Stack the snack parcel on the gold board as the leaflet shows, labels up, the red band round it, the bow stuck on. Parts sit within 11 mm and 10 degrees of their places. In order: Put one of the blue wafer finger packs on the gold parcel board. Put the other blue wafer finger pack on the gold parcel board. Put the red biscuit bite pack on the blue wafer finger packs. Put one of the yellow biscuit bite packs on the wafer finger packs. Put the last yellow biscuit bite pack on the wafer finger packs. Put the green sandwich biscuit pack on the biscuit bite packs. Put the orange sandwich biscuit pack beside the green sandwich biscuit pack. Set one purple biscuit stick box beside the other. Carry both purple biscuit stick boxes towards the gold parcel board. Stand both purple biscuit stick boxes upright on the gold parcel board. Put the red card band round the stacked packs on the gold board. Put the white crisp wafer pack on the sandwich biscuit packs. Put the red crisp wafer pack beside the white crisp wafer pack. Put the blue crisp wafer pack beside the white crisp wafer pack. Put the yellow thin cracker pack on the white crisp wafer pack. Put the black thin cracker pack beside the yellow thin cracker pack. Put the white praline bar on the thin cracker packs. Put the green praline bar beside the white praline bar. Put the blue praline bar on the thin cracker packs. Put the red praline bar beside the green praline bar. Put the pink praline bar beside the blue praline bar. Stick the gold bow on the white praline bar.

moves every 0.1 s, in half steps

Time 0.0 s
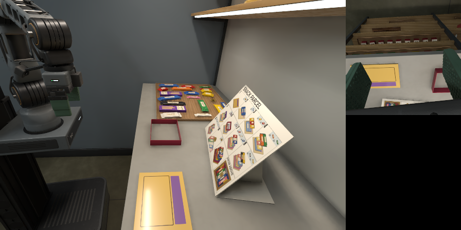C529 R426562367499600500477499597094e361499419

hold
R500486500
R500462500500500500466
R510460497
R526476491500502497500
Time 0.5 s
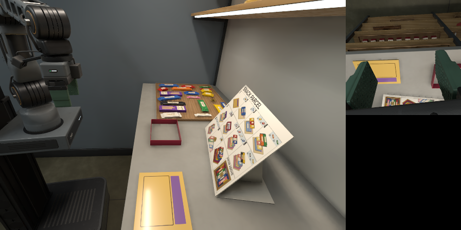C529 R427556366500600500477500597072e361499419

R552508481501502494500
R572540472501504492500
R587562467502506490500
R593572465501506489500
R595574464500504487500
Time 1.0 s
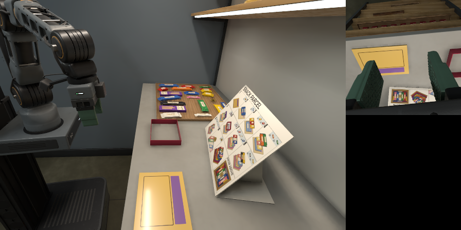C529 R449569359508600501481500598060e375503408

R597574464500504487500
R597572464501506489500
R596572465501506489500
R596572465501506486500
R595572464501506486500
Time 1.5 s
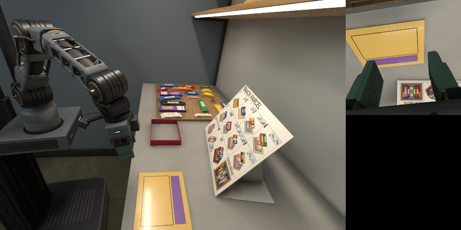C529 R475588349518598503486500599060e396517396

R595572464501506489500
R597574464501504489500
R594574467501504486500
R584572467501506489500
R561566476501504492500
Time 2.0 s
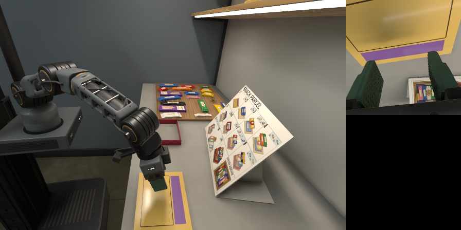C529 R499608341527596503491499600060e414545385

R532558489
R510534497
R502514499
hold
hold
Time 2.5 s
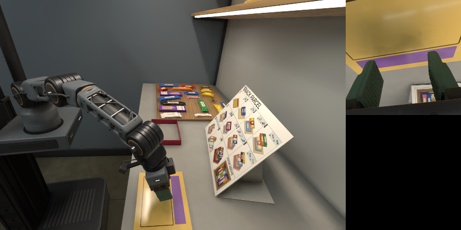C529 R501615340529596503491499600060e417554384

R500504500
R506522498
R512542498
R510546500
R504534499
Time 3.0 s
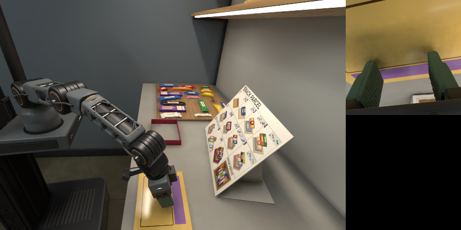C529 R503623340529596503491499600060e418561383

R502516499
R500506500
R500504500
hold
R500504503
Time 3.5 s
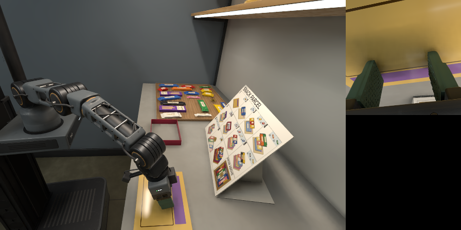C529 R503623339529596503491500600060e418562383

R498504520
R495504541
R492504563500498500500
R491506577
R489506584
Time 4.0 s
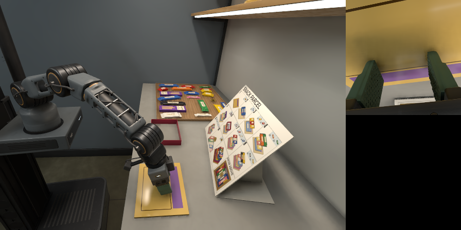C529 R501623354529596503490500600059e417548389

R489506587
R489506584
R488506580
R491506564501498502500
R494506546
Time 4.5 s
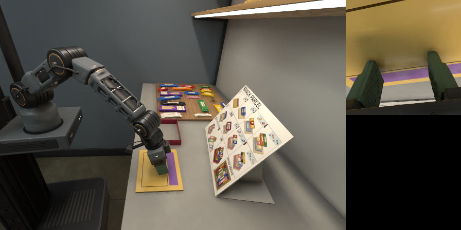C529 R498623373529596503490500599059e415535399

R497506525
hold
R500506503
hold
R500502503
R500480503
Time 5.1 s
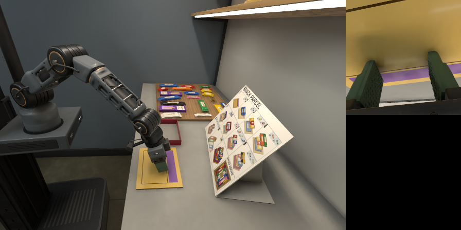C529 R498623375528596504489499599060e415534400

R498456504500500500496
R489446522500498500500
R477454547498496501500
R462466577497494505500
R450476600498492507500
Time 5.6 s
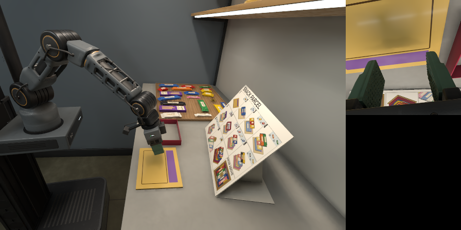C529 R491611388526596503486501599056e408524407

R445482612498490507500
R443482614496490508500
R443482614496490508500
R445482615499490508500
R443482617499490508500
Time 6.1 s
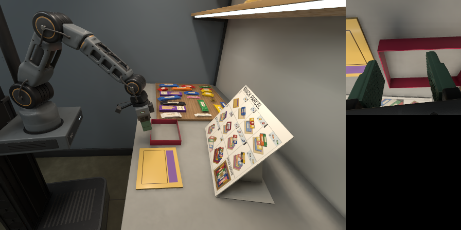C529 R475606419520598502477503597056e396511421

R442482615498488507500
R443482617498488507500
R445482615499490508500
R445482615499490508500
R443482617499490508500
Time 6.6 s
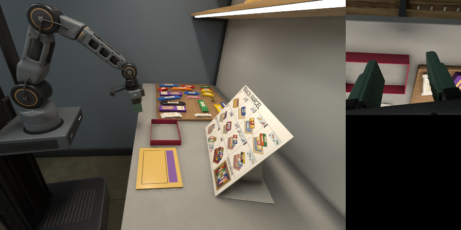C529 R459601450514599501467503594056e385505431

R441482618499490508500
R443482617499490508500
R445482615499490508500
R445482615499488508500
R443482617499488508500
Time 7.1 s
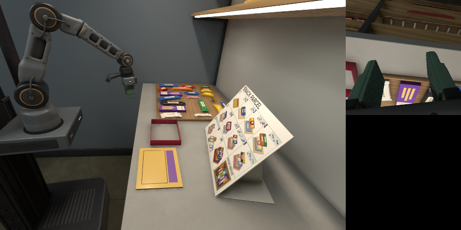C529 R443596481506600500457503590056e379504440

R443482617499490508500
R445482612502490509500
R448484607502490509500
R459488583501492507500
R473490558
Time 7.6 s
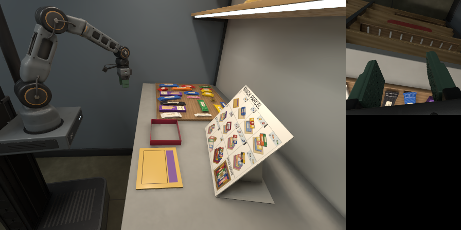C529 R430592507500600500450501587056e377506450

R487494529501498502500
R495498509
R501500502
hold
hold
hold
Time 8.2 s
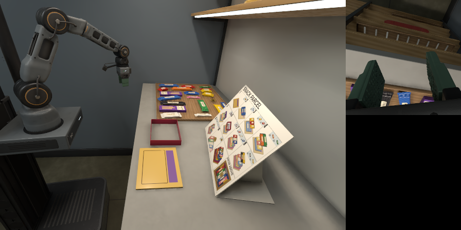C529 R429592509500600500450500586056e377507451

B500500503
B500500510
B500500521
R498500501 B500500533
B500500543
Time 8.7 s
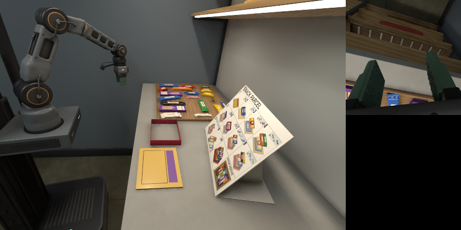C529 R422592515500600500443500582056e375507453

R498500501 B500500552
R498500501 B500500560
B500500567
B500500571
B500500575
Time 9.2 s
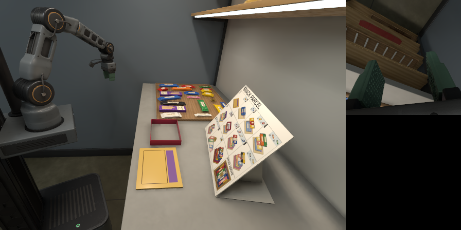C529 R396592533500600500425500566056e367507461

B500500578
B500500579
B500500578
B500500575
R500500500 B500500571
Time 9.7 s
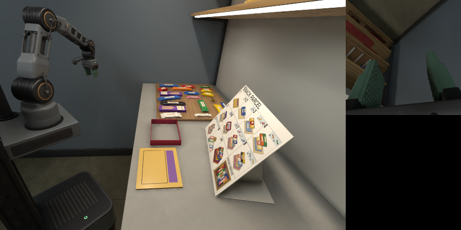C529 R362592545500600500409500542056e354507468

B500500565
B500500559
B500500551
R502500499 B500500540
B500500530
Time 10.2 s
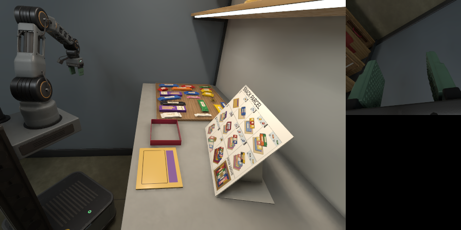C529 R337592547500600500403500523056e344507470

B500500519
B500500509
R503500500 B502500498
B507500488
B513500476
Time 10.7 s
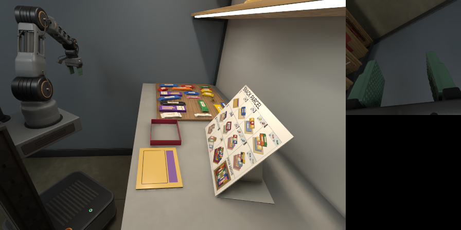C529 R338592548500600500403500523056e344507471

B518499465
R503500500 B523499457
B528499451
R503500500 B533498444
B536498435
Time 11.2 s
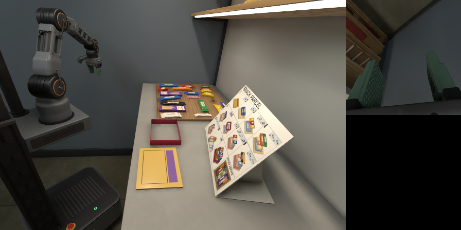C529 R370592559500600500409500541056e360507481

R503500500 B540497430
B542497428
B544497424
B545497422
B545496420
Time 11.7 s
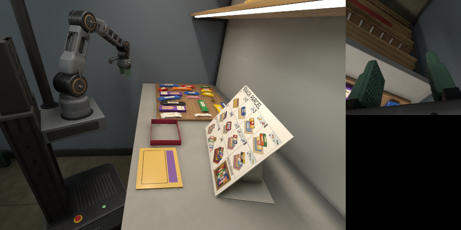C529 R423592563500600500424500565056e390507491

B544496422
B543497426
B542497430
B540497432
B537497436
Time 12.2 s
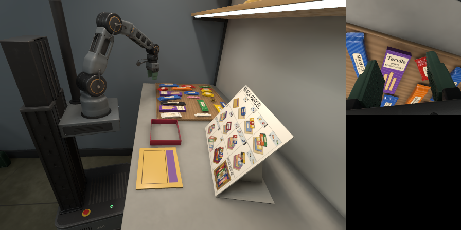C529 R473592552500600500446500584056e422507492

B532498445
B527498453
B523498460
B518499469
B513499480
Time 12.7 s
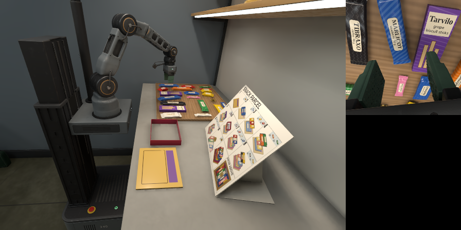C529 R499592540500600500459500591056e441507489

R497498503 B507499489
hold
hold
hold
hold
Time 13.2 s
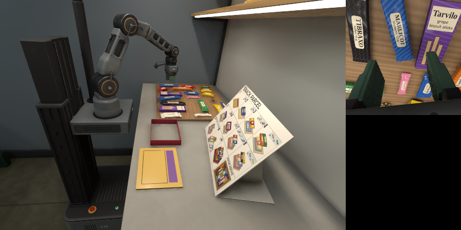C529 R501592539500600500460500592056e443507488

B500500500
R500508500e500508500
R500524500e500524500
R500540500e500538500
R500548500e501544502
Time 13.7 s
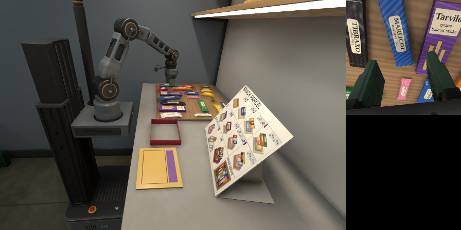C529 R501598539500600500460500592056e443512488

R500550500e503544503
R500546500e501542502
R500538500e499540498
R500524500e496536495
hold
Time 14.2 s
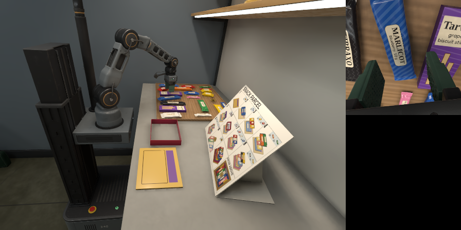C529 R501608539500600500460500592056e443523488

hold
hold
hold
hold
R501522494
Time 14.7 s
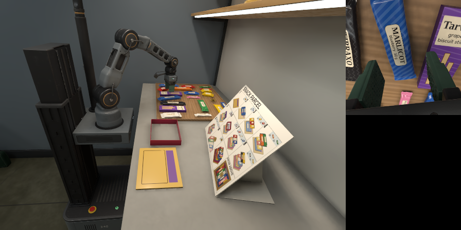C529 R501608539500600500460500592056e443523488

R502544490500502500500
R504554489
R502554490
R501548494
R499538498
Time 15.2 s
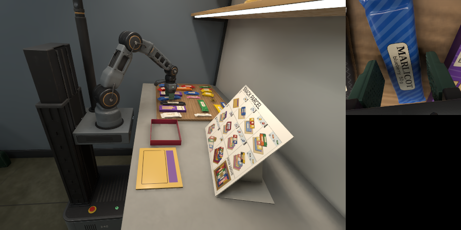C529 R501622537500600500461500592056e447526491

R500522500
hold
hold
R500498500500500500485
hold
hold
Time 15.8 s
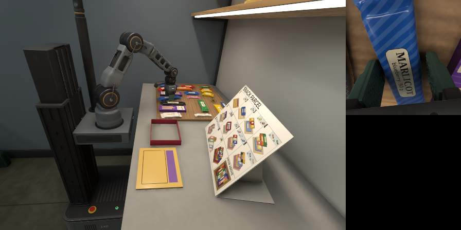C529 R501624537500600500461500592055e448527492

hold
hold
hold
hold
hold
R500474500
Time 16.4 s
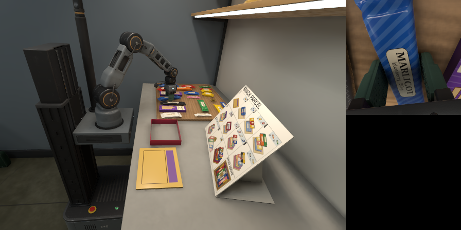C529 R501624537500600500461500592045e448527492

R501450494500502500500
R498448473500510500500
R497462446498518501500
R496480410498530501500
R495492383500538500500
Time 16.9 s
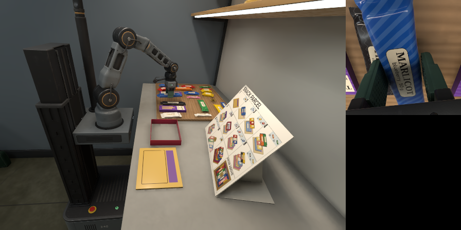C529 R501614522500600500478500597045e442521483

R493498371500542500500
R493500369500542500500
R494500370498542501500
R495500367498544501500
R493500366497544500500
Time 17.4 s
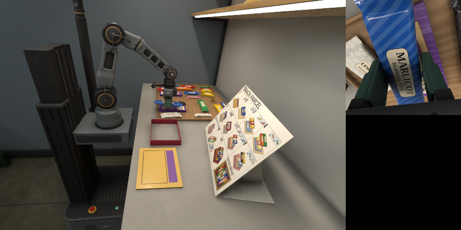C529 R500613487499600501518499598045e433517470

R493500366497544500500
R493500369498542501500
R493500366498542501500
R493500366497542500500
R493500366497544500500
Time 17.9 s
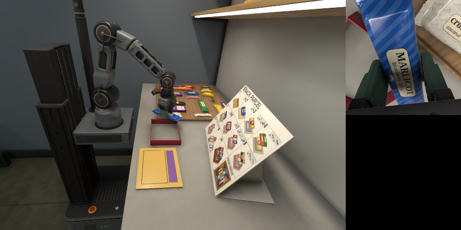C529 R498613451499600501556499583045e429516463

R495500367498544501500
R493500369498544501500
R493500366497542500500
R495500367497542500500
R495500367498544501500
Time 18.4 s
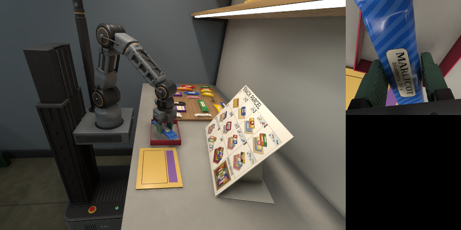C529 R497613415499600501584500554045e435518454

R493500366500544500500
R493500366499542498500
R493500369498542501500
R495504377498540501500
R495512393498534501500
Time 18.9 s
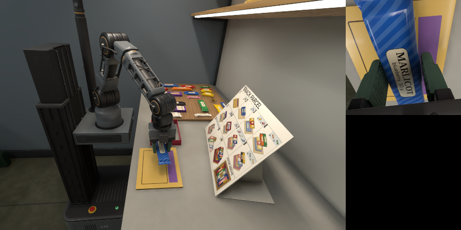C529 R495614381499600502598500518045e443525437

R497528430497522500500
R499538464497510500500
R501526489
R500508497500502500500
hold
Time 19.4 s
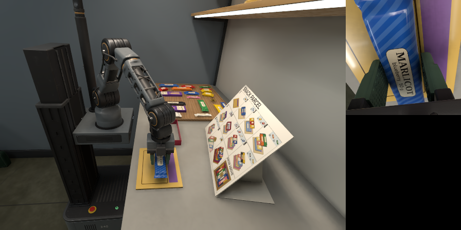C529 R495619374499600501600501510045e446529430

hold
R504510502
R504518502500498500500
R504522502
R501518502500500500510
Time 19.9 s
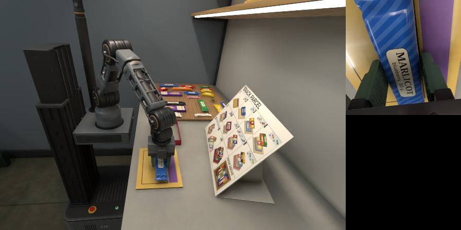C529 R496623375499600501599501510045e447530429

R500510500500500500507
hold
hold
hold
hold
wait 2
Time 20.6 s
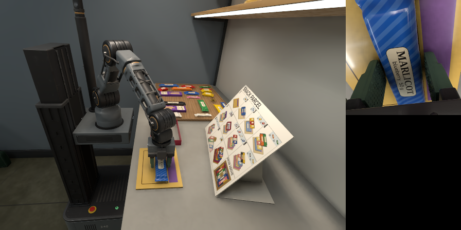C529 R495624374499600501599501510052e448531429

R501474502
R502450506500500500466
R507450525
R515464550
R520480584
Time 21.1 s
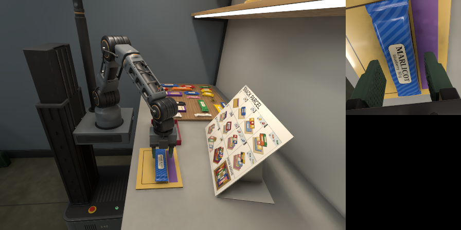C529 R497614380499600501599501510051e445527435

R523494610
R525502625
R523502626
R517502628
R513502629
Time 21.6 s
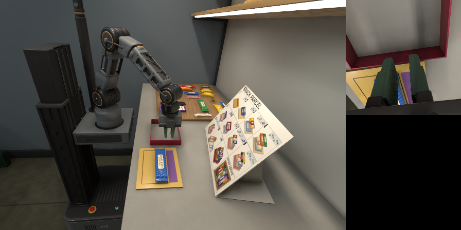C529 R502614413499600500599501510018e441520450

R508502633
R505502633
R501502631
R497502632
R491502631
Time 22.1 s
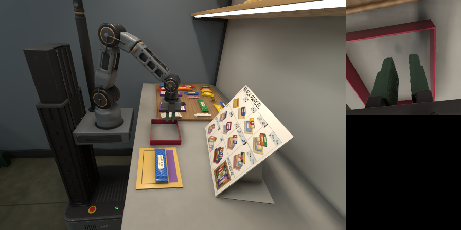C529 R503614448499600500599501510018e434517461

R487502629
R483502630
R481500632
R476502628
R472502629
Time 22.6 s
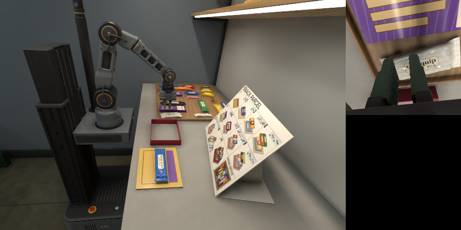C529 R497614483499600499599501510018e430516468

R467502628
R466500629
R462502627
R458502625
R455502619
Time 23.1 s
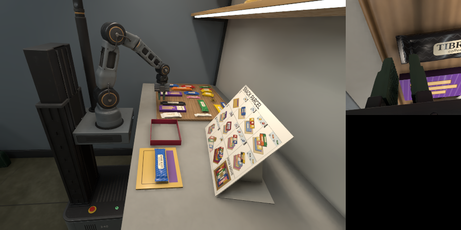C529 R487615517500600499599501510018e431517476

R455502612
R463502587
R474500557
R487500529501502502500
R496500511
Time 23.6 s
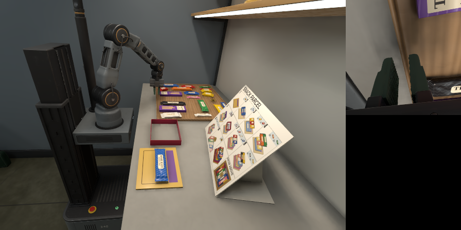C529 R478615537499600499600501510018e432519483

hold
hold
R499518506
R500534510
R499540508
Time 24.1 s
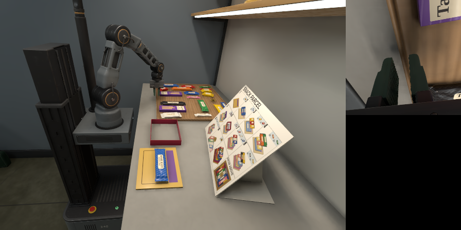C529 R478619538499600499600501510018e434520485

R500536503
R500522500
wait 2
R500498500500500500482
R500500500
hold
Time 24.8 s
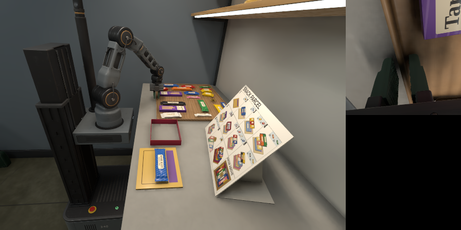C529 R478624538499600499600501510018e436521488

hold
hold
hold
hold
hold
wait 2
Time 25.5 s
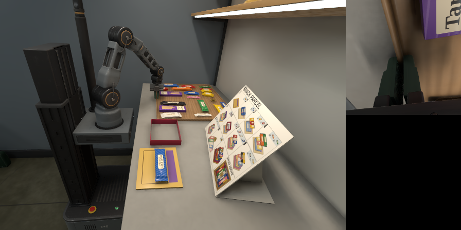C529 R478624538499600499600501510006e436521488

R482500497
R462500495
R434500492
R420500491
R411500490
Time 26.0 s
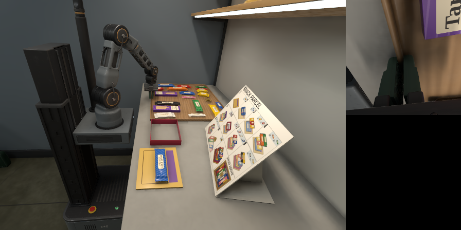C529 R466624537500600500600500510006e430518484

R409500490
R409500490
R410500488
R416498489
R423498491
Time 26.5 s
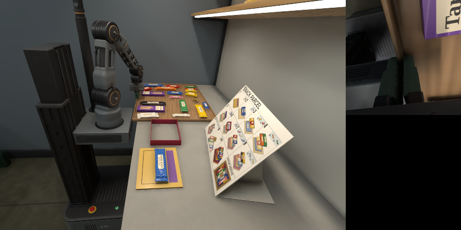C529 R442624534500600500600500509006e421516476

R441498494
R459498495498498501510
R479498496
hold
hold
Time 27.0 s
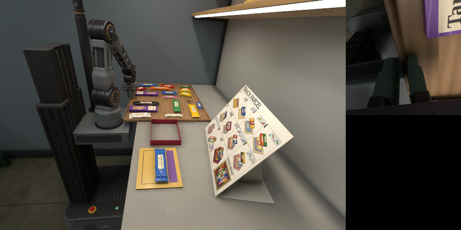C529 R432624532500600499600500510016e418515473

hold
hold
R500474500
R501450504500498500540
R506450523500484500500
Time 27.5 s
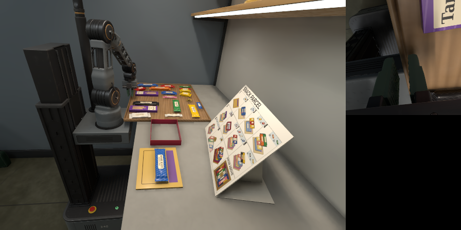C529 R433618533499600499599501511016e417515469

R515466547500468500500
R525484575500452500500
R530496594500438500500
R534504604500432500500
R535504606500430500500
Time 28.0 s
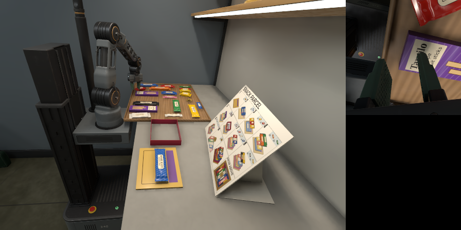C529 R439614554499600499583501555040e422518486

R535504603502430499500
R535504606503428500500
R535504606501428502500
R534502604500430500500
R532502603502432499500
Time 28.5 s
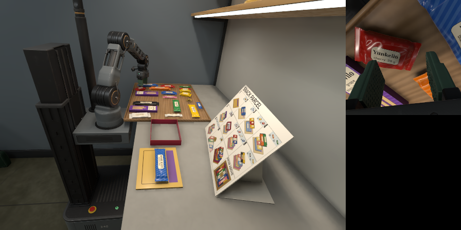C529 R447615580499600498537502593056e428529509

R531504598503434500500
R525504575503448500500
R515502550502466499500
R507500525502484499500
hold
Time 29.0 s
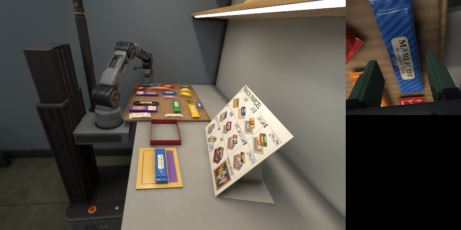C529 R453615600500600499490501600056e432542522

R500500500500500500500
R500498500
hold
R502502499
R504516499500498500500
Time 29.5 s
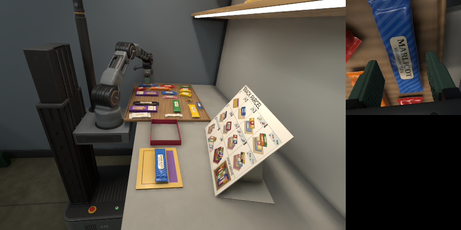C529 R454615600500600499490501599056e432542522

R507532499
R507540499
R503536500
R500522500
hold
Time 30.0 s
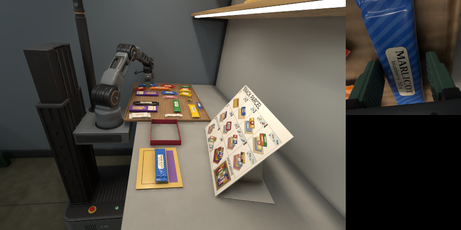C529 R455624601500600499489501599056e433545524

hold
R502500499500500500486
hold
hold
hold
hold
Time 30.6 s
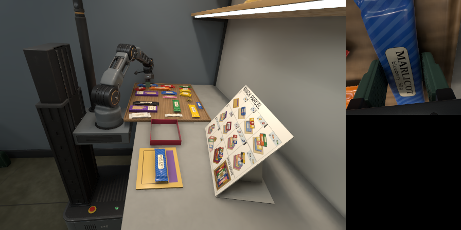C529 R455624600500600499489501599046e433545524

hold
hold
R499500498500500500496
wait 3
R500472500
R503448497
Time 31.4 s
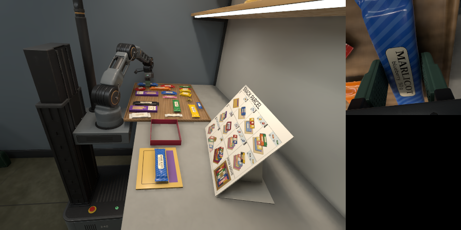C529 R455620600500600499489501599045e433544524

R517446476502506499500
R533462452500512497500
R552478424502518496500
R564490401501522494500
R568494387501524494500
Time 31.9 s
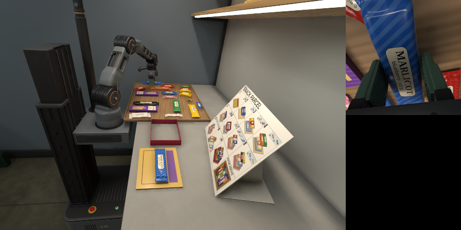C529 R467613582503600500504500600045e435533511

R566496381501526494500
R560496381501526494500
R558496378501524494500
R552496377502524493500
R549498377502524493500
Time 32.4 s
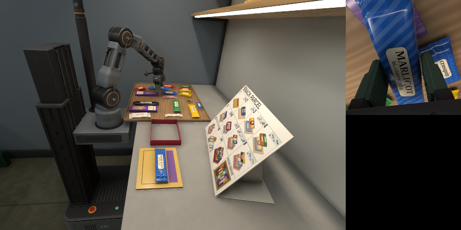C529 R483612549508600501527497596045e435522491

R547496374502524493500
R541496373501524494500
R537496371502524496500
R534496371503524495500
R530496369502524493500
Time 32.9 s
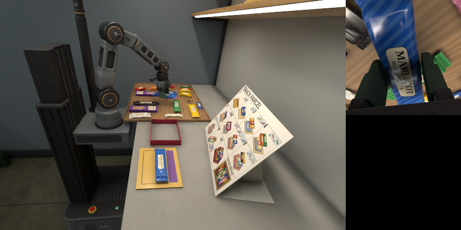C529 R493611517513599502546492588045e429516474

R526496370502524493500
R523496367503524495500
R519496365503524495500
R513496368503524495500
R510496367503522495500
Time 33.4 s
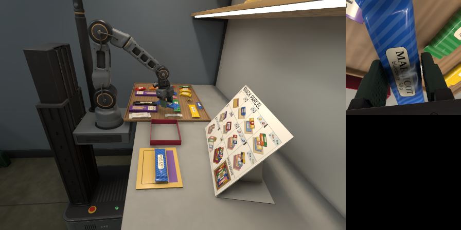C529 R499610478519598503566485574045e420515466

R508496364503524495500
R503496365503524495500
R499494366503524495500
R495494364503524495500
R491496365505524496500
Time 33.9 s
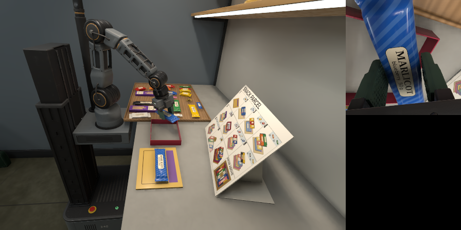C529 R499609442524597504580478556045e419515464

R488496365505524496500
R483496366506524495500
R478496366506526495500
R475496365506526495500
R472496368506526495500
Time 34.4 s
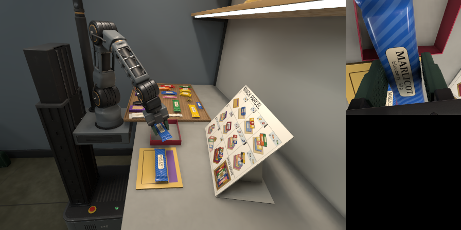C529 R493608407530595504589471535045e426516456

R466496367509526495500
R463496370509526495500
R464500380509524495500
R468508397507522496500
R478524432503516497500
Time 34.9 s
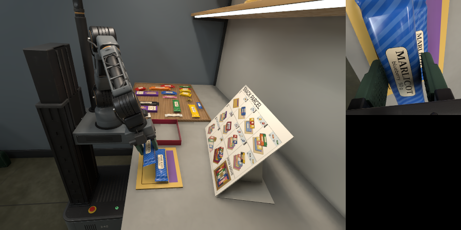C529 R484609376534594505593465511045e431520439

R489536468502508499500
R497526490
hold
R502500499
hold
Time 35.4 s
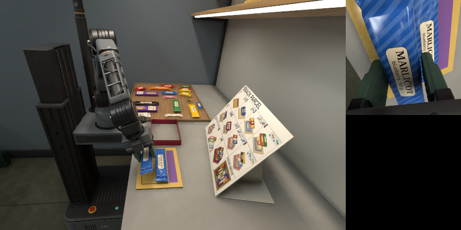C529 R483614373535594505593465509045e432522435

R500502500
R500514500
R500530500
R502536499
R500530500500500500510
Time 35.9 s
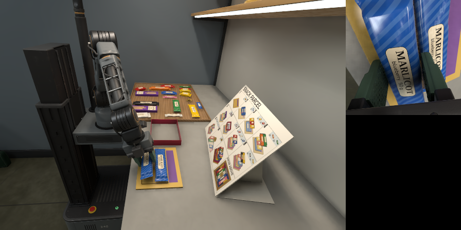C529 R483620373535594505593465509045e433524432

R500518500500500500507
hold
hold
hold
hold
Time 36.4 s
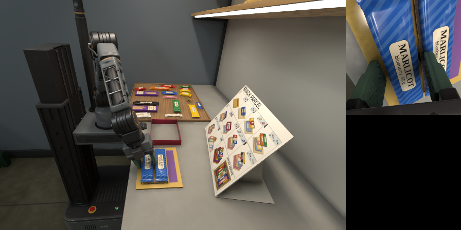C529 R483621373535594505593465509052e434524431

hold
hold
R501474502
R502450506499498498511
R515448524496492501500
R528464547494484502500
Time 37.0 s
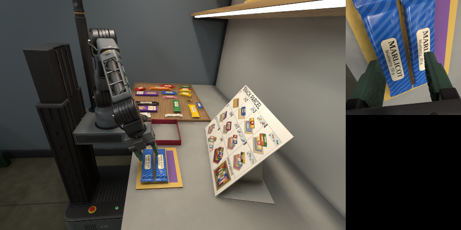C529 R486612377534594504593465514052e432522436

R545482577491474505500
R551496600488468505500
R553502615488464505500
R549504620488464505500
R543504625488464505500
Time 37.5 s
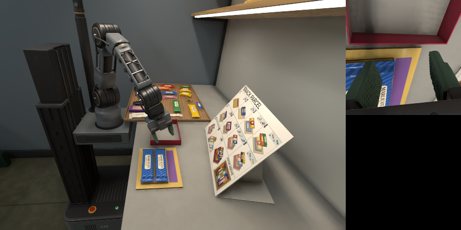C529 R497612403529595504586472543063e431518450

R536502626490464503500
R530502628490464503500
R526502629491464505500
R519502627491466505500
R511502628491466505500
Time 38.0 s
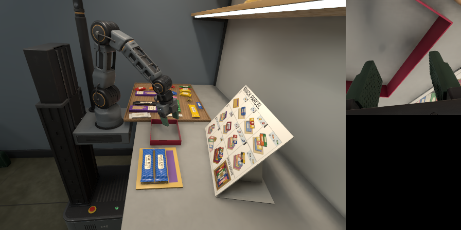C529 R505612441524597502566482573063e427516461

R506502630494466505500
R500502629494466505500
R496504630494466505500
R490502630494466505500
R483502630494464505500
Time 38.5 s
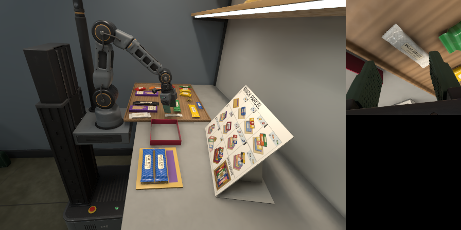C529 R503613476519598501539492592063e425515465

R476502628495466507500
R470502628495466507500
R466502629495464507500
R459504627497464505500
R455504622497466505500
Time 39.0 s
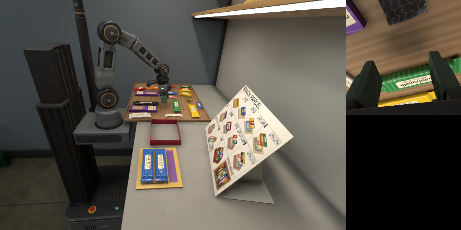C529 R493613510514599501507498600063e427516471

R447502621498466507500
R444502618496464508500
R439504615496464508500
R433504614498464507500
R428502608498464507500
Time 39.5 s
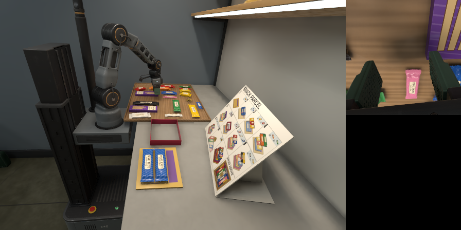C529 R478614538508600500477502597063e430518482

R423502605498464507500
R416504603498462507500
R411504599498462507500
R409502590499462508500
R411502581499464508500
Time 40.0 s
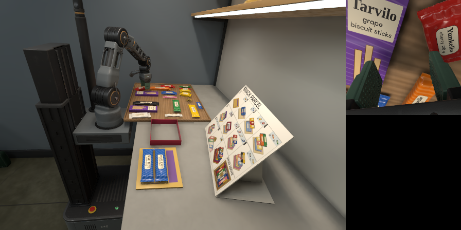C529 R452615567502600499441502581063e428522496

R429502561499472506500
R449502542501480504500
R475500520
R495500507
hold
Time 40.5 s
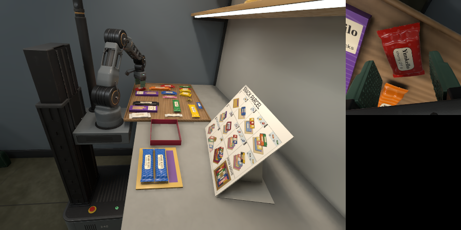C529 R443615574500600499432501573063e425525502

hold
R501518502
R503536503
R501542502
R500536500
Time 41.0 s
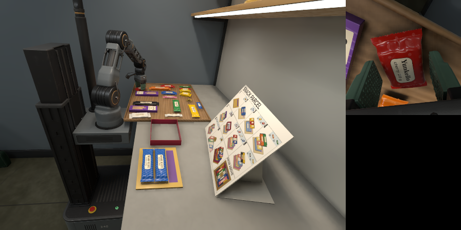C529 R443621575500600499432501574063e426527505

R500520500
hold
hold
R500500500500500500486
R500500500
hold
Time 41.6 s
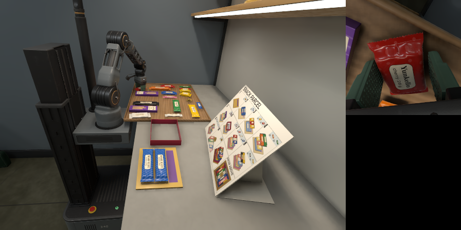C529 R443624575500600499432501574056e426527506

hold
hold
hold
hold
R500500500500500500496
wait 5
R500474500
R505450496500502500500
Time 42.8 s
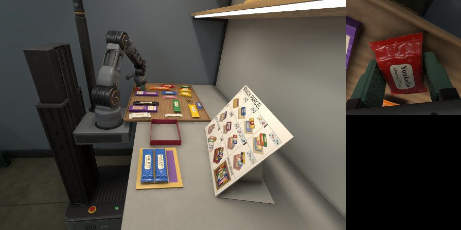C529 R443622575500600499432501574052e426527505

R519448482
R536462465500504500500
R560480441500508500500
R576494419500510500500
R582500407500512500500
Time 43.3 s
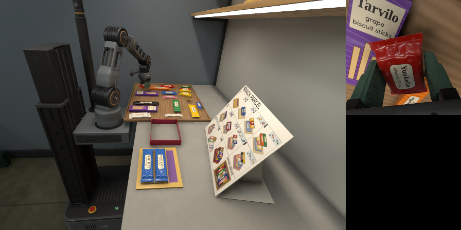C529 R455613563499600500437500577052e428521494

R581500400499512498500
R576500397499510498500
R572500395499510498500
R569500392499510498500
R565500387500510500500
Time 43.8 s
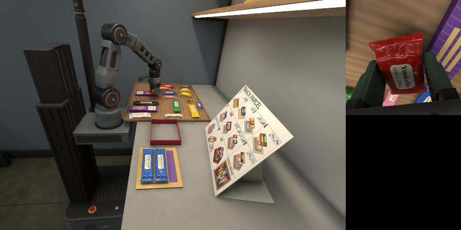C529 R476613535500600500445500583052e430517480

R560500387500510500500
R557500383497510500500
R552500380497510500500
R546500380499510498500
R542500378499510498500
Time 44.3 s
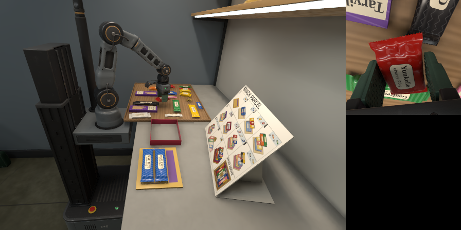C529 R491613503499600501453499588052e429516471

R539500377497510500500
R534502374497510500500
R528500373499510498500
R524500374499510498500
R520500373497510500500
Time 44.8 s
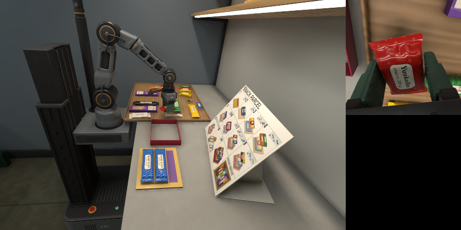C529 R500613470500600501462499592052e430516465

R514500369497510500500
R508500372497510500500
R504500373498510501500
R501500372498510501500
R496502369497510500500
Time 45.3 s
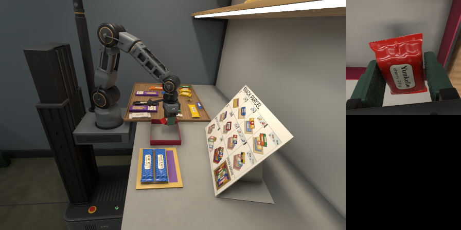C529 R502613435499600501471499596052e435517458

R490502371497510500500
R486500372498510501500
R480500372500512500500
R474500371500512500500
R469500373498510501500
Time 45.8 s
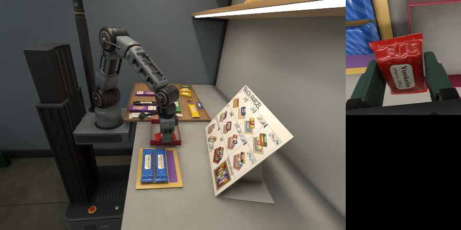C529 R498613401499600502481498598052e440521446

R465502379497510500500
R464502390497510500500
R470500413498508501500
R479500442498506501500
R489500470
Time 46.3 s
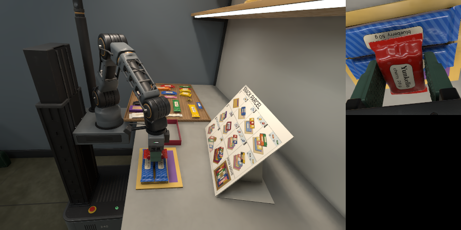C529 R490613375499600501489499599052e442526433

hold
hold
hold
hold
hold
R500510500
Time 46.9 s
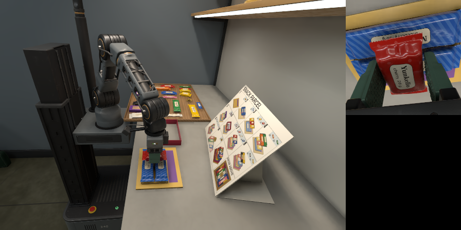C529 R490614374499600500489499599052e442526433

R500520500
R500524500
R500520500500500500510
R500512500500500500507
hold
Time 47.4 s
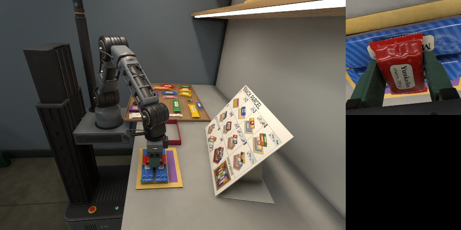C529 R489618374499600501489499599052e443527431

hold
hold
hold
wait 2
R500474500
R501450504500500500497
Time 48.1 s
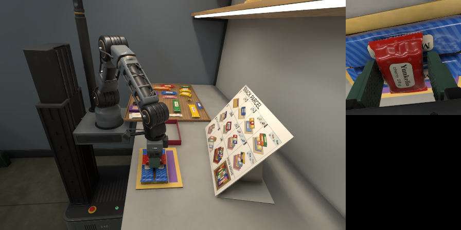C529 R490616374499600501489499599059e443527432

R506450526
R512464552502500499500
R519482586500500497500
R525496609500500497500
R527504625502500496500
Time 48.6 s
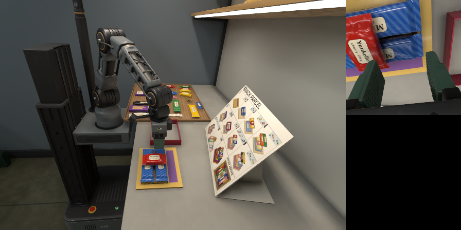C529 R493608391501600500489500599056e438521444

R529506626502500496500
R527504628502500496500
R527504625502500496500
R527504628502500496500
R530504628
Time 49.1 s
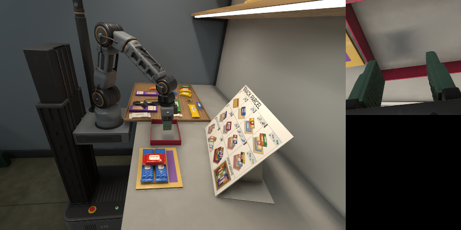C529 R499609423504600501490500599056e432517457

R530504628502500496500
R529504626
R527504628502502496500
R528504629502500496500
R528504629502500496500
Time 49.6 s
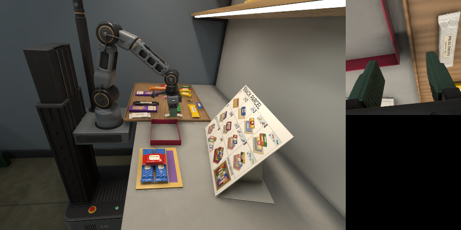C529 R507610461507600500490500599056e431516464

R528504629502500496500
R530504628502500496500
R530504628502500496500
R530504628502500496500
R530504628502500496500
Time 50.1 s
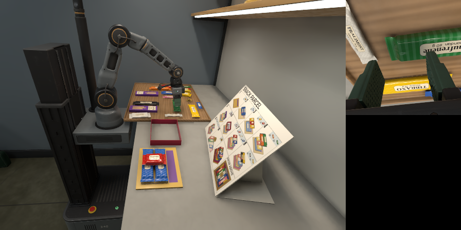C529 R514611495511599500490501600056e439519472

R528504629502500496500
R530504631502500496500
R528504629502500496500
R531506630502500496500
R530506628502500496500
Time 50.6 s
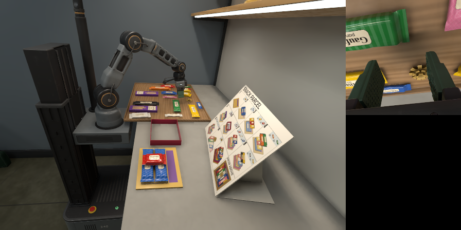C529 R521612530514599500490501600056e451526487

R528506629502500496500
R529504626502500496500
R530504628502500496500
R530506625502500496500
R525506616
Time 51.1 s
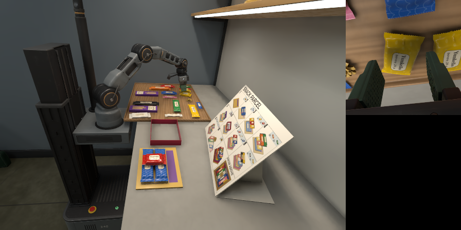C529 R528613565517598501491501600056e460544507

R521504592500500497500
R517504561
R510502531
hold
hold
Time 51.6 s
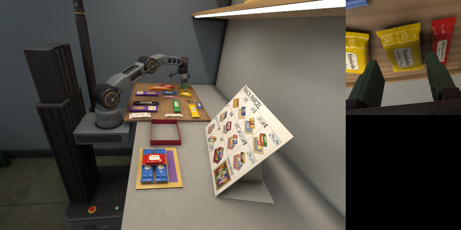C529 R531614580518598501491501600056e465560517

hold
R502518499
R500536500
R500542500
R500536500
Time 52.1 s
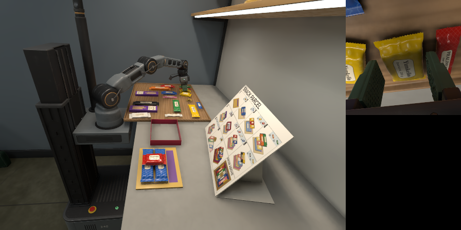C529 R531620580518598501491501600056e465561517

R500520500
hold
R500500500
R502500499502500499493
hold
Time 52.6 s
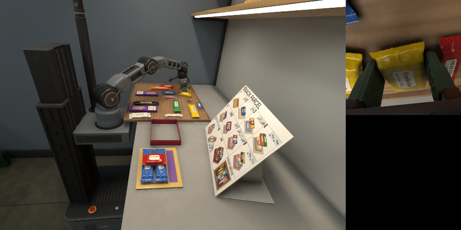C529 R531623580519598501491500600056e465561517

hold
hold
hold
hold
R500474500500500500496
R499450496
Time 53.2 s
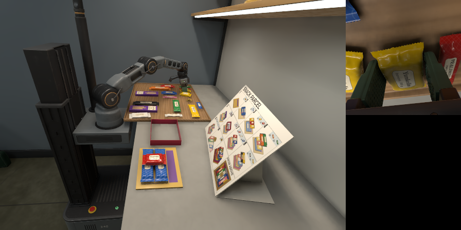C529 R531621580519598502491500600052e465561517

R493446475497500500500
R487460449
R480476416494500499500
R473490388494500499500
R470496378493500501500
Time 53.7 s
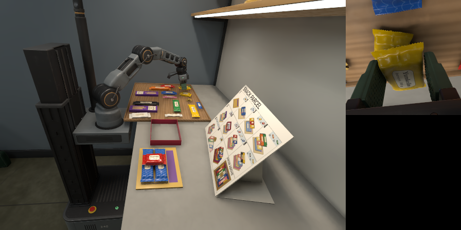C529 R527612562520598499490503599052e459541506

R469496373493500501500
R469498373493500501500
R469496373492500499500
R469496373492500499500
R469496373493500501500
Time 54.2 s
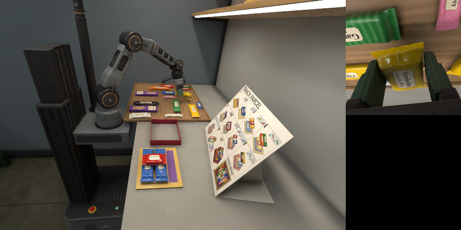C529 R519611527521598493490509599052e447524487

R470496375493500501500
R469496373492500499500
R469496373492502499500
R470496372490502500500
R470496372490500500500
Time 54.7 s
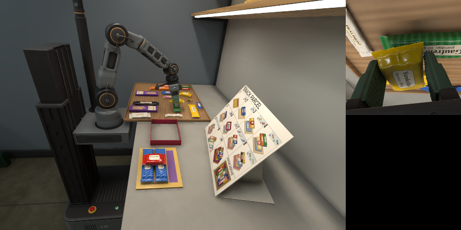C529 R511610496521597487490515598052e433517472

R471496374493500501500
R470496372493500501500
R470496372492500499500
R470496372492500499500
R469496370492500499500
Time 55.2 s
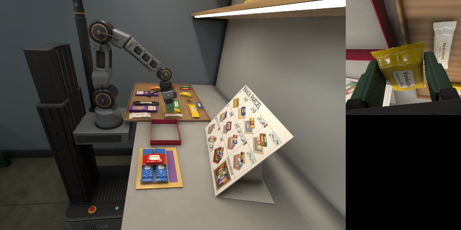C529 R502609458522596481490521597052e421515465

R470494369492500499500
R469494370490502500500
R470494372490502500500
R472494371492500499500
R470496369492500499500
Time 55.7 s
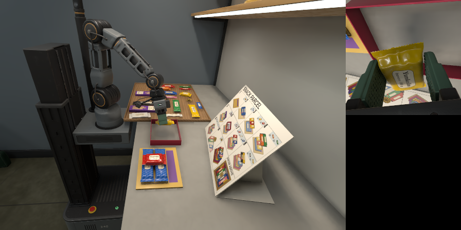C529 R494608424523594475490528596052e418515464

R469496370490500500500
R470494372491500502500
R472494381493500501500
R478496407494500499500
R486496436494502499500
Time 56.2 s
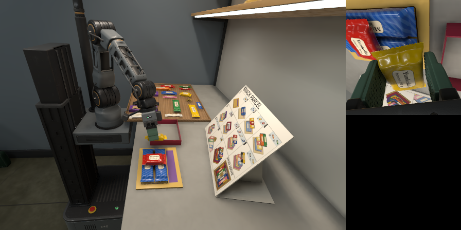C529 R487607393523593470490533594052e424515458

R495498465
R499500486
hold
hold
hold
hold
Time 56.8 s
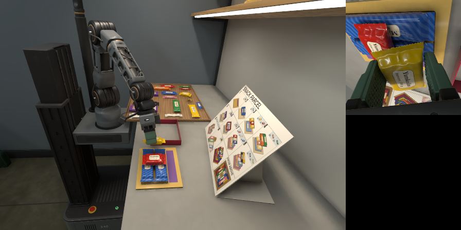C529 R486607388523592468491535593052e425516456

R501516502
R502532499
R502538499
R500534500500500500510
R498520501500500500507
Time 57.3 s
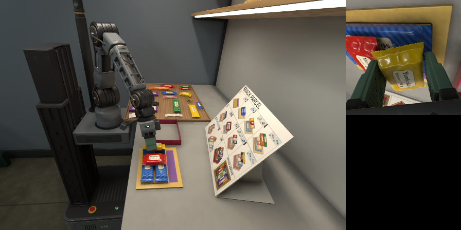C529 R486615388523592468491534593052e428517452

R500506500
hold
hold
hold
hold
hold
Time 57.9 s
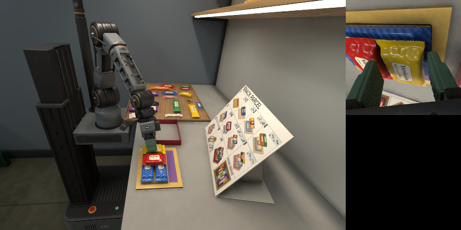C529 R486615388523592468491535593059e429517452

R500474500
R501452504500500500504
R506450523
R514464548504502502500
R523484582507506502500
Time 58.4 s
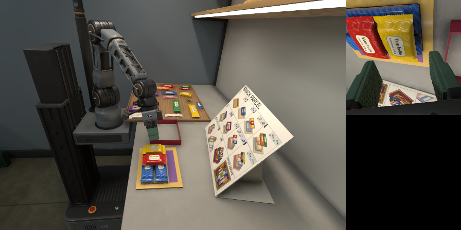C529 R488605396521593469492533594063e423515458

R531500607508508501500
R535508619510506502500
R536508623510506502500
R536510626510508502500
R537510625510508502500
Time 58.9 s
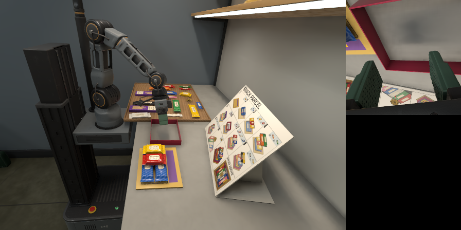C529 R497607428517595475498526597063e420515463

R536510623510508502500
R535508624510508502500
R536508626510508502500
R536510626511508504500
R536510626511508504500
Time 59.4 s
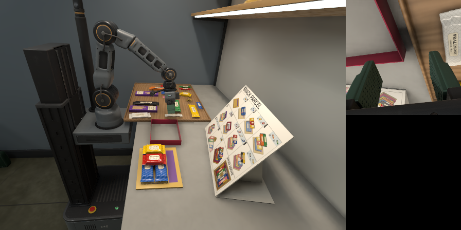C529 R506609462512597480505519598063e427515465

R537508625510508502500
R537508625510508502500
R536510626511508504500
R535510624511508504500
R536508626510508502500
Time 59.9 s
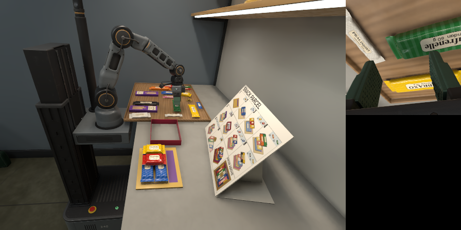C529 R515611496508599487512512599063e441519474

R537508625508508504500
R536510623509508505500
R536510623509508505500
R536508623508508504500
R536510626508508504500
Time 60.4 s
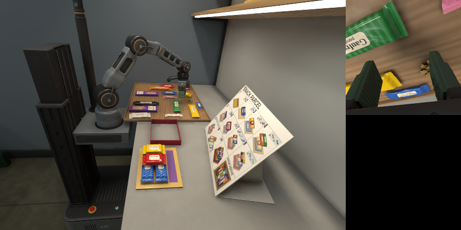C529 R524613529503600493520507598063e455529489

R536510623508508504500
R536508620508508504500
R533508613508508504500
R525508588507506502500
R518506560507504502500
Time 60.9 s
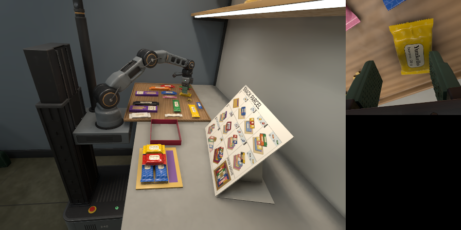C529 R531615558499600498526502596063e467548505

R511504530
hold
hold
hold
R500518500
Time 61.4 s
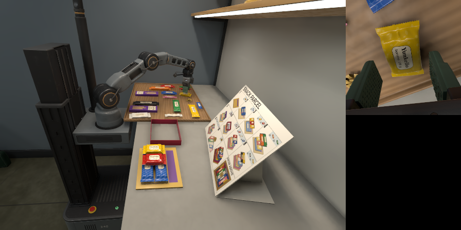C529 R532615560499600500527501596063e468552507

R499536498500502500500
R499542498
R500534500
R500520500
R500508500
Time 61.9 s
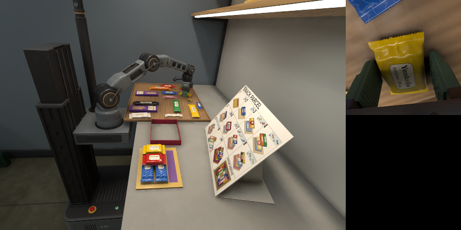C529 R532624560499600499527501596063e469554508

hold
R500500500500500500486
hold
hold
hold
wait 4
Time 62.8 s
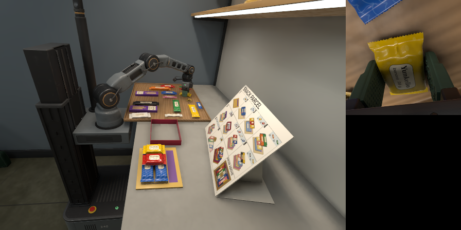C529 R532624560499600499527501596053e469554508

hold
hold
R500474500
R501448494
R496446473502498499500
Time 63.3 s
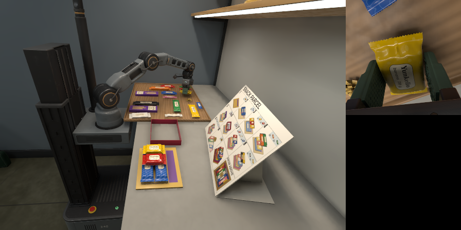C529 R532617559499600500527500596052e468552507

R488460445503496500500
R480474413504496502500
R476486388506494501500
R473492375506492501500
R473492372506494501500
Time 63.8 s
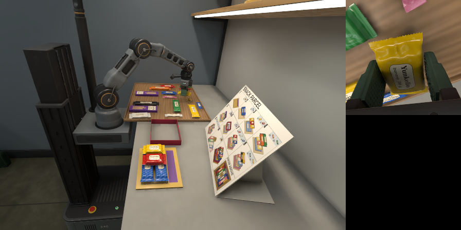C529 R526612531499600505522495597052e460533491

R473492372506494501500
R473492372506492501500
R472492371506492501500
R473492372506494501500
R473492372506494501500
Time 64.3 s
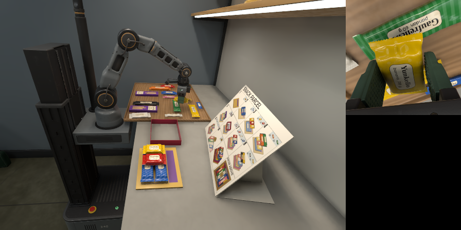C529 R519609497499599512516488598052e448522474

R473492372506492501500
R474492374506492501500
R474492371506494501500
R474494371504494499500
R474494371503492500500
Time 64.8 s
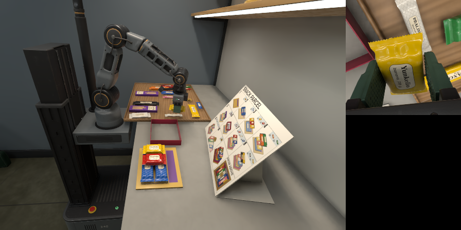C529 R512608462498598518509482598052e439518463

R473492369504492502500
R473492369506494501500
R473492372506494501500
R474492371504492499500
R475492368504492499500
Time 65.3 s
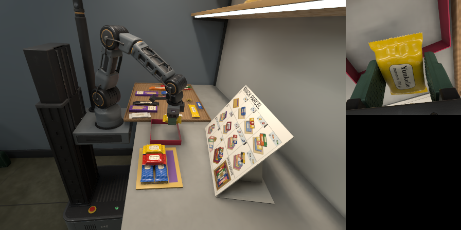C529 R505605427497597524503476597052e439519453

R473492369506494501500
R473494372507494499500
R474494371507492499500
R473492369506492501500
R473492369504494499500
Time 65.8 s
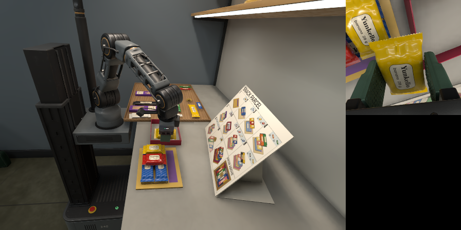C529 R498603392496595530496469595052e444525437

R474494371506494498500
R473494372507494499500
R474500379506494501500
R479508398504494499500
R487524433
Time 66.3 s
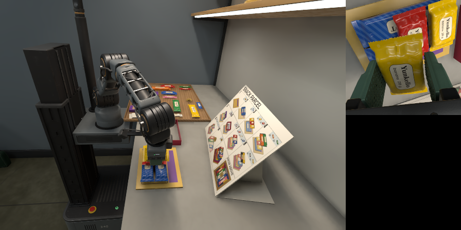C529 R491603361496593536491464593052e448541415

R495536468
R500526490
hold
hold
hold
hold
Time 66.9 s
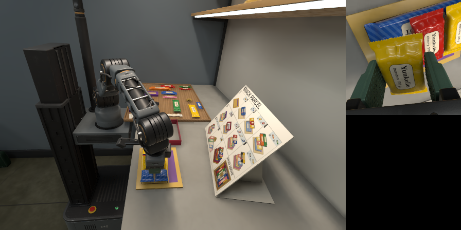C529 R491608359496593536491464593052e449545412

R498516501
R498532501
R500538500
R500534500500500500510
R500522500500500500507
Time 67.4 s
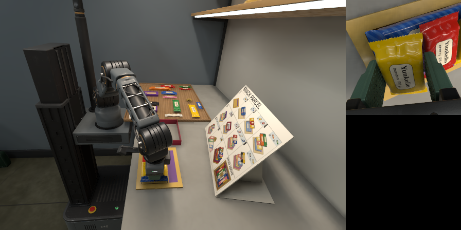C529 R491615359496593536491464593052e450547411

R500506500
hold
hold
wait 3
R500474500
R501450504500500500497
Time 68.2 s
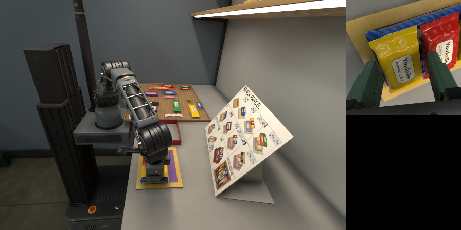C529 R491614359496593536491464593059e450546411

R503450526498506501500
R509466552497516505500
R514484584494526508500
R519500608490532510500
R521508620492536512500
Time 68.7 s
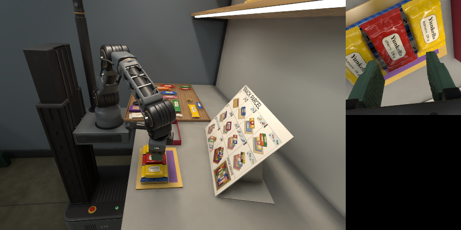C529 R494606377497595531510469595056e446532425

R522508624492536512500
R520508626490538510500
R520506626490538510500
R523508626492538509500
R523508626491538508500
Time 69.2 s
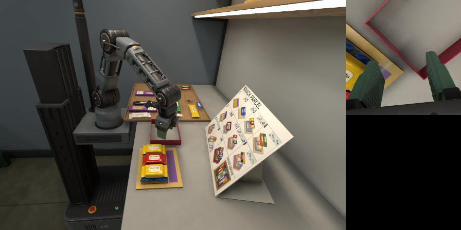C529 R499609411497597523545481587056e441521445

R521508627491540508500
R521506627492540506500
R523508626492538506500
R522508624491538505500
R523508626493538504500
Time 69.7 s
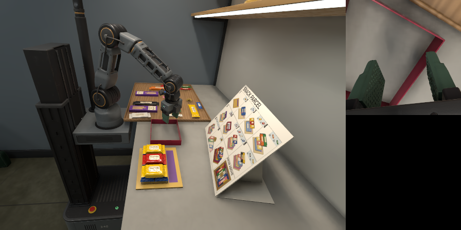C529 R504611445497599514574492566056e436517459

R524506627493540504500
R524506627493540504500
R523508629493540504500
R521508627491540502500
R523508626493538501500
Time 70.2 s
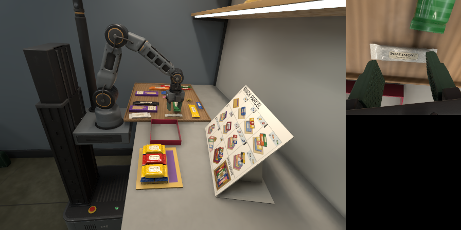C529 R509613480498600506594500535056e439518468

R523506623493538501500
R521506617493536501500
R518506591494528499500
R514504564497520500500
R507502531
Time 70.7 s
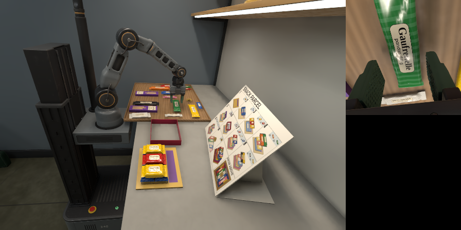C529 R513615506499600499600501506056e447522478

R503500510
hold
hold
R500518500
R499536498
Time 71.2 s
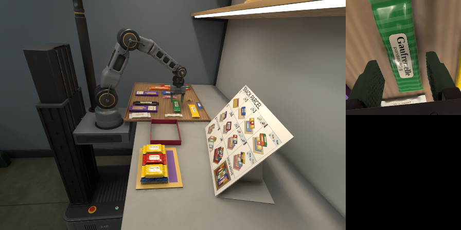C529 R513616508499600500600501506056e448522478

R499542498
R500536500
R500522500
hold
hold
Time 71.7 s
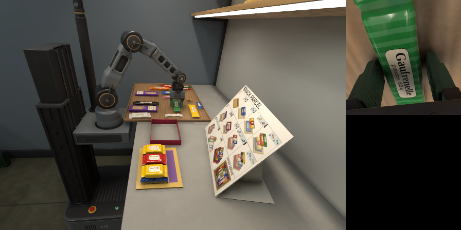C529 R513624507499600500600501506056e451524480

R500498500500500500485
hold
hold
hold
hold
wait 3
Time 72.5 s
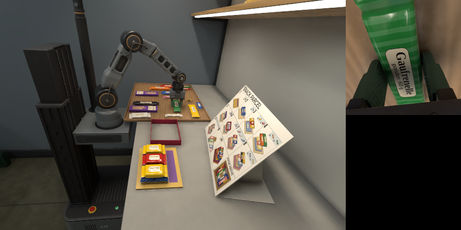C529 R513624507499600500600501506047e451524480

hold
hold
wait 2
R500476500
R499452496
R497448477
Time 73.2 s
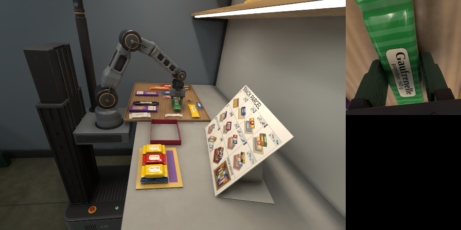C529 R513620507499600500600501506045e448523479

R493460451
R488474416
R484488392500498500500
R482494380
R483496375
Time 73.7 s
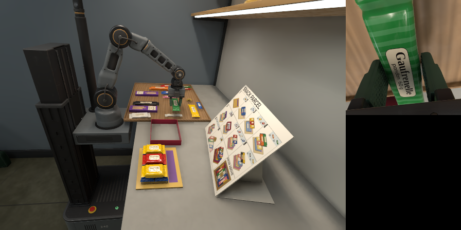C529 R510612484499600501600501507045e439518469

R481496373
R481496373497498500500
R483494375
R481496373
R481496373
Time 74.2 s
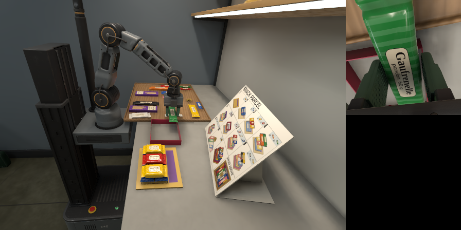C529 R506611453499600501600501507045e434517462

R483494372500498500500
R483494372
R481496373
R481496373
R482496370497498500500
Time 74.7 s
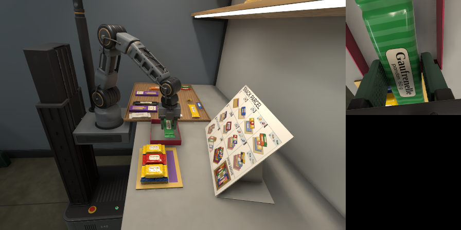C529 R501609416500600501600500508045e437518453

R480496372
R483496375498498501500
R482496377
R484496386
R486496411
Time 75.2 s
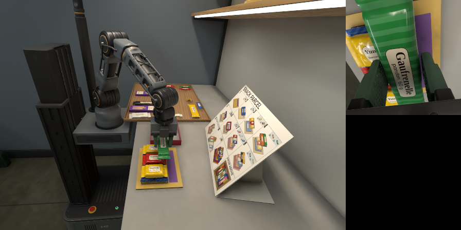C529 R496608383499600501600500510045e442524438

R492498439
R497500468
hold
hold
hold
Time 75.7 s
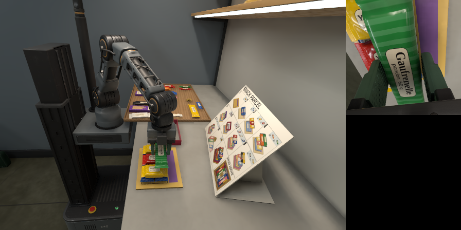C529 R495608374499600501600501510045e444527433

hold
R500510500
R500520500
R500524500
R500520500500498500510
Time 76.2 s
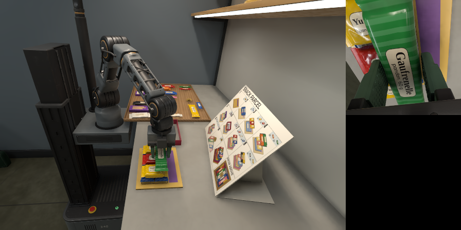C529 R495612374499600501600501510045e444527432

R500512500500498500507
hold
hold
hold
hold
R501474502
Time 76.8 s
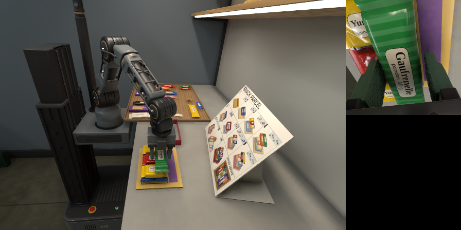C529 R495612374499600501599501510052e445528432

R502450506500500500503
R503450526500494500500
R507468553500488500500
R513486588500480500500
R513500614500474500500
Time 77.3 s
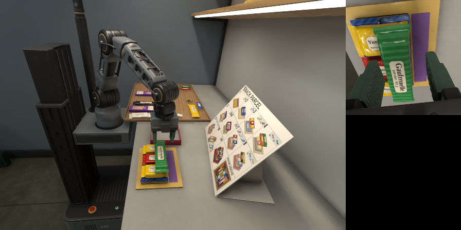C529 R497603389499600500598501522055e441523441

R513506626500472500500
R514508631500472500500
R512508632502472499500
R510508632503472500500
R508508630501472502500
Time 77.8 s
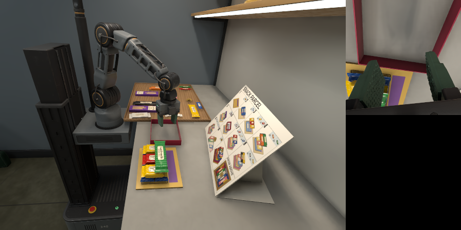C529 R500605424499600500589501547055e433517456

R508510633500472500500
R505510633502472499500
R503508630503474500500
R501508631503474500500
R500508632502472499500
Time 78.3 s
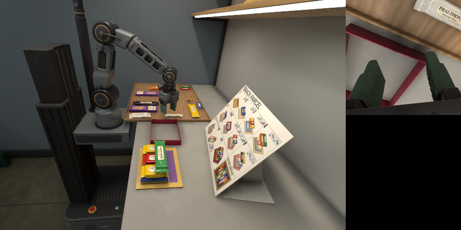C529 R500608460500600500574501568055e427515464

R500506632502472499500
R497508632501474502500
R494508632501474502500
R493508633503472500500
R490508633503472500500
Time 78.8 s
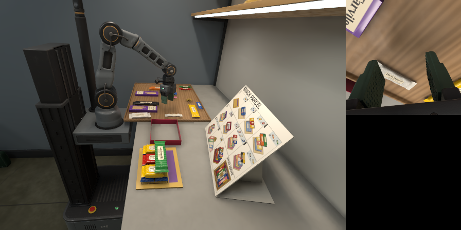C529 R498610495500600499554501584055e430516469

R490508633501472502500
R487508632500472500500
R484508632502474499500
R483508633503474500500
R481508632501472502500
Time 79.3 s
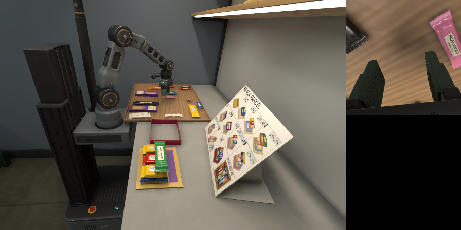C529 R494611527500600499533501594055e437519481

R478510631501472502500
R476510631503472500500
R476508631503472500500
R476508628500472500500
R473510628500472500500
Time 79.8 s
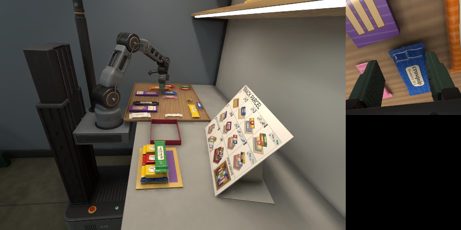C529 R486614566500600498505502600055e442528500

R473510618501474502500
R477506591503480500500
R485504561502488499500
R493502532500494500500
hold
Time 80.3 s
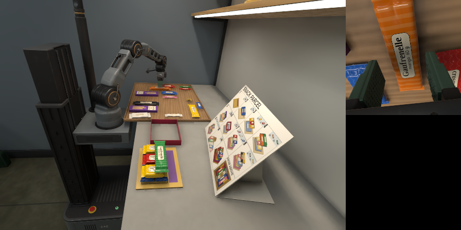C529 R481615584500600498491502600055e443538514

hold
hold
R500518500
R498536501500502500500
R498542501
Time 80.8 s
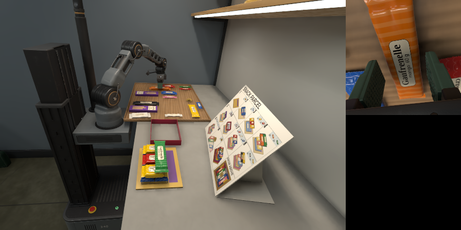C529 R481620584499600498492502600055e444539515

R500534500
R500520500
R500508500
hold
R499500498502500499486
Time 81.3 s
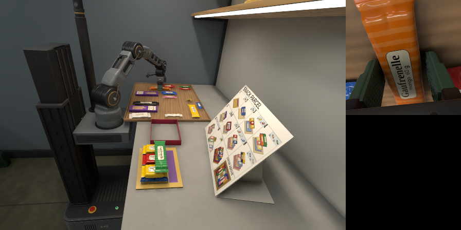C529 R481624584500600499492501600055e444541516

hold
R500498500
hold
hold
hold
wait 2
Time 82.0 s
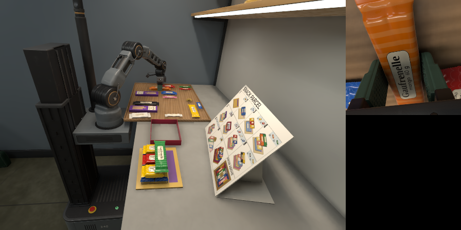C529 R481624584500600499492501600045e444540516

R500474500
R502450496
R508446475500506500500
R516456450500512497500
R527472419502518496500
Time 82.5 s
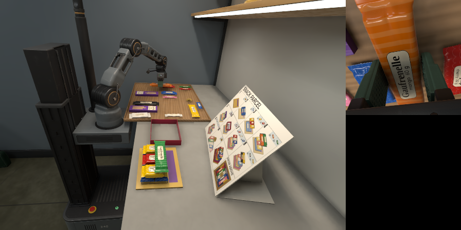C529 R483614578501600499497501600045e443534510

R533484392501522494500
R536488380501526494500
R532488378502526493500
R528490373501526492500
R527490372501526492500
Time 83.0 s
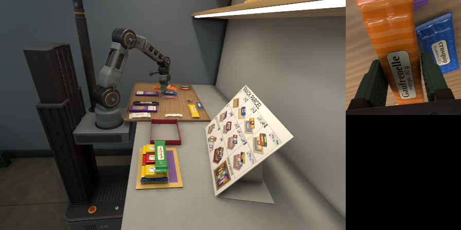C529 R492610547507600501520498598045e438522490

R525490373502526493500
R523490373502526493500
R518490374502526493500
R515490374502526493500
R513488371503526495500
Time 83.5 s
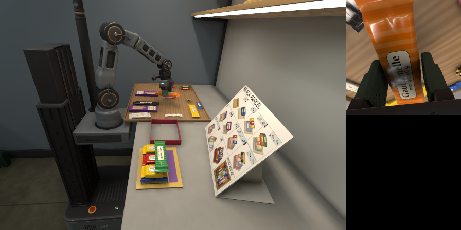C529 R497608516513599502541493591045e429516472

R511488372503526495500
R507490373502524493500
R504490370502524493500
R502490369503526495500
R500490371505526493500
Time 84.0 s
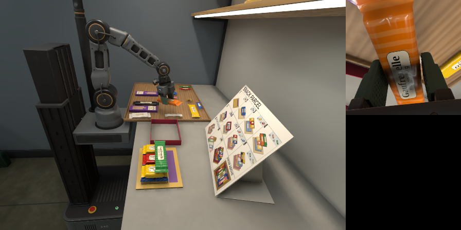C529 R500605477519598503562486577045e417515465

R497488370505526493500
R493488371505524493500
R490490371505524493500
R489488370505526493500
R486488369506526495500
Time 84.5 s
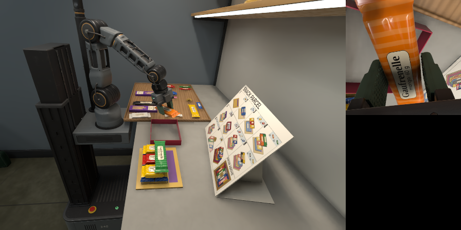C529 R498602443526596504577477559045e414515466

R483490372506526495500
R480490372506526495500
R477488371506526495500
R474488371508526494500
R473488372509526495500
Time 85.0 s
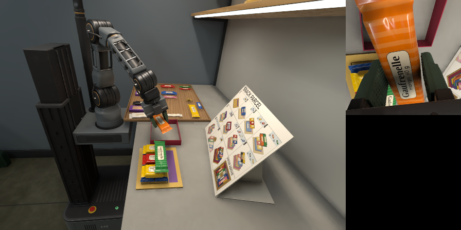C529 R492599408532595504588468536045e421515460

R471488374509526495500
R468490376509526492500
R469496386509524492500
R470502400509522495500
R482520434506514498500
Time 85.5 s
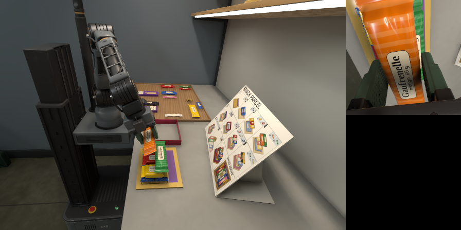C529 R484597377538592505591461512045e428519443

R492534471502506499500
R498524491
R500508497
hold
hold
hold
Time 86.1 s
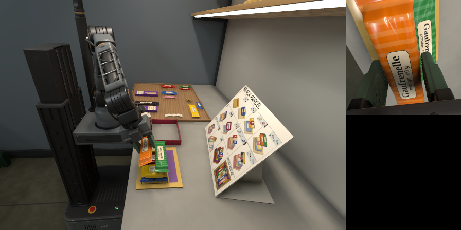C529 R483602373539592505592461509045e429520439

R501516502
R501532502
R503538500
R500534500500502500510
R500520500500502500507
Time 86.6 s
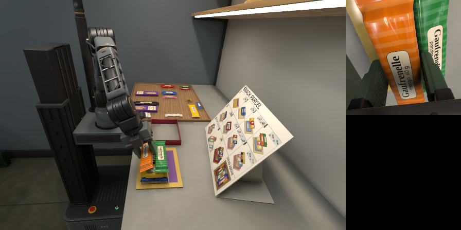C529 R483610373539592505592461509045e431521436

R500506500500500500500
hold
hold
hold
hold
hold
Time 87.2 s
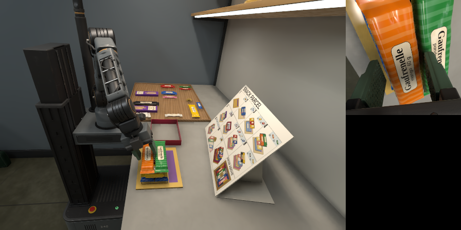C529 R483610373539592505592461509052e431522436

R500476500
R499454506498498501520
R499452524495492504500
R500466547494484508500
R501488580490474513500
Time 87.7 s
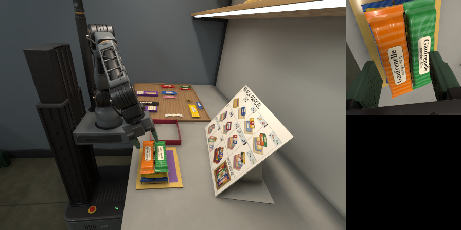C529 R483601379536593504592464516062e428519443

R498506605487464519500
R492514620487458521500
R489514623488456523500
R486514622489456522500
R485514624492456522500
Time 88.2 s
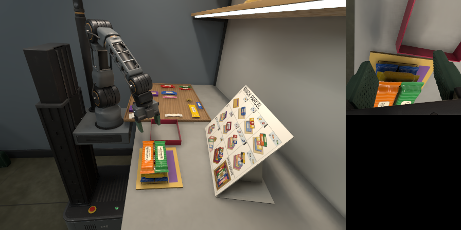C529 R480605413514599502581488557072e419515462

R481514625493454524500
R478514624496454524500
R475514624499454524500
R472516624502454524500
R469516623503454526500
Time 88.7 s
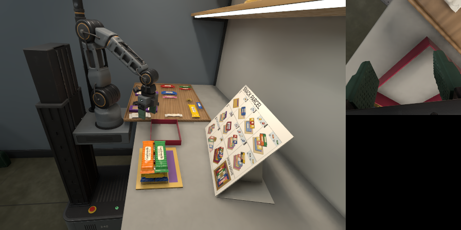C529 R473609447491600499550505586072e408515468

R468514622506454526500
R465514622509452526500
R462514621512452527500
R461514620513454528500
R465512609513458525500
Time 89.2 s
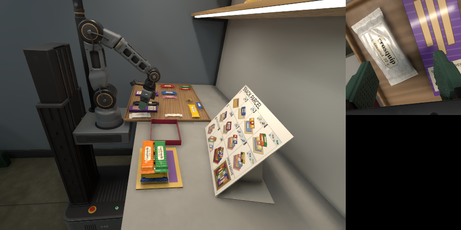C529 R462612479468595496506506600072e411515464

R472510585514466520500
R479506559511478514500
R490502532506490508500
hold
R501500502501500502500
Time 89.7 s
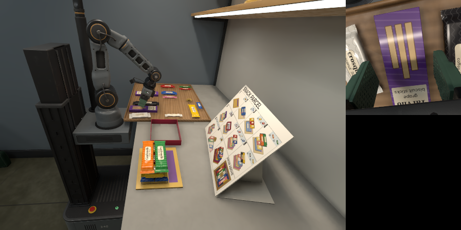C529 R458613489461592496491501600072e417515465

hold
R500504500
R500518500
R500534500
R500538500
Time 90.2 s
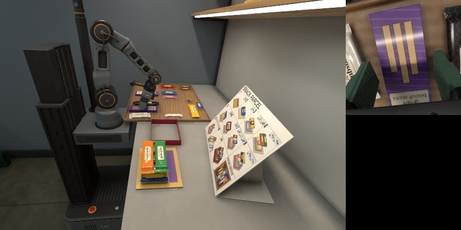C529 R458618489460592496491501600072e420515466

R500534500
R502520499
R502508499
hold
R500500500500500500487
hold
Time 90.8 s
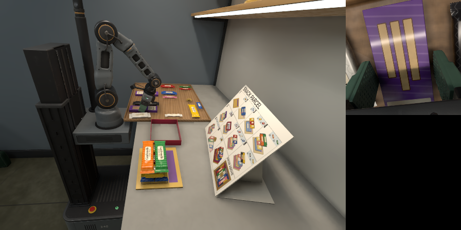C529 R458622489460592496492501600072e424515468

hold
hold
hold
hold
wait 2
R500472500
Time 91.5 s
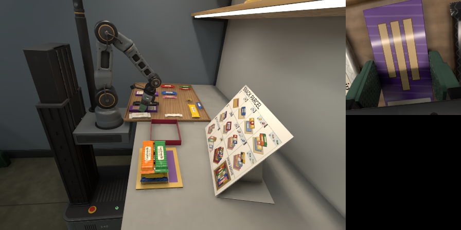C529 R458622489460592496492501600062e424515468

R498446501502498499500
R499432508506488498500
R501432520512476495500
R504456533516458492500
R503484542520444486500
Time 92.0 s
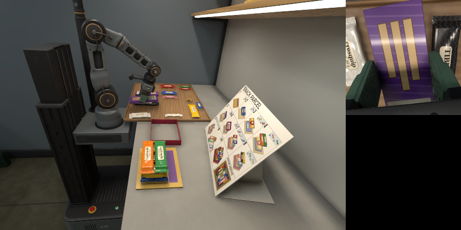C529 R459607493465594497473493596062e412515463

R504498546521438485500
R502500547521436485500
R502502547519436485500
R504502549516436485500
R504500549514436483500
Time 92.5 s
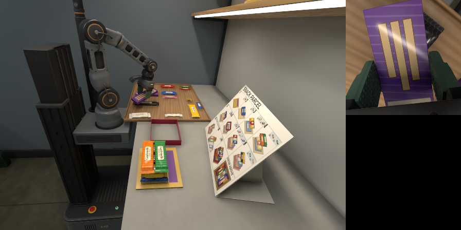C529 R459607505479598497426486566062e412515462

R504500549513434484500
R502500547510432484500
R504500546507434484500
R504500546507434484500
R504500549504434483500
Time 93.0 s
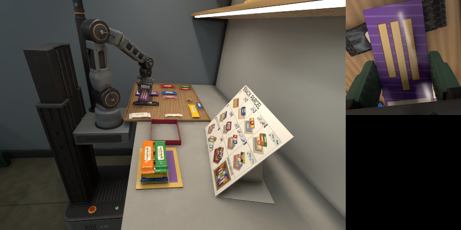C529 R460607519497600499400497501062e415515463

R502500547502434483500
R502500547499434483500
R502498547496434483500
R502500547493434482500
R504500546493434482500
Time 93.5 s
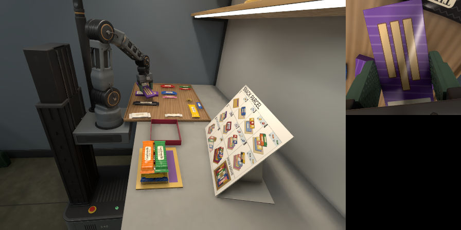C529 R461607532513599500420511441062e418515468

R504498546492434484500
R502498547489436483500
R502500547485436481500
R504500549485436481500
R504500546483438483500
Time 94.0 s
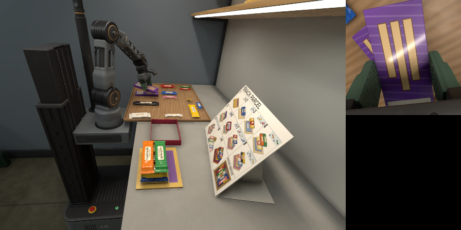C529 R462607545529596502473510404062e421516477

R503502542483444483500
R502508537485452484500
R501524523490470490500
R502536509495486497500
R501526502
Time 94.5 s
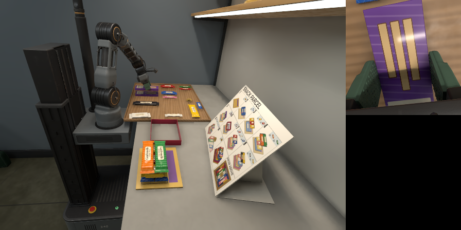C529 R462612553538592503509499400062e423518485

R500510500500498500500
hold
hold
R500508500
R500518500
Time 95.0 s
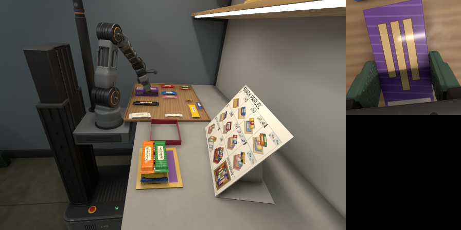C529 R462614553538592503510499401062e423518486

R500524500
R499520498500500500511
R499512498
hold
hold
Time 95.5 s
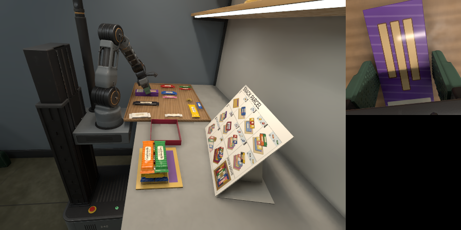C529 R462618553538592503510499401069e424519489

hold
hold
R500472500
R500446500500500503500
R496450498500500516500
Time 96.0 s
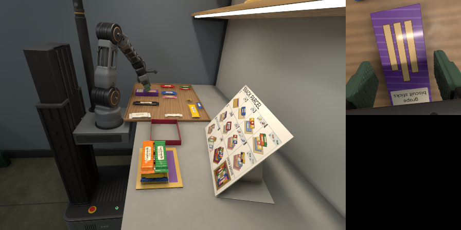C529 R462611553536593503510499401073e423518485

R493470501497500531500
R490492500496500545500
R486510499495500551500
R492528499496500537500
R494540499498500520500
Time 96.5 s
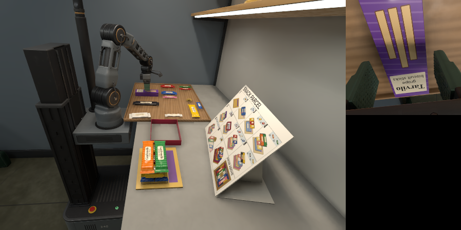C529 R459613553501600499510499401073e427519487

R497528500
hold
hold
R500500500
R500504500
R497518500
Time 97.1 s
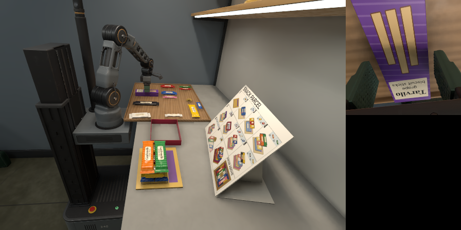C529 R459616553499600499510499401073e428520489

R497534500
R498540501
R500536500
R500520500
hold
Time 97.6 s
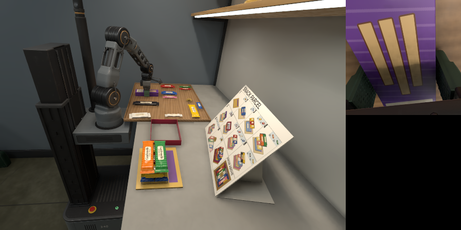C529 R459624553499600499510499401073e430522494

hold
R500500500500500500486
hold
hold
hold
hold
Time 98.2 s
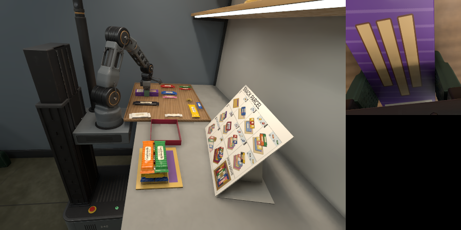C529 R459624553499600499510499401063e430522494

hold
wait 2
R502472499
R502448496500502500500
R513446481500516500500
R529460466500532500500
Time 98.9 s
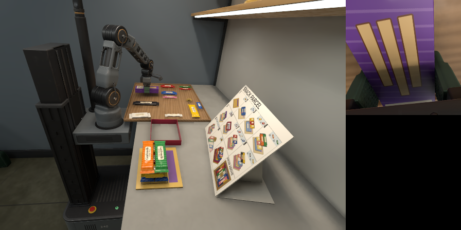C529 R460616551500600499505499400063e428519489

R545474445500548500500
R554486427500560500500
R560492415500568500500
R561492411499570498500
R560492407499570498500
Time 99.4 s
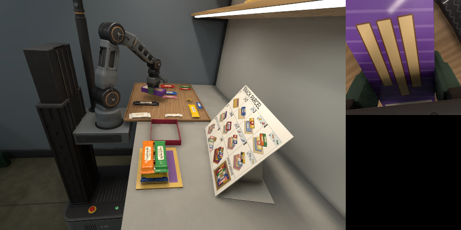C529 R475612532499600500451500413063e428517478

R557492402499570498500
R554492396499570498500
R555492393498570501500
R552492390498568501500
R548492385499570498500
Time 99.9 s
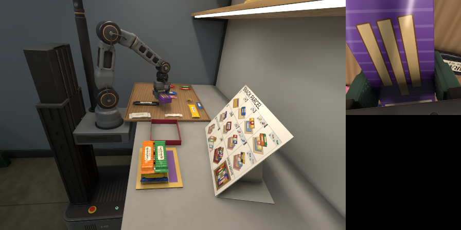C529 R490609504499600500408499461063e426516470

R543490382499568498500
R542492378497568500500
R538492376497568500500
R534492374497570500500
R528492371499570498500
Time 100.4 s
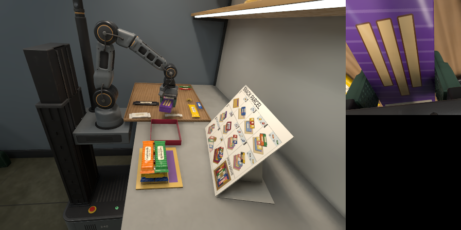C529 R501607472499600500403499525063e427515466

R526492370500568500500
R520492370498566501500
R517494370497566500500
R510492367497566500500
R506492368498564501500
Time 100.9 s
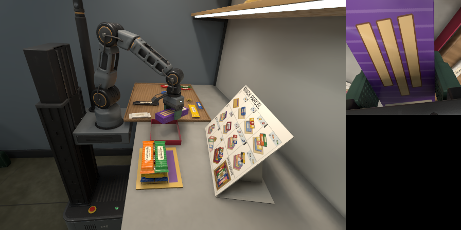C529 R506605436500600501437499578063e434517459

R502494369500564500500
R497494370499564498500
R490492368497564500500
R488492368498564501500
R483494369498564501500
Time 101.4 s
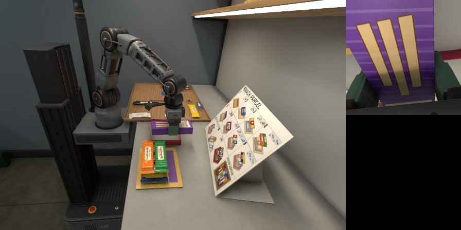C529 R505603401500600501493499600063e441521447

R479494370498564501500
R474492374500562500500
R469492373500564500500
R463494373498564501500
R458494376498564501500
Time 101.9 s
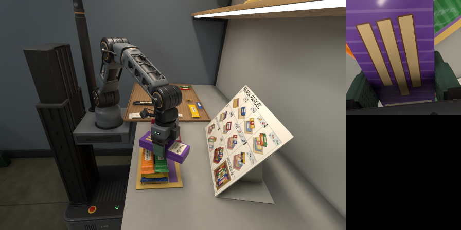C529 R498601367499600501551499586063e446530429

R455494379497564500500
R449494381499564498500
R448494393500560500500
R450498404498556501500
R445512405498556501500
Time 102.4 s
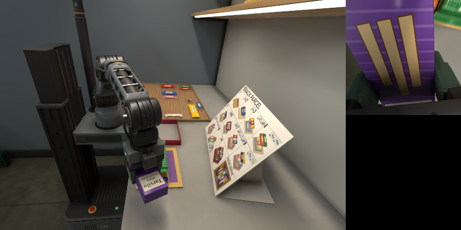C529 R485599336500600501590500544063e445544411

R444532406500556500500
R455566426500544500500
R472592453498528501500
R485582479498512501500
R495560494
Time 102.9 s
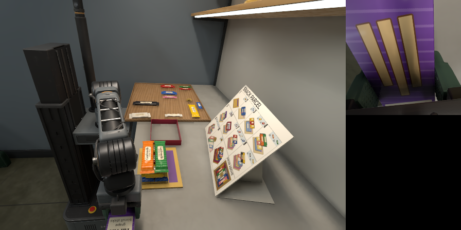C529 R474616319499600501599501511063e443563397

R501530502
R501510502500500500500
hold
hold
hold
R501508502
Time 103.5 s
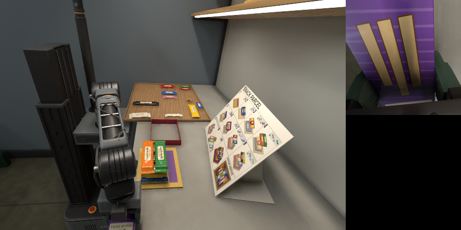C529 R474621320499600501599501510063e443563397

R500518500
R500522500
R500520500500500500513
R500512500
hold
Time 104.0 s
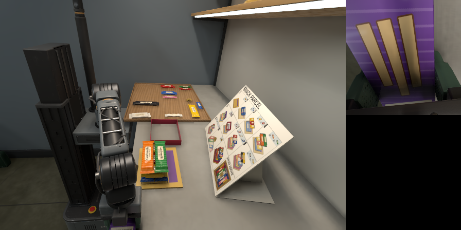C529 R474625320499600501599501510066e443564397

hold
hold
hold
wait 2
R501474502
R500446500499500498500
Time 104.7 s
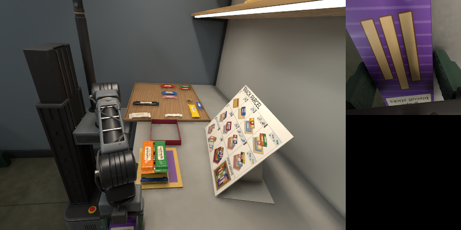C529 R475622320499600501599500510076e443564397

R499426498492500491500
R496424495489498483476
R492450496491496476500
R487486497497492468500
R480510498509488457500
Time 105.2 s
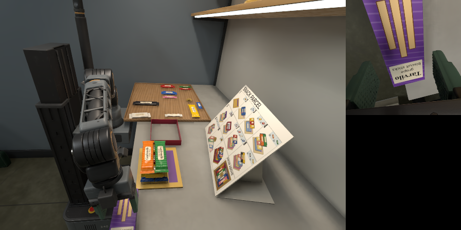C529 R473610319522598497597479515066e437552401

R473516502517484448500
R470518501517484439500
R472516500515484439500
R477512501513488450500
R483508501517494460500
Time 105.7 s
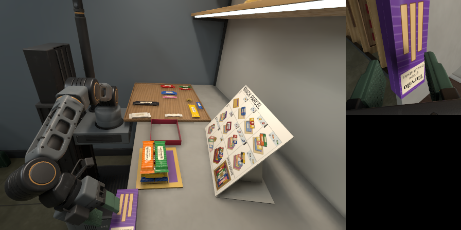C529 R465614319566574516571433519052e424559394

R487506503526498468500
R487506503530500470500
R482508500523504458500
R475508497511508444500
R471508496505512437500
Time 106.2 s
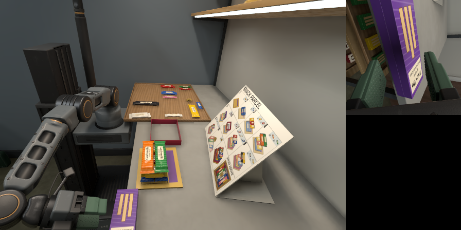C529 R460615319589537525538407503052e417574388

R472510494502516439500
R483514496501520448500
R499518496500518459500
R520524499500512474500
R533528502500506487500
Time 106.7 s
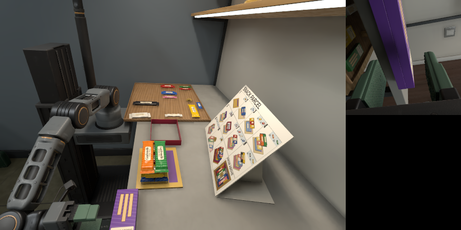C529 R459620318599501511501400499052e412580387

R525518503
hold
hold
hold
R520498502
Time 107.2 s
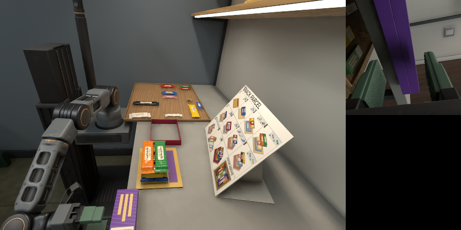C529 R462622318599499511499400499052e414582387

R537498504
R542500504
R535500505
R521500504
hold
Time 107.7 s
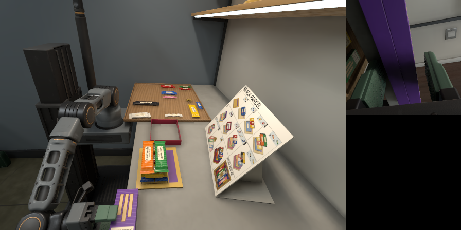C529 R471622319599499511500400499052e419580387

hold
R500500500500500500474
hold
hold
hold
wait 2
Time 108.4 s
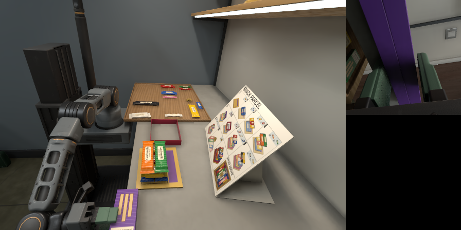C529 R471622319599499511499400499032e419580387

hold
hold
hold
hold
R500498500500500500506
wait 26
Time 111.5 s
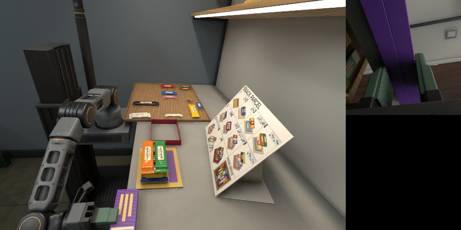C529 R471622319599500511500400499031e419580387

hold
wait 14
R500472500
R500440500
R500406500
R500386500500498500500
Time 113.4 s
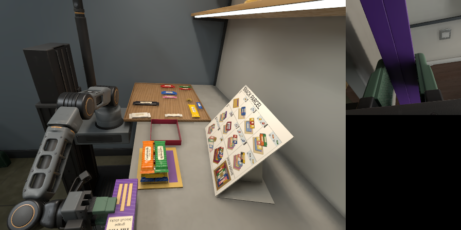C529 R471607319599500511500400499031e419572389

R501370502498498501500
R502372506495498504500
R510384515484494508500
R519408526471488516500
R526446535462482520500
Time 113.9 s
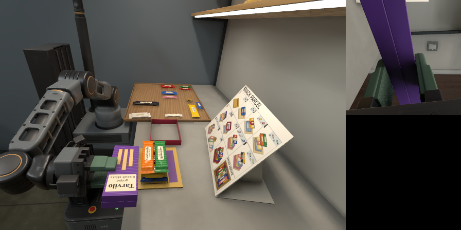C529 R473577323598511517509402515031e419554397

R530484540457478523500
R530504540454474522500
R527508540455472521500
R526508541454470520500
R527510540454466520500
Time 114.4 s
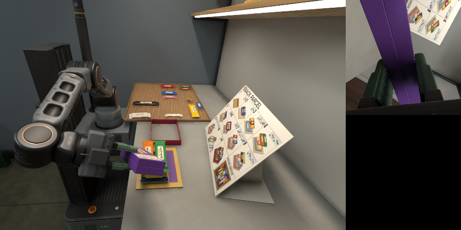C529 R481578334587540530516421559031e425547402

R527510540454464520500
R527508540456462518500
R526508541457458517500
R525508539459456516500
R526508538459454516500
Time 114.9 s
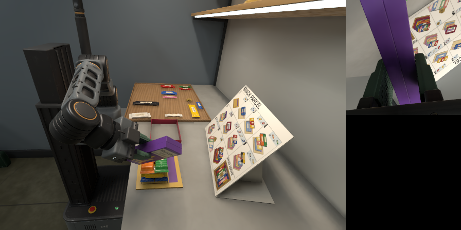C529 R487581344567564537499451587031e432542407

R526508538460452515500
R526508538463450515500
R525508539463448515500
R525508539465446514500
R525506537467444514500
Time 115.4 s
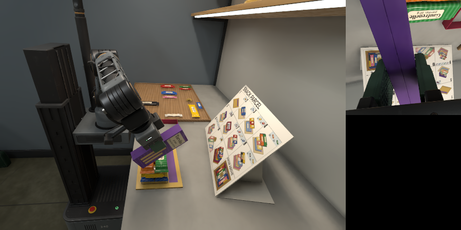C529 R495583356536587535454484587031e439538414

R524506535470444514500
R524504535473442514500
R525504537474442516500
R526506535474440516500
R525506534477438516500
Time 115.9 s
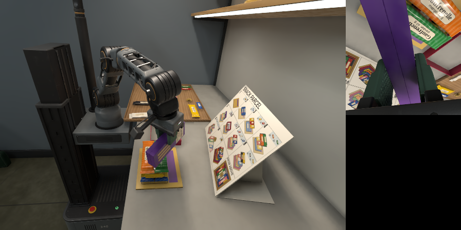C529 R501585365508597524418493557031e447535421

R525502534481438518500
R525502534482438520500
R525504534482440520500
R521508529486444517500
R517512524490452516500
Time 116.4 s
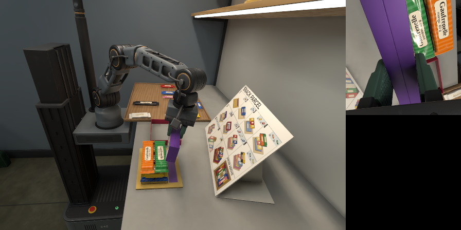C529 R508587374481598503402481500031e454534429

R513526515493468511500
R508536509497486505500
R503526503500496503500
R500508500
hold
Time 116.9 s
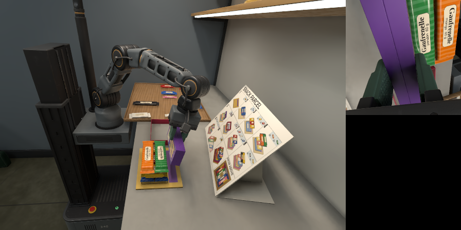C529 R509593376477597498403477490031e456535431

hold
hold
R500518500
R500536500
R500546500
R501546502
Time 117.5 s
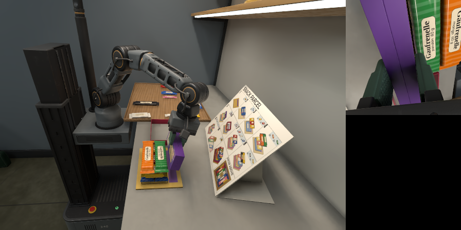C529 R509599376477597499403477490031e457535430

R501546502
R500546500
R499542498
R500536500500500500510
R500520500500500500505
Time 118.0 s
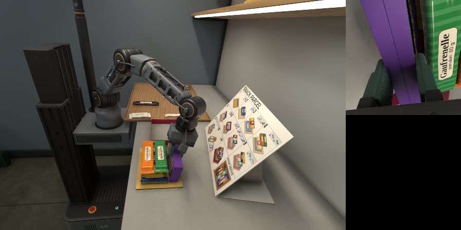C529 R509611376477597499403477491031e459538429

R498506501
R500500500
hold
hold
hold
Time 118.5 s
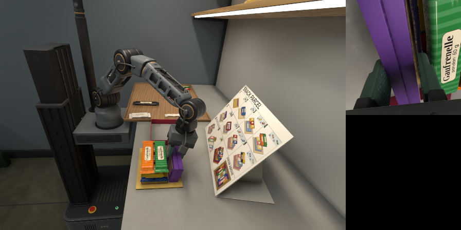C529 R509612376477597499403477491036e459538429

hold
R500474500
R498450501499502498482
R496448511497512497500
R494462521495528497500
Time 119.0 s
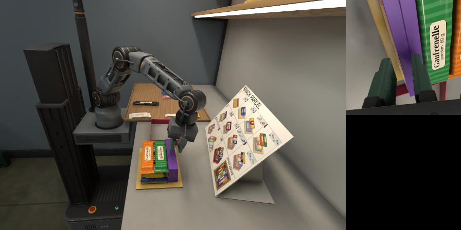C529 R509605376478597498403477492023e457535430

R493480532492546494500
R489492540490558490500
R486496545490564490500
R487498547490568490500
R487498547491568489500
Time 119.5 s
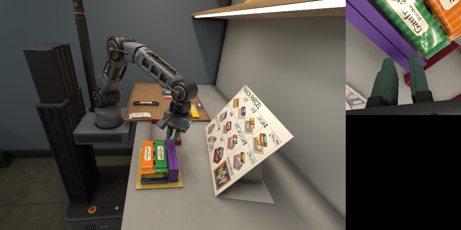C529 R505601387485599499413487547018e449527438

R487498547494568489500
R487498547495568491500
R488500546495568491500
R487498547497568490500
R486502545498566491500
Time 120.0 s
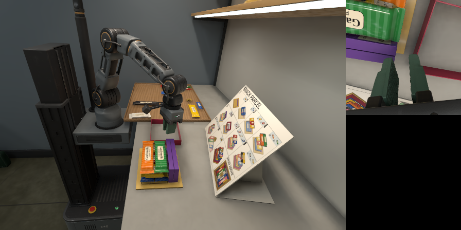C529 R501601400495600500459498591018e440521447

R489524537499556493500
R493548529501544494500
R496556517500526497500
R498548507500510497500
R500530503
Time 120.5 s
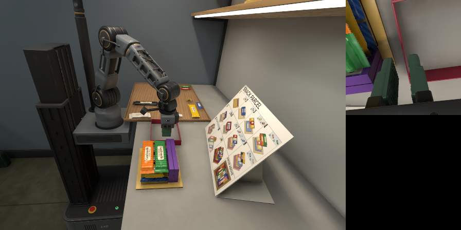C529 R499612407499600500492499600018e439520449

R500510500500500500500
hold
hold
R500514500
R499530498
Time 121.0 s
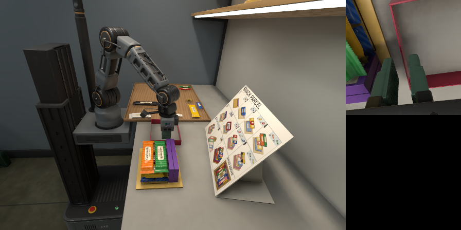C529 R499615407499600500492499600018e440520448

R499536498
R498530501
R500518500
R500506500
hold
R500498500500500500482
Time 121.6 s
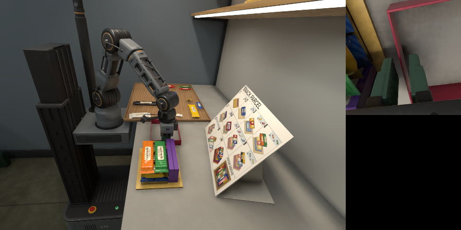C529 R499620407499600500492499600018e443522446

hold
R500500500
hold
hold
hold
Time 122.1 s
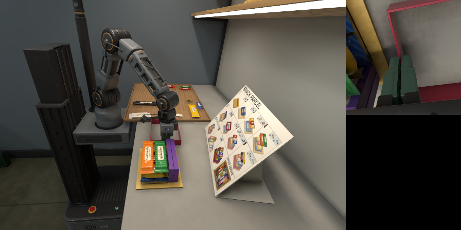C529 R499620407499600501492499600001e443522446

hold
hold
R500476500
R500448500
R499418493
R499400480
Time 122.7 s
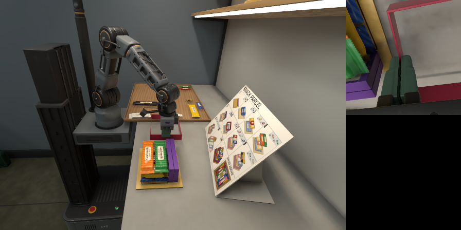C529 R499610406499600500492500600001e438520449

R497408448
R494430417
R492466393
R492498383500498500500
R491514378
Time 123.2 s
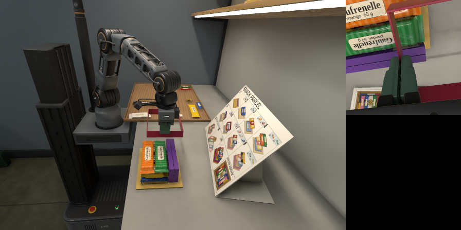C529 R498595384500600501491499600001e440522441

R491518378
R490520381
R491520388
R493516415
R496512444
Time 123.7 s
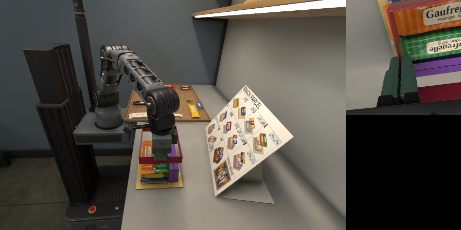C529 R496599354500600501491499600001e447535422

R497506471
R500504490
hold
R501500502500498500500
hold
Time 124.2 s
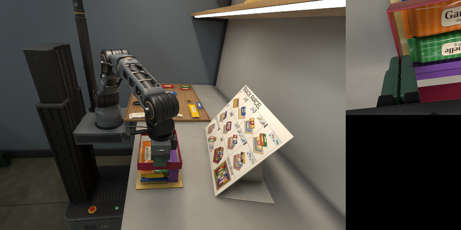C529 R496600351500600501490499600001e448538419

R500500500
R500502500
R500510500
R500518500498500501500
R500522500497500503500
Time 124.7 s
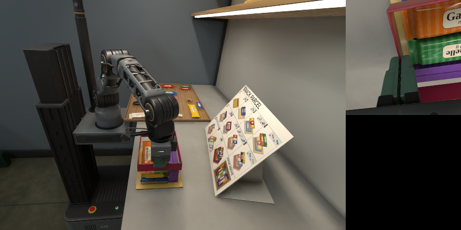C529 R496602351499600500490500599001e448538419

R500520500496500501500
R500516500494500499500
R500510500492500499500
R500508503492500499500
R500508503492502499500
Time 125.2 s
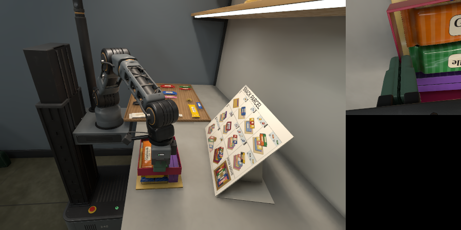C529 R496606351499600494490506599001e448536421

R500510500492500499500
R500510500492500499500
R498508501492500499500
R500508503492500499500
R501506502494500499500
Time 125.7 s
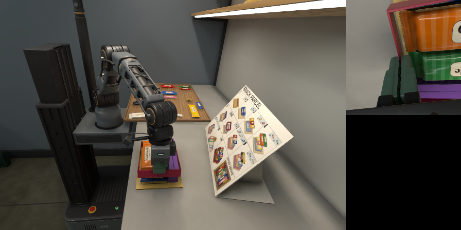C529 R496609351500599486490514599001e447534423

hold
hold
R500498500500500500511
hold
hold
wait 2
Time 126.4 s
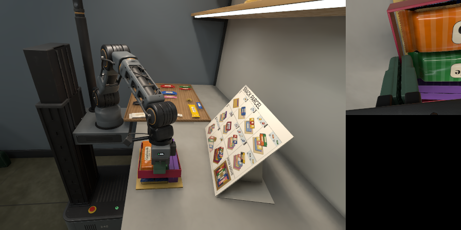C529 R496609351500599485490515598007e447534423

hold
hold
R500500497
R501500494
hold
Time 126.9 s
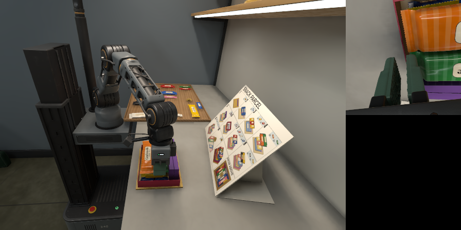C529 R496609350500599485490515598012e447534423

hold
hold
R500476500
R500454503500500500506
R502452522
R508464545503500500500
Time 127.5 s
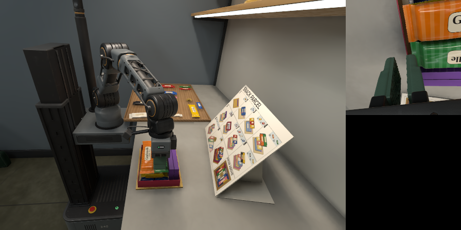C529 R496602352500599485490515598012e446532425

R517484577
R521502604506500501500
R522510619
R524512620506502501500
R523512623506502501500
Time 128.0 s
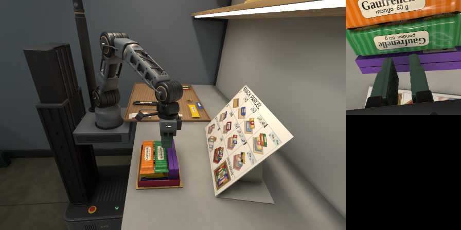C529 R501601379500599489491511599018e443524440

R523512623506500501500
R523512623507500499500
R525512622507500499500
R524512620506500501500
R524512620506500501500
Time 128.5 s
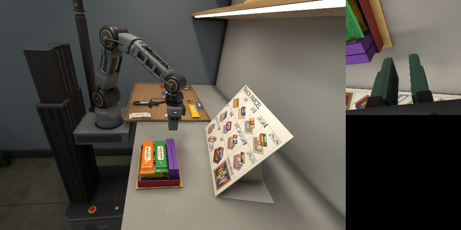C529 R507604413499600493491507599018e439519453

R523512623507502499500
R525512625507502499500
R525512622506500501500
R524512620506500501500
R522516612506500501500
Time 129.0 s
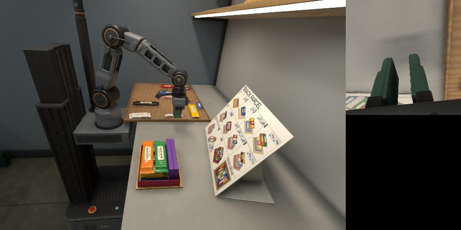C529 R512607443499600497492503600018e439518461

R519522596506500501500
R514532561
R506538526
R504526507
R501510502502500499500
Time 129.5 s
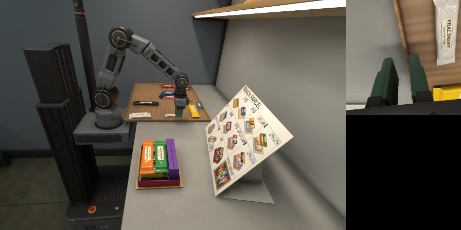C529 R515615460499600499492501600018e444520464

hold
hold
R507516505500498500500
R510532510500496500500
R509540508
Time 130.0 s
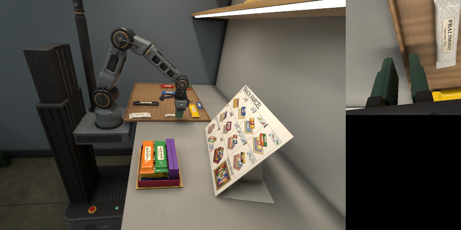C529 R516619461499600500490500600018e447521464

R503538503
R500524500
hold
hold
R499498498500500500482
hold
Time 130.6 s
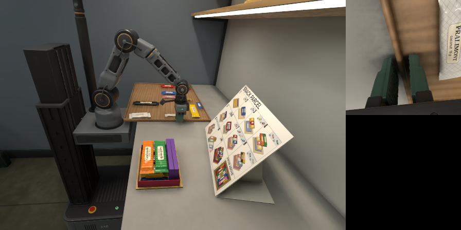C529 R516624462499600500490500600018e450522464

R500500500
hold
hold
hold
hold
hold
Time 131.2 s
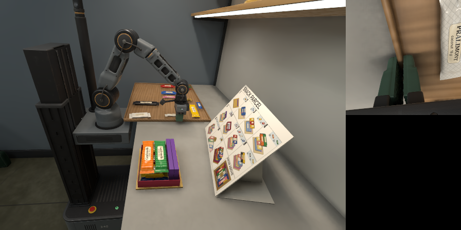C529 R516624462499600500490500600006e450522464

R501500489
R504500476
R509500464
R511500460
R509500467500500500500
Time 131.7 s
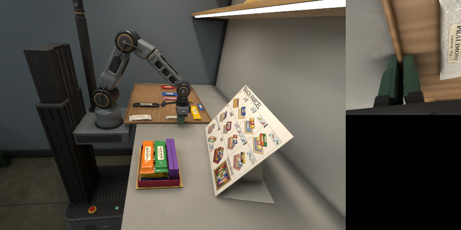C529 R518624455499600500490500599006e451523461

R505500475500500500510
R504500486
hold
hold
hold
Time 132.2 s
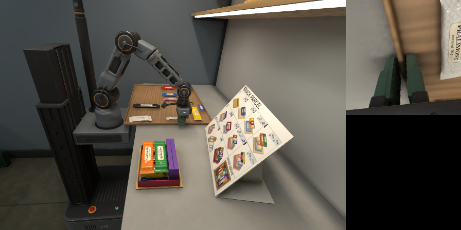C529 R519624452499600500490500599012e452523460

hold
hold
hold
R500478500
R497456500500500500540
R481450502499500506540
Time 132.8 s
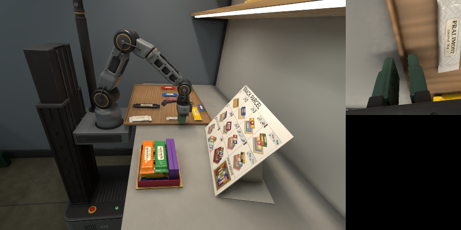C529 R519621452499600500490500600016e449522461

R460458505497498513540
R430476509495494519540
R401492511495492525537
R385498514494492531500
R379500514494492533500
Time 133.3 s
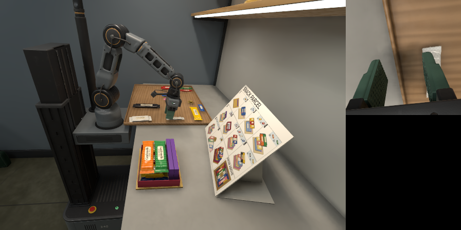C529 R497613454480598495485502599052e437517463

R379500514495492535500
R379500514495492535500
R384498513495494535500
R394498512497494531500
R418498510499496524500
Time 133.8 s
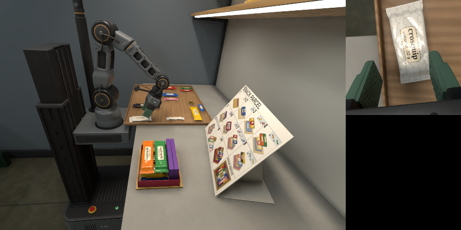C529 R466613457453587488478501597062e424515465

R444498507498496517500
R473500504
R493500501500500503500
hold
hold
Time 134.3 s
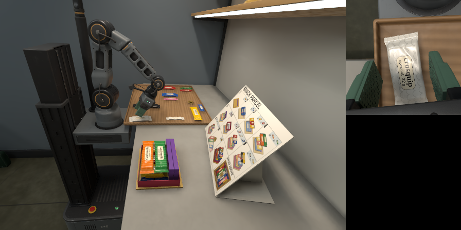C529 R458613458446583487476500597062e422515465

R500518500
R500536500
R500542500
R500536500
R500522500
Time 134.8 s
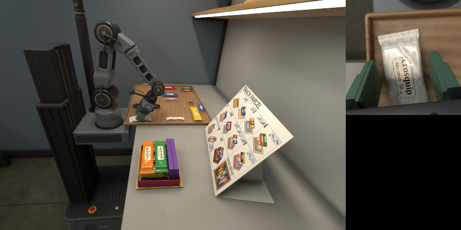C529 R458620458446583487476500597062e429516465

hold
hold
R500500500500500500487
R500500500
hold
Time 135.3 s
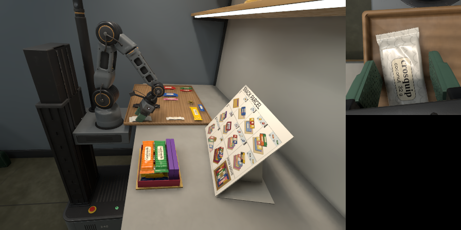C529 R458622458446583487476500597062e430516465

hold
hold
hold
hold
hold
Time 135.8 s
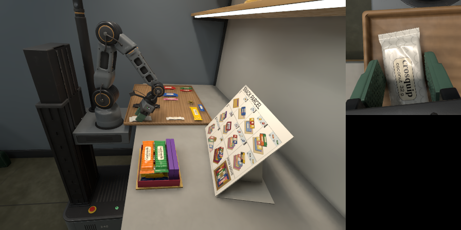C529 R458621458446583487476500597052e430516465

R500476500
R502448496
R506430479
R514430457
R527448426500504500500
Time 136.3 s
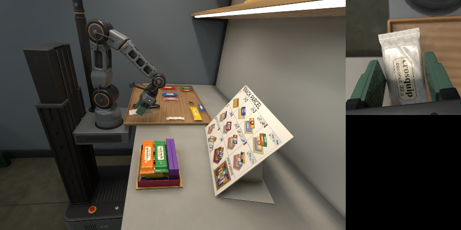C529 R461607452447584488477500597052e420515464

R537474400498506501500
R543488385498506501500
R543492382498504501500
R540494382498504501500
R541494383499504498500
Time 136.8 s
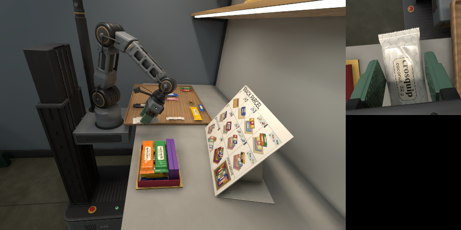C529 R472603421445583491482499598052e433517457

R543494382499504498500
R543494382498506501500
R543494382498506501500
R541494383499504498500
R540494385499504498500
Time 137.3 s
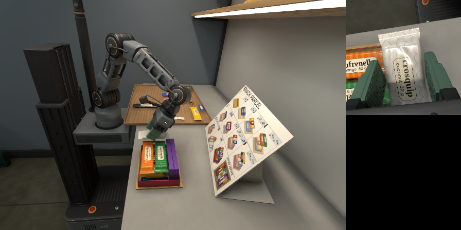C529 R484601390445583494488499599052e448525442

R538496391498504501500
R530498416498504501500
R520500445
R510500474
hold
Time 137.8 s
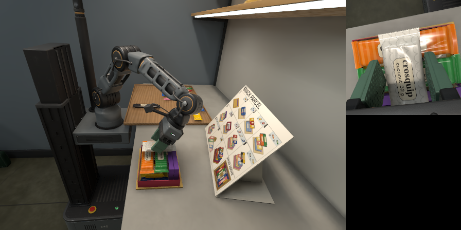C529 R490600374445583495490499600052e456535430

hold
hold
R502512499
R502522499
R500524500
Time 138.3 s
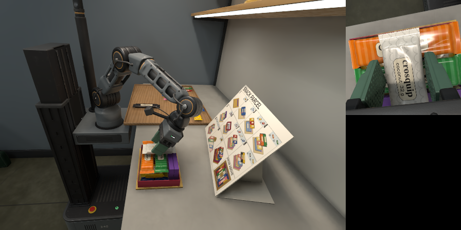C529 R490603374445583495490500599052e457536429

R498520501500500500510
R500512500500500500508
hold
hold
hold
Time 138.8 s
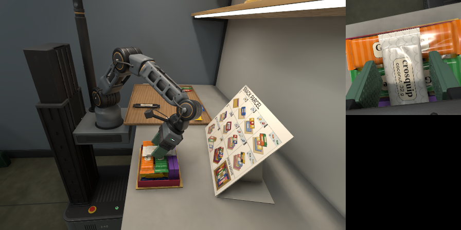C529 R490605374445583495490500599060e457537429

hold
hold
hold
R500474500
R501450504500500500504
R503452526500500497500
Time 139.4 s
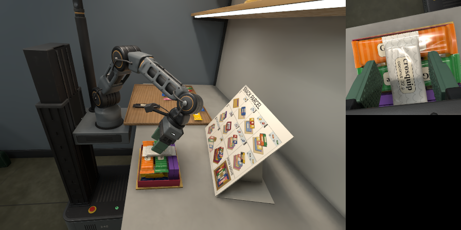C529 R491599375445583495490500599060e456535430

R508468551501500494500
R512486584501500494500
R513504608501500492500
R516512621502500490500
R517512628502502490500
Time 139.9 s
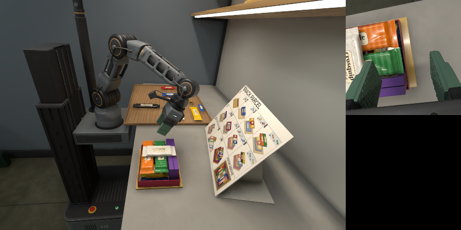C529 R494598401451587495490500599064e450526443

R517514628501502489500
R514514628501500489500
R514512628502500490500
R514512628502502490500
R514512628502502490500
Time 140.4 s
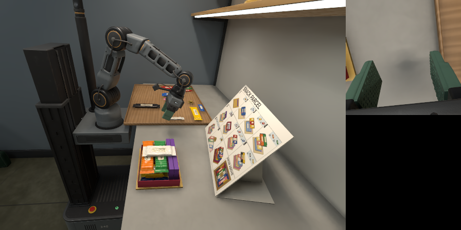C529 R497601436460591496490500600064e443520457

R513512629502500490500
R513512629502500490500
R511512628502500490500
R510514629502500490500
R509512627502502490500
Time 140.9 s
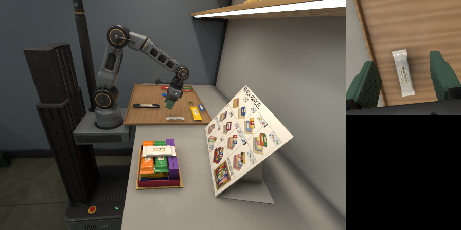C529 R499604471468595496490501599064e440518466

R509512627502502490500
R508512630502500490500
R508512630502500490500
R507512631502500490500
R504512628502500490500
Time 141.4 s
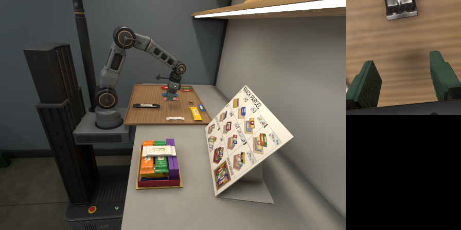C529 R500608506476597496490501600064e443520476

R504512628504500489500
R504512628502502490500
R504512631502502490500
R502514632502500490500
R502512628502500490500
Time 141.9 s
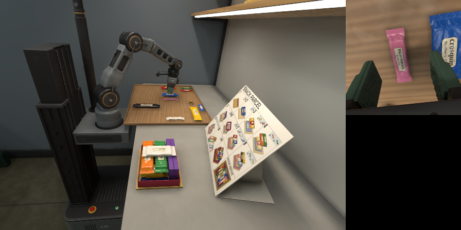C529 R500611541485599498491501600064e448526490

R501512631502500490500
R500512629502500490500
R497514629501500489500
R497514629501500489500
R497512626502500490500
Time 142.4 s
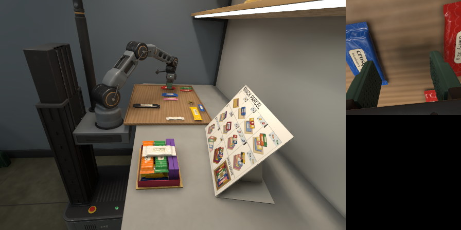C529 R499614575494600498491502600064e452539509

R497512616502500490500
R497510591502500493500
R499508562503500495500
R501504533502500496500
hold
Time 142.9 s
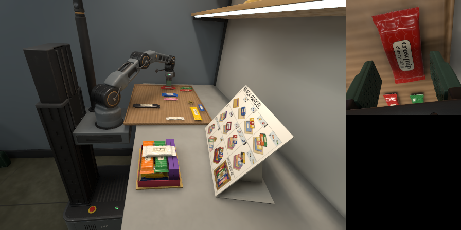C529 R498616593500600499491501600064e453555523

hold
hold
hold
R502518499
R503534500500498500500
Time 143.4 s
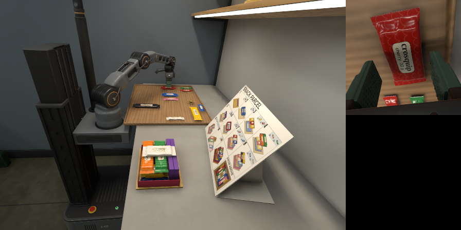C529 R498618593500600499491501600064e453555523

R501542502
R500536500
R500520500
hold
hold
R500500500500500500485
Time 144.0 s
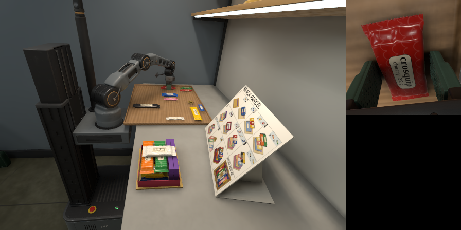C529 R498624593500600499490501599064e454558524

hold
hold
hold
hold
hold
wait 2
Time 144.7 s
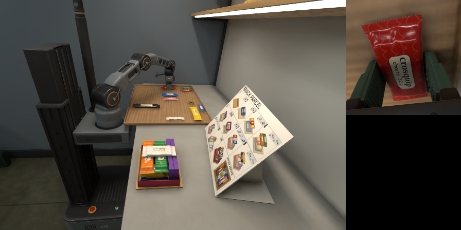C529 R498624593500600499490501599053e454558524

R499474498
R501450494
R501446476
R503458451
R504472417497500500500
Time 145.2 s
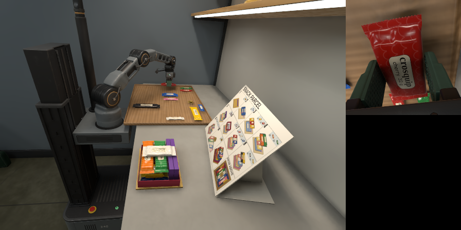C529 R499615588500600499490501600053e453549519

R505484390496500501500
R507490376494500499500
R505490374494500499500
R503490374494500499500
R503492371494500499500
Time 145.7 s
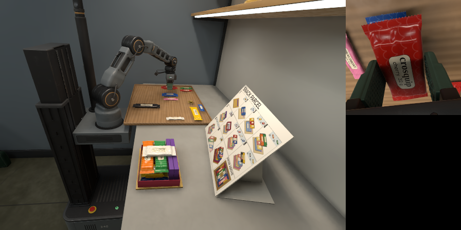C529 R500611556500600496490504599053e448530499

R503492371494500499500
R501490372494500499500
R501490372494500499500
R500490371494500499500
R500492373493500501500
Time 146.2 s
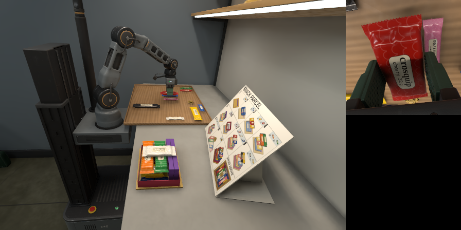C529 R501609520501600492490508599053e439520481

R498492372
R498490372494500499500
R496490372494500499500
R496490372494500499500
R496490372494500499500
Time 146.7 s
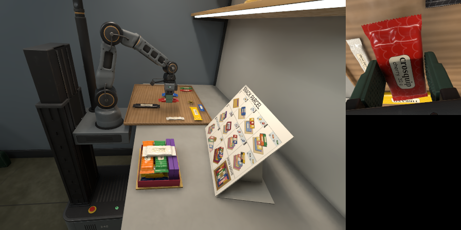C529 R500607489501599489490511599053e429516469

R494490373493500501500
R493490371493500501500
R492490370494500499500
R493490371494500499500
R492490370493500501500
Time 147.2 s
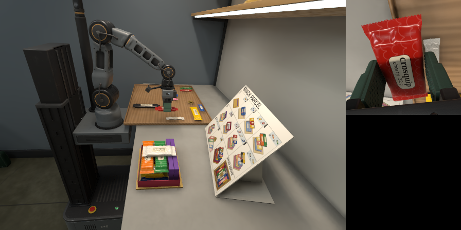C529 R498604451501599485490515598053e423515464

R492490370492500499500
R489490370
R489488370494500499500
R489488370493500501500
R487490371493500501500
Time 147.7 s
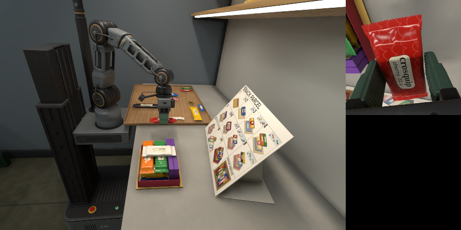C529 R495602417501598480490520598053e426515460

R487490374494500499500
R488490381494500499500
R492492408494500499500
R495494437
R498496466
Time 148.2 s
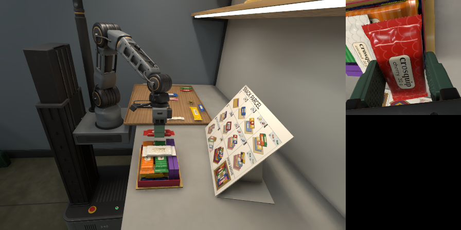C529 R492600390502597477490523597053e432517452

hold
hold
hold
hold
R500514500
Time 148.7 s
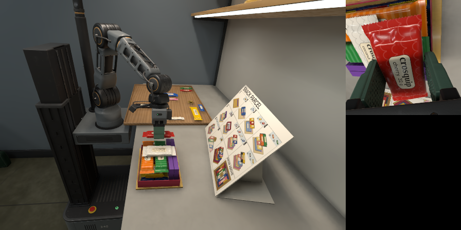C529 R492600388502597477490523597053e432518451

R500526500
R502530499
R500526500500500500510
R501516502500500500507
hold
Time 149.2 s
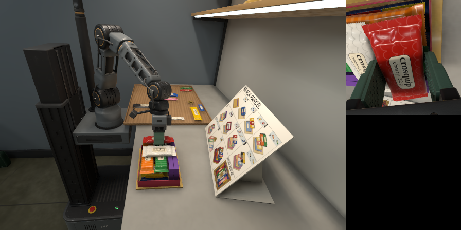C529 R492606389502597477490523597055e434518449

R500500500
hold
hold
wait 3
R500474500
R501450504500500500504
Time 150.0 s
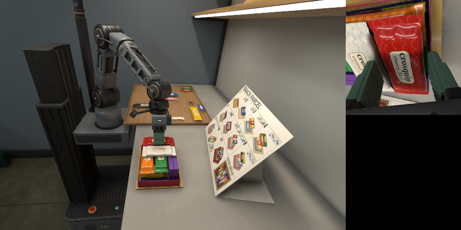C529 R492604388502597477490523597060e434518450

R503452526
R509470552501500502500
R513492585504500502500
R516508611506500501500
R517514625506502501500
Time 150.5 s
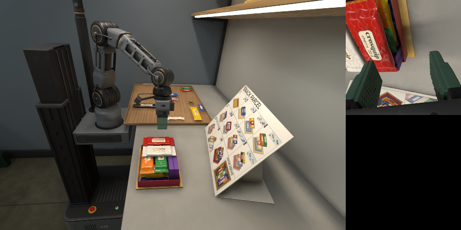C529 R495598406501598479490521597064e428516458

R517516628507502499500
R516518629507500499500
R516518629507500499500
R514516628507502499500
R514516631507502502500
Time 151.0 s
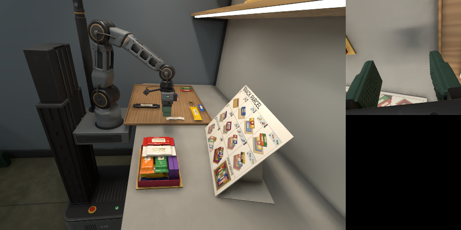C529 R498602441501599483492517598064e423515463

R512516632507500502500
R512518632507500499500
R511516630507502499500
R511516630507502499500
R510516632508500501500
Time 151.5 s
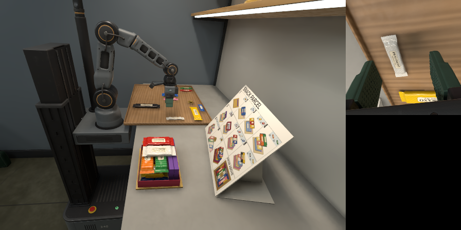C529 R501606477501599487493513599064e428516467

R508516630508500501500
R508516630507502499500
R507516631507502499500
R506516630508500501500
R504516631508500501500
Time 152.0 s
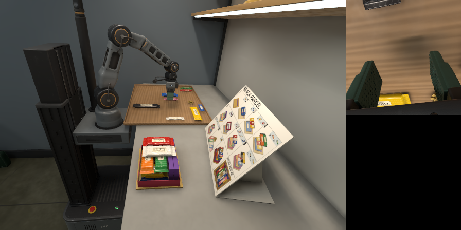C529 R502610512500600493493507600064e438519478

R505518633
R502518632506500501500
R502516628508502501500
R502514620
R502512594506500501500
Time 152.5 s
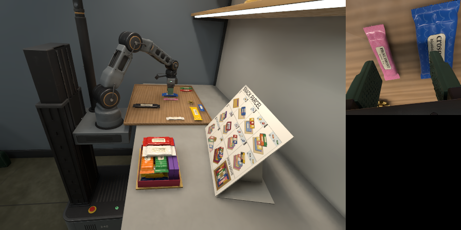C529 R502614546499600497494503600064e447528495

R501510564
R501504530504500499500
R500502510
hold
hold
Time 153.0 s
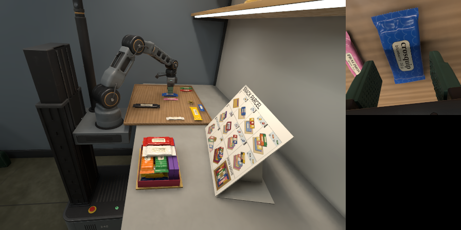C529 R502616555499600499494501600064e449531499

R503518500
R503536500500498500500
R501542502
R500536500
R499520498
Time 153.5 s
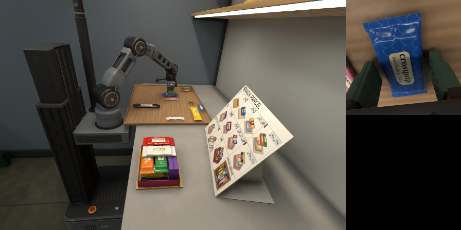C529 R502623555499600499493501600064e451533501

hold
R500500500
R500500500500500500486
hold
hold
hold
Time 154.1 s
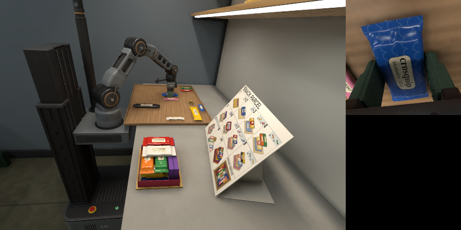C529 R502624555499600499493501600055e451533501

hold
hold
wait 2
R500476500
R502452496
R499446477
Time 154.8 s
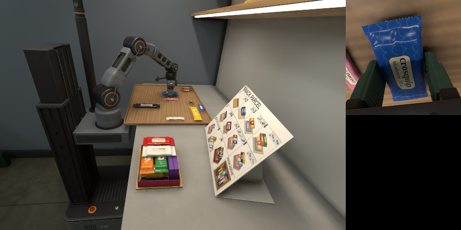C529 R502619555500600500493500600053e450532500

R498456450501500502500
R497468417503500500500
R495480390504500499500
R495486380
R495488377503500500500
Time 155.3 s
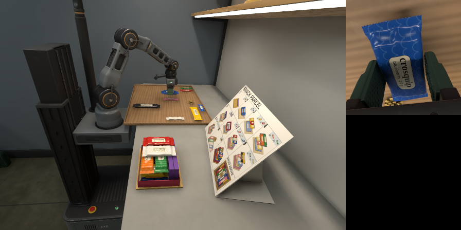C529 R501611531500600503493497600053e442522484

R494488373504498502500
R494488376504498502500
R494488373503500500500
R494486373503500500500
R495486374503500500500
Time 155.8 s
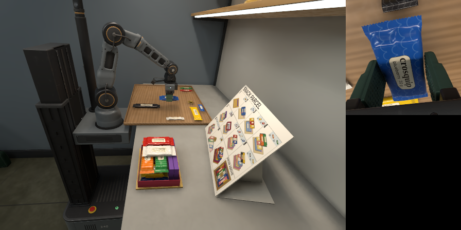C529 R500608497499600508492492599053e431516470

R495486374503500500500
R495488374503498500500
R494488373503498500500
R494488373501500502500
R494486373501500502500
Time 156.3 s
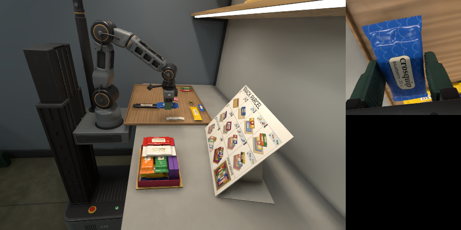C529 R499604463499599512492488599053e425515464

R495486374503500500500
R496486372503500500500
R496488372503500500500
R494488373503498500500
R494488373504498502500
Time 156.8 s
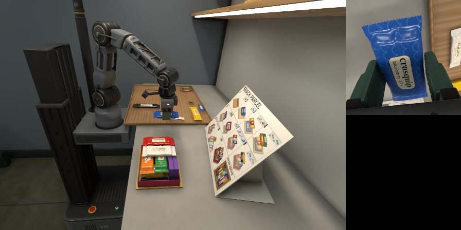C529 R498601429498599517491483598053e430516457

R494488373
R497488373503500500500
R494486373503500500500
R494488370504500502500
R496488372504500502500
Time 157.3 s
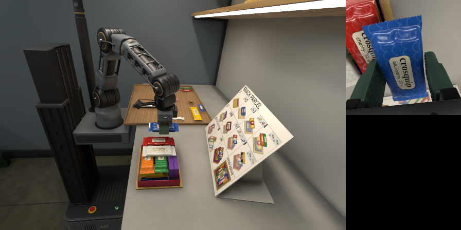C529 R496597395498598521491479597053e440522441

R495488374503498500500
R494490376503498500500
R494496386503500500500
R497504402503500500500
R498520437
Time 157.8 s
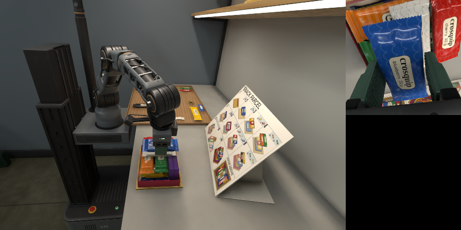C529 R495595364497597525490475596053e448537420

R499534470
R501526492
hold
hold
hold
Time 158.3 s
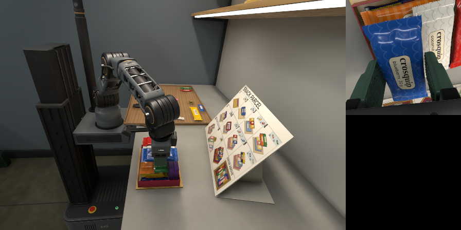C529 R495600360497597525490475596053e449540417

R502514499
R502526499
R500530500
R498526501500500500510
R500514500500500500507
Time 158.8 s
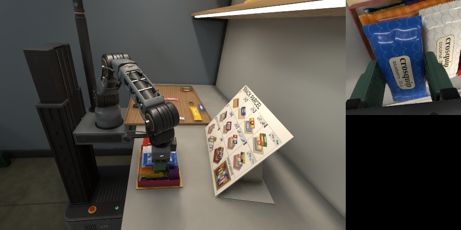C529 R495605360497597525490475596053e449541416

R500504500
hold
hold
hold
hold
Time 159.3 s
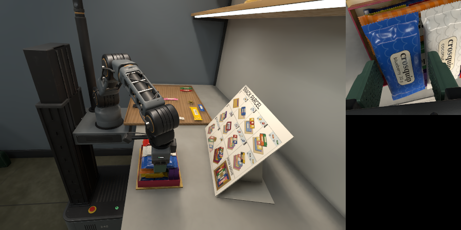C529 R495606360497597525490475596060e450541416

hold
hold
R500474500
R504450505500502500500
R510450525498510501500
R522468552497518505500
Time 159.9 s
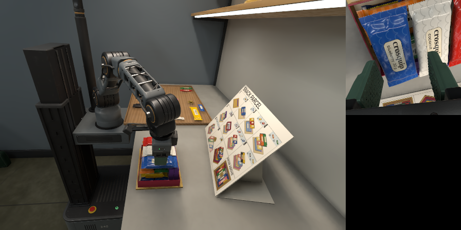C529 R496598362497597524493476597060e449539419

R534490583495528507500
R543506607494538508500
R548512618494542508500
R548512621494544508500
R548512621494544508500
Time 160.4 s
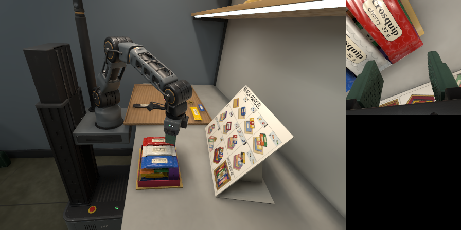C529 R507599391498598519528483594060e448527436

R549512620492544506500
R550512622492544506500
R549512620494544505500
R549512620495544504500
R549514620495544504500
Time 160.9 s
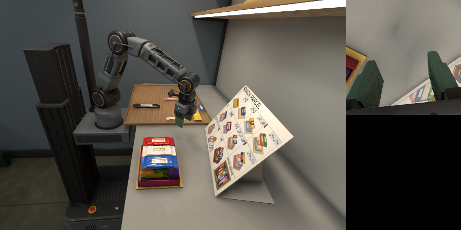C529 R520603424498599512565492575060e448523450

R549514620493544504500
R549512620493544504500
R550512622494544502500
R550514622494544502500
R550514622494544502500
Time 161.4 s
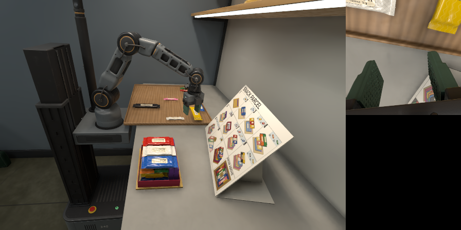C529 R532606457498600505590499543060e455525461

R549514620494544499500
R547516611494542499500
R541522598494536499500
R528534562497524500500
R513540528
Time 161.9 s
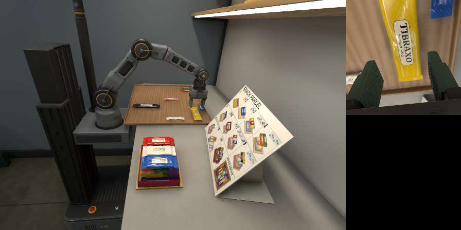C529 R543612484499600499600501510060e465532472

R505526506502504499500
hold
hold
hold
hold
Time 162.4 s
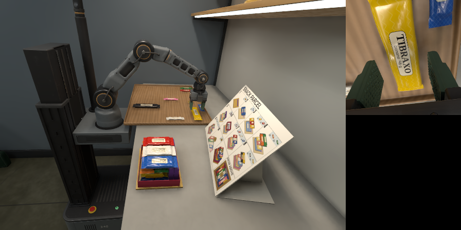C529 R543615485499600500600501508060e466533473

R500518500
R497536500
R497542500
R500536500
R500522500
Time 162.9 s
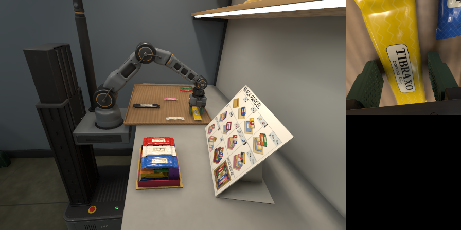C529 R543624485499600500600501508060e469535473

hold
hold
R500500500500500500484
R500500500
hold
hold
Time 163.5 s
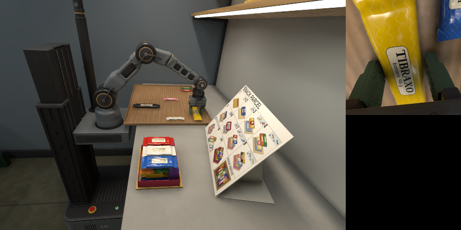C529 R543624485499600500600501508050e469536473

hold
hold
hold
hold
R500474500
R498448494
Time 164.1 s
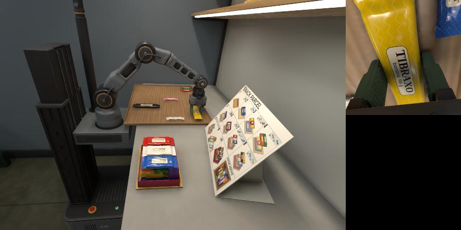C529 R543621485499600500600501508047e468535473

R490442475
R481452448
R467466419
R457474393
R453476383
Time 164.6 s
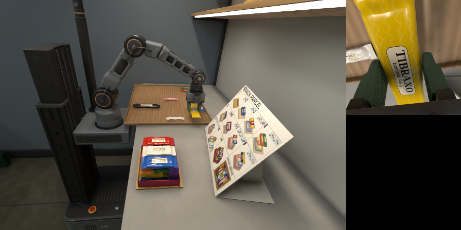C529 R535610465500600501600500508047e459527466

R451476380498498501500
R451478380
R452478382
R452478379
R452478379
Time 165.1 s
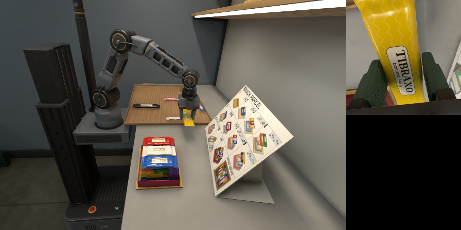C529 R522604432499600501600501509047e448522456

R452478382
R452476382
R451478380
R451478377500498500500
R452478379
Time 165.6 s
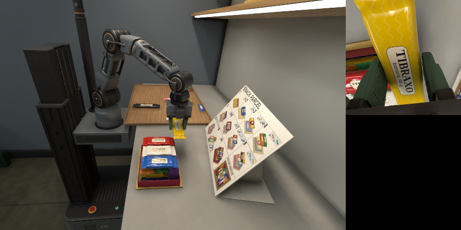C529 R509597399500600501600500510047e444522447

R452478379
R456484389
R463494404
R476514437
R490532469
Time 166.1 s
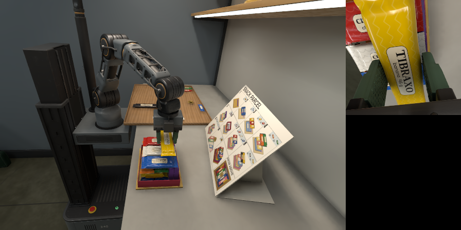C529 R500597375500600501600500510047e444526435

R498524491
R499508498
hold
hold
R500510500
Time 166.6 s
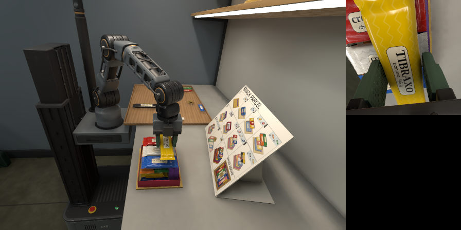C529 R500599375500600501600500510047e444527434

R500520500
R500524500
R501522502500500500510
R501512502500500500507
R500504500
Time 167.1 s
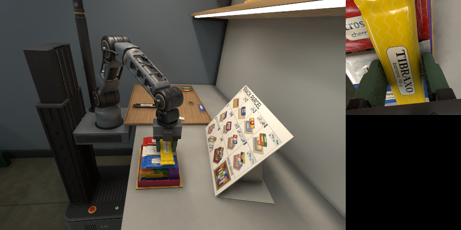C529 R500604375499600501600500510047e445527433

hold
hold
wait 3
R500474500
R501452504500498500504
R501452523498492501500
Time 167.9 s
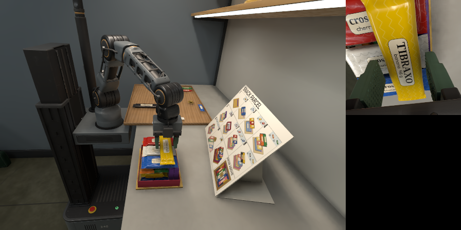C529 R500599375500600501599500510054e444526434

R501468548500484503500
R499490581501474504500
R497508606501468504500
R492518620501462504500
R486518622501460504500
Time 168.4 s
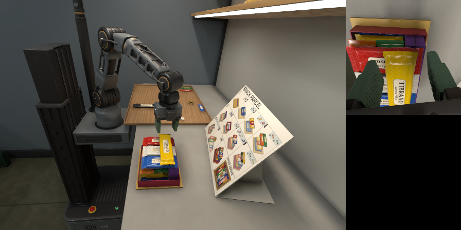C529 R499597398496600500594504535058e438520448

R482518623502460506500
R481518625502462506500
R478520621504462505500
R474520622504460505500
R468518622505460506500
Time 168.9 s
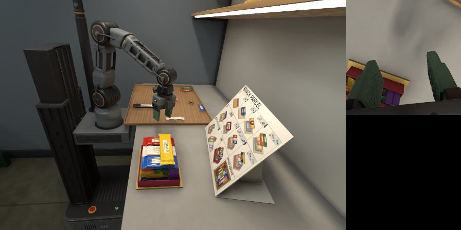C529 R492602432491600499574507567058e426515461

R467518620505458506500
R464518620505458506500
R461520620505460506500
R457520618508460506500
R454520618508458506500
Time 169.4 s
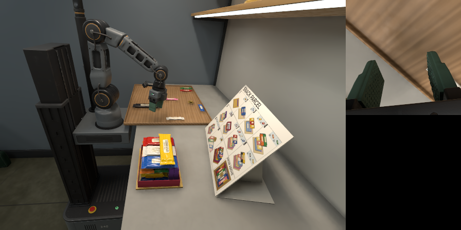C529 R481608464486599498542507590058e416515465

R452520615508456506500
R447520616508456506500
R446520611509458508500
R449518601509460508500
R461516579508468506500
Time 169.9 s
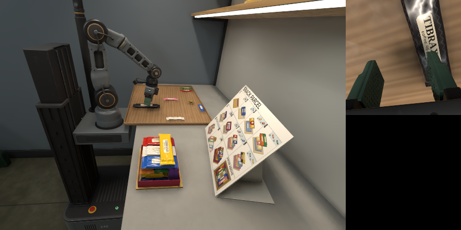C529 R467613493481598497503503600058e415515464

R472510554507478505500
R487504529504488502500
R496502511
hold
hold
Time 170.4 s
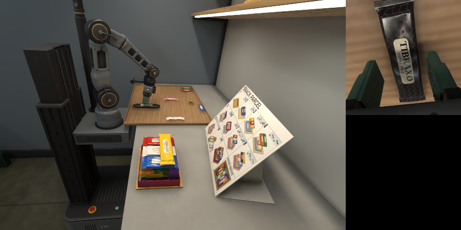C529 R463615500479598497492501600058e416515465

R502518499
R500534500
R500540500
R500536500
R500520500
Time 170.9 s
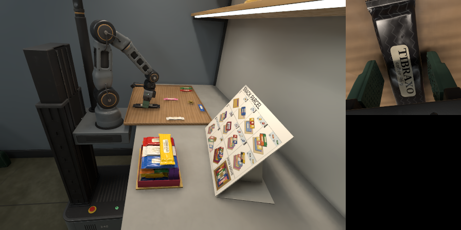C529 R463622500479598498492501600058e422515468

R500506500
hold
R500500500500500500485
hold
hold
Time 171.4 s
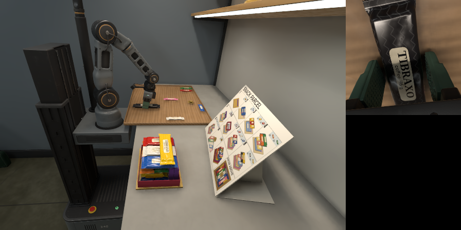C529 R463623500479598498492501600050e422515469

hold
hold
hold
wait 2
R500474500
R502448496502502499500
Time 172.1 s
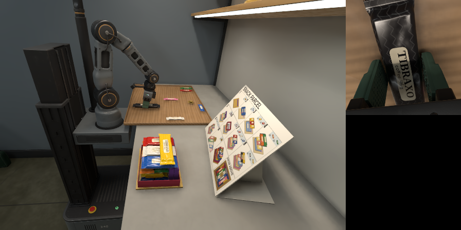C529 R463621500479598498492501600047e421515468

R514442476500512497500
R528452452498522494500
R542462422500532490500
R551470399500542487500
R553474384500548487500
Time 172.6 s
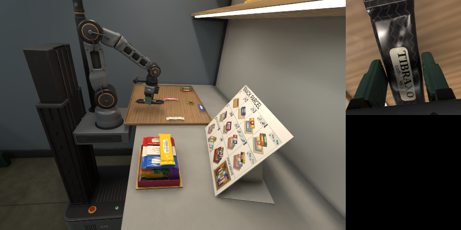C529 R471609485486599503516499599047e409515463

R550476381500546487500
R545476378503546487500
R542476378504544489500
R537478374504544492500
R533478372504544492500
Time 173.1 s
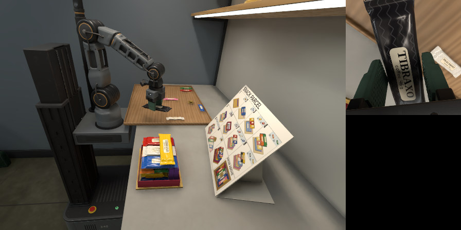C529 R484602452499599511556492583047e411515466

R525478373505542491500
R521478371506540492500
R517478370508540494500
R513480371508540494500
R506480371511540494500
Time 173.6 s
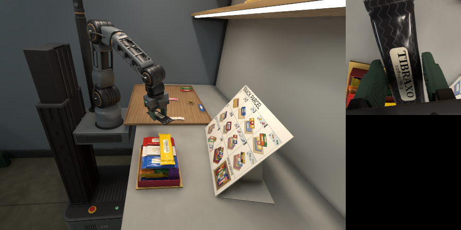C529 R490596418511598516582482555047e423515459

R501480372511540494500
R496478372512540495500
R490480374513538497500
R486486382513536497500
R484496399510530497500
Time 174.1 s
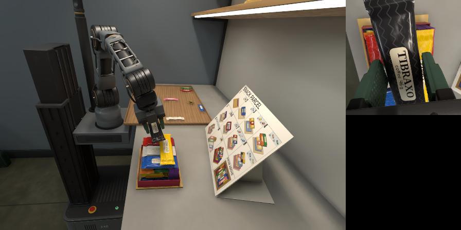C529 R488590384521595522594474520047e432520441

R488516435507520496500
R494532471503510497500
R499526493500504500500
hold
hold
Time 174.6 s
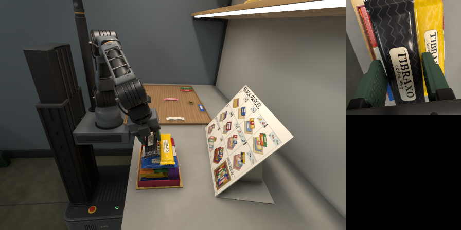C529 R487595375525594523596472510047e434523434

hold
R502514499
R502526499
R500532500
R498528501500500500510
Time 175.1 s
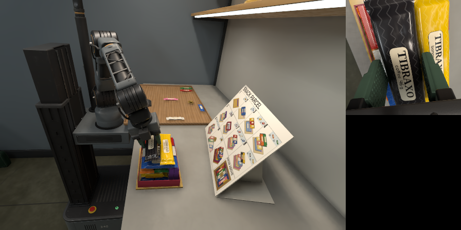C529 R487599375525594523596472510047e435524433

R500516500500500500507
hold
hold
hold
hold
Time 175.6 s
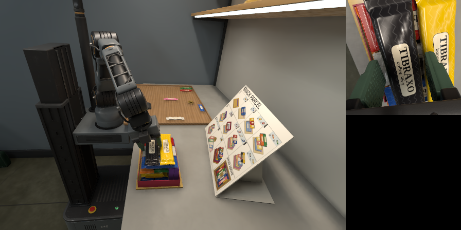C529 R487601375525594523596472510054e435524432

hold
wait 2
R500472500
R501446504500498500500
R506440526494488499500
R515450553489476499483
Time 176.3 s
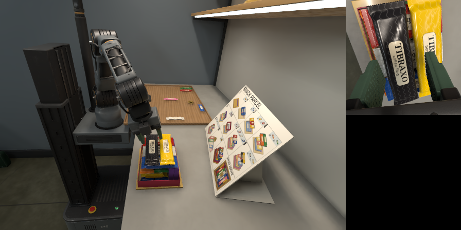C529 R487592377524594523595472514054e433522436

R524484586486462499500
R532520608482450500500
R535538619479442499500
R534540620480442501500
R534540620483442501500
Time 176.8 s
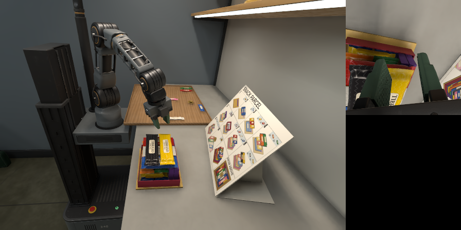C529 R495596406516598515578478559037e429517452

R534540620484442503500
R534540620484440503500
R535540621485440504500
R535538621488440505500
R534538620489442506500
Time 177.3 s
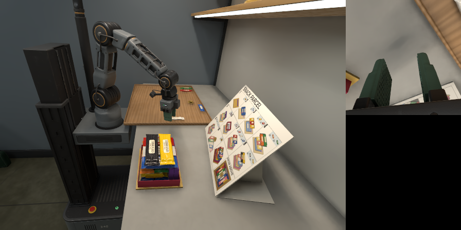C529 R504607439507600507533491594037e430516460

R534540617489442506500
R532538611491446508500
R525528588495458507500
R518520560498472504500
R511510530498484501500
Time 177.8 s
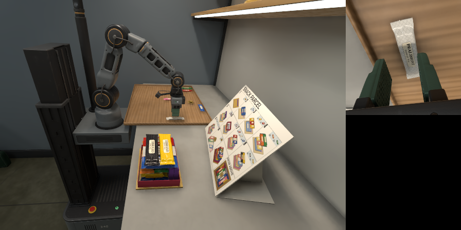C529 R510615465499600500490500600037e440518465

hold
R500500500
hold
R500504500
R502518499
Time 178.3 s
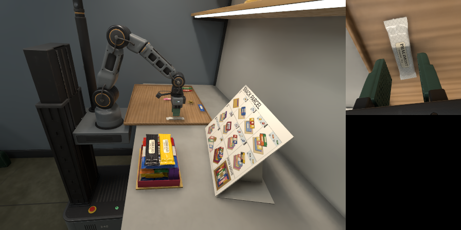C529 R511616466499600500488500599037e441519465

R503532497501498502500
R503538497
R499536498500498500500
R500522500
R500508500
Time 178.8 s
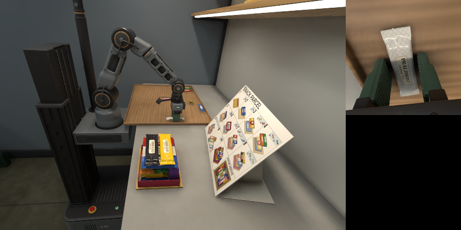C529 R511624465499600500487500599037e446521465

hold
R500498500500500500487
R500498500
hold
hold
hold
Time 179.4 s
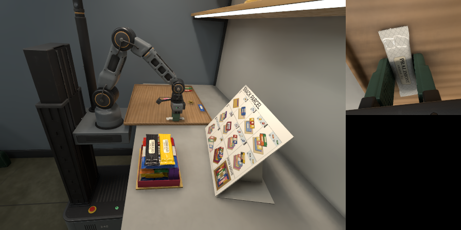C529 R511624465499600500487500599028e446521465

hold
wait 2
R500478500
R499454496
R495444478
R491446458
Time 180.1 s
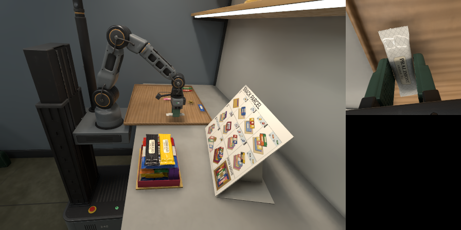C529 R510615462499600500486500599028e441519464

R486456426500502500500
R481466402
R478470388
R476470385
R475470384498502501500
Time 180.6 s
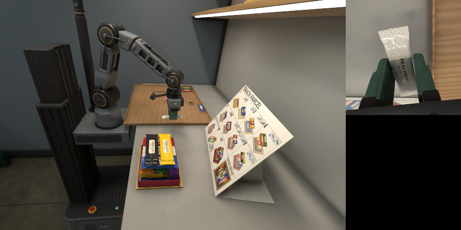C529 R505605435499600501488499599028e434517459

R475468381
R476470383
R476470385
R477470384497502500500
R476470383
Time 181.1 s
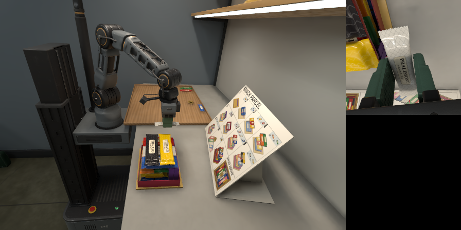C529 R499597403500600501489499599028e435518451

R477470384
R477470384
R479480396500502500500
R483492413
R490512446
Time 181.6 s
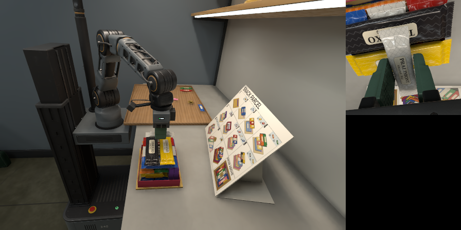C529 R494592376500600501490499600028e439523439

R495528475498500501500
R499524493
hold
hold
hold
hold
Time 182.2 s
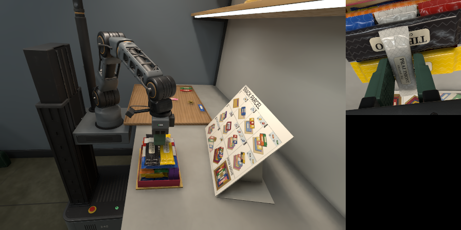C529 R494595374499600501490499600028e441524436

R500510500
R500520500
R500524500
R500520500500500500510
R500512500500500500505
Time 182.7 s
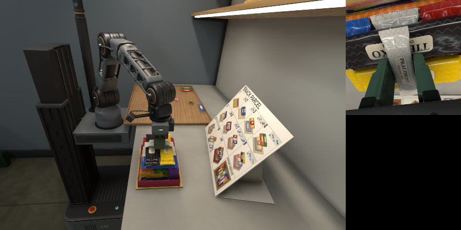C529 R494600374499600501490499600028e441525435

hold
hold
hold
hold
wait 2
R501474502
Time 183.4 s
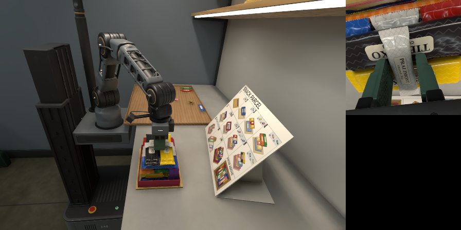C529 R494600374499600501490499600033e441525435

R502450506500498500504
R504450527500488497500
R510468554501478494500
R518490588501466492500
R523506613500454490500
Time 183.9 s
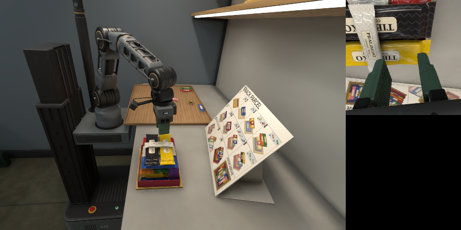C529 R497592389504600501470500595037e437520444

R526512626497448487500
R527514628497448487500
R526514629497448487500
R526514629495448488500
R527512631494448487500
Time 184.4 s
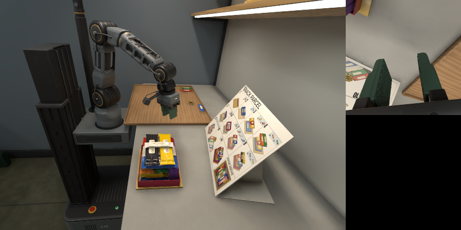C529 R503595424515599502429510569037e426516459

R527514631493448485500
R527514631491448486500
R527514631491448486500
R527514631491448486500
R527512631489450486500
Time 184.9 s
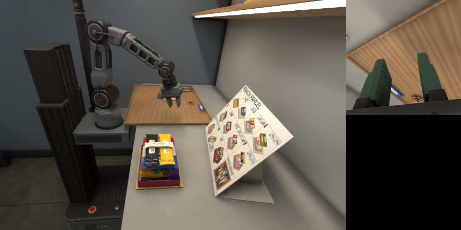C529 R510599460527596503407525527037e420515464

R528512632486450486500
R528512629486450486500
R527512631486450486500
R527514631486450486500
R528514632483450486500
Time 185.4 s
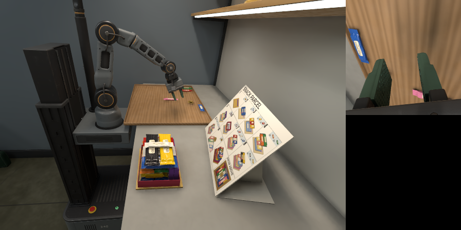C529 R516603495538593504410537477037e426515468

R528512632482452484500
R528512632482452484500
R528514632480452485500
R527514631477454485500
R527514631477454485500
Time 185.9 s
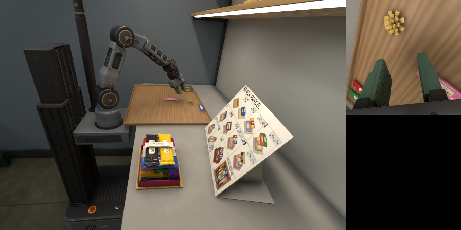C529 R523606531548587505436539434037e439520481

R527512631476454483500
R527512631475456485500
R527514631475456485500
R528514632473456483500
R528514632470456483500
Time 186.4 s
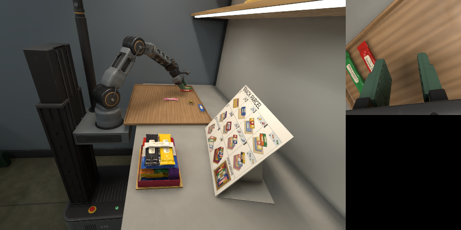C529 R529609566558581506475525406037e449532502

R527512631470458483500
R526512626472460484500
R525512619472462484500
R520512594477470488500
R515508563484480490500
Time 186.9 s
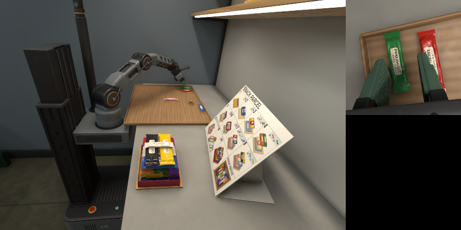C529 R535612596565575507509502400037e455557522

R510502531492490494500
hold
hold
hold
R501518502
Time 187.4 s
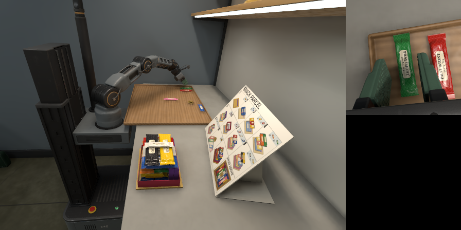C529 R535613599567574507512499401037e456562525

R501536502500498500500
R501542502
R500536500
R499522498
hold
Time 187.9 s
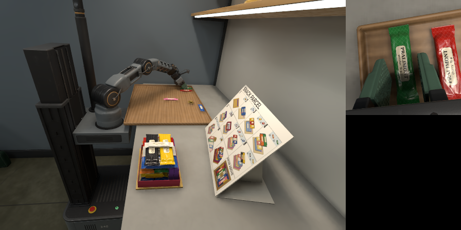C529 R535622599567574508513499401037e457565526

R500498500
R500498500500500500487
hold
R500500500
hold
hold
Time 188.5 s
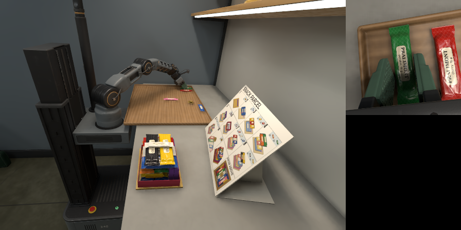C529 R535622599567574508513499401028e457565526

hold
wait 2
R500474500
R499452496501502502500
R495446475507508505500
R491456451512516511500
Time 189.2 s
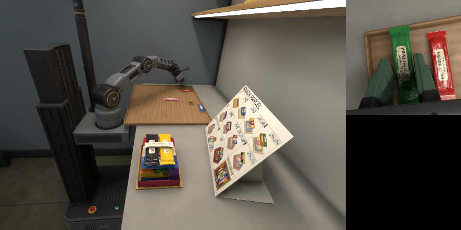C529 R535615598566575508511500401028e456560524

R485470419518528519500
R481486392522540523500
R477492377524546527500
R474492374523548528500
R474490374520550528500
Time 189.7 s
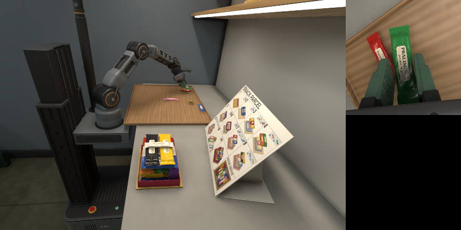C529 R530609568551586503472520406028e452537506

R474490374517552527500
R476490373515552524500
R476490373512554524500
R474490374510554525500
R474490374509554524500
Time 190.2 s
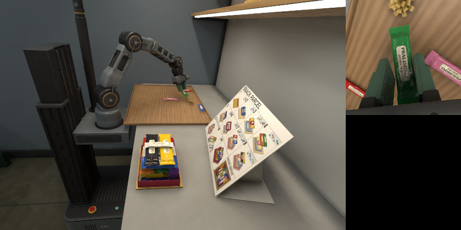C529 R523606534529596496427520434028e447525488

R476490373505556522500
R476490373502556522500
R474490374499556521500
R474488374498556520500
R476488373495558519500
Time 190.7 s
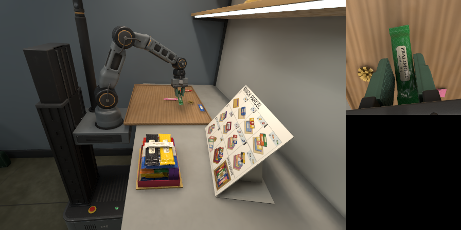C529 R517603500507599489402505481028e441520475

R474488371492558519500
R474488371490556519500
R476486373487556516500
R476486373484556515500
R476486373481556515500
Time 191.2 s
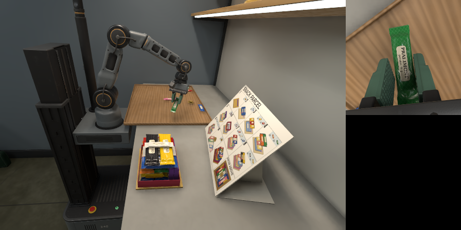C529 R510599465484597483406490534028e440518467

R476486373479556515500
R476486373477554513500
R476486373475552513500
R474486371473552514500
R476486373469550513500
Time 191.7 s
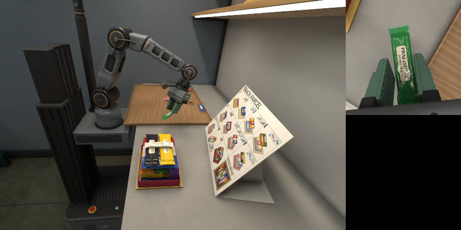C529 R503595431462589477437492577028e445520459

R477486371466550512500
R476486373465548511500
R474486371462546510500
R475484375462544510500
R479486386464540509500
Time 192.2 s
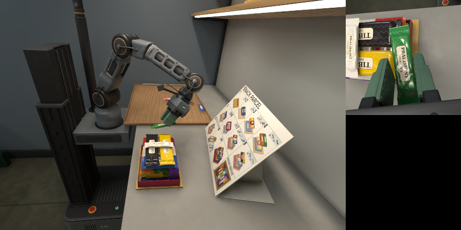C529 R497591397442576472476517596028e454526447

R484490407469530507500
R489492436478518505500
R495496468487510503500
hold
hold
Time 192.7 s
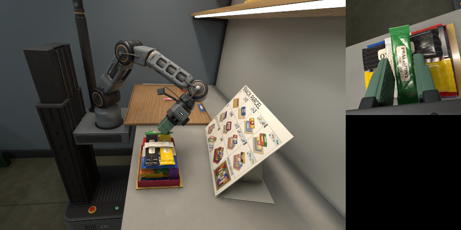C529 R494590383435569470491533594028e457531440

hold
R499512498
R499522498
R499526498
R500524500500500500510
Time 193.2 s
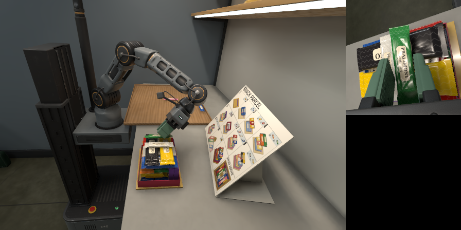C529 R494594383434569469491533594028e458532439

R500514500500500500505
hold
hold
hold
hold
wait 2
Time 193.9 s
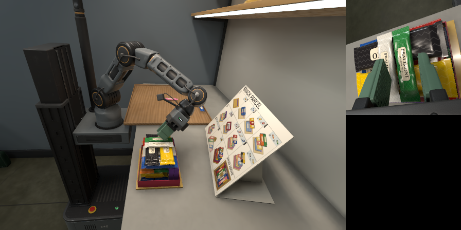C529 R494595383434569469491533594038e459532439

hold
hold
hold
hold
R502474499
R503452503500500497467
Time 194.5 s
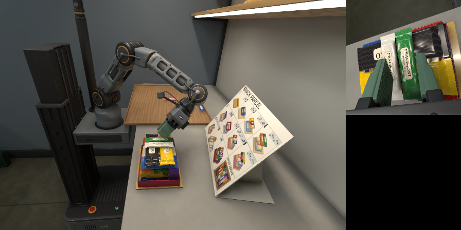C529 R494592382435569469491533594033e458532439

R511456522496504493500
R524474548493512488500
R539498576489520480500
R550520599488526473500
R556528612489530470500
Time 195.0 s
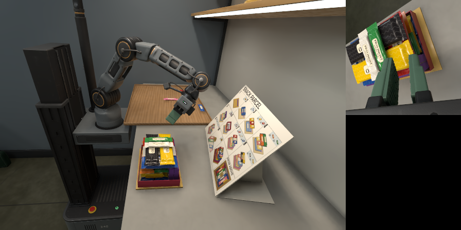C529 R503590402443578473512541591013e457529446

R558530615489532470500
R558530615489532470500
R558530615490534472500
R558530615493536472500
R559530617494536471500
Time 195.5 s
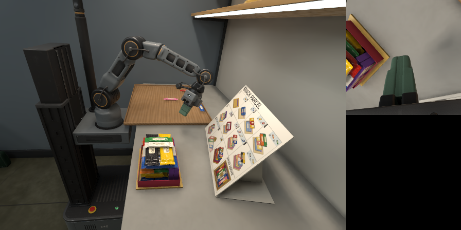C529 R519598433458588480550541576000e460528456

R559530617494536471500
R558530615496536473500
R559530617497538474500
R559528617498538476500
R561528615500538474500
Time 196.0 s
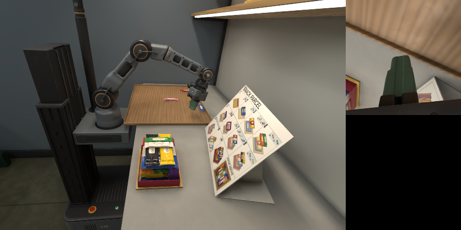C529 R534605465475596488581528551000e465532466

R559530617503540475500
R559528617504540476500
R561528615504540476500
R558528612505538478500
R556526606506536479500
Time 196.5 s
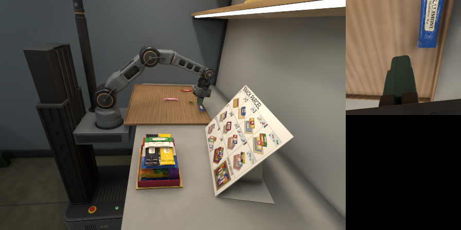C529 R549613496492600496598508518000e473540477

R544520583507530484500
R530514556505520488500
R514508527502510493500
R505502509
hold
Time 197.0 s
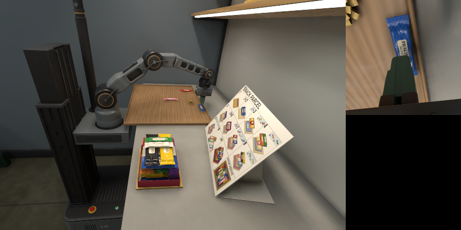C529 R555615507499600499600501506000e476546483

hold
R500518500
R499536498
R499536498500498500500
R499524498
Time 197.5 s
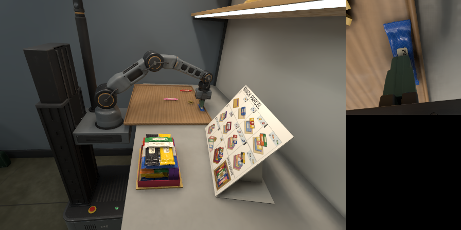C529 R555621507499600500600501507000e477547483

R500514500
hold
hold
R490504500
R480504498
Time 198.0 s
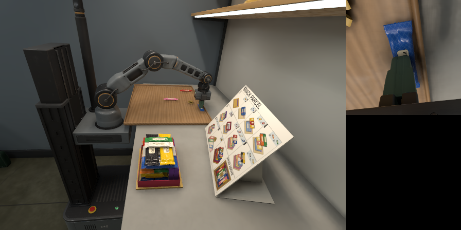C529 R553622506500600500600500507000e477547483

R473504499
R476504499
R484504500
R494502499501500502536
R500492500
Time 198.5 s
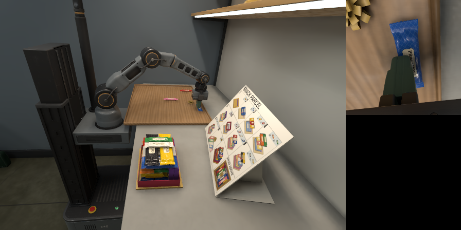C529 R549622506499600500600501507000e474543482

R501480502
R504474502
R506476501
R504486499
hold
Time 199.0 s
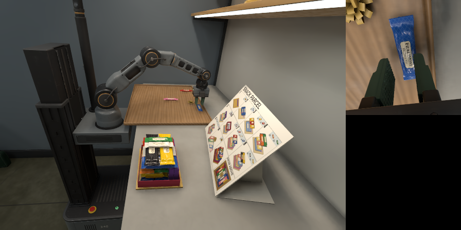C529 R550617506499600500600501507032e473542482

hold
hold
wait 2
R500474500
R501452502500500500464
R501460502
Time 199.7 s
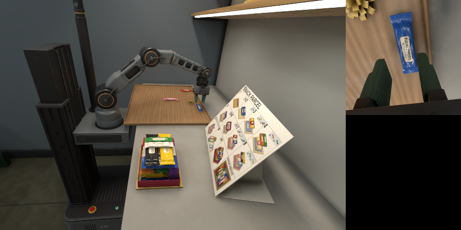C529 R550613506499600500600501507036e472541482

R504486502498502501500
R504516502
R501538502
R501530502
R500510500
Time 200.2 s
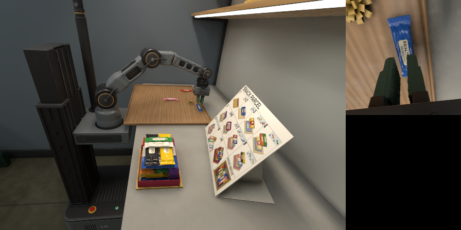C529 R551615507499600499600501506009e474543483

R500500500
hold
hold
hold
R500472500
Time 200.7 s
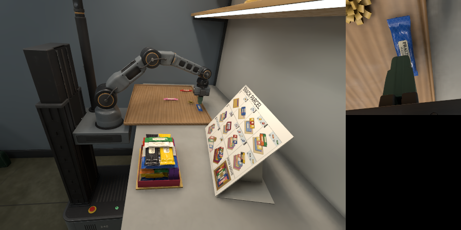C529 R551615507499600500600501506000e474543483

R500452497500500500533
R500466482
R502500467
R503530475
R501544486
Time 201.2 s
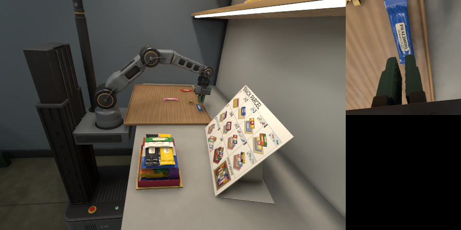C529 R552613502499600500600501506013e473541480

R501532494
R499512498
hold
hold
hold
hold
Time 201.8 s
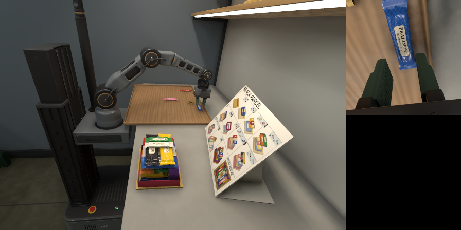C529 R551616502499600500600501506033e474542480

R501518502500498500500
R501536504
R500542503
R500534500
R500520500
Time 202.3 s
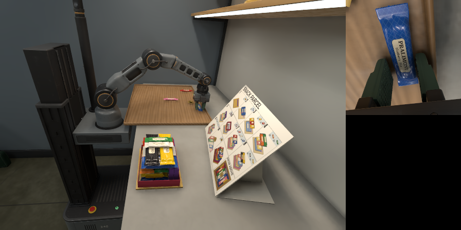C529 R552624502499600500600501507033e476544481

R500508500
hold
R500500500500500500491
hold
R500498500
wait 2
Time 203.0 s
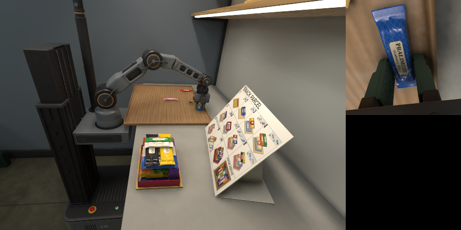C529 R552624502499600500600501507028e476545481

hold
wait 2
R500474500
R498448494502498499500
R490442475502492499500
R479454450503482500500
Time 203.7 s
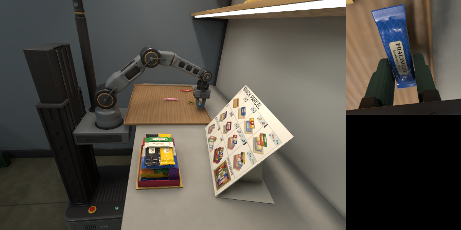C529 R551616500500600500600500509028e473541479

R468464417506472501500
R458472395508464501500
R453476383508462501500
R453478383507460499500
R452476382509460498500
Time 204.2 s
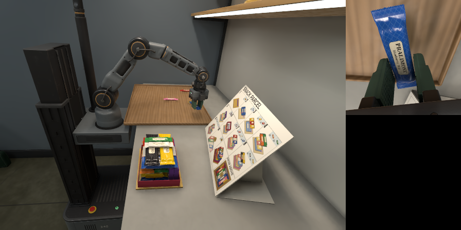C529 R540608472499600508591498541028e461529466

R452476382507460496500
R452476382507460496500
R454476380507460496500
R454476380507460496500
R452478382507460496500
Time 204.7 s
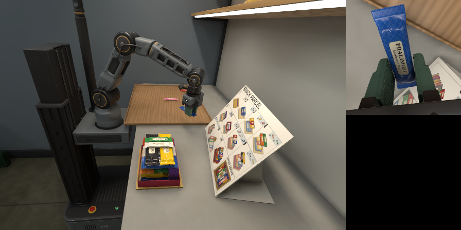C529 R527601440498599516569490571028e452524454

R452476382508460494500
R452476379508458494500
R454476380508460494500
R454478380508460494500
R454476380509460492500
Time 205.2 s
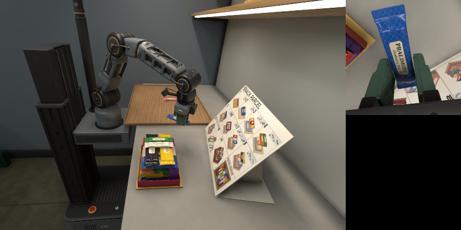C529 R515594407497597524537479591028e449525442

R452476382509462492500
R454478380508462491500
R453478383508462491500
R457484391508464491500
R462494407508468491500
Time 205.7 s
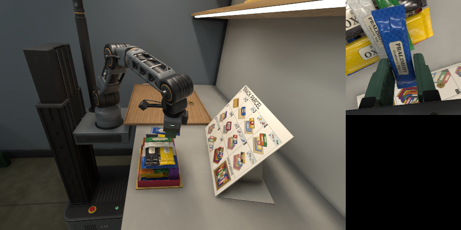C529 R502588376496595532501468595028e450535424

R476516439503480495500
R489532470500490497500
R496524493
hold
hold
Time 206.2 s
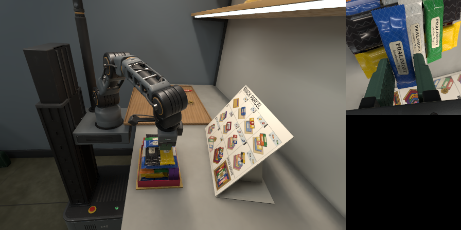C529 R499593367496594533490466594028e451540418

hold
R503512500
R503524500
R500528500
R500524500500500500510
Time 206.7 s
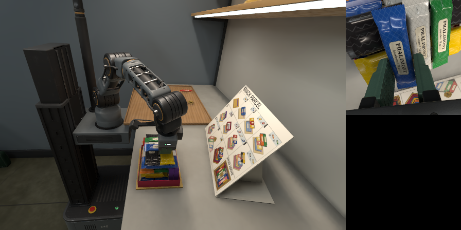C529 R499597367496594533490466594028e451540418

R500512500500500500505
R500504500
hold
hold
hold
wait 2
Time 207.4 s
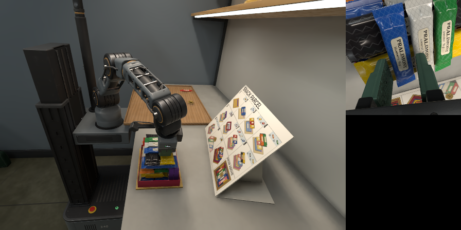C529 R499598367496594533490466594033e451541418

R500474500
R501450504500498500504
R506450526498490494500
R512470552498482488500
R517490584499470483500
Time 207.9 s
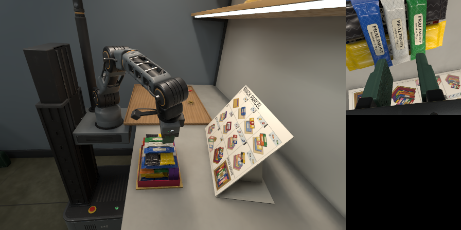C529 R500589373498595532482468593033e449535423

R522506609497458477500
R523512623494452474500
R525514625493452475500
R525514625493452475500
R525514625493452475500
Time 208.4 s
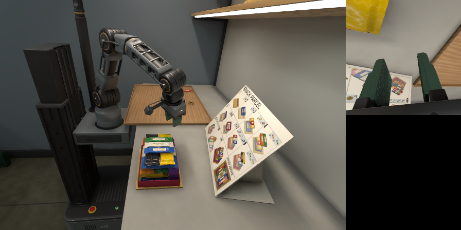C529 R506593405507596528439482577037e441522444

R525514625491452476500
R525514625489452478500
R526514626489452478500
R527514628489452478500
R527514625487452477500
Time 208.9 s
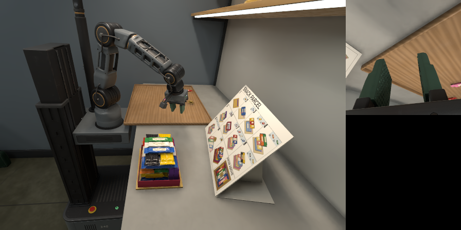C529 R513597443517596523408507537037e432517458

R526512626487452477500
R525512625485452479500
R526514626484452480500
R527514628484452480500
R527514628484452480500
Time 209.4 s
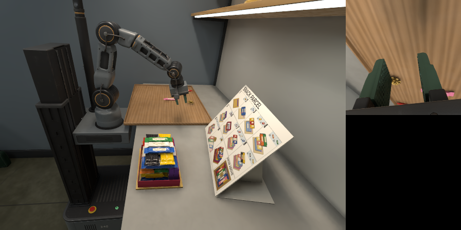C529 R519601477526595518405528490037e430516465

R527514628482452481500
R527514628481454480500
R528514629479454481500
R527514628478452482500
R527514628478452482500
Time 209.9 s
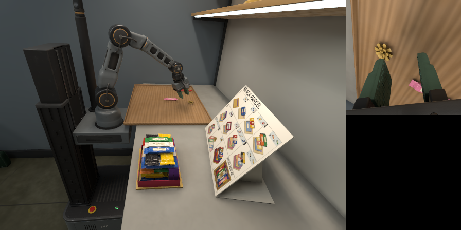C529 R525605512536592513426537444037e438518474

R527514628479454484500
R527514628476456483500
R527514628475456485500
R527514628475456485500
R529514626473454483500
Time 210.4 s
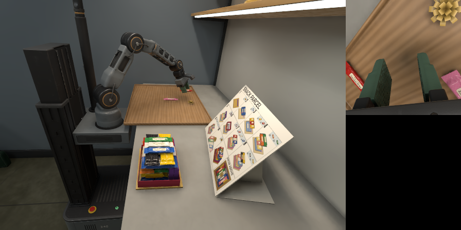C529 R532609546544589509462528412037e449527491

R527514628472456484500
R527514628470456486500
R528516622470458486500
R526514613473462486500
R521510592478470489500
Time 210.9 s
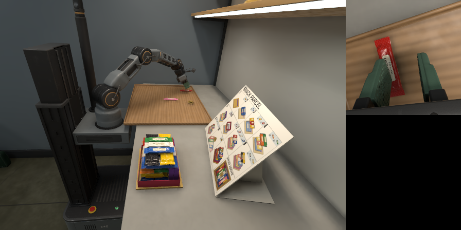C529 R537612579553585505502505400037e458546512

R515508563485480494500
R510504531492490496500
hold
hold
hold
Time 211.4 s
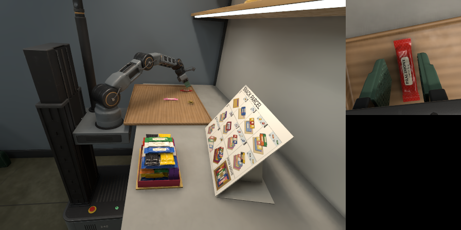C529 R539613585554584504509499400037e460555518

R503518500
R503536500
R503542500
R502534499
R499522498
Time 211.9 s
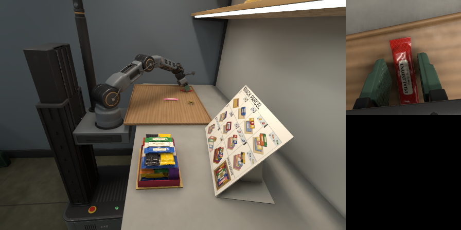C529 R539622585554584504509499400037e461558519

hold
hold
R500498500500498500487
hold
hold
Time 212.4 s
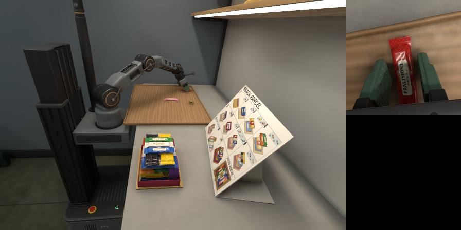C529 R539622585554584504509499400037e461558519

hold
hold
hold
hold
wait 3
R500474500
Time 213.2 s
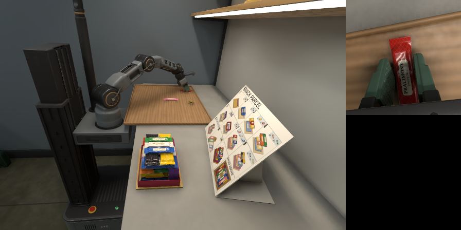C529 R539622585554584504509499400028e461558519

R499448496501502502500
R493444472507512505500
R486458445510524510500
R478472410515538516500
R470482385519550520500
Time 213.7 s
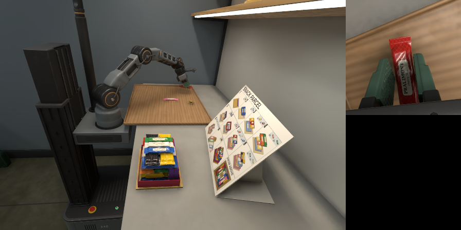C529 R536610570547588502487509401028e458545511

R466488373521556522500
R463488370518558522500
R465488369515558521500
R465488369512560521500
R465488369509562521500
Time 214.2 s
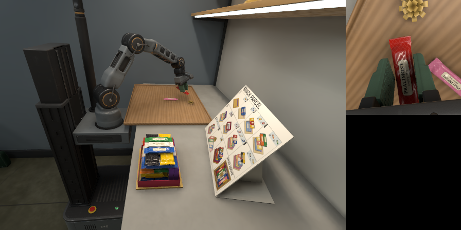C529 R526607535529596495435515425028e450528492

R466488370508562519500
R465488369505562519500
R465488369501562517500
R465486369500564516500
R466486370499564514500
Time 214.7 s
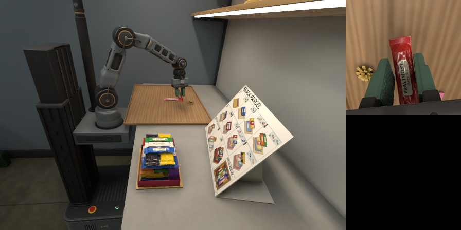C529 R517603499508599488403505475028e442520477

R465486369494562515500
R466486370491562515500
R465486369489564512500
R465486369486564511500
R465486369485562510500
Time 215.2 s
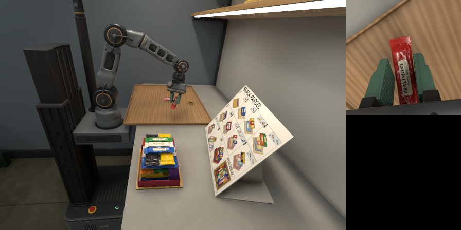C529 R508599464488597481406495533028e437517467

R465486369482560510500
R466484367479560509500
R466484367476560509500
R465484369474560509500
R465484369472560507500
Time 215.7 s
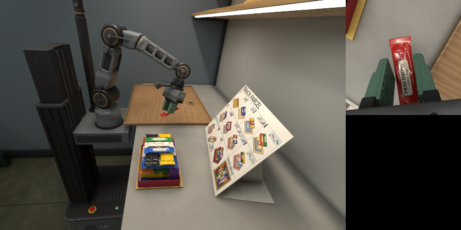C529 R498595429468591474439501579028e438518460

R466484367468558505500
R466484367465554505500
R467484372465552505500
R469484380467548504500
R475488404471538503500
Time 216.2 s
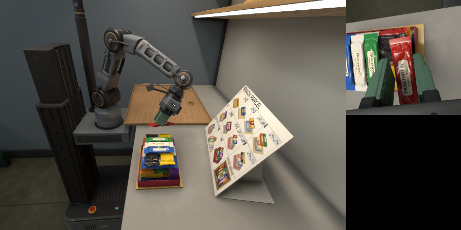C529 R490591396451581469482526595028e444521450

R482492434480526501500
R491496466488512502500
R498498488496504501500
hold
hold
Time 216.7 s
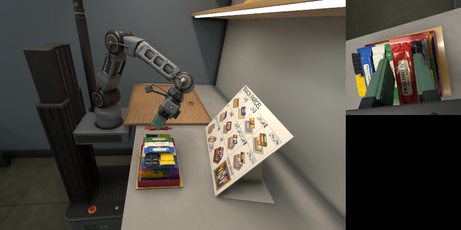C529 R488590389447579468491532594028e446523447

R503512500
R503524500
R503528500
R500524500500500500510
R500514500500500500505
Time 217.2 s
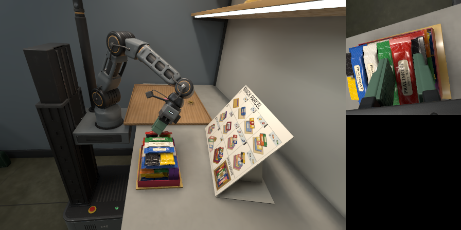C529 R489596389447579468490532594028e448524446

hold
hold
hold
hold
hold
hold
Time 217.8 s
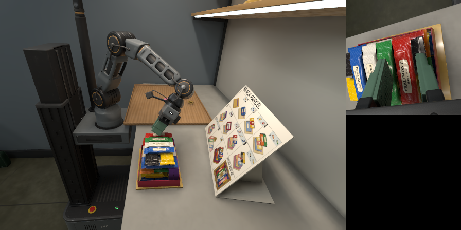C529 R489596389447579468490532594033e448524446

hold
hold
R500476500
R501452504500500500504
R502454524502500496500
R505472547503500495500
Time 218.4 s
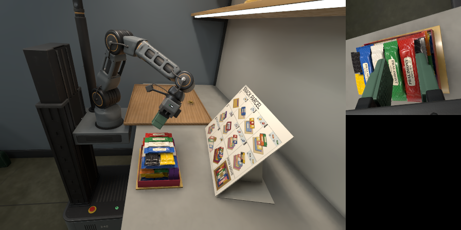C529 R489589391448579468491532594033e445522448

R509496578506500492500
R514516605508498488500
R514524618508498488500
R513526624510498487500
R515528625510500487500
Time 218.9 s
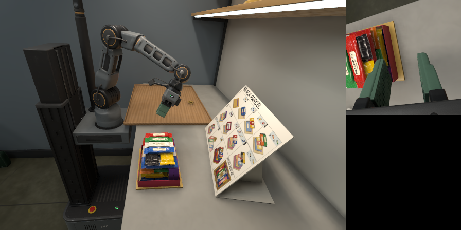C529 R492592419457586473492527596037e438518457

R515526625510500487500
R516528627511498485500
R515528625511498485500
R515528625511500485500
R516526627511500485500
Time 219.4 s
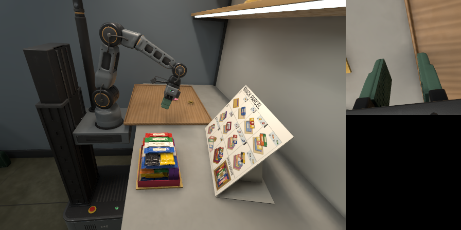C529 R495599453469593480494519598037e434517464

R516526627510500487500
R517526625510498487500
R517528625511498485500
R515526625511500485500
R515526625511500485500
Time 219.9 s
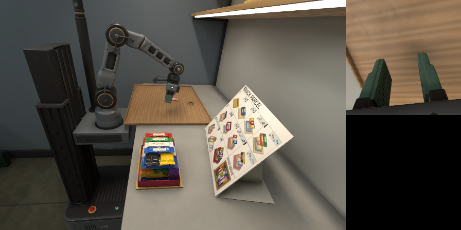C529 R499606487481597488495512599037e437518471

R516526627511498485500
R516526627510498487500
R516526627510498487500
R515526622510498487500
R514522612510500487500
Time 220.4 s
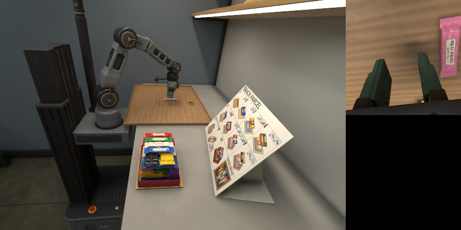C529 R502613521493600495494504600037e444522482

R511518589508500488500
R508514561506500492500
R505506532
R503502510
hold
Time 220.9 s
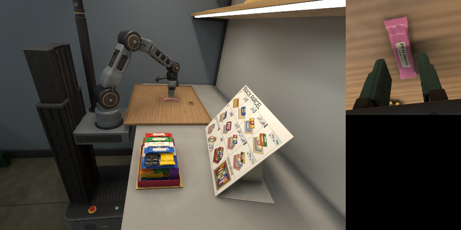C529 R504616535499600499494501600037e446525489

hold
R500518500500498500500
R501534502
R501540502500498500500
R500536500
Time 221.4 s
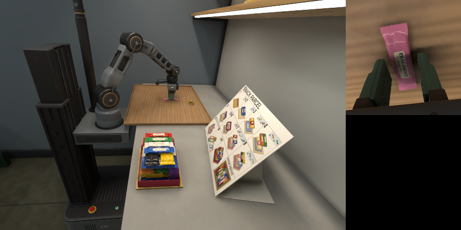C529 R504623535499600499493501600037e449526491

R500522500
hold
hold
R499500498500500500487
hold
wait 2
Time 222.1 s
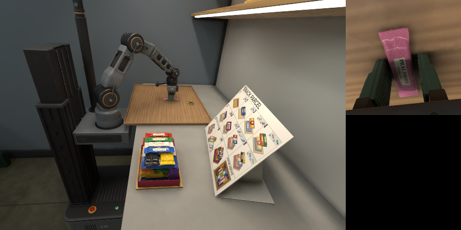C529 R504624535499600499493501600036e449527491

hold
hold
hold
hold
R502472499
R501448494
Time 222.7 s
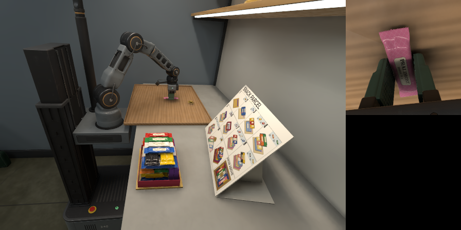C529 R504620535499600499492500600028e449527491

R497444471502500499500
R497454443503500500500
R496466410506500501500
R493476384506500501500
R491480373506500501500
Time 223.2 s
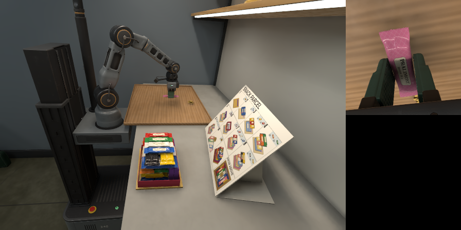C529 R503610513499600504492496600028e439519478

R493480369506500501500
R493480369506500501500
R492480367506498501500
R492482370504498502500
R493482371504500502500
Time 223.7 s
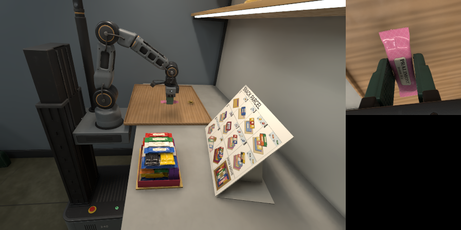C529 R501605478498599511492489599028e428516466

R493480369506500501500
R492480367506500501500
R492480370506500501500
R493480369504498502500
R493482369504498502500
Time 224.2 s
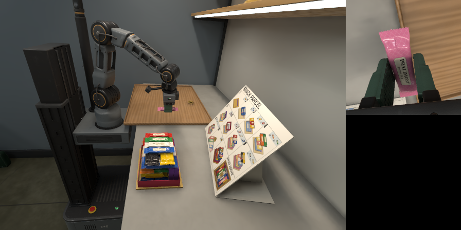C529 R499599442498598518491482598028e427516461

R492482367506500501500
R492480367506500501500
R492480367506500501500
R492480367507500502500
R492482367507500502500
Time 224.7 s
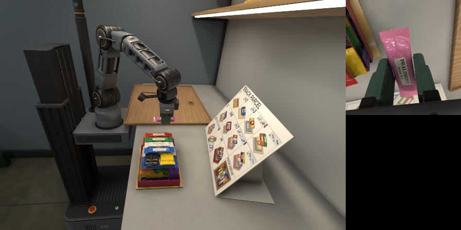C529 R497593407497597525491475596028e436519449

R493482369506500501500
R493482369506498501500
R493482369506498501500
R492484370506500501500
R492488380506500501500
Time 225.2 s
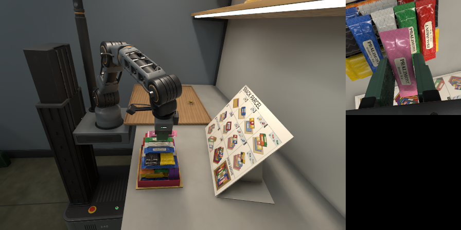C529 R496588372497595531491468594028e446532426

R495496396504500502500
R497518433
R499536467501500502500
R501526489
R502510496500500500500
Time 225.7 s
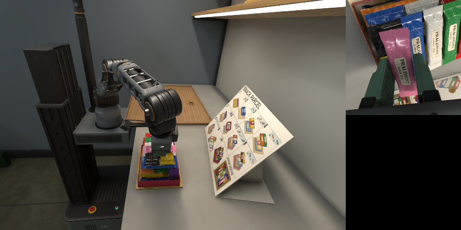C529 R495592359496594533491466594028e450545413

hold
hold
R501512502
R501524502
R500528500
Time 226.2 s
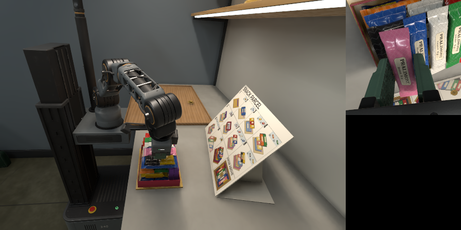C529 R495596359496594533491467594028e450545413

R500524500500500500510
R500514500500500500505
hold
hold
hold
hold
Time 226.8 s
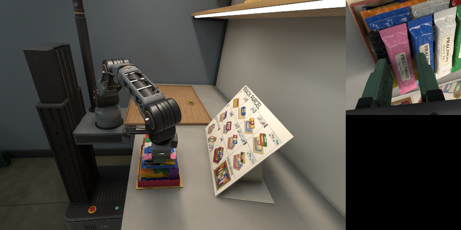C529 R495598359496594533491467594033e451545413

R500474500
R501448504
R506436523498506501500
R512440547497512503520
R522468578495518507500
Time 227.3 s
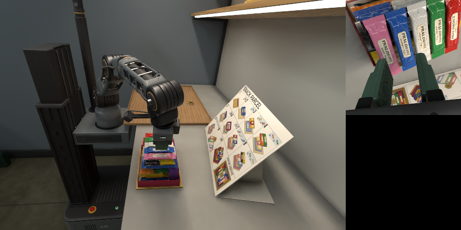C529 R497586364497595532495468594033e450540417

R531500604494524508500
R534520617494528508500
R531522620492528506500
R532522618492528506500
R535522619494528508500
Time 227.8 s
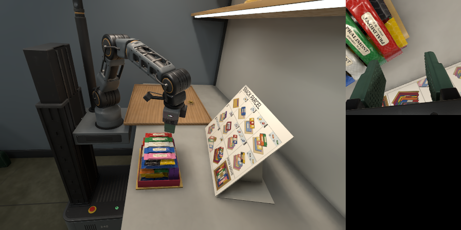C529 R505590395497597526521475595053e445525438

R534522617494528508500
R534524617494528505500
R532522618494530505500
R535522619494530505500
R536522620494528505500
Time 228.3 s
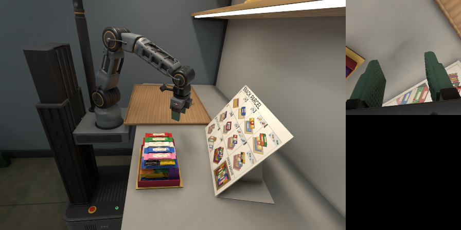C529 R513596427498598519548484586053e442520452

R535524619494528505500
R534524620493530504500
R535522619494530502500
R535522619494528502500
R535522619494528502500
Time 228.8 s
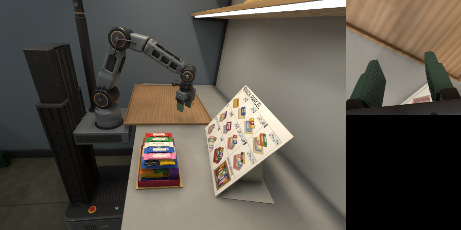C529 R522603460498599512570492571053e445520462

R535522619494530502500
R535524619494530502500
R536524620494530502500
R536524620494530502500
R535524619496528501500
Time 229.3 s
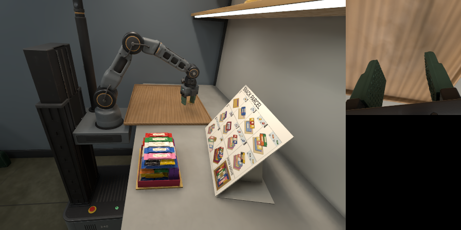C529 R531609493498600506587499549053e455526473

R535524619494528499500
R534522614494528499500
R532522608494526499500
R526518585496522501500
R518512557497514500500
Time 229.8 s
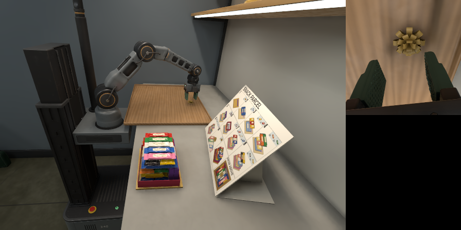C529 R538615522499600500597501526053e466537488

R510506528499506498500
hold
hold
hold
hold
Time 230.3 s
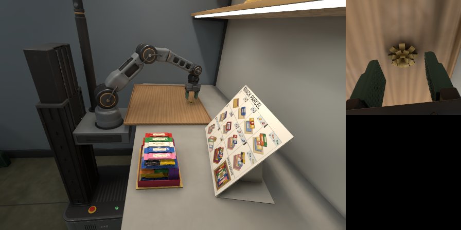C529 R539616526499600499597501523053e467539490

R499516496
R498534494
R499542496
R499536498
R499522498
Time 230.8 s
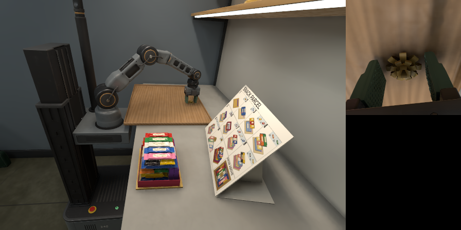C529 R539624525499600499597501523053e469541490

hold
hold
R500500500500500500486
hold
hold
hold
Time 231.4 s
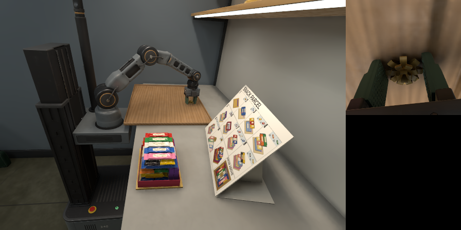C529 R539624525500600499597501524043e469541491

hold
hold
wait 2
R500474500
R499450496
R493442475
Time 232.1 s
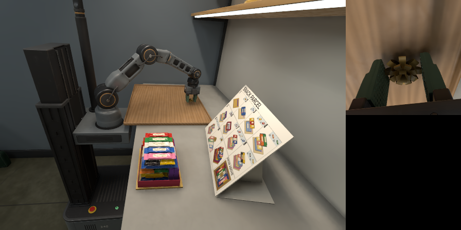C529 R539619524500600499597501524043e468539490

R485454450500502500500
R475464419
R467472393500504500500
R465476381
R462478378498504501500
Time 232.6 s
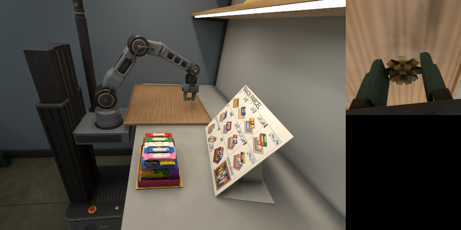C529 R532609501500600500598500521043e457527477

R461480380
R462478378498502501500
R462478378500504500500
R462478378
R462478378498502501500
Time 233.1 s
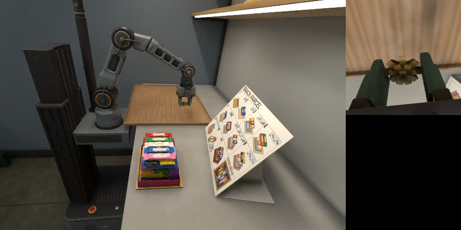C529 R522603468500600501598500518043e444520466

R463478375498504501500
R463478375498504501500
R462478378
R464478380498502501500
R462478378498504501500
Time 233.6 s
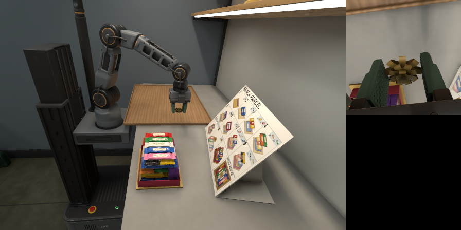C529 R512597435499600501599500516043e436518458

R463476375
R464476377498504501500
R463478375
R463478375498504501500
R464478377
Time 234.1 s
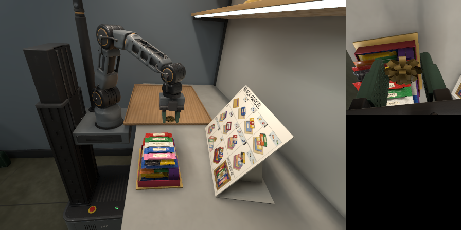C529 R502591402499600501599501512043e436519450

R462480378500502500500
R466486389500504500500
R470494403
R481514436
R493532469
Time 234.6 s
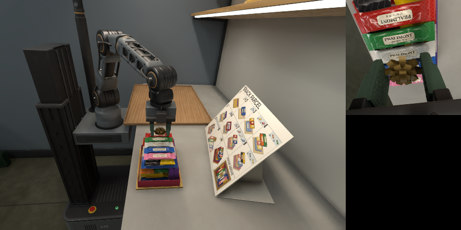C529 R494589375499600501599500510043e440523438

R500524490
R500510497
hold
hold
R501514502
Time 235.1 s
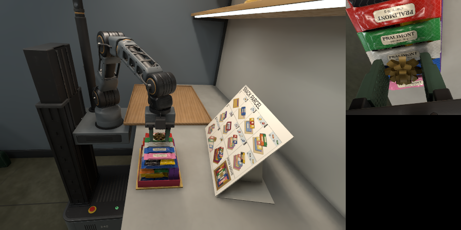C529 R494592374499600501599501510043e440524437

R501526502
R500522500
R500514500
R500512500
R500510500
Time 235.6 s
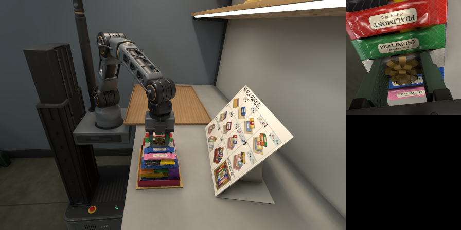C529 R494598374499600501599501510043e441525436

R500506500
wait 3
R500506500
hold
hold
R500500500
R500494500
R500492500
hold
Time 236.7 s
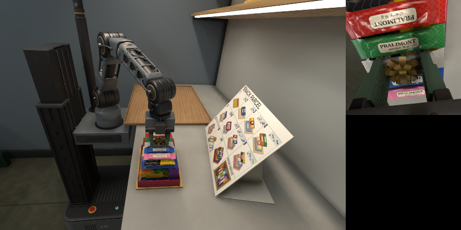C529 R494597374499600501599501510043e441524436

hold
hold
R500504500
R500508500500500500513
hold
hold
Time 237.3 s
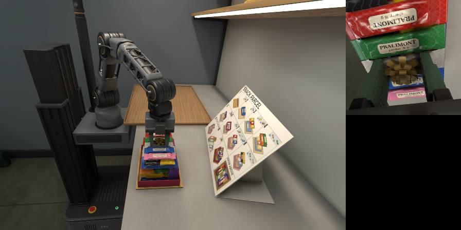C529 R494598374499600501599501510043e441524436

hold
hold
hold
hold
hold
R501474502
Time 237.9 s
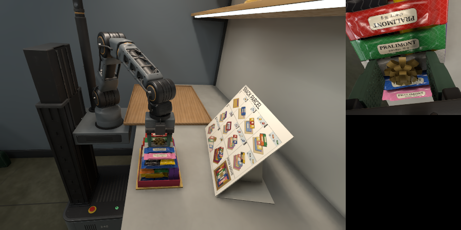C529 R494597374499600501599501510056e441525436

R502452506500500500462
R506454523497500500500
R517468546
R524488576497500500500
R527508602497500500500
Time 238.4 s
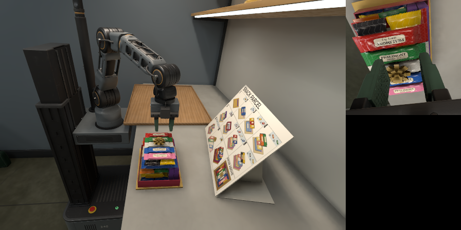C529 R497589387500600498599501510037e438521443

R523516616497500500500
R518518623496500498500
R511516623496500498500
R503516624497500500500
R498518623497500500500
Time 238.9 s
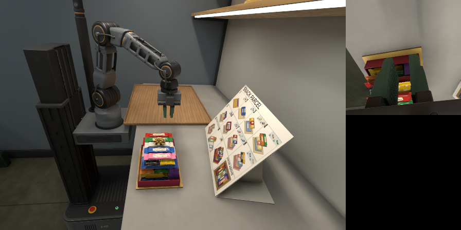C529 R500594421500600494599501510018e429516458

R492518623497500500500
R482516620497500500500
R477516620497500500500
R470516618497500500500
R464518617497500500500
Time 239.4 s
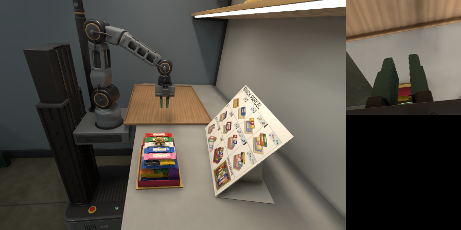C529 R494598453501599489599501510018e417515465

R456518614497500500500
R452518612497502500500
R445518610497500500500
R440518606497500500500
R433518601496500501500
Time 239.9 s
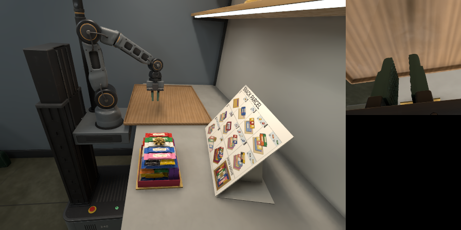C529 R479603482502599484599500510018e408515462

R426520599496500501500
R418520596497500500500
R413522592496500501500
R408522586496502501500
R403524580496502501500
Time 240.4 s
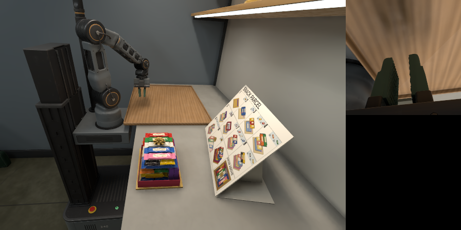C529 R455609507503598479600499510018e411515458

R401524571496500501500
R406522562494500502500
R422518546
R444514530498500501500
R473506514
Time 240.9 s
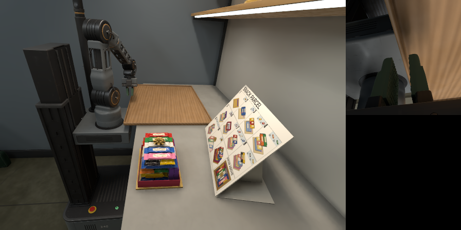C529 R435614519503597474599499511018e416515465

hold
R500500500
hold
R501502502
R504516507
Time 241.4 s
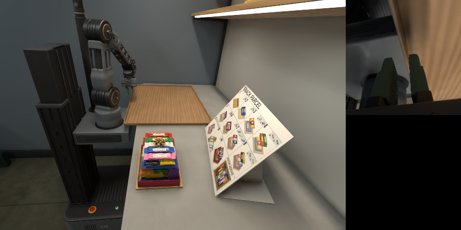C529 R435614519503597475599500510018e417515466

R505532512
R503540510
R501538504
R500522500
hold
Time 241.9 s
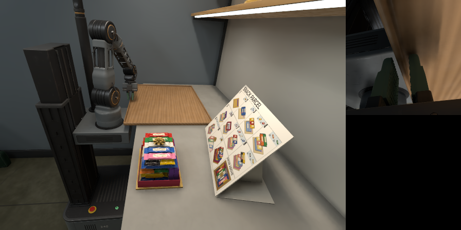C529 R435623521503597475599500510018e419515474

hold
R500500500500500500482
hold
hold
hold
hold
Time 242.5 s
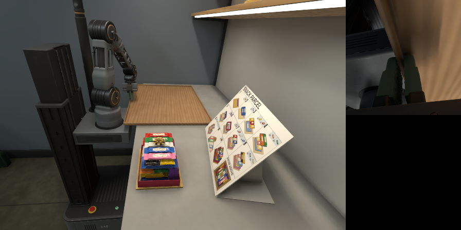C529 R435623521503597475599500510006e419515474

hold
hold
hold
R518500506
R537500514
R559500521500500500500
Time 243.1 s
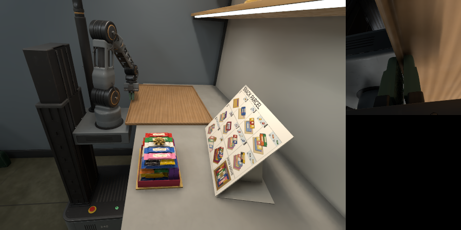C529 R438623522502597474600500510006e420516476

R574498527
R582498531
R583498532
R585498531
R585498531
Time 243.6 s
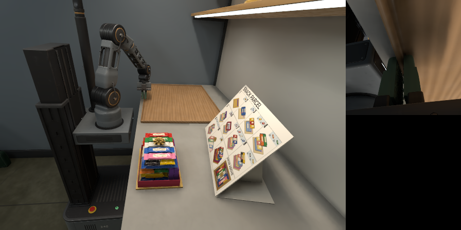C529 R459623530502597474600501509006e428519487

R578498529
R571498527
R555498520
R537498514500498500510
R519498508
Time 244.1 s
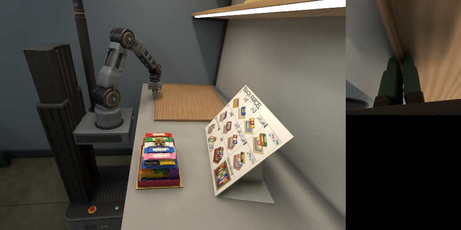C529 R476623536502597474600501509006e437523494

hold
hold
R497500500
hold
hold
hold
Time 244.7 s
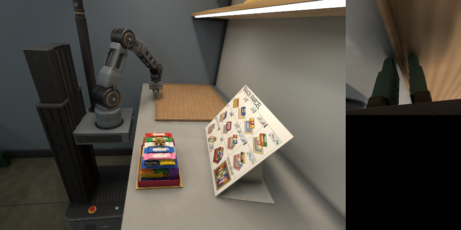C529 R477623537502597474600501510016e437523494

R500476500
R499450498
R495420494
R490402488500500500540
R478402474500500500540
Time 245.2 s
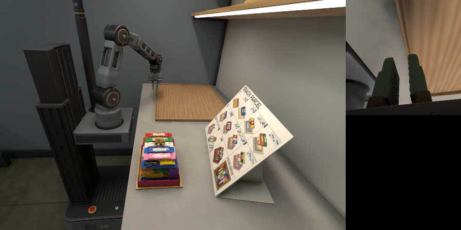C529 R475604535502597475600500510016e431519486

R468414461500500500540
R468440461500500500540
R475466469500500500540
R486488483498500501540
R495498494498500501540
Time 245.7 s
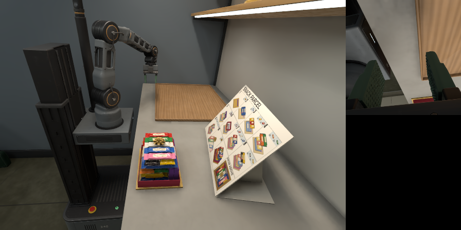C529 R469593527502597475600500510060e423515474

R500502500498500501538
hold
hold
hold
hold
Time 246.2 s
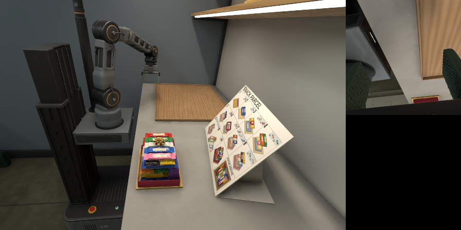C529 R469593527502597474599501510094e423516474

hold
hold
hold
hold
hold
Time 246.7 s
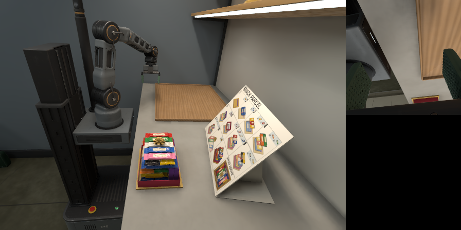C529 R469593527502597474600501510094e423516474

hold
hold
hold
hold
hold
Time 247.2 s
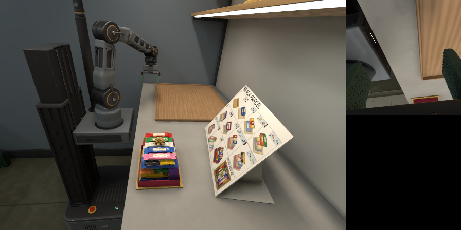C529 R469593527502597474600501510094e423516474

done
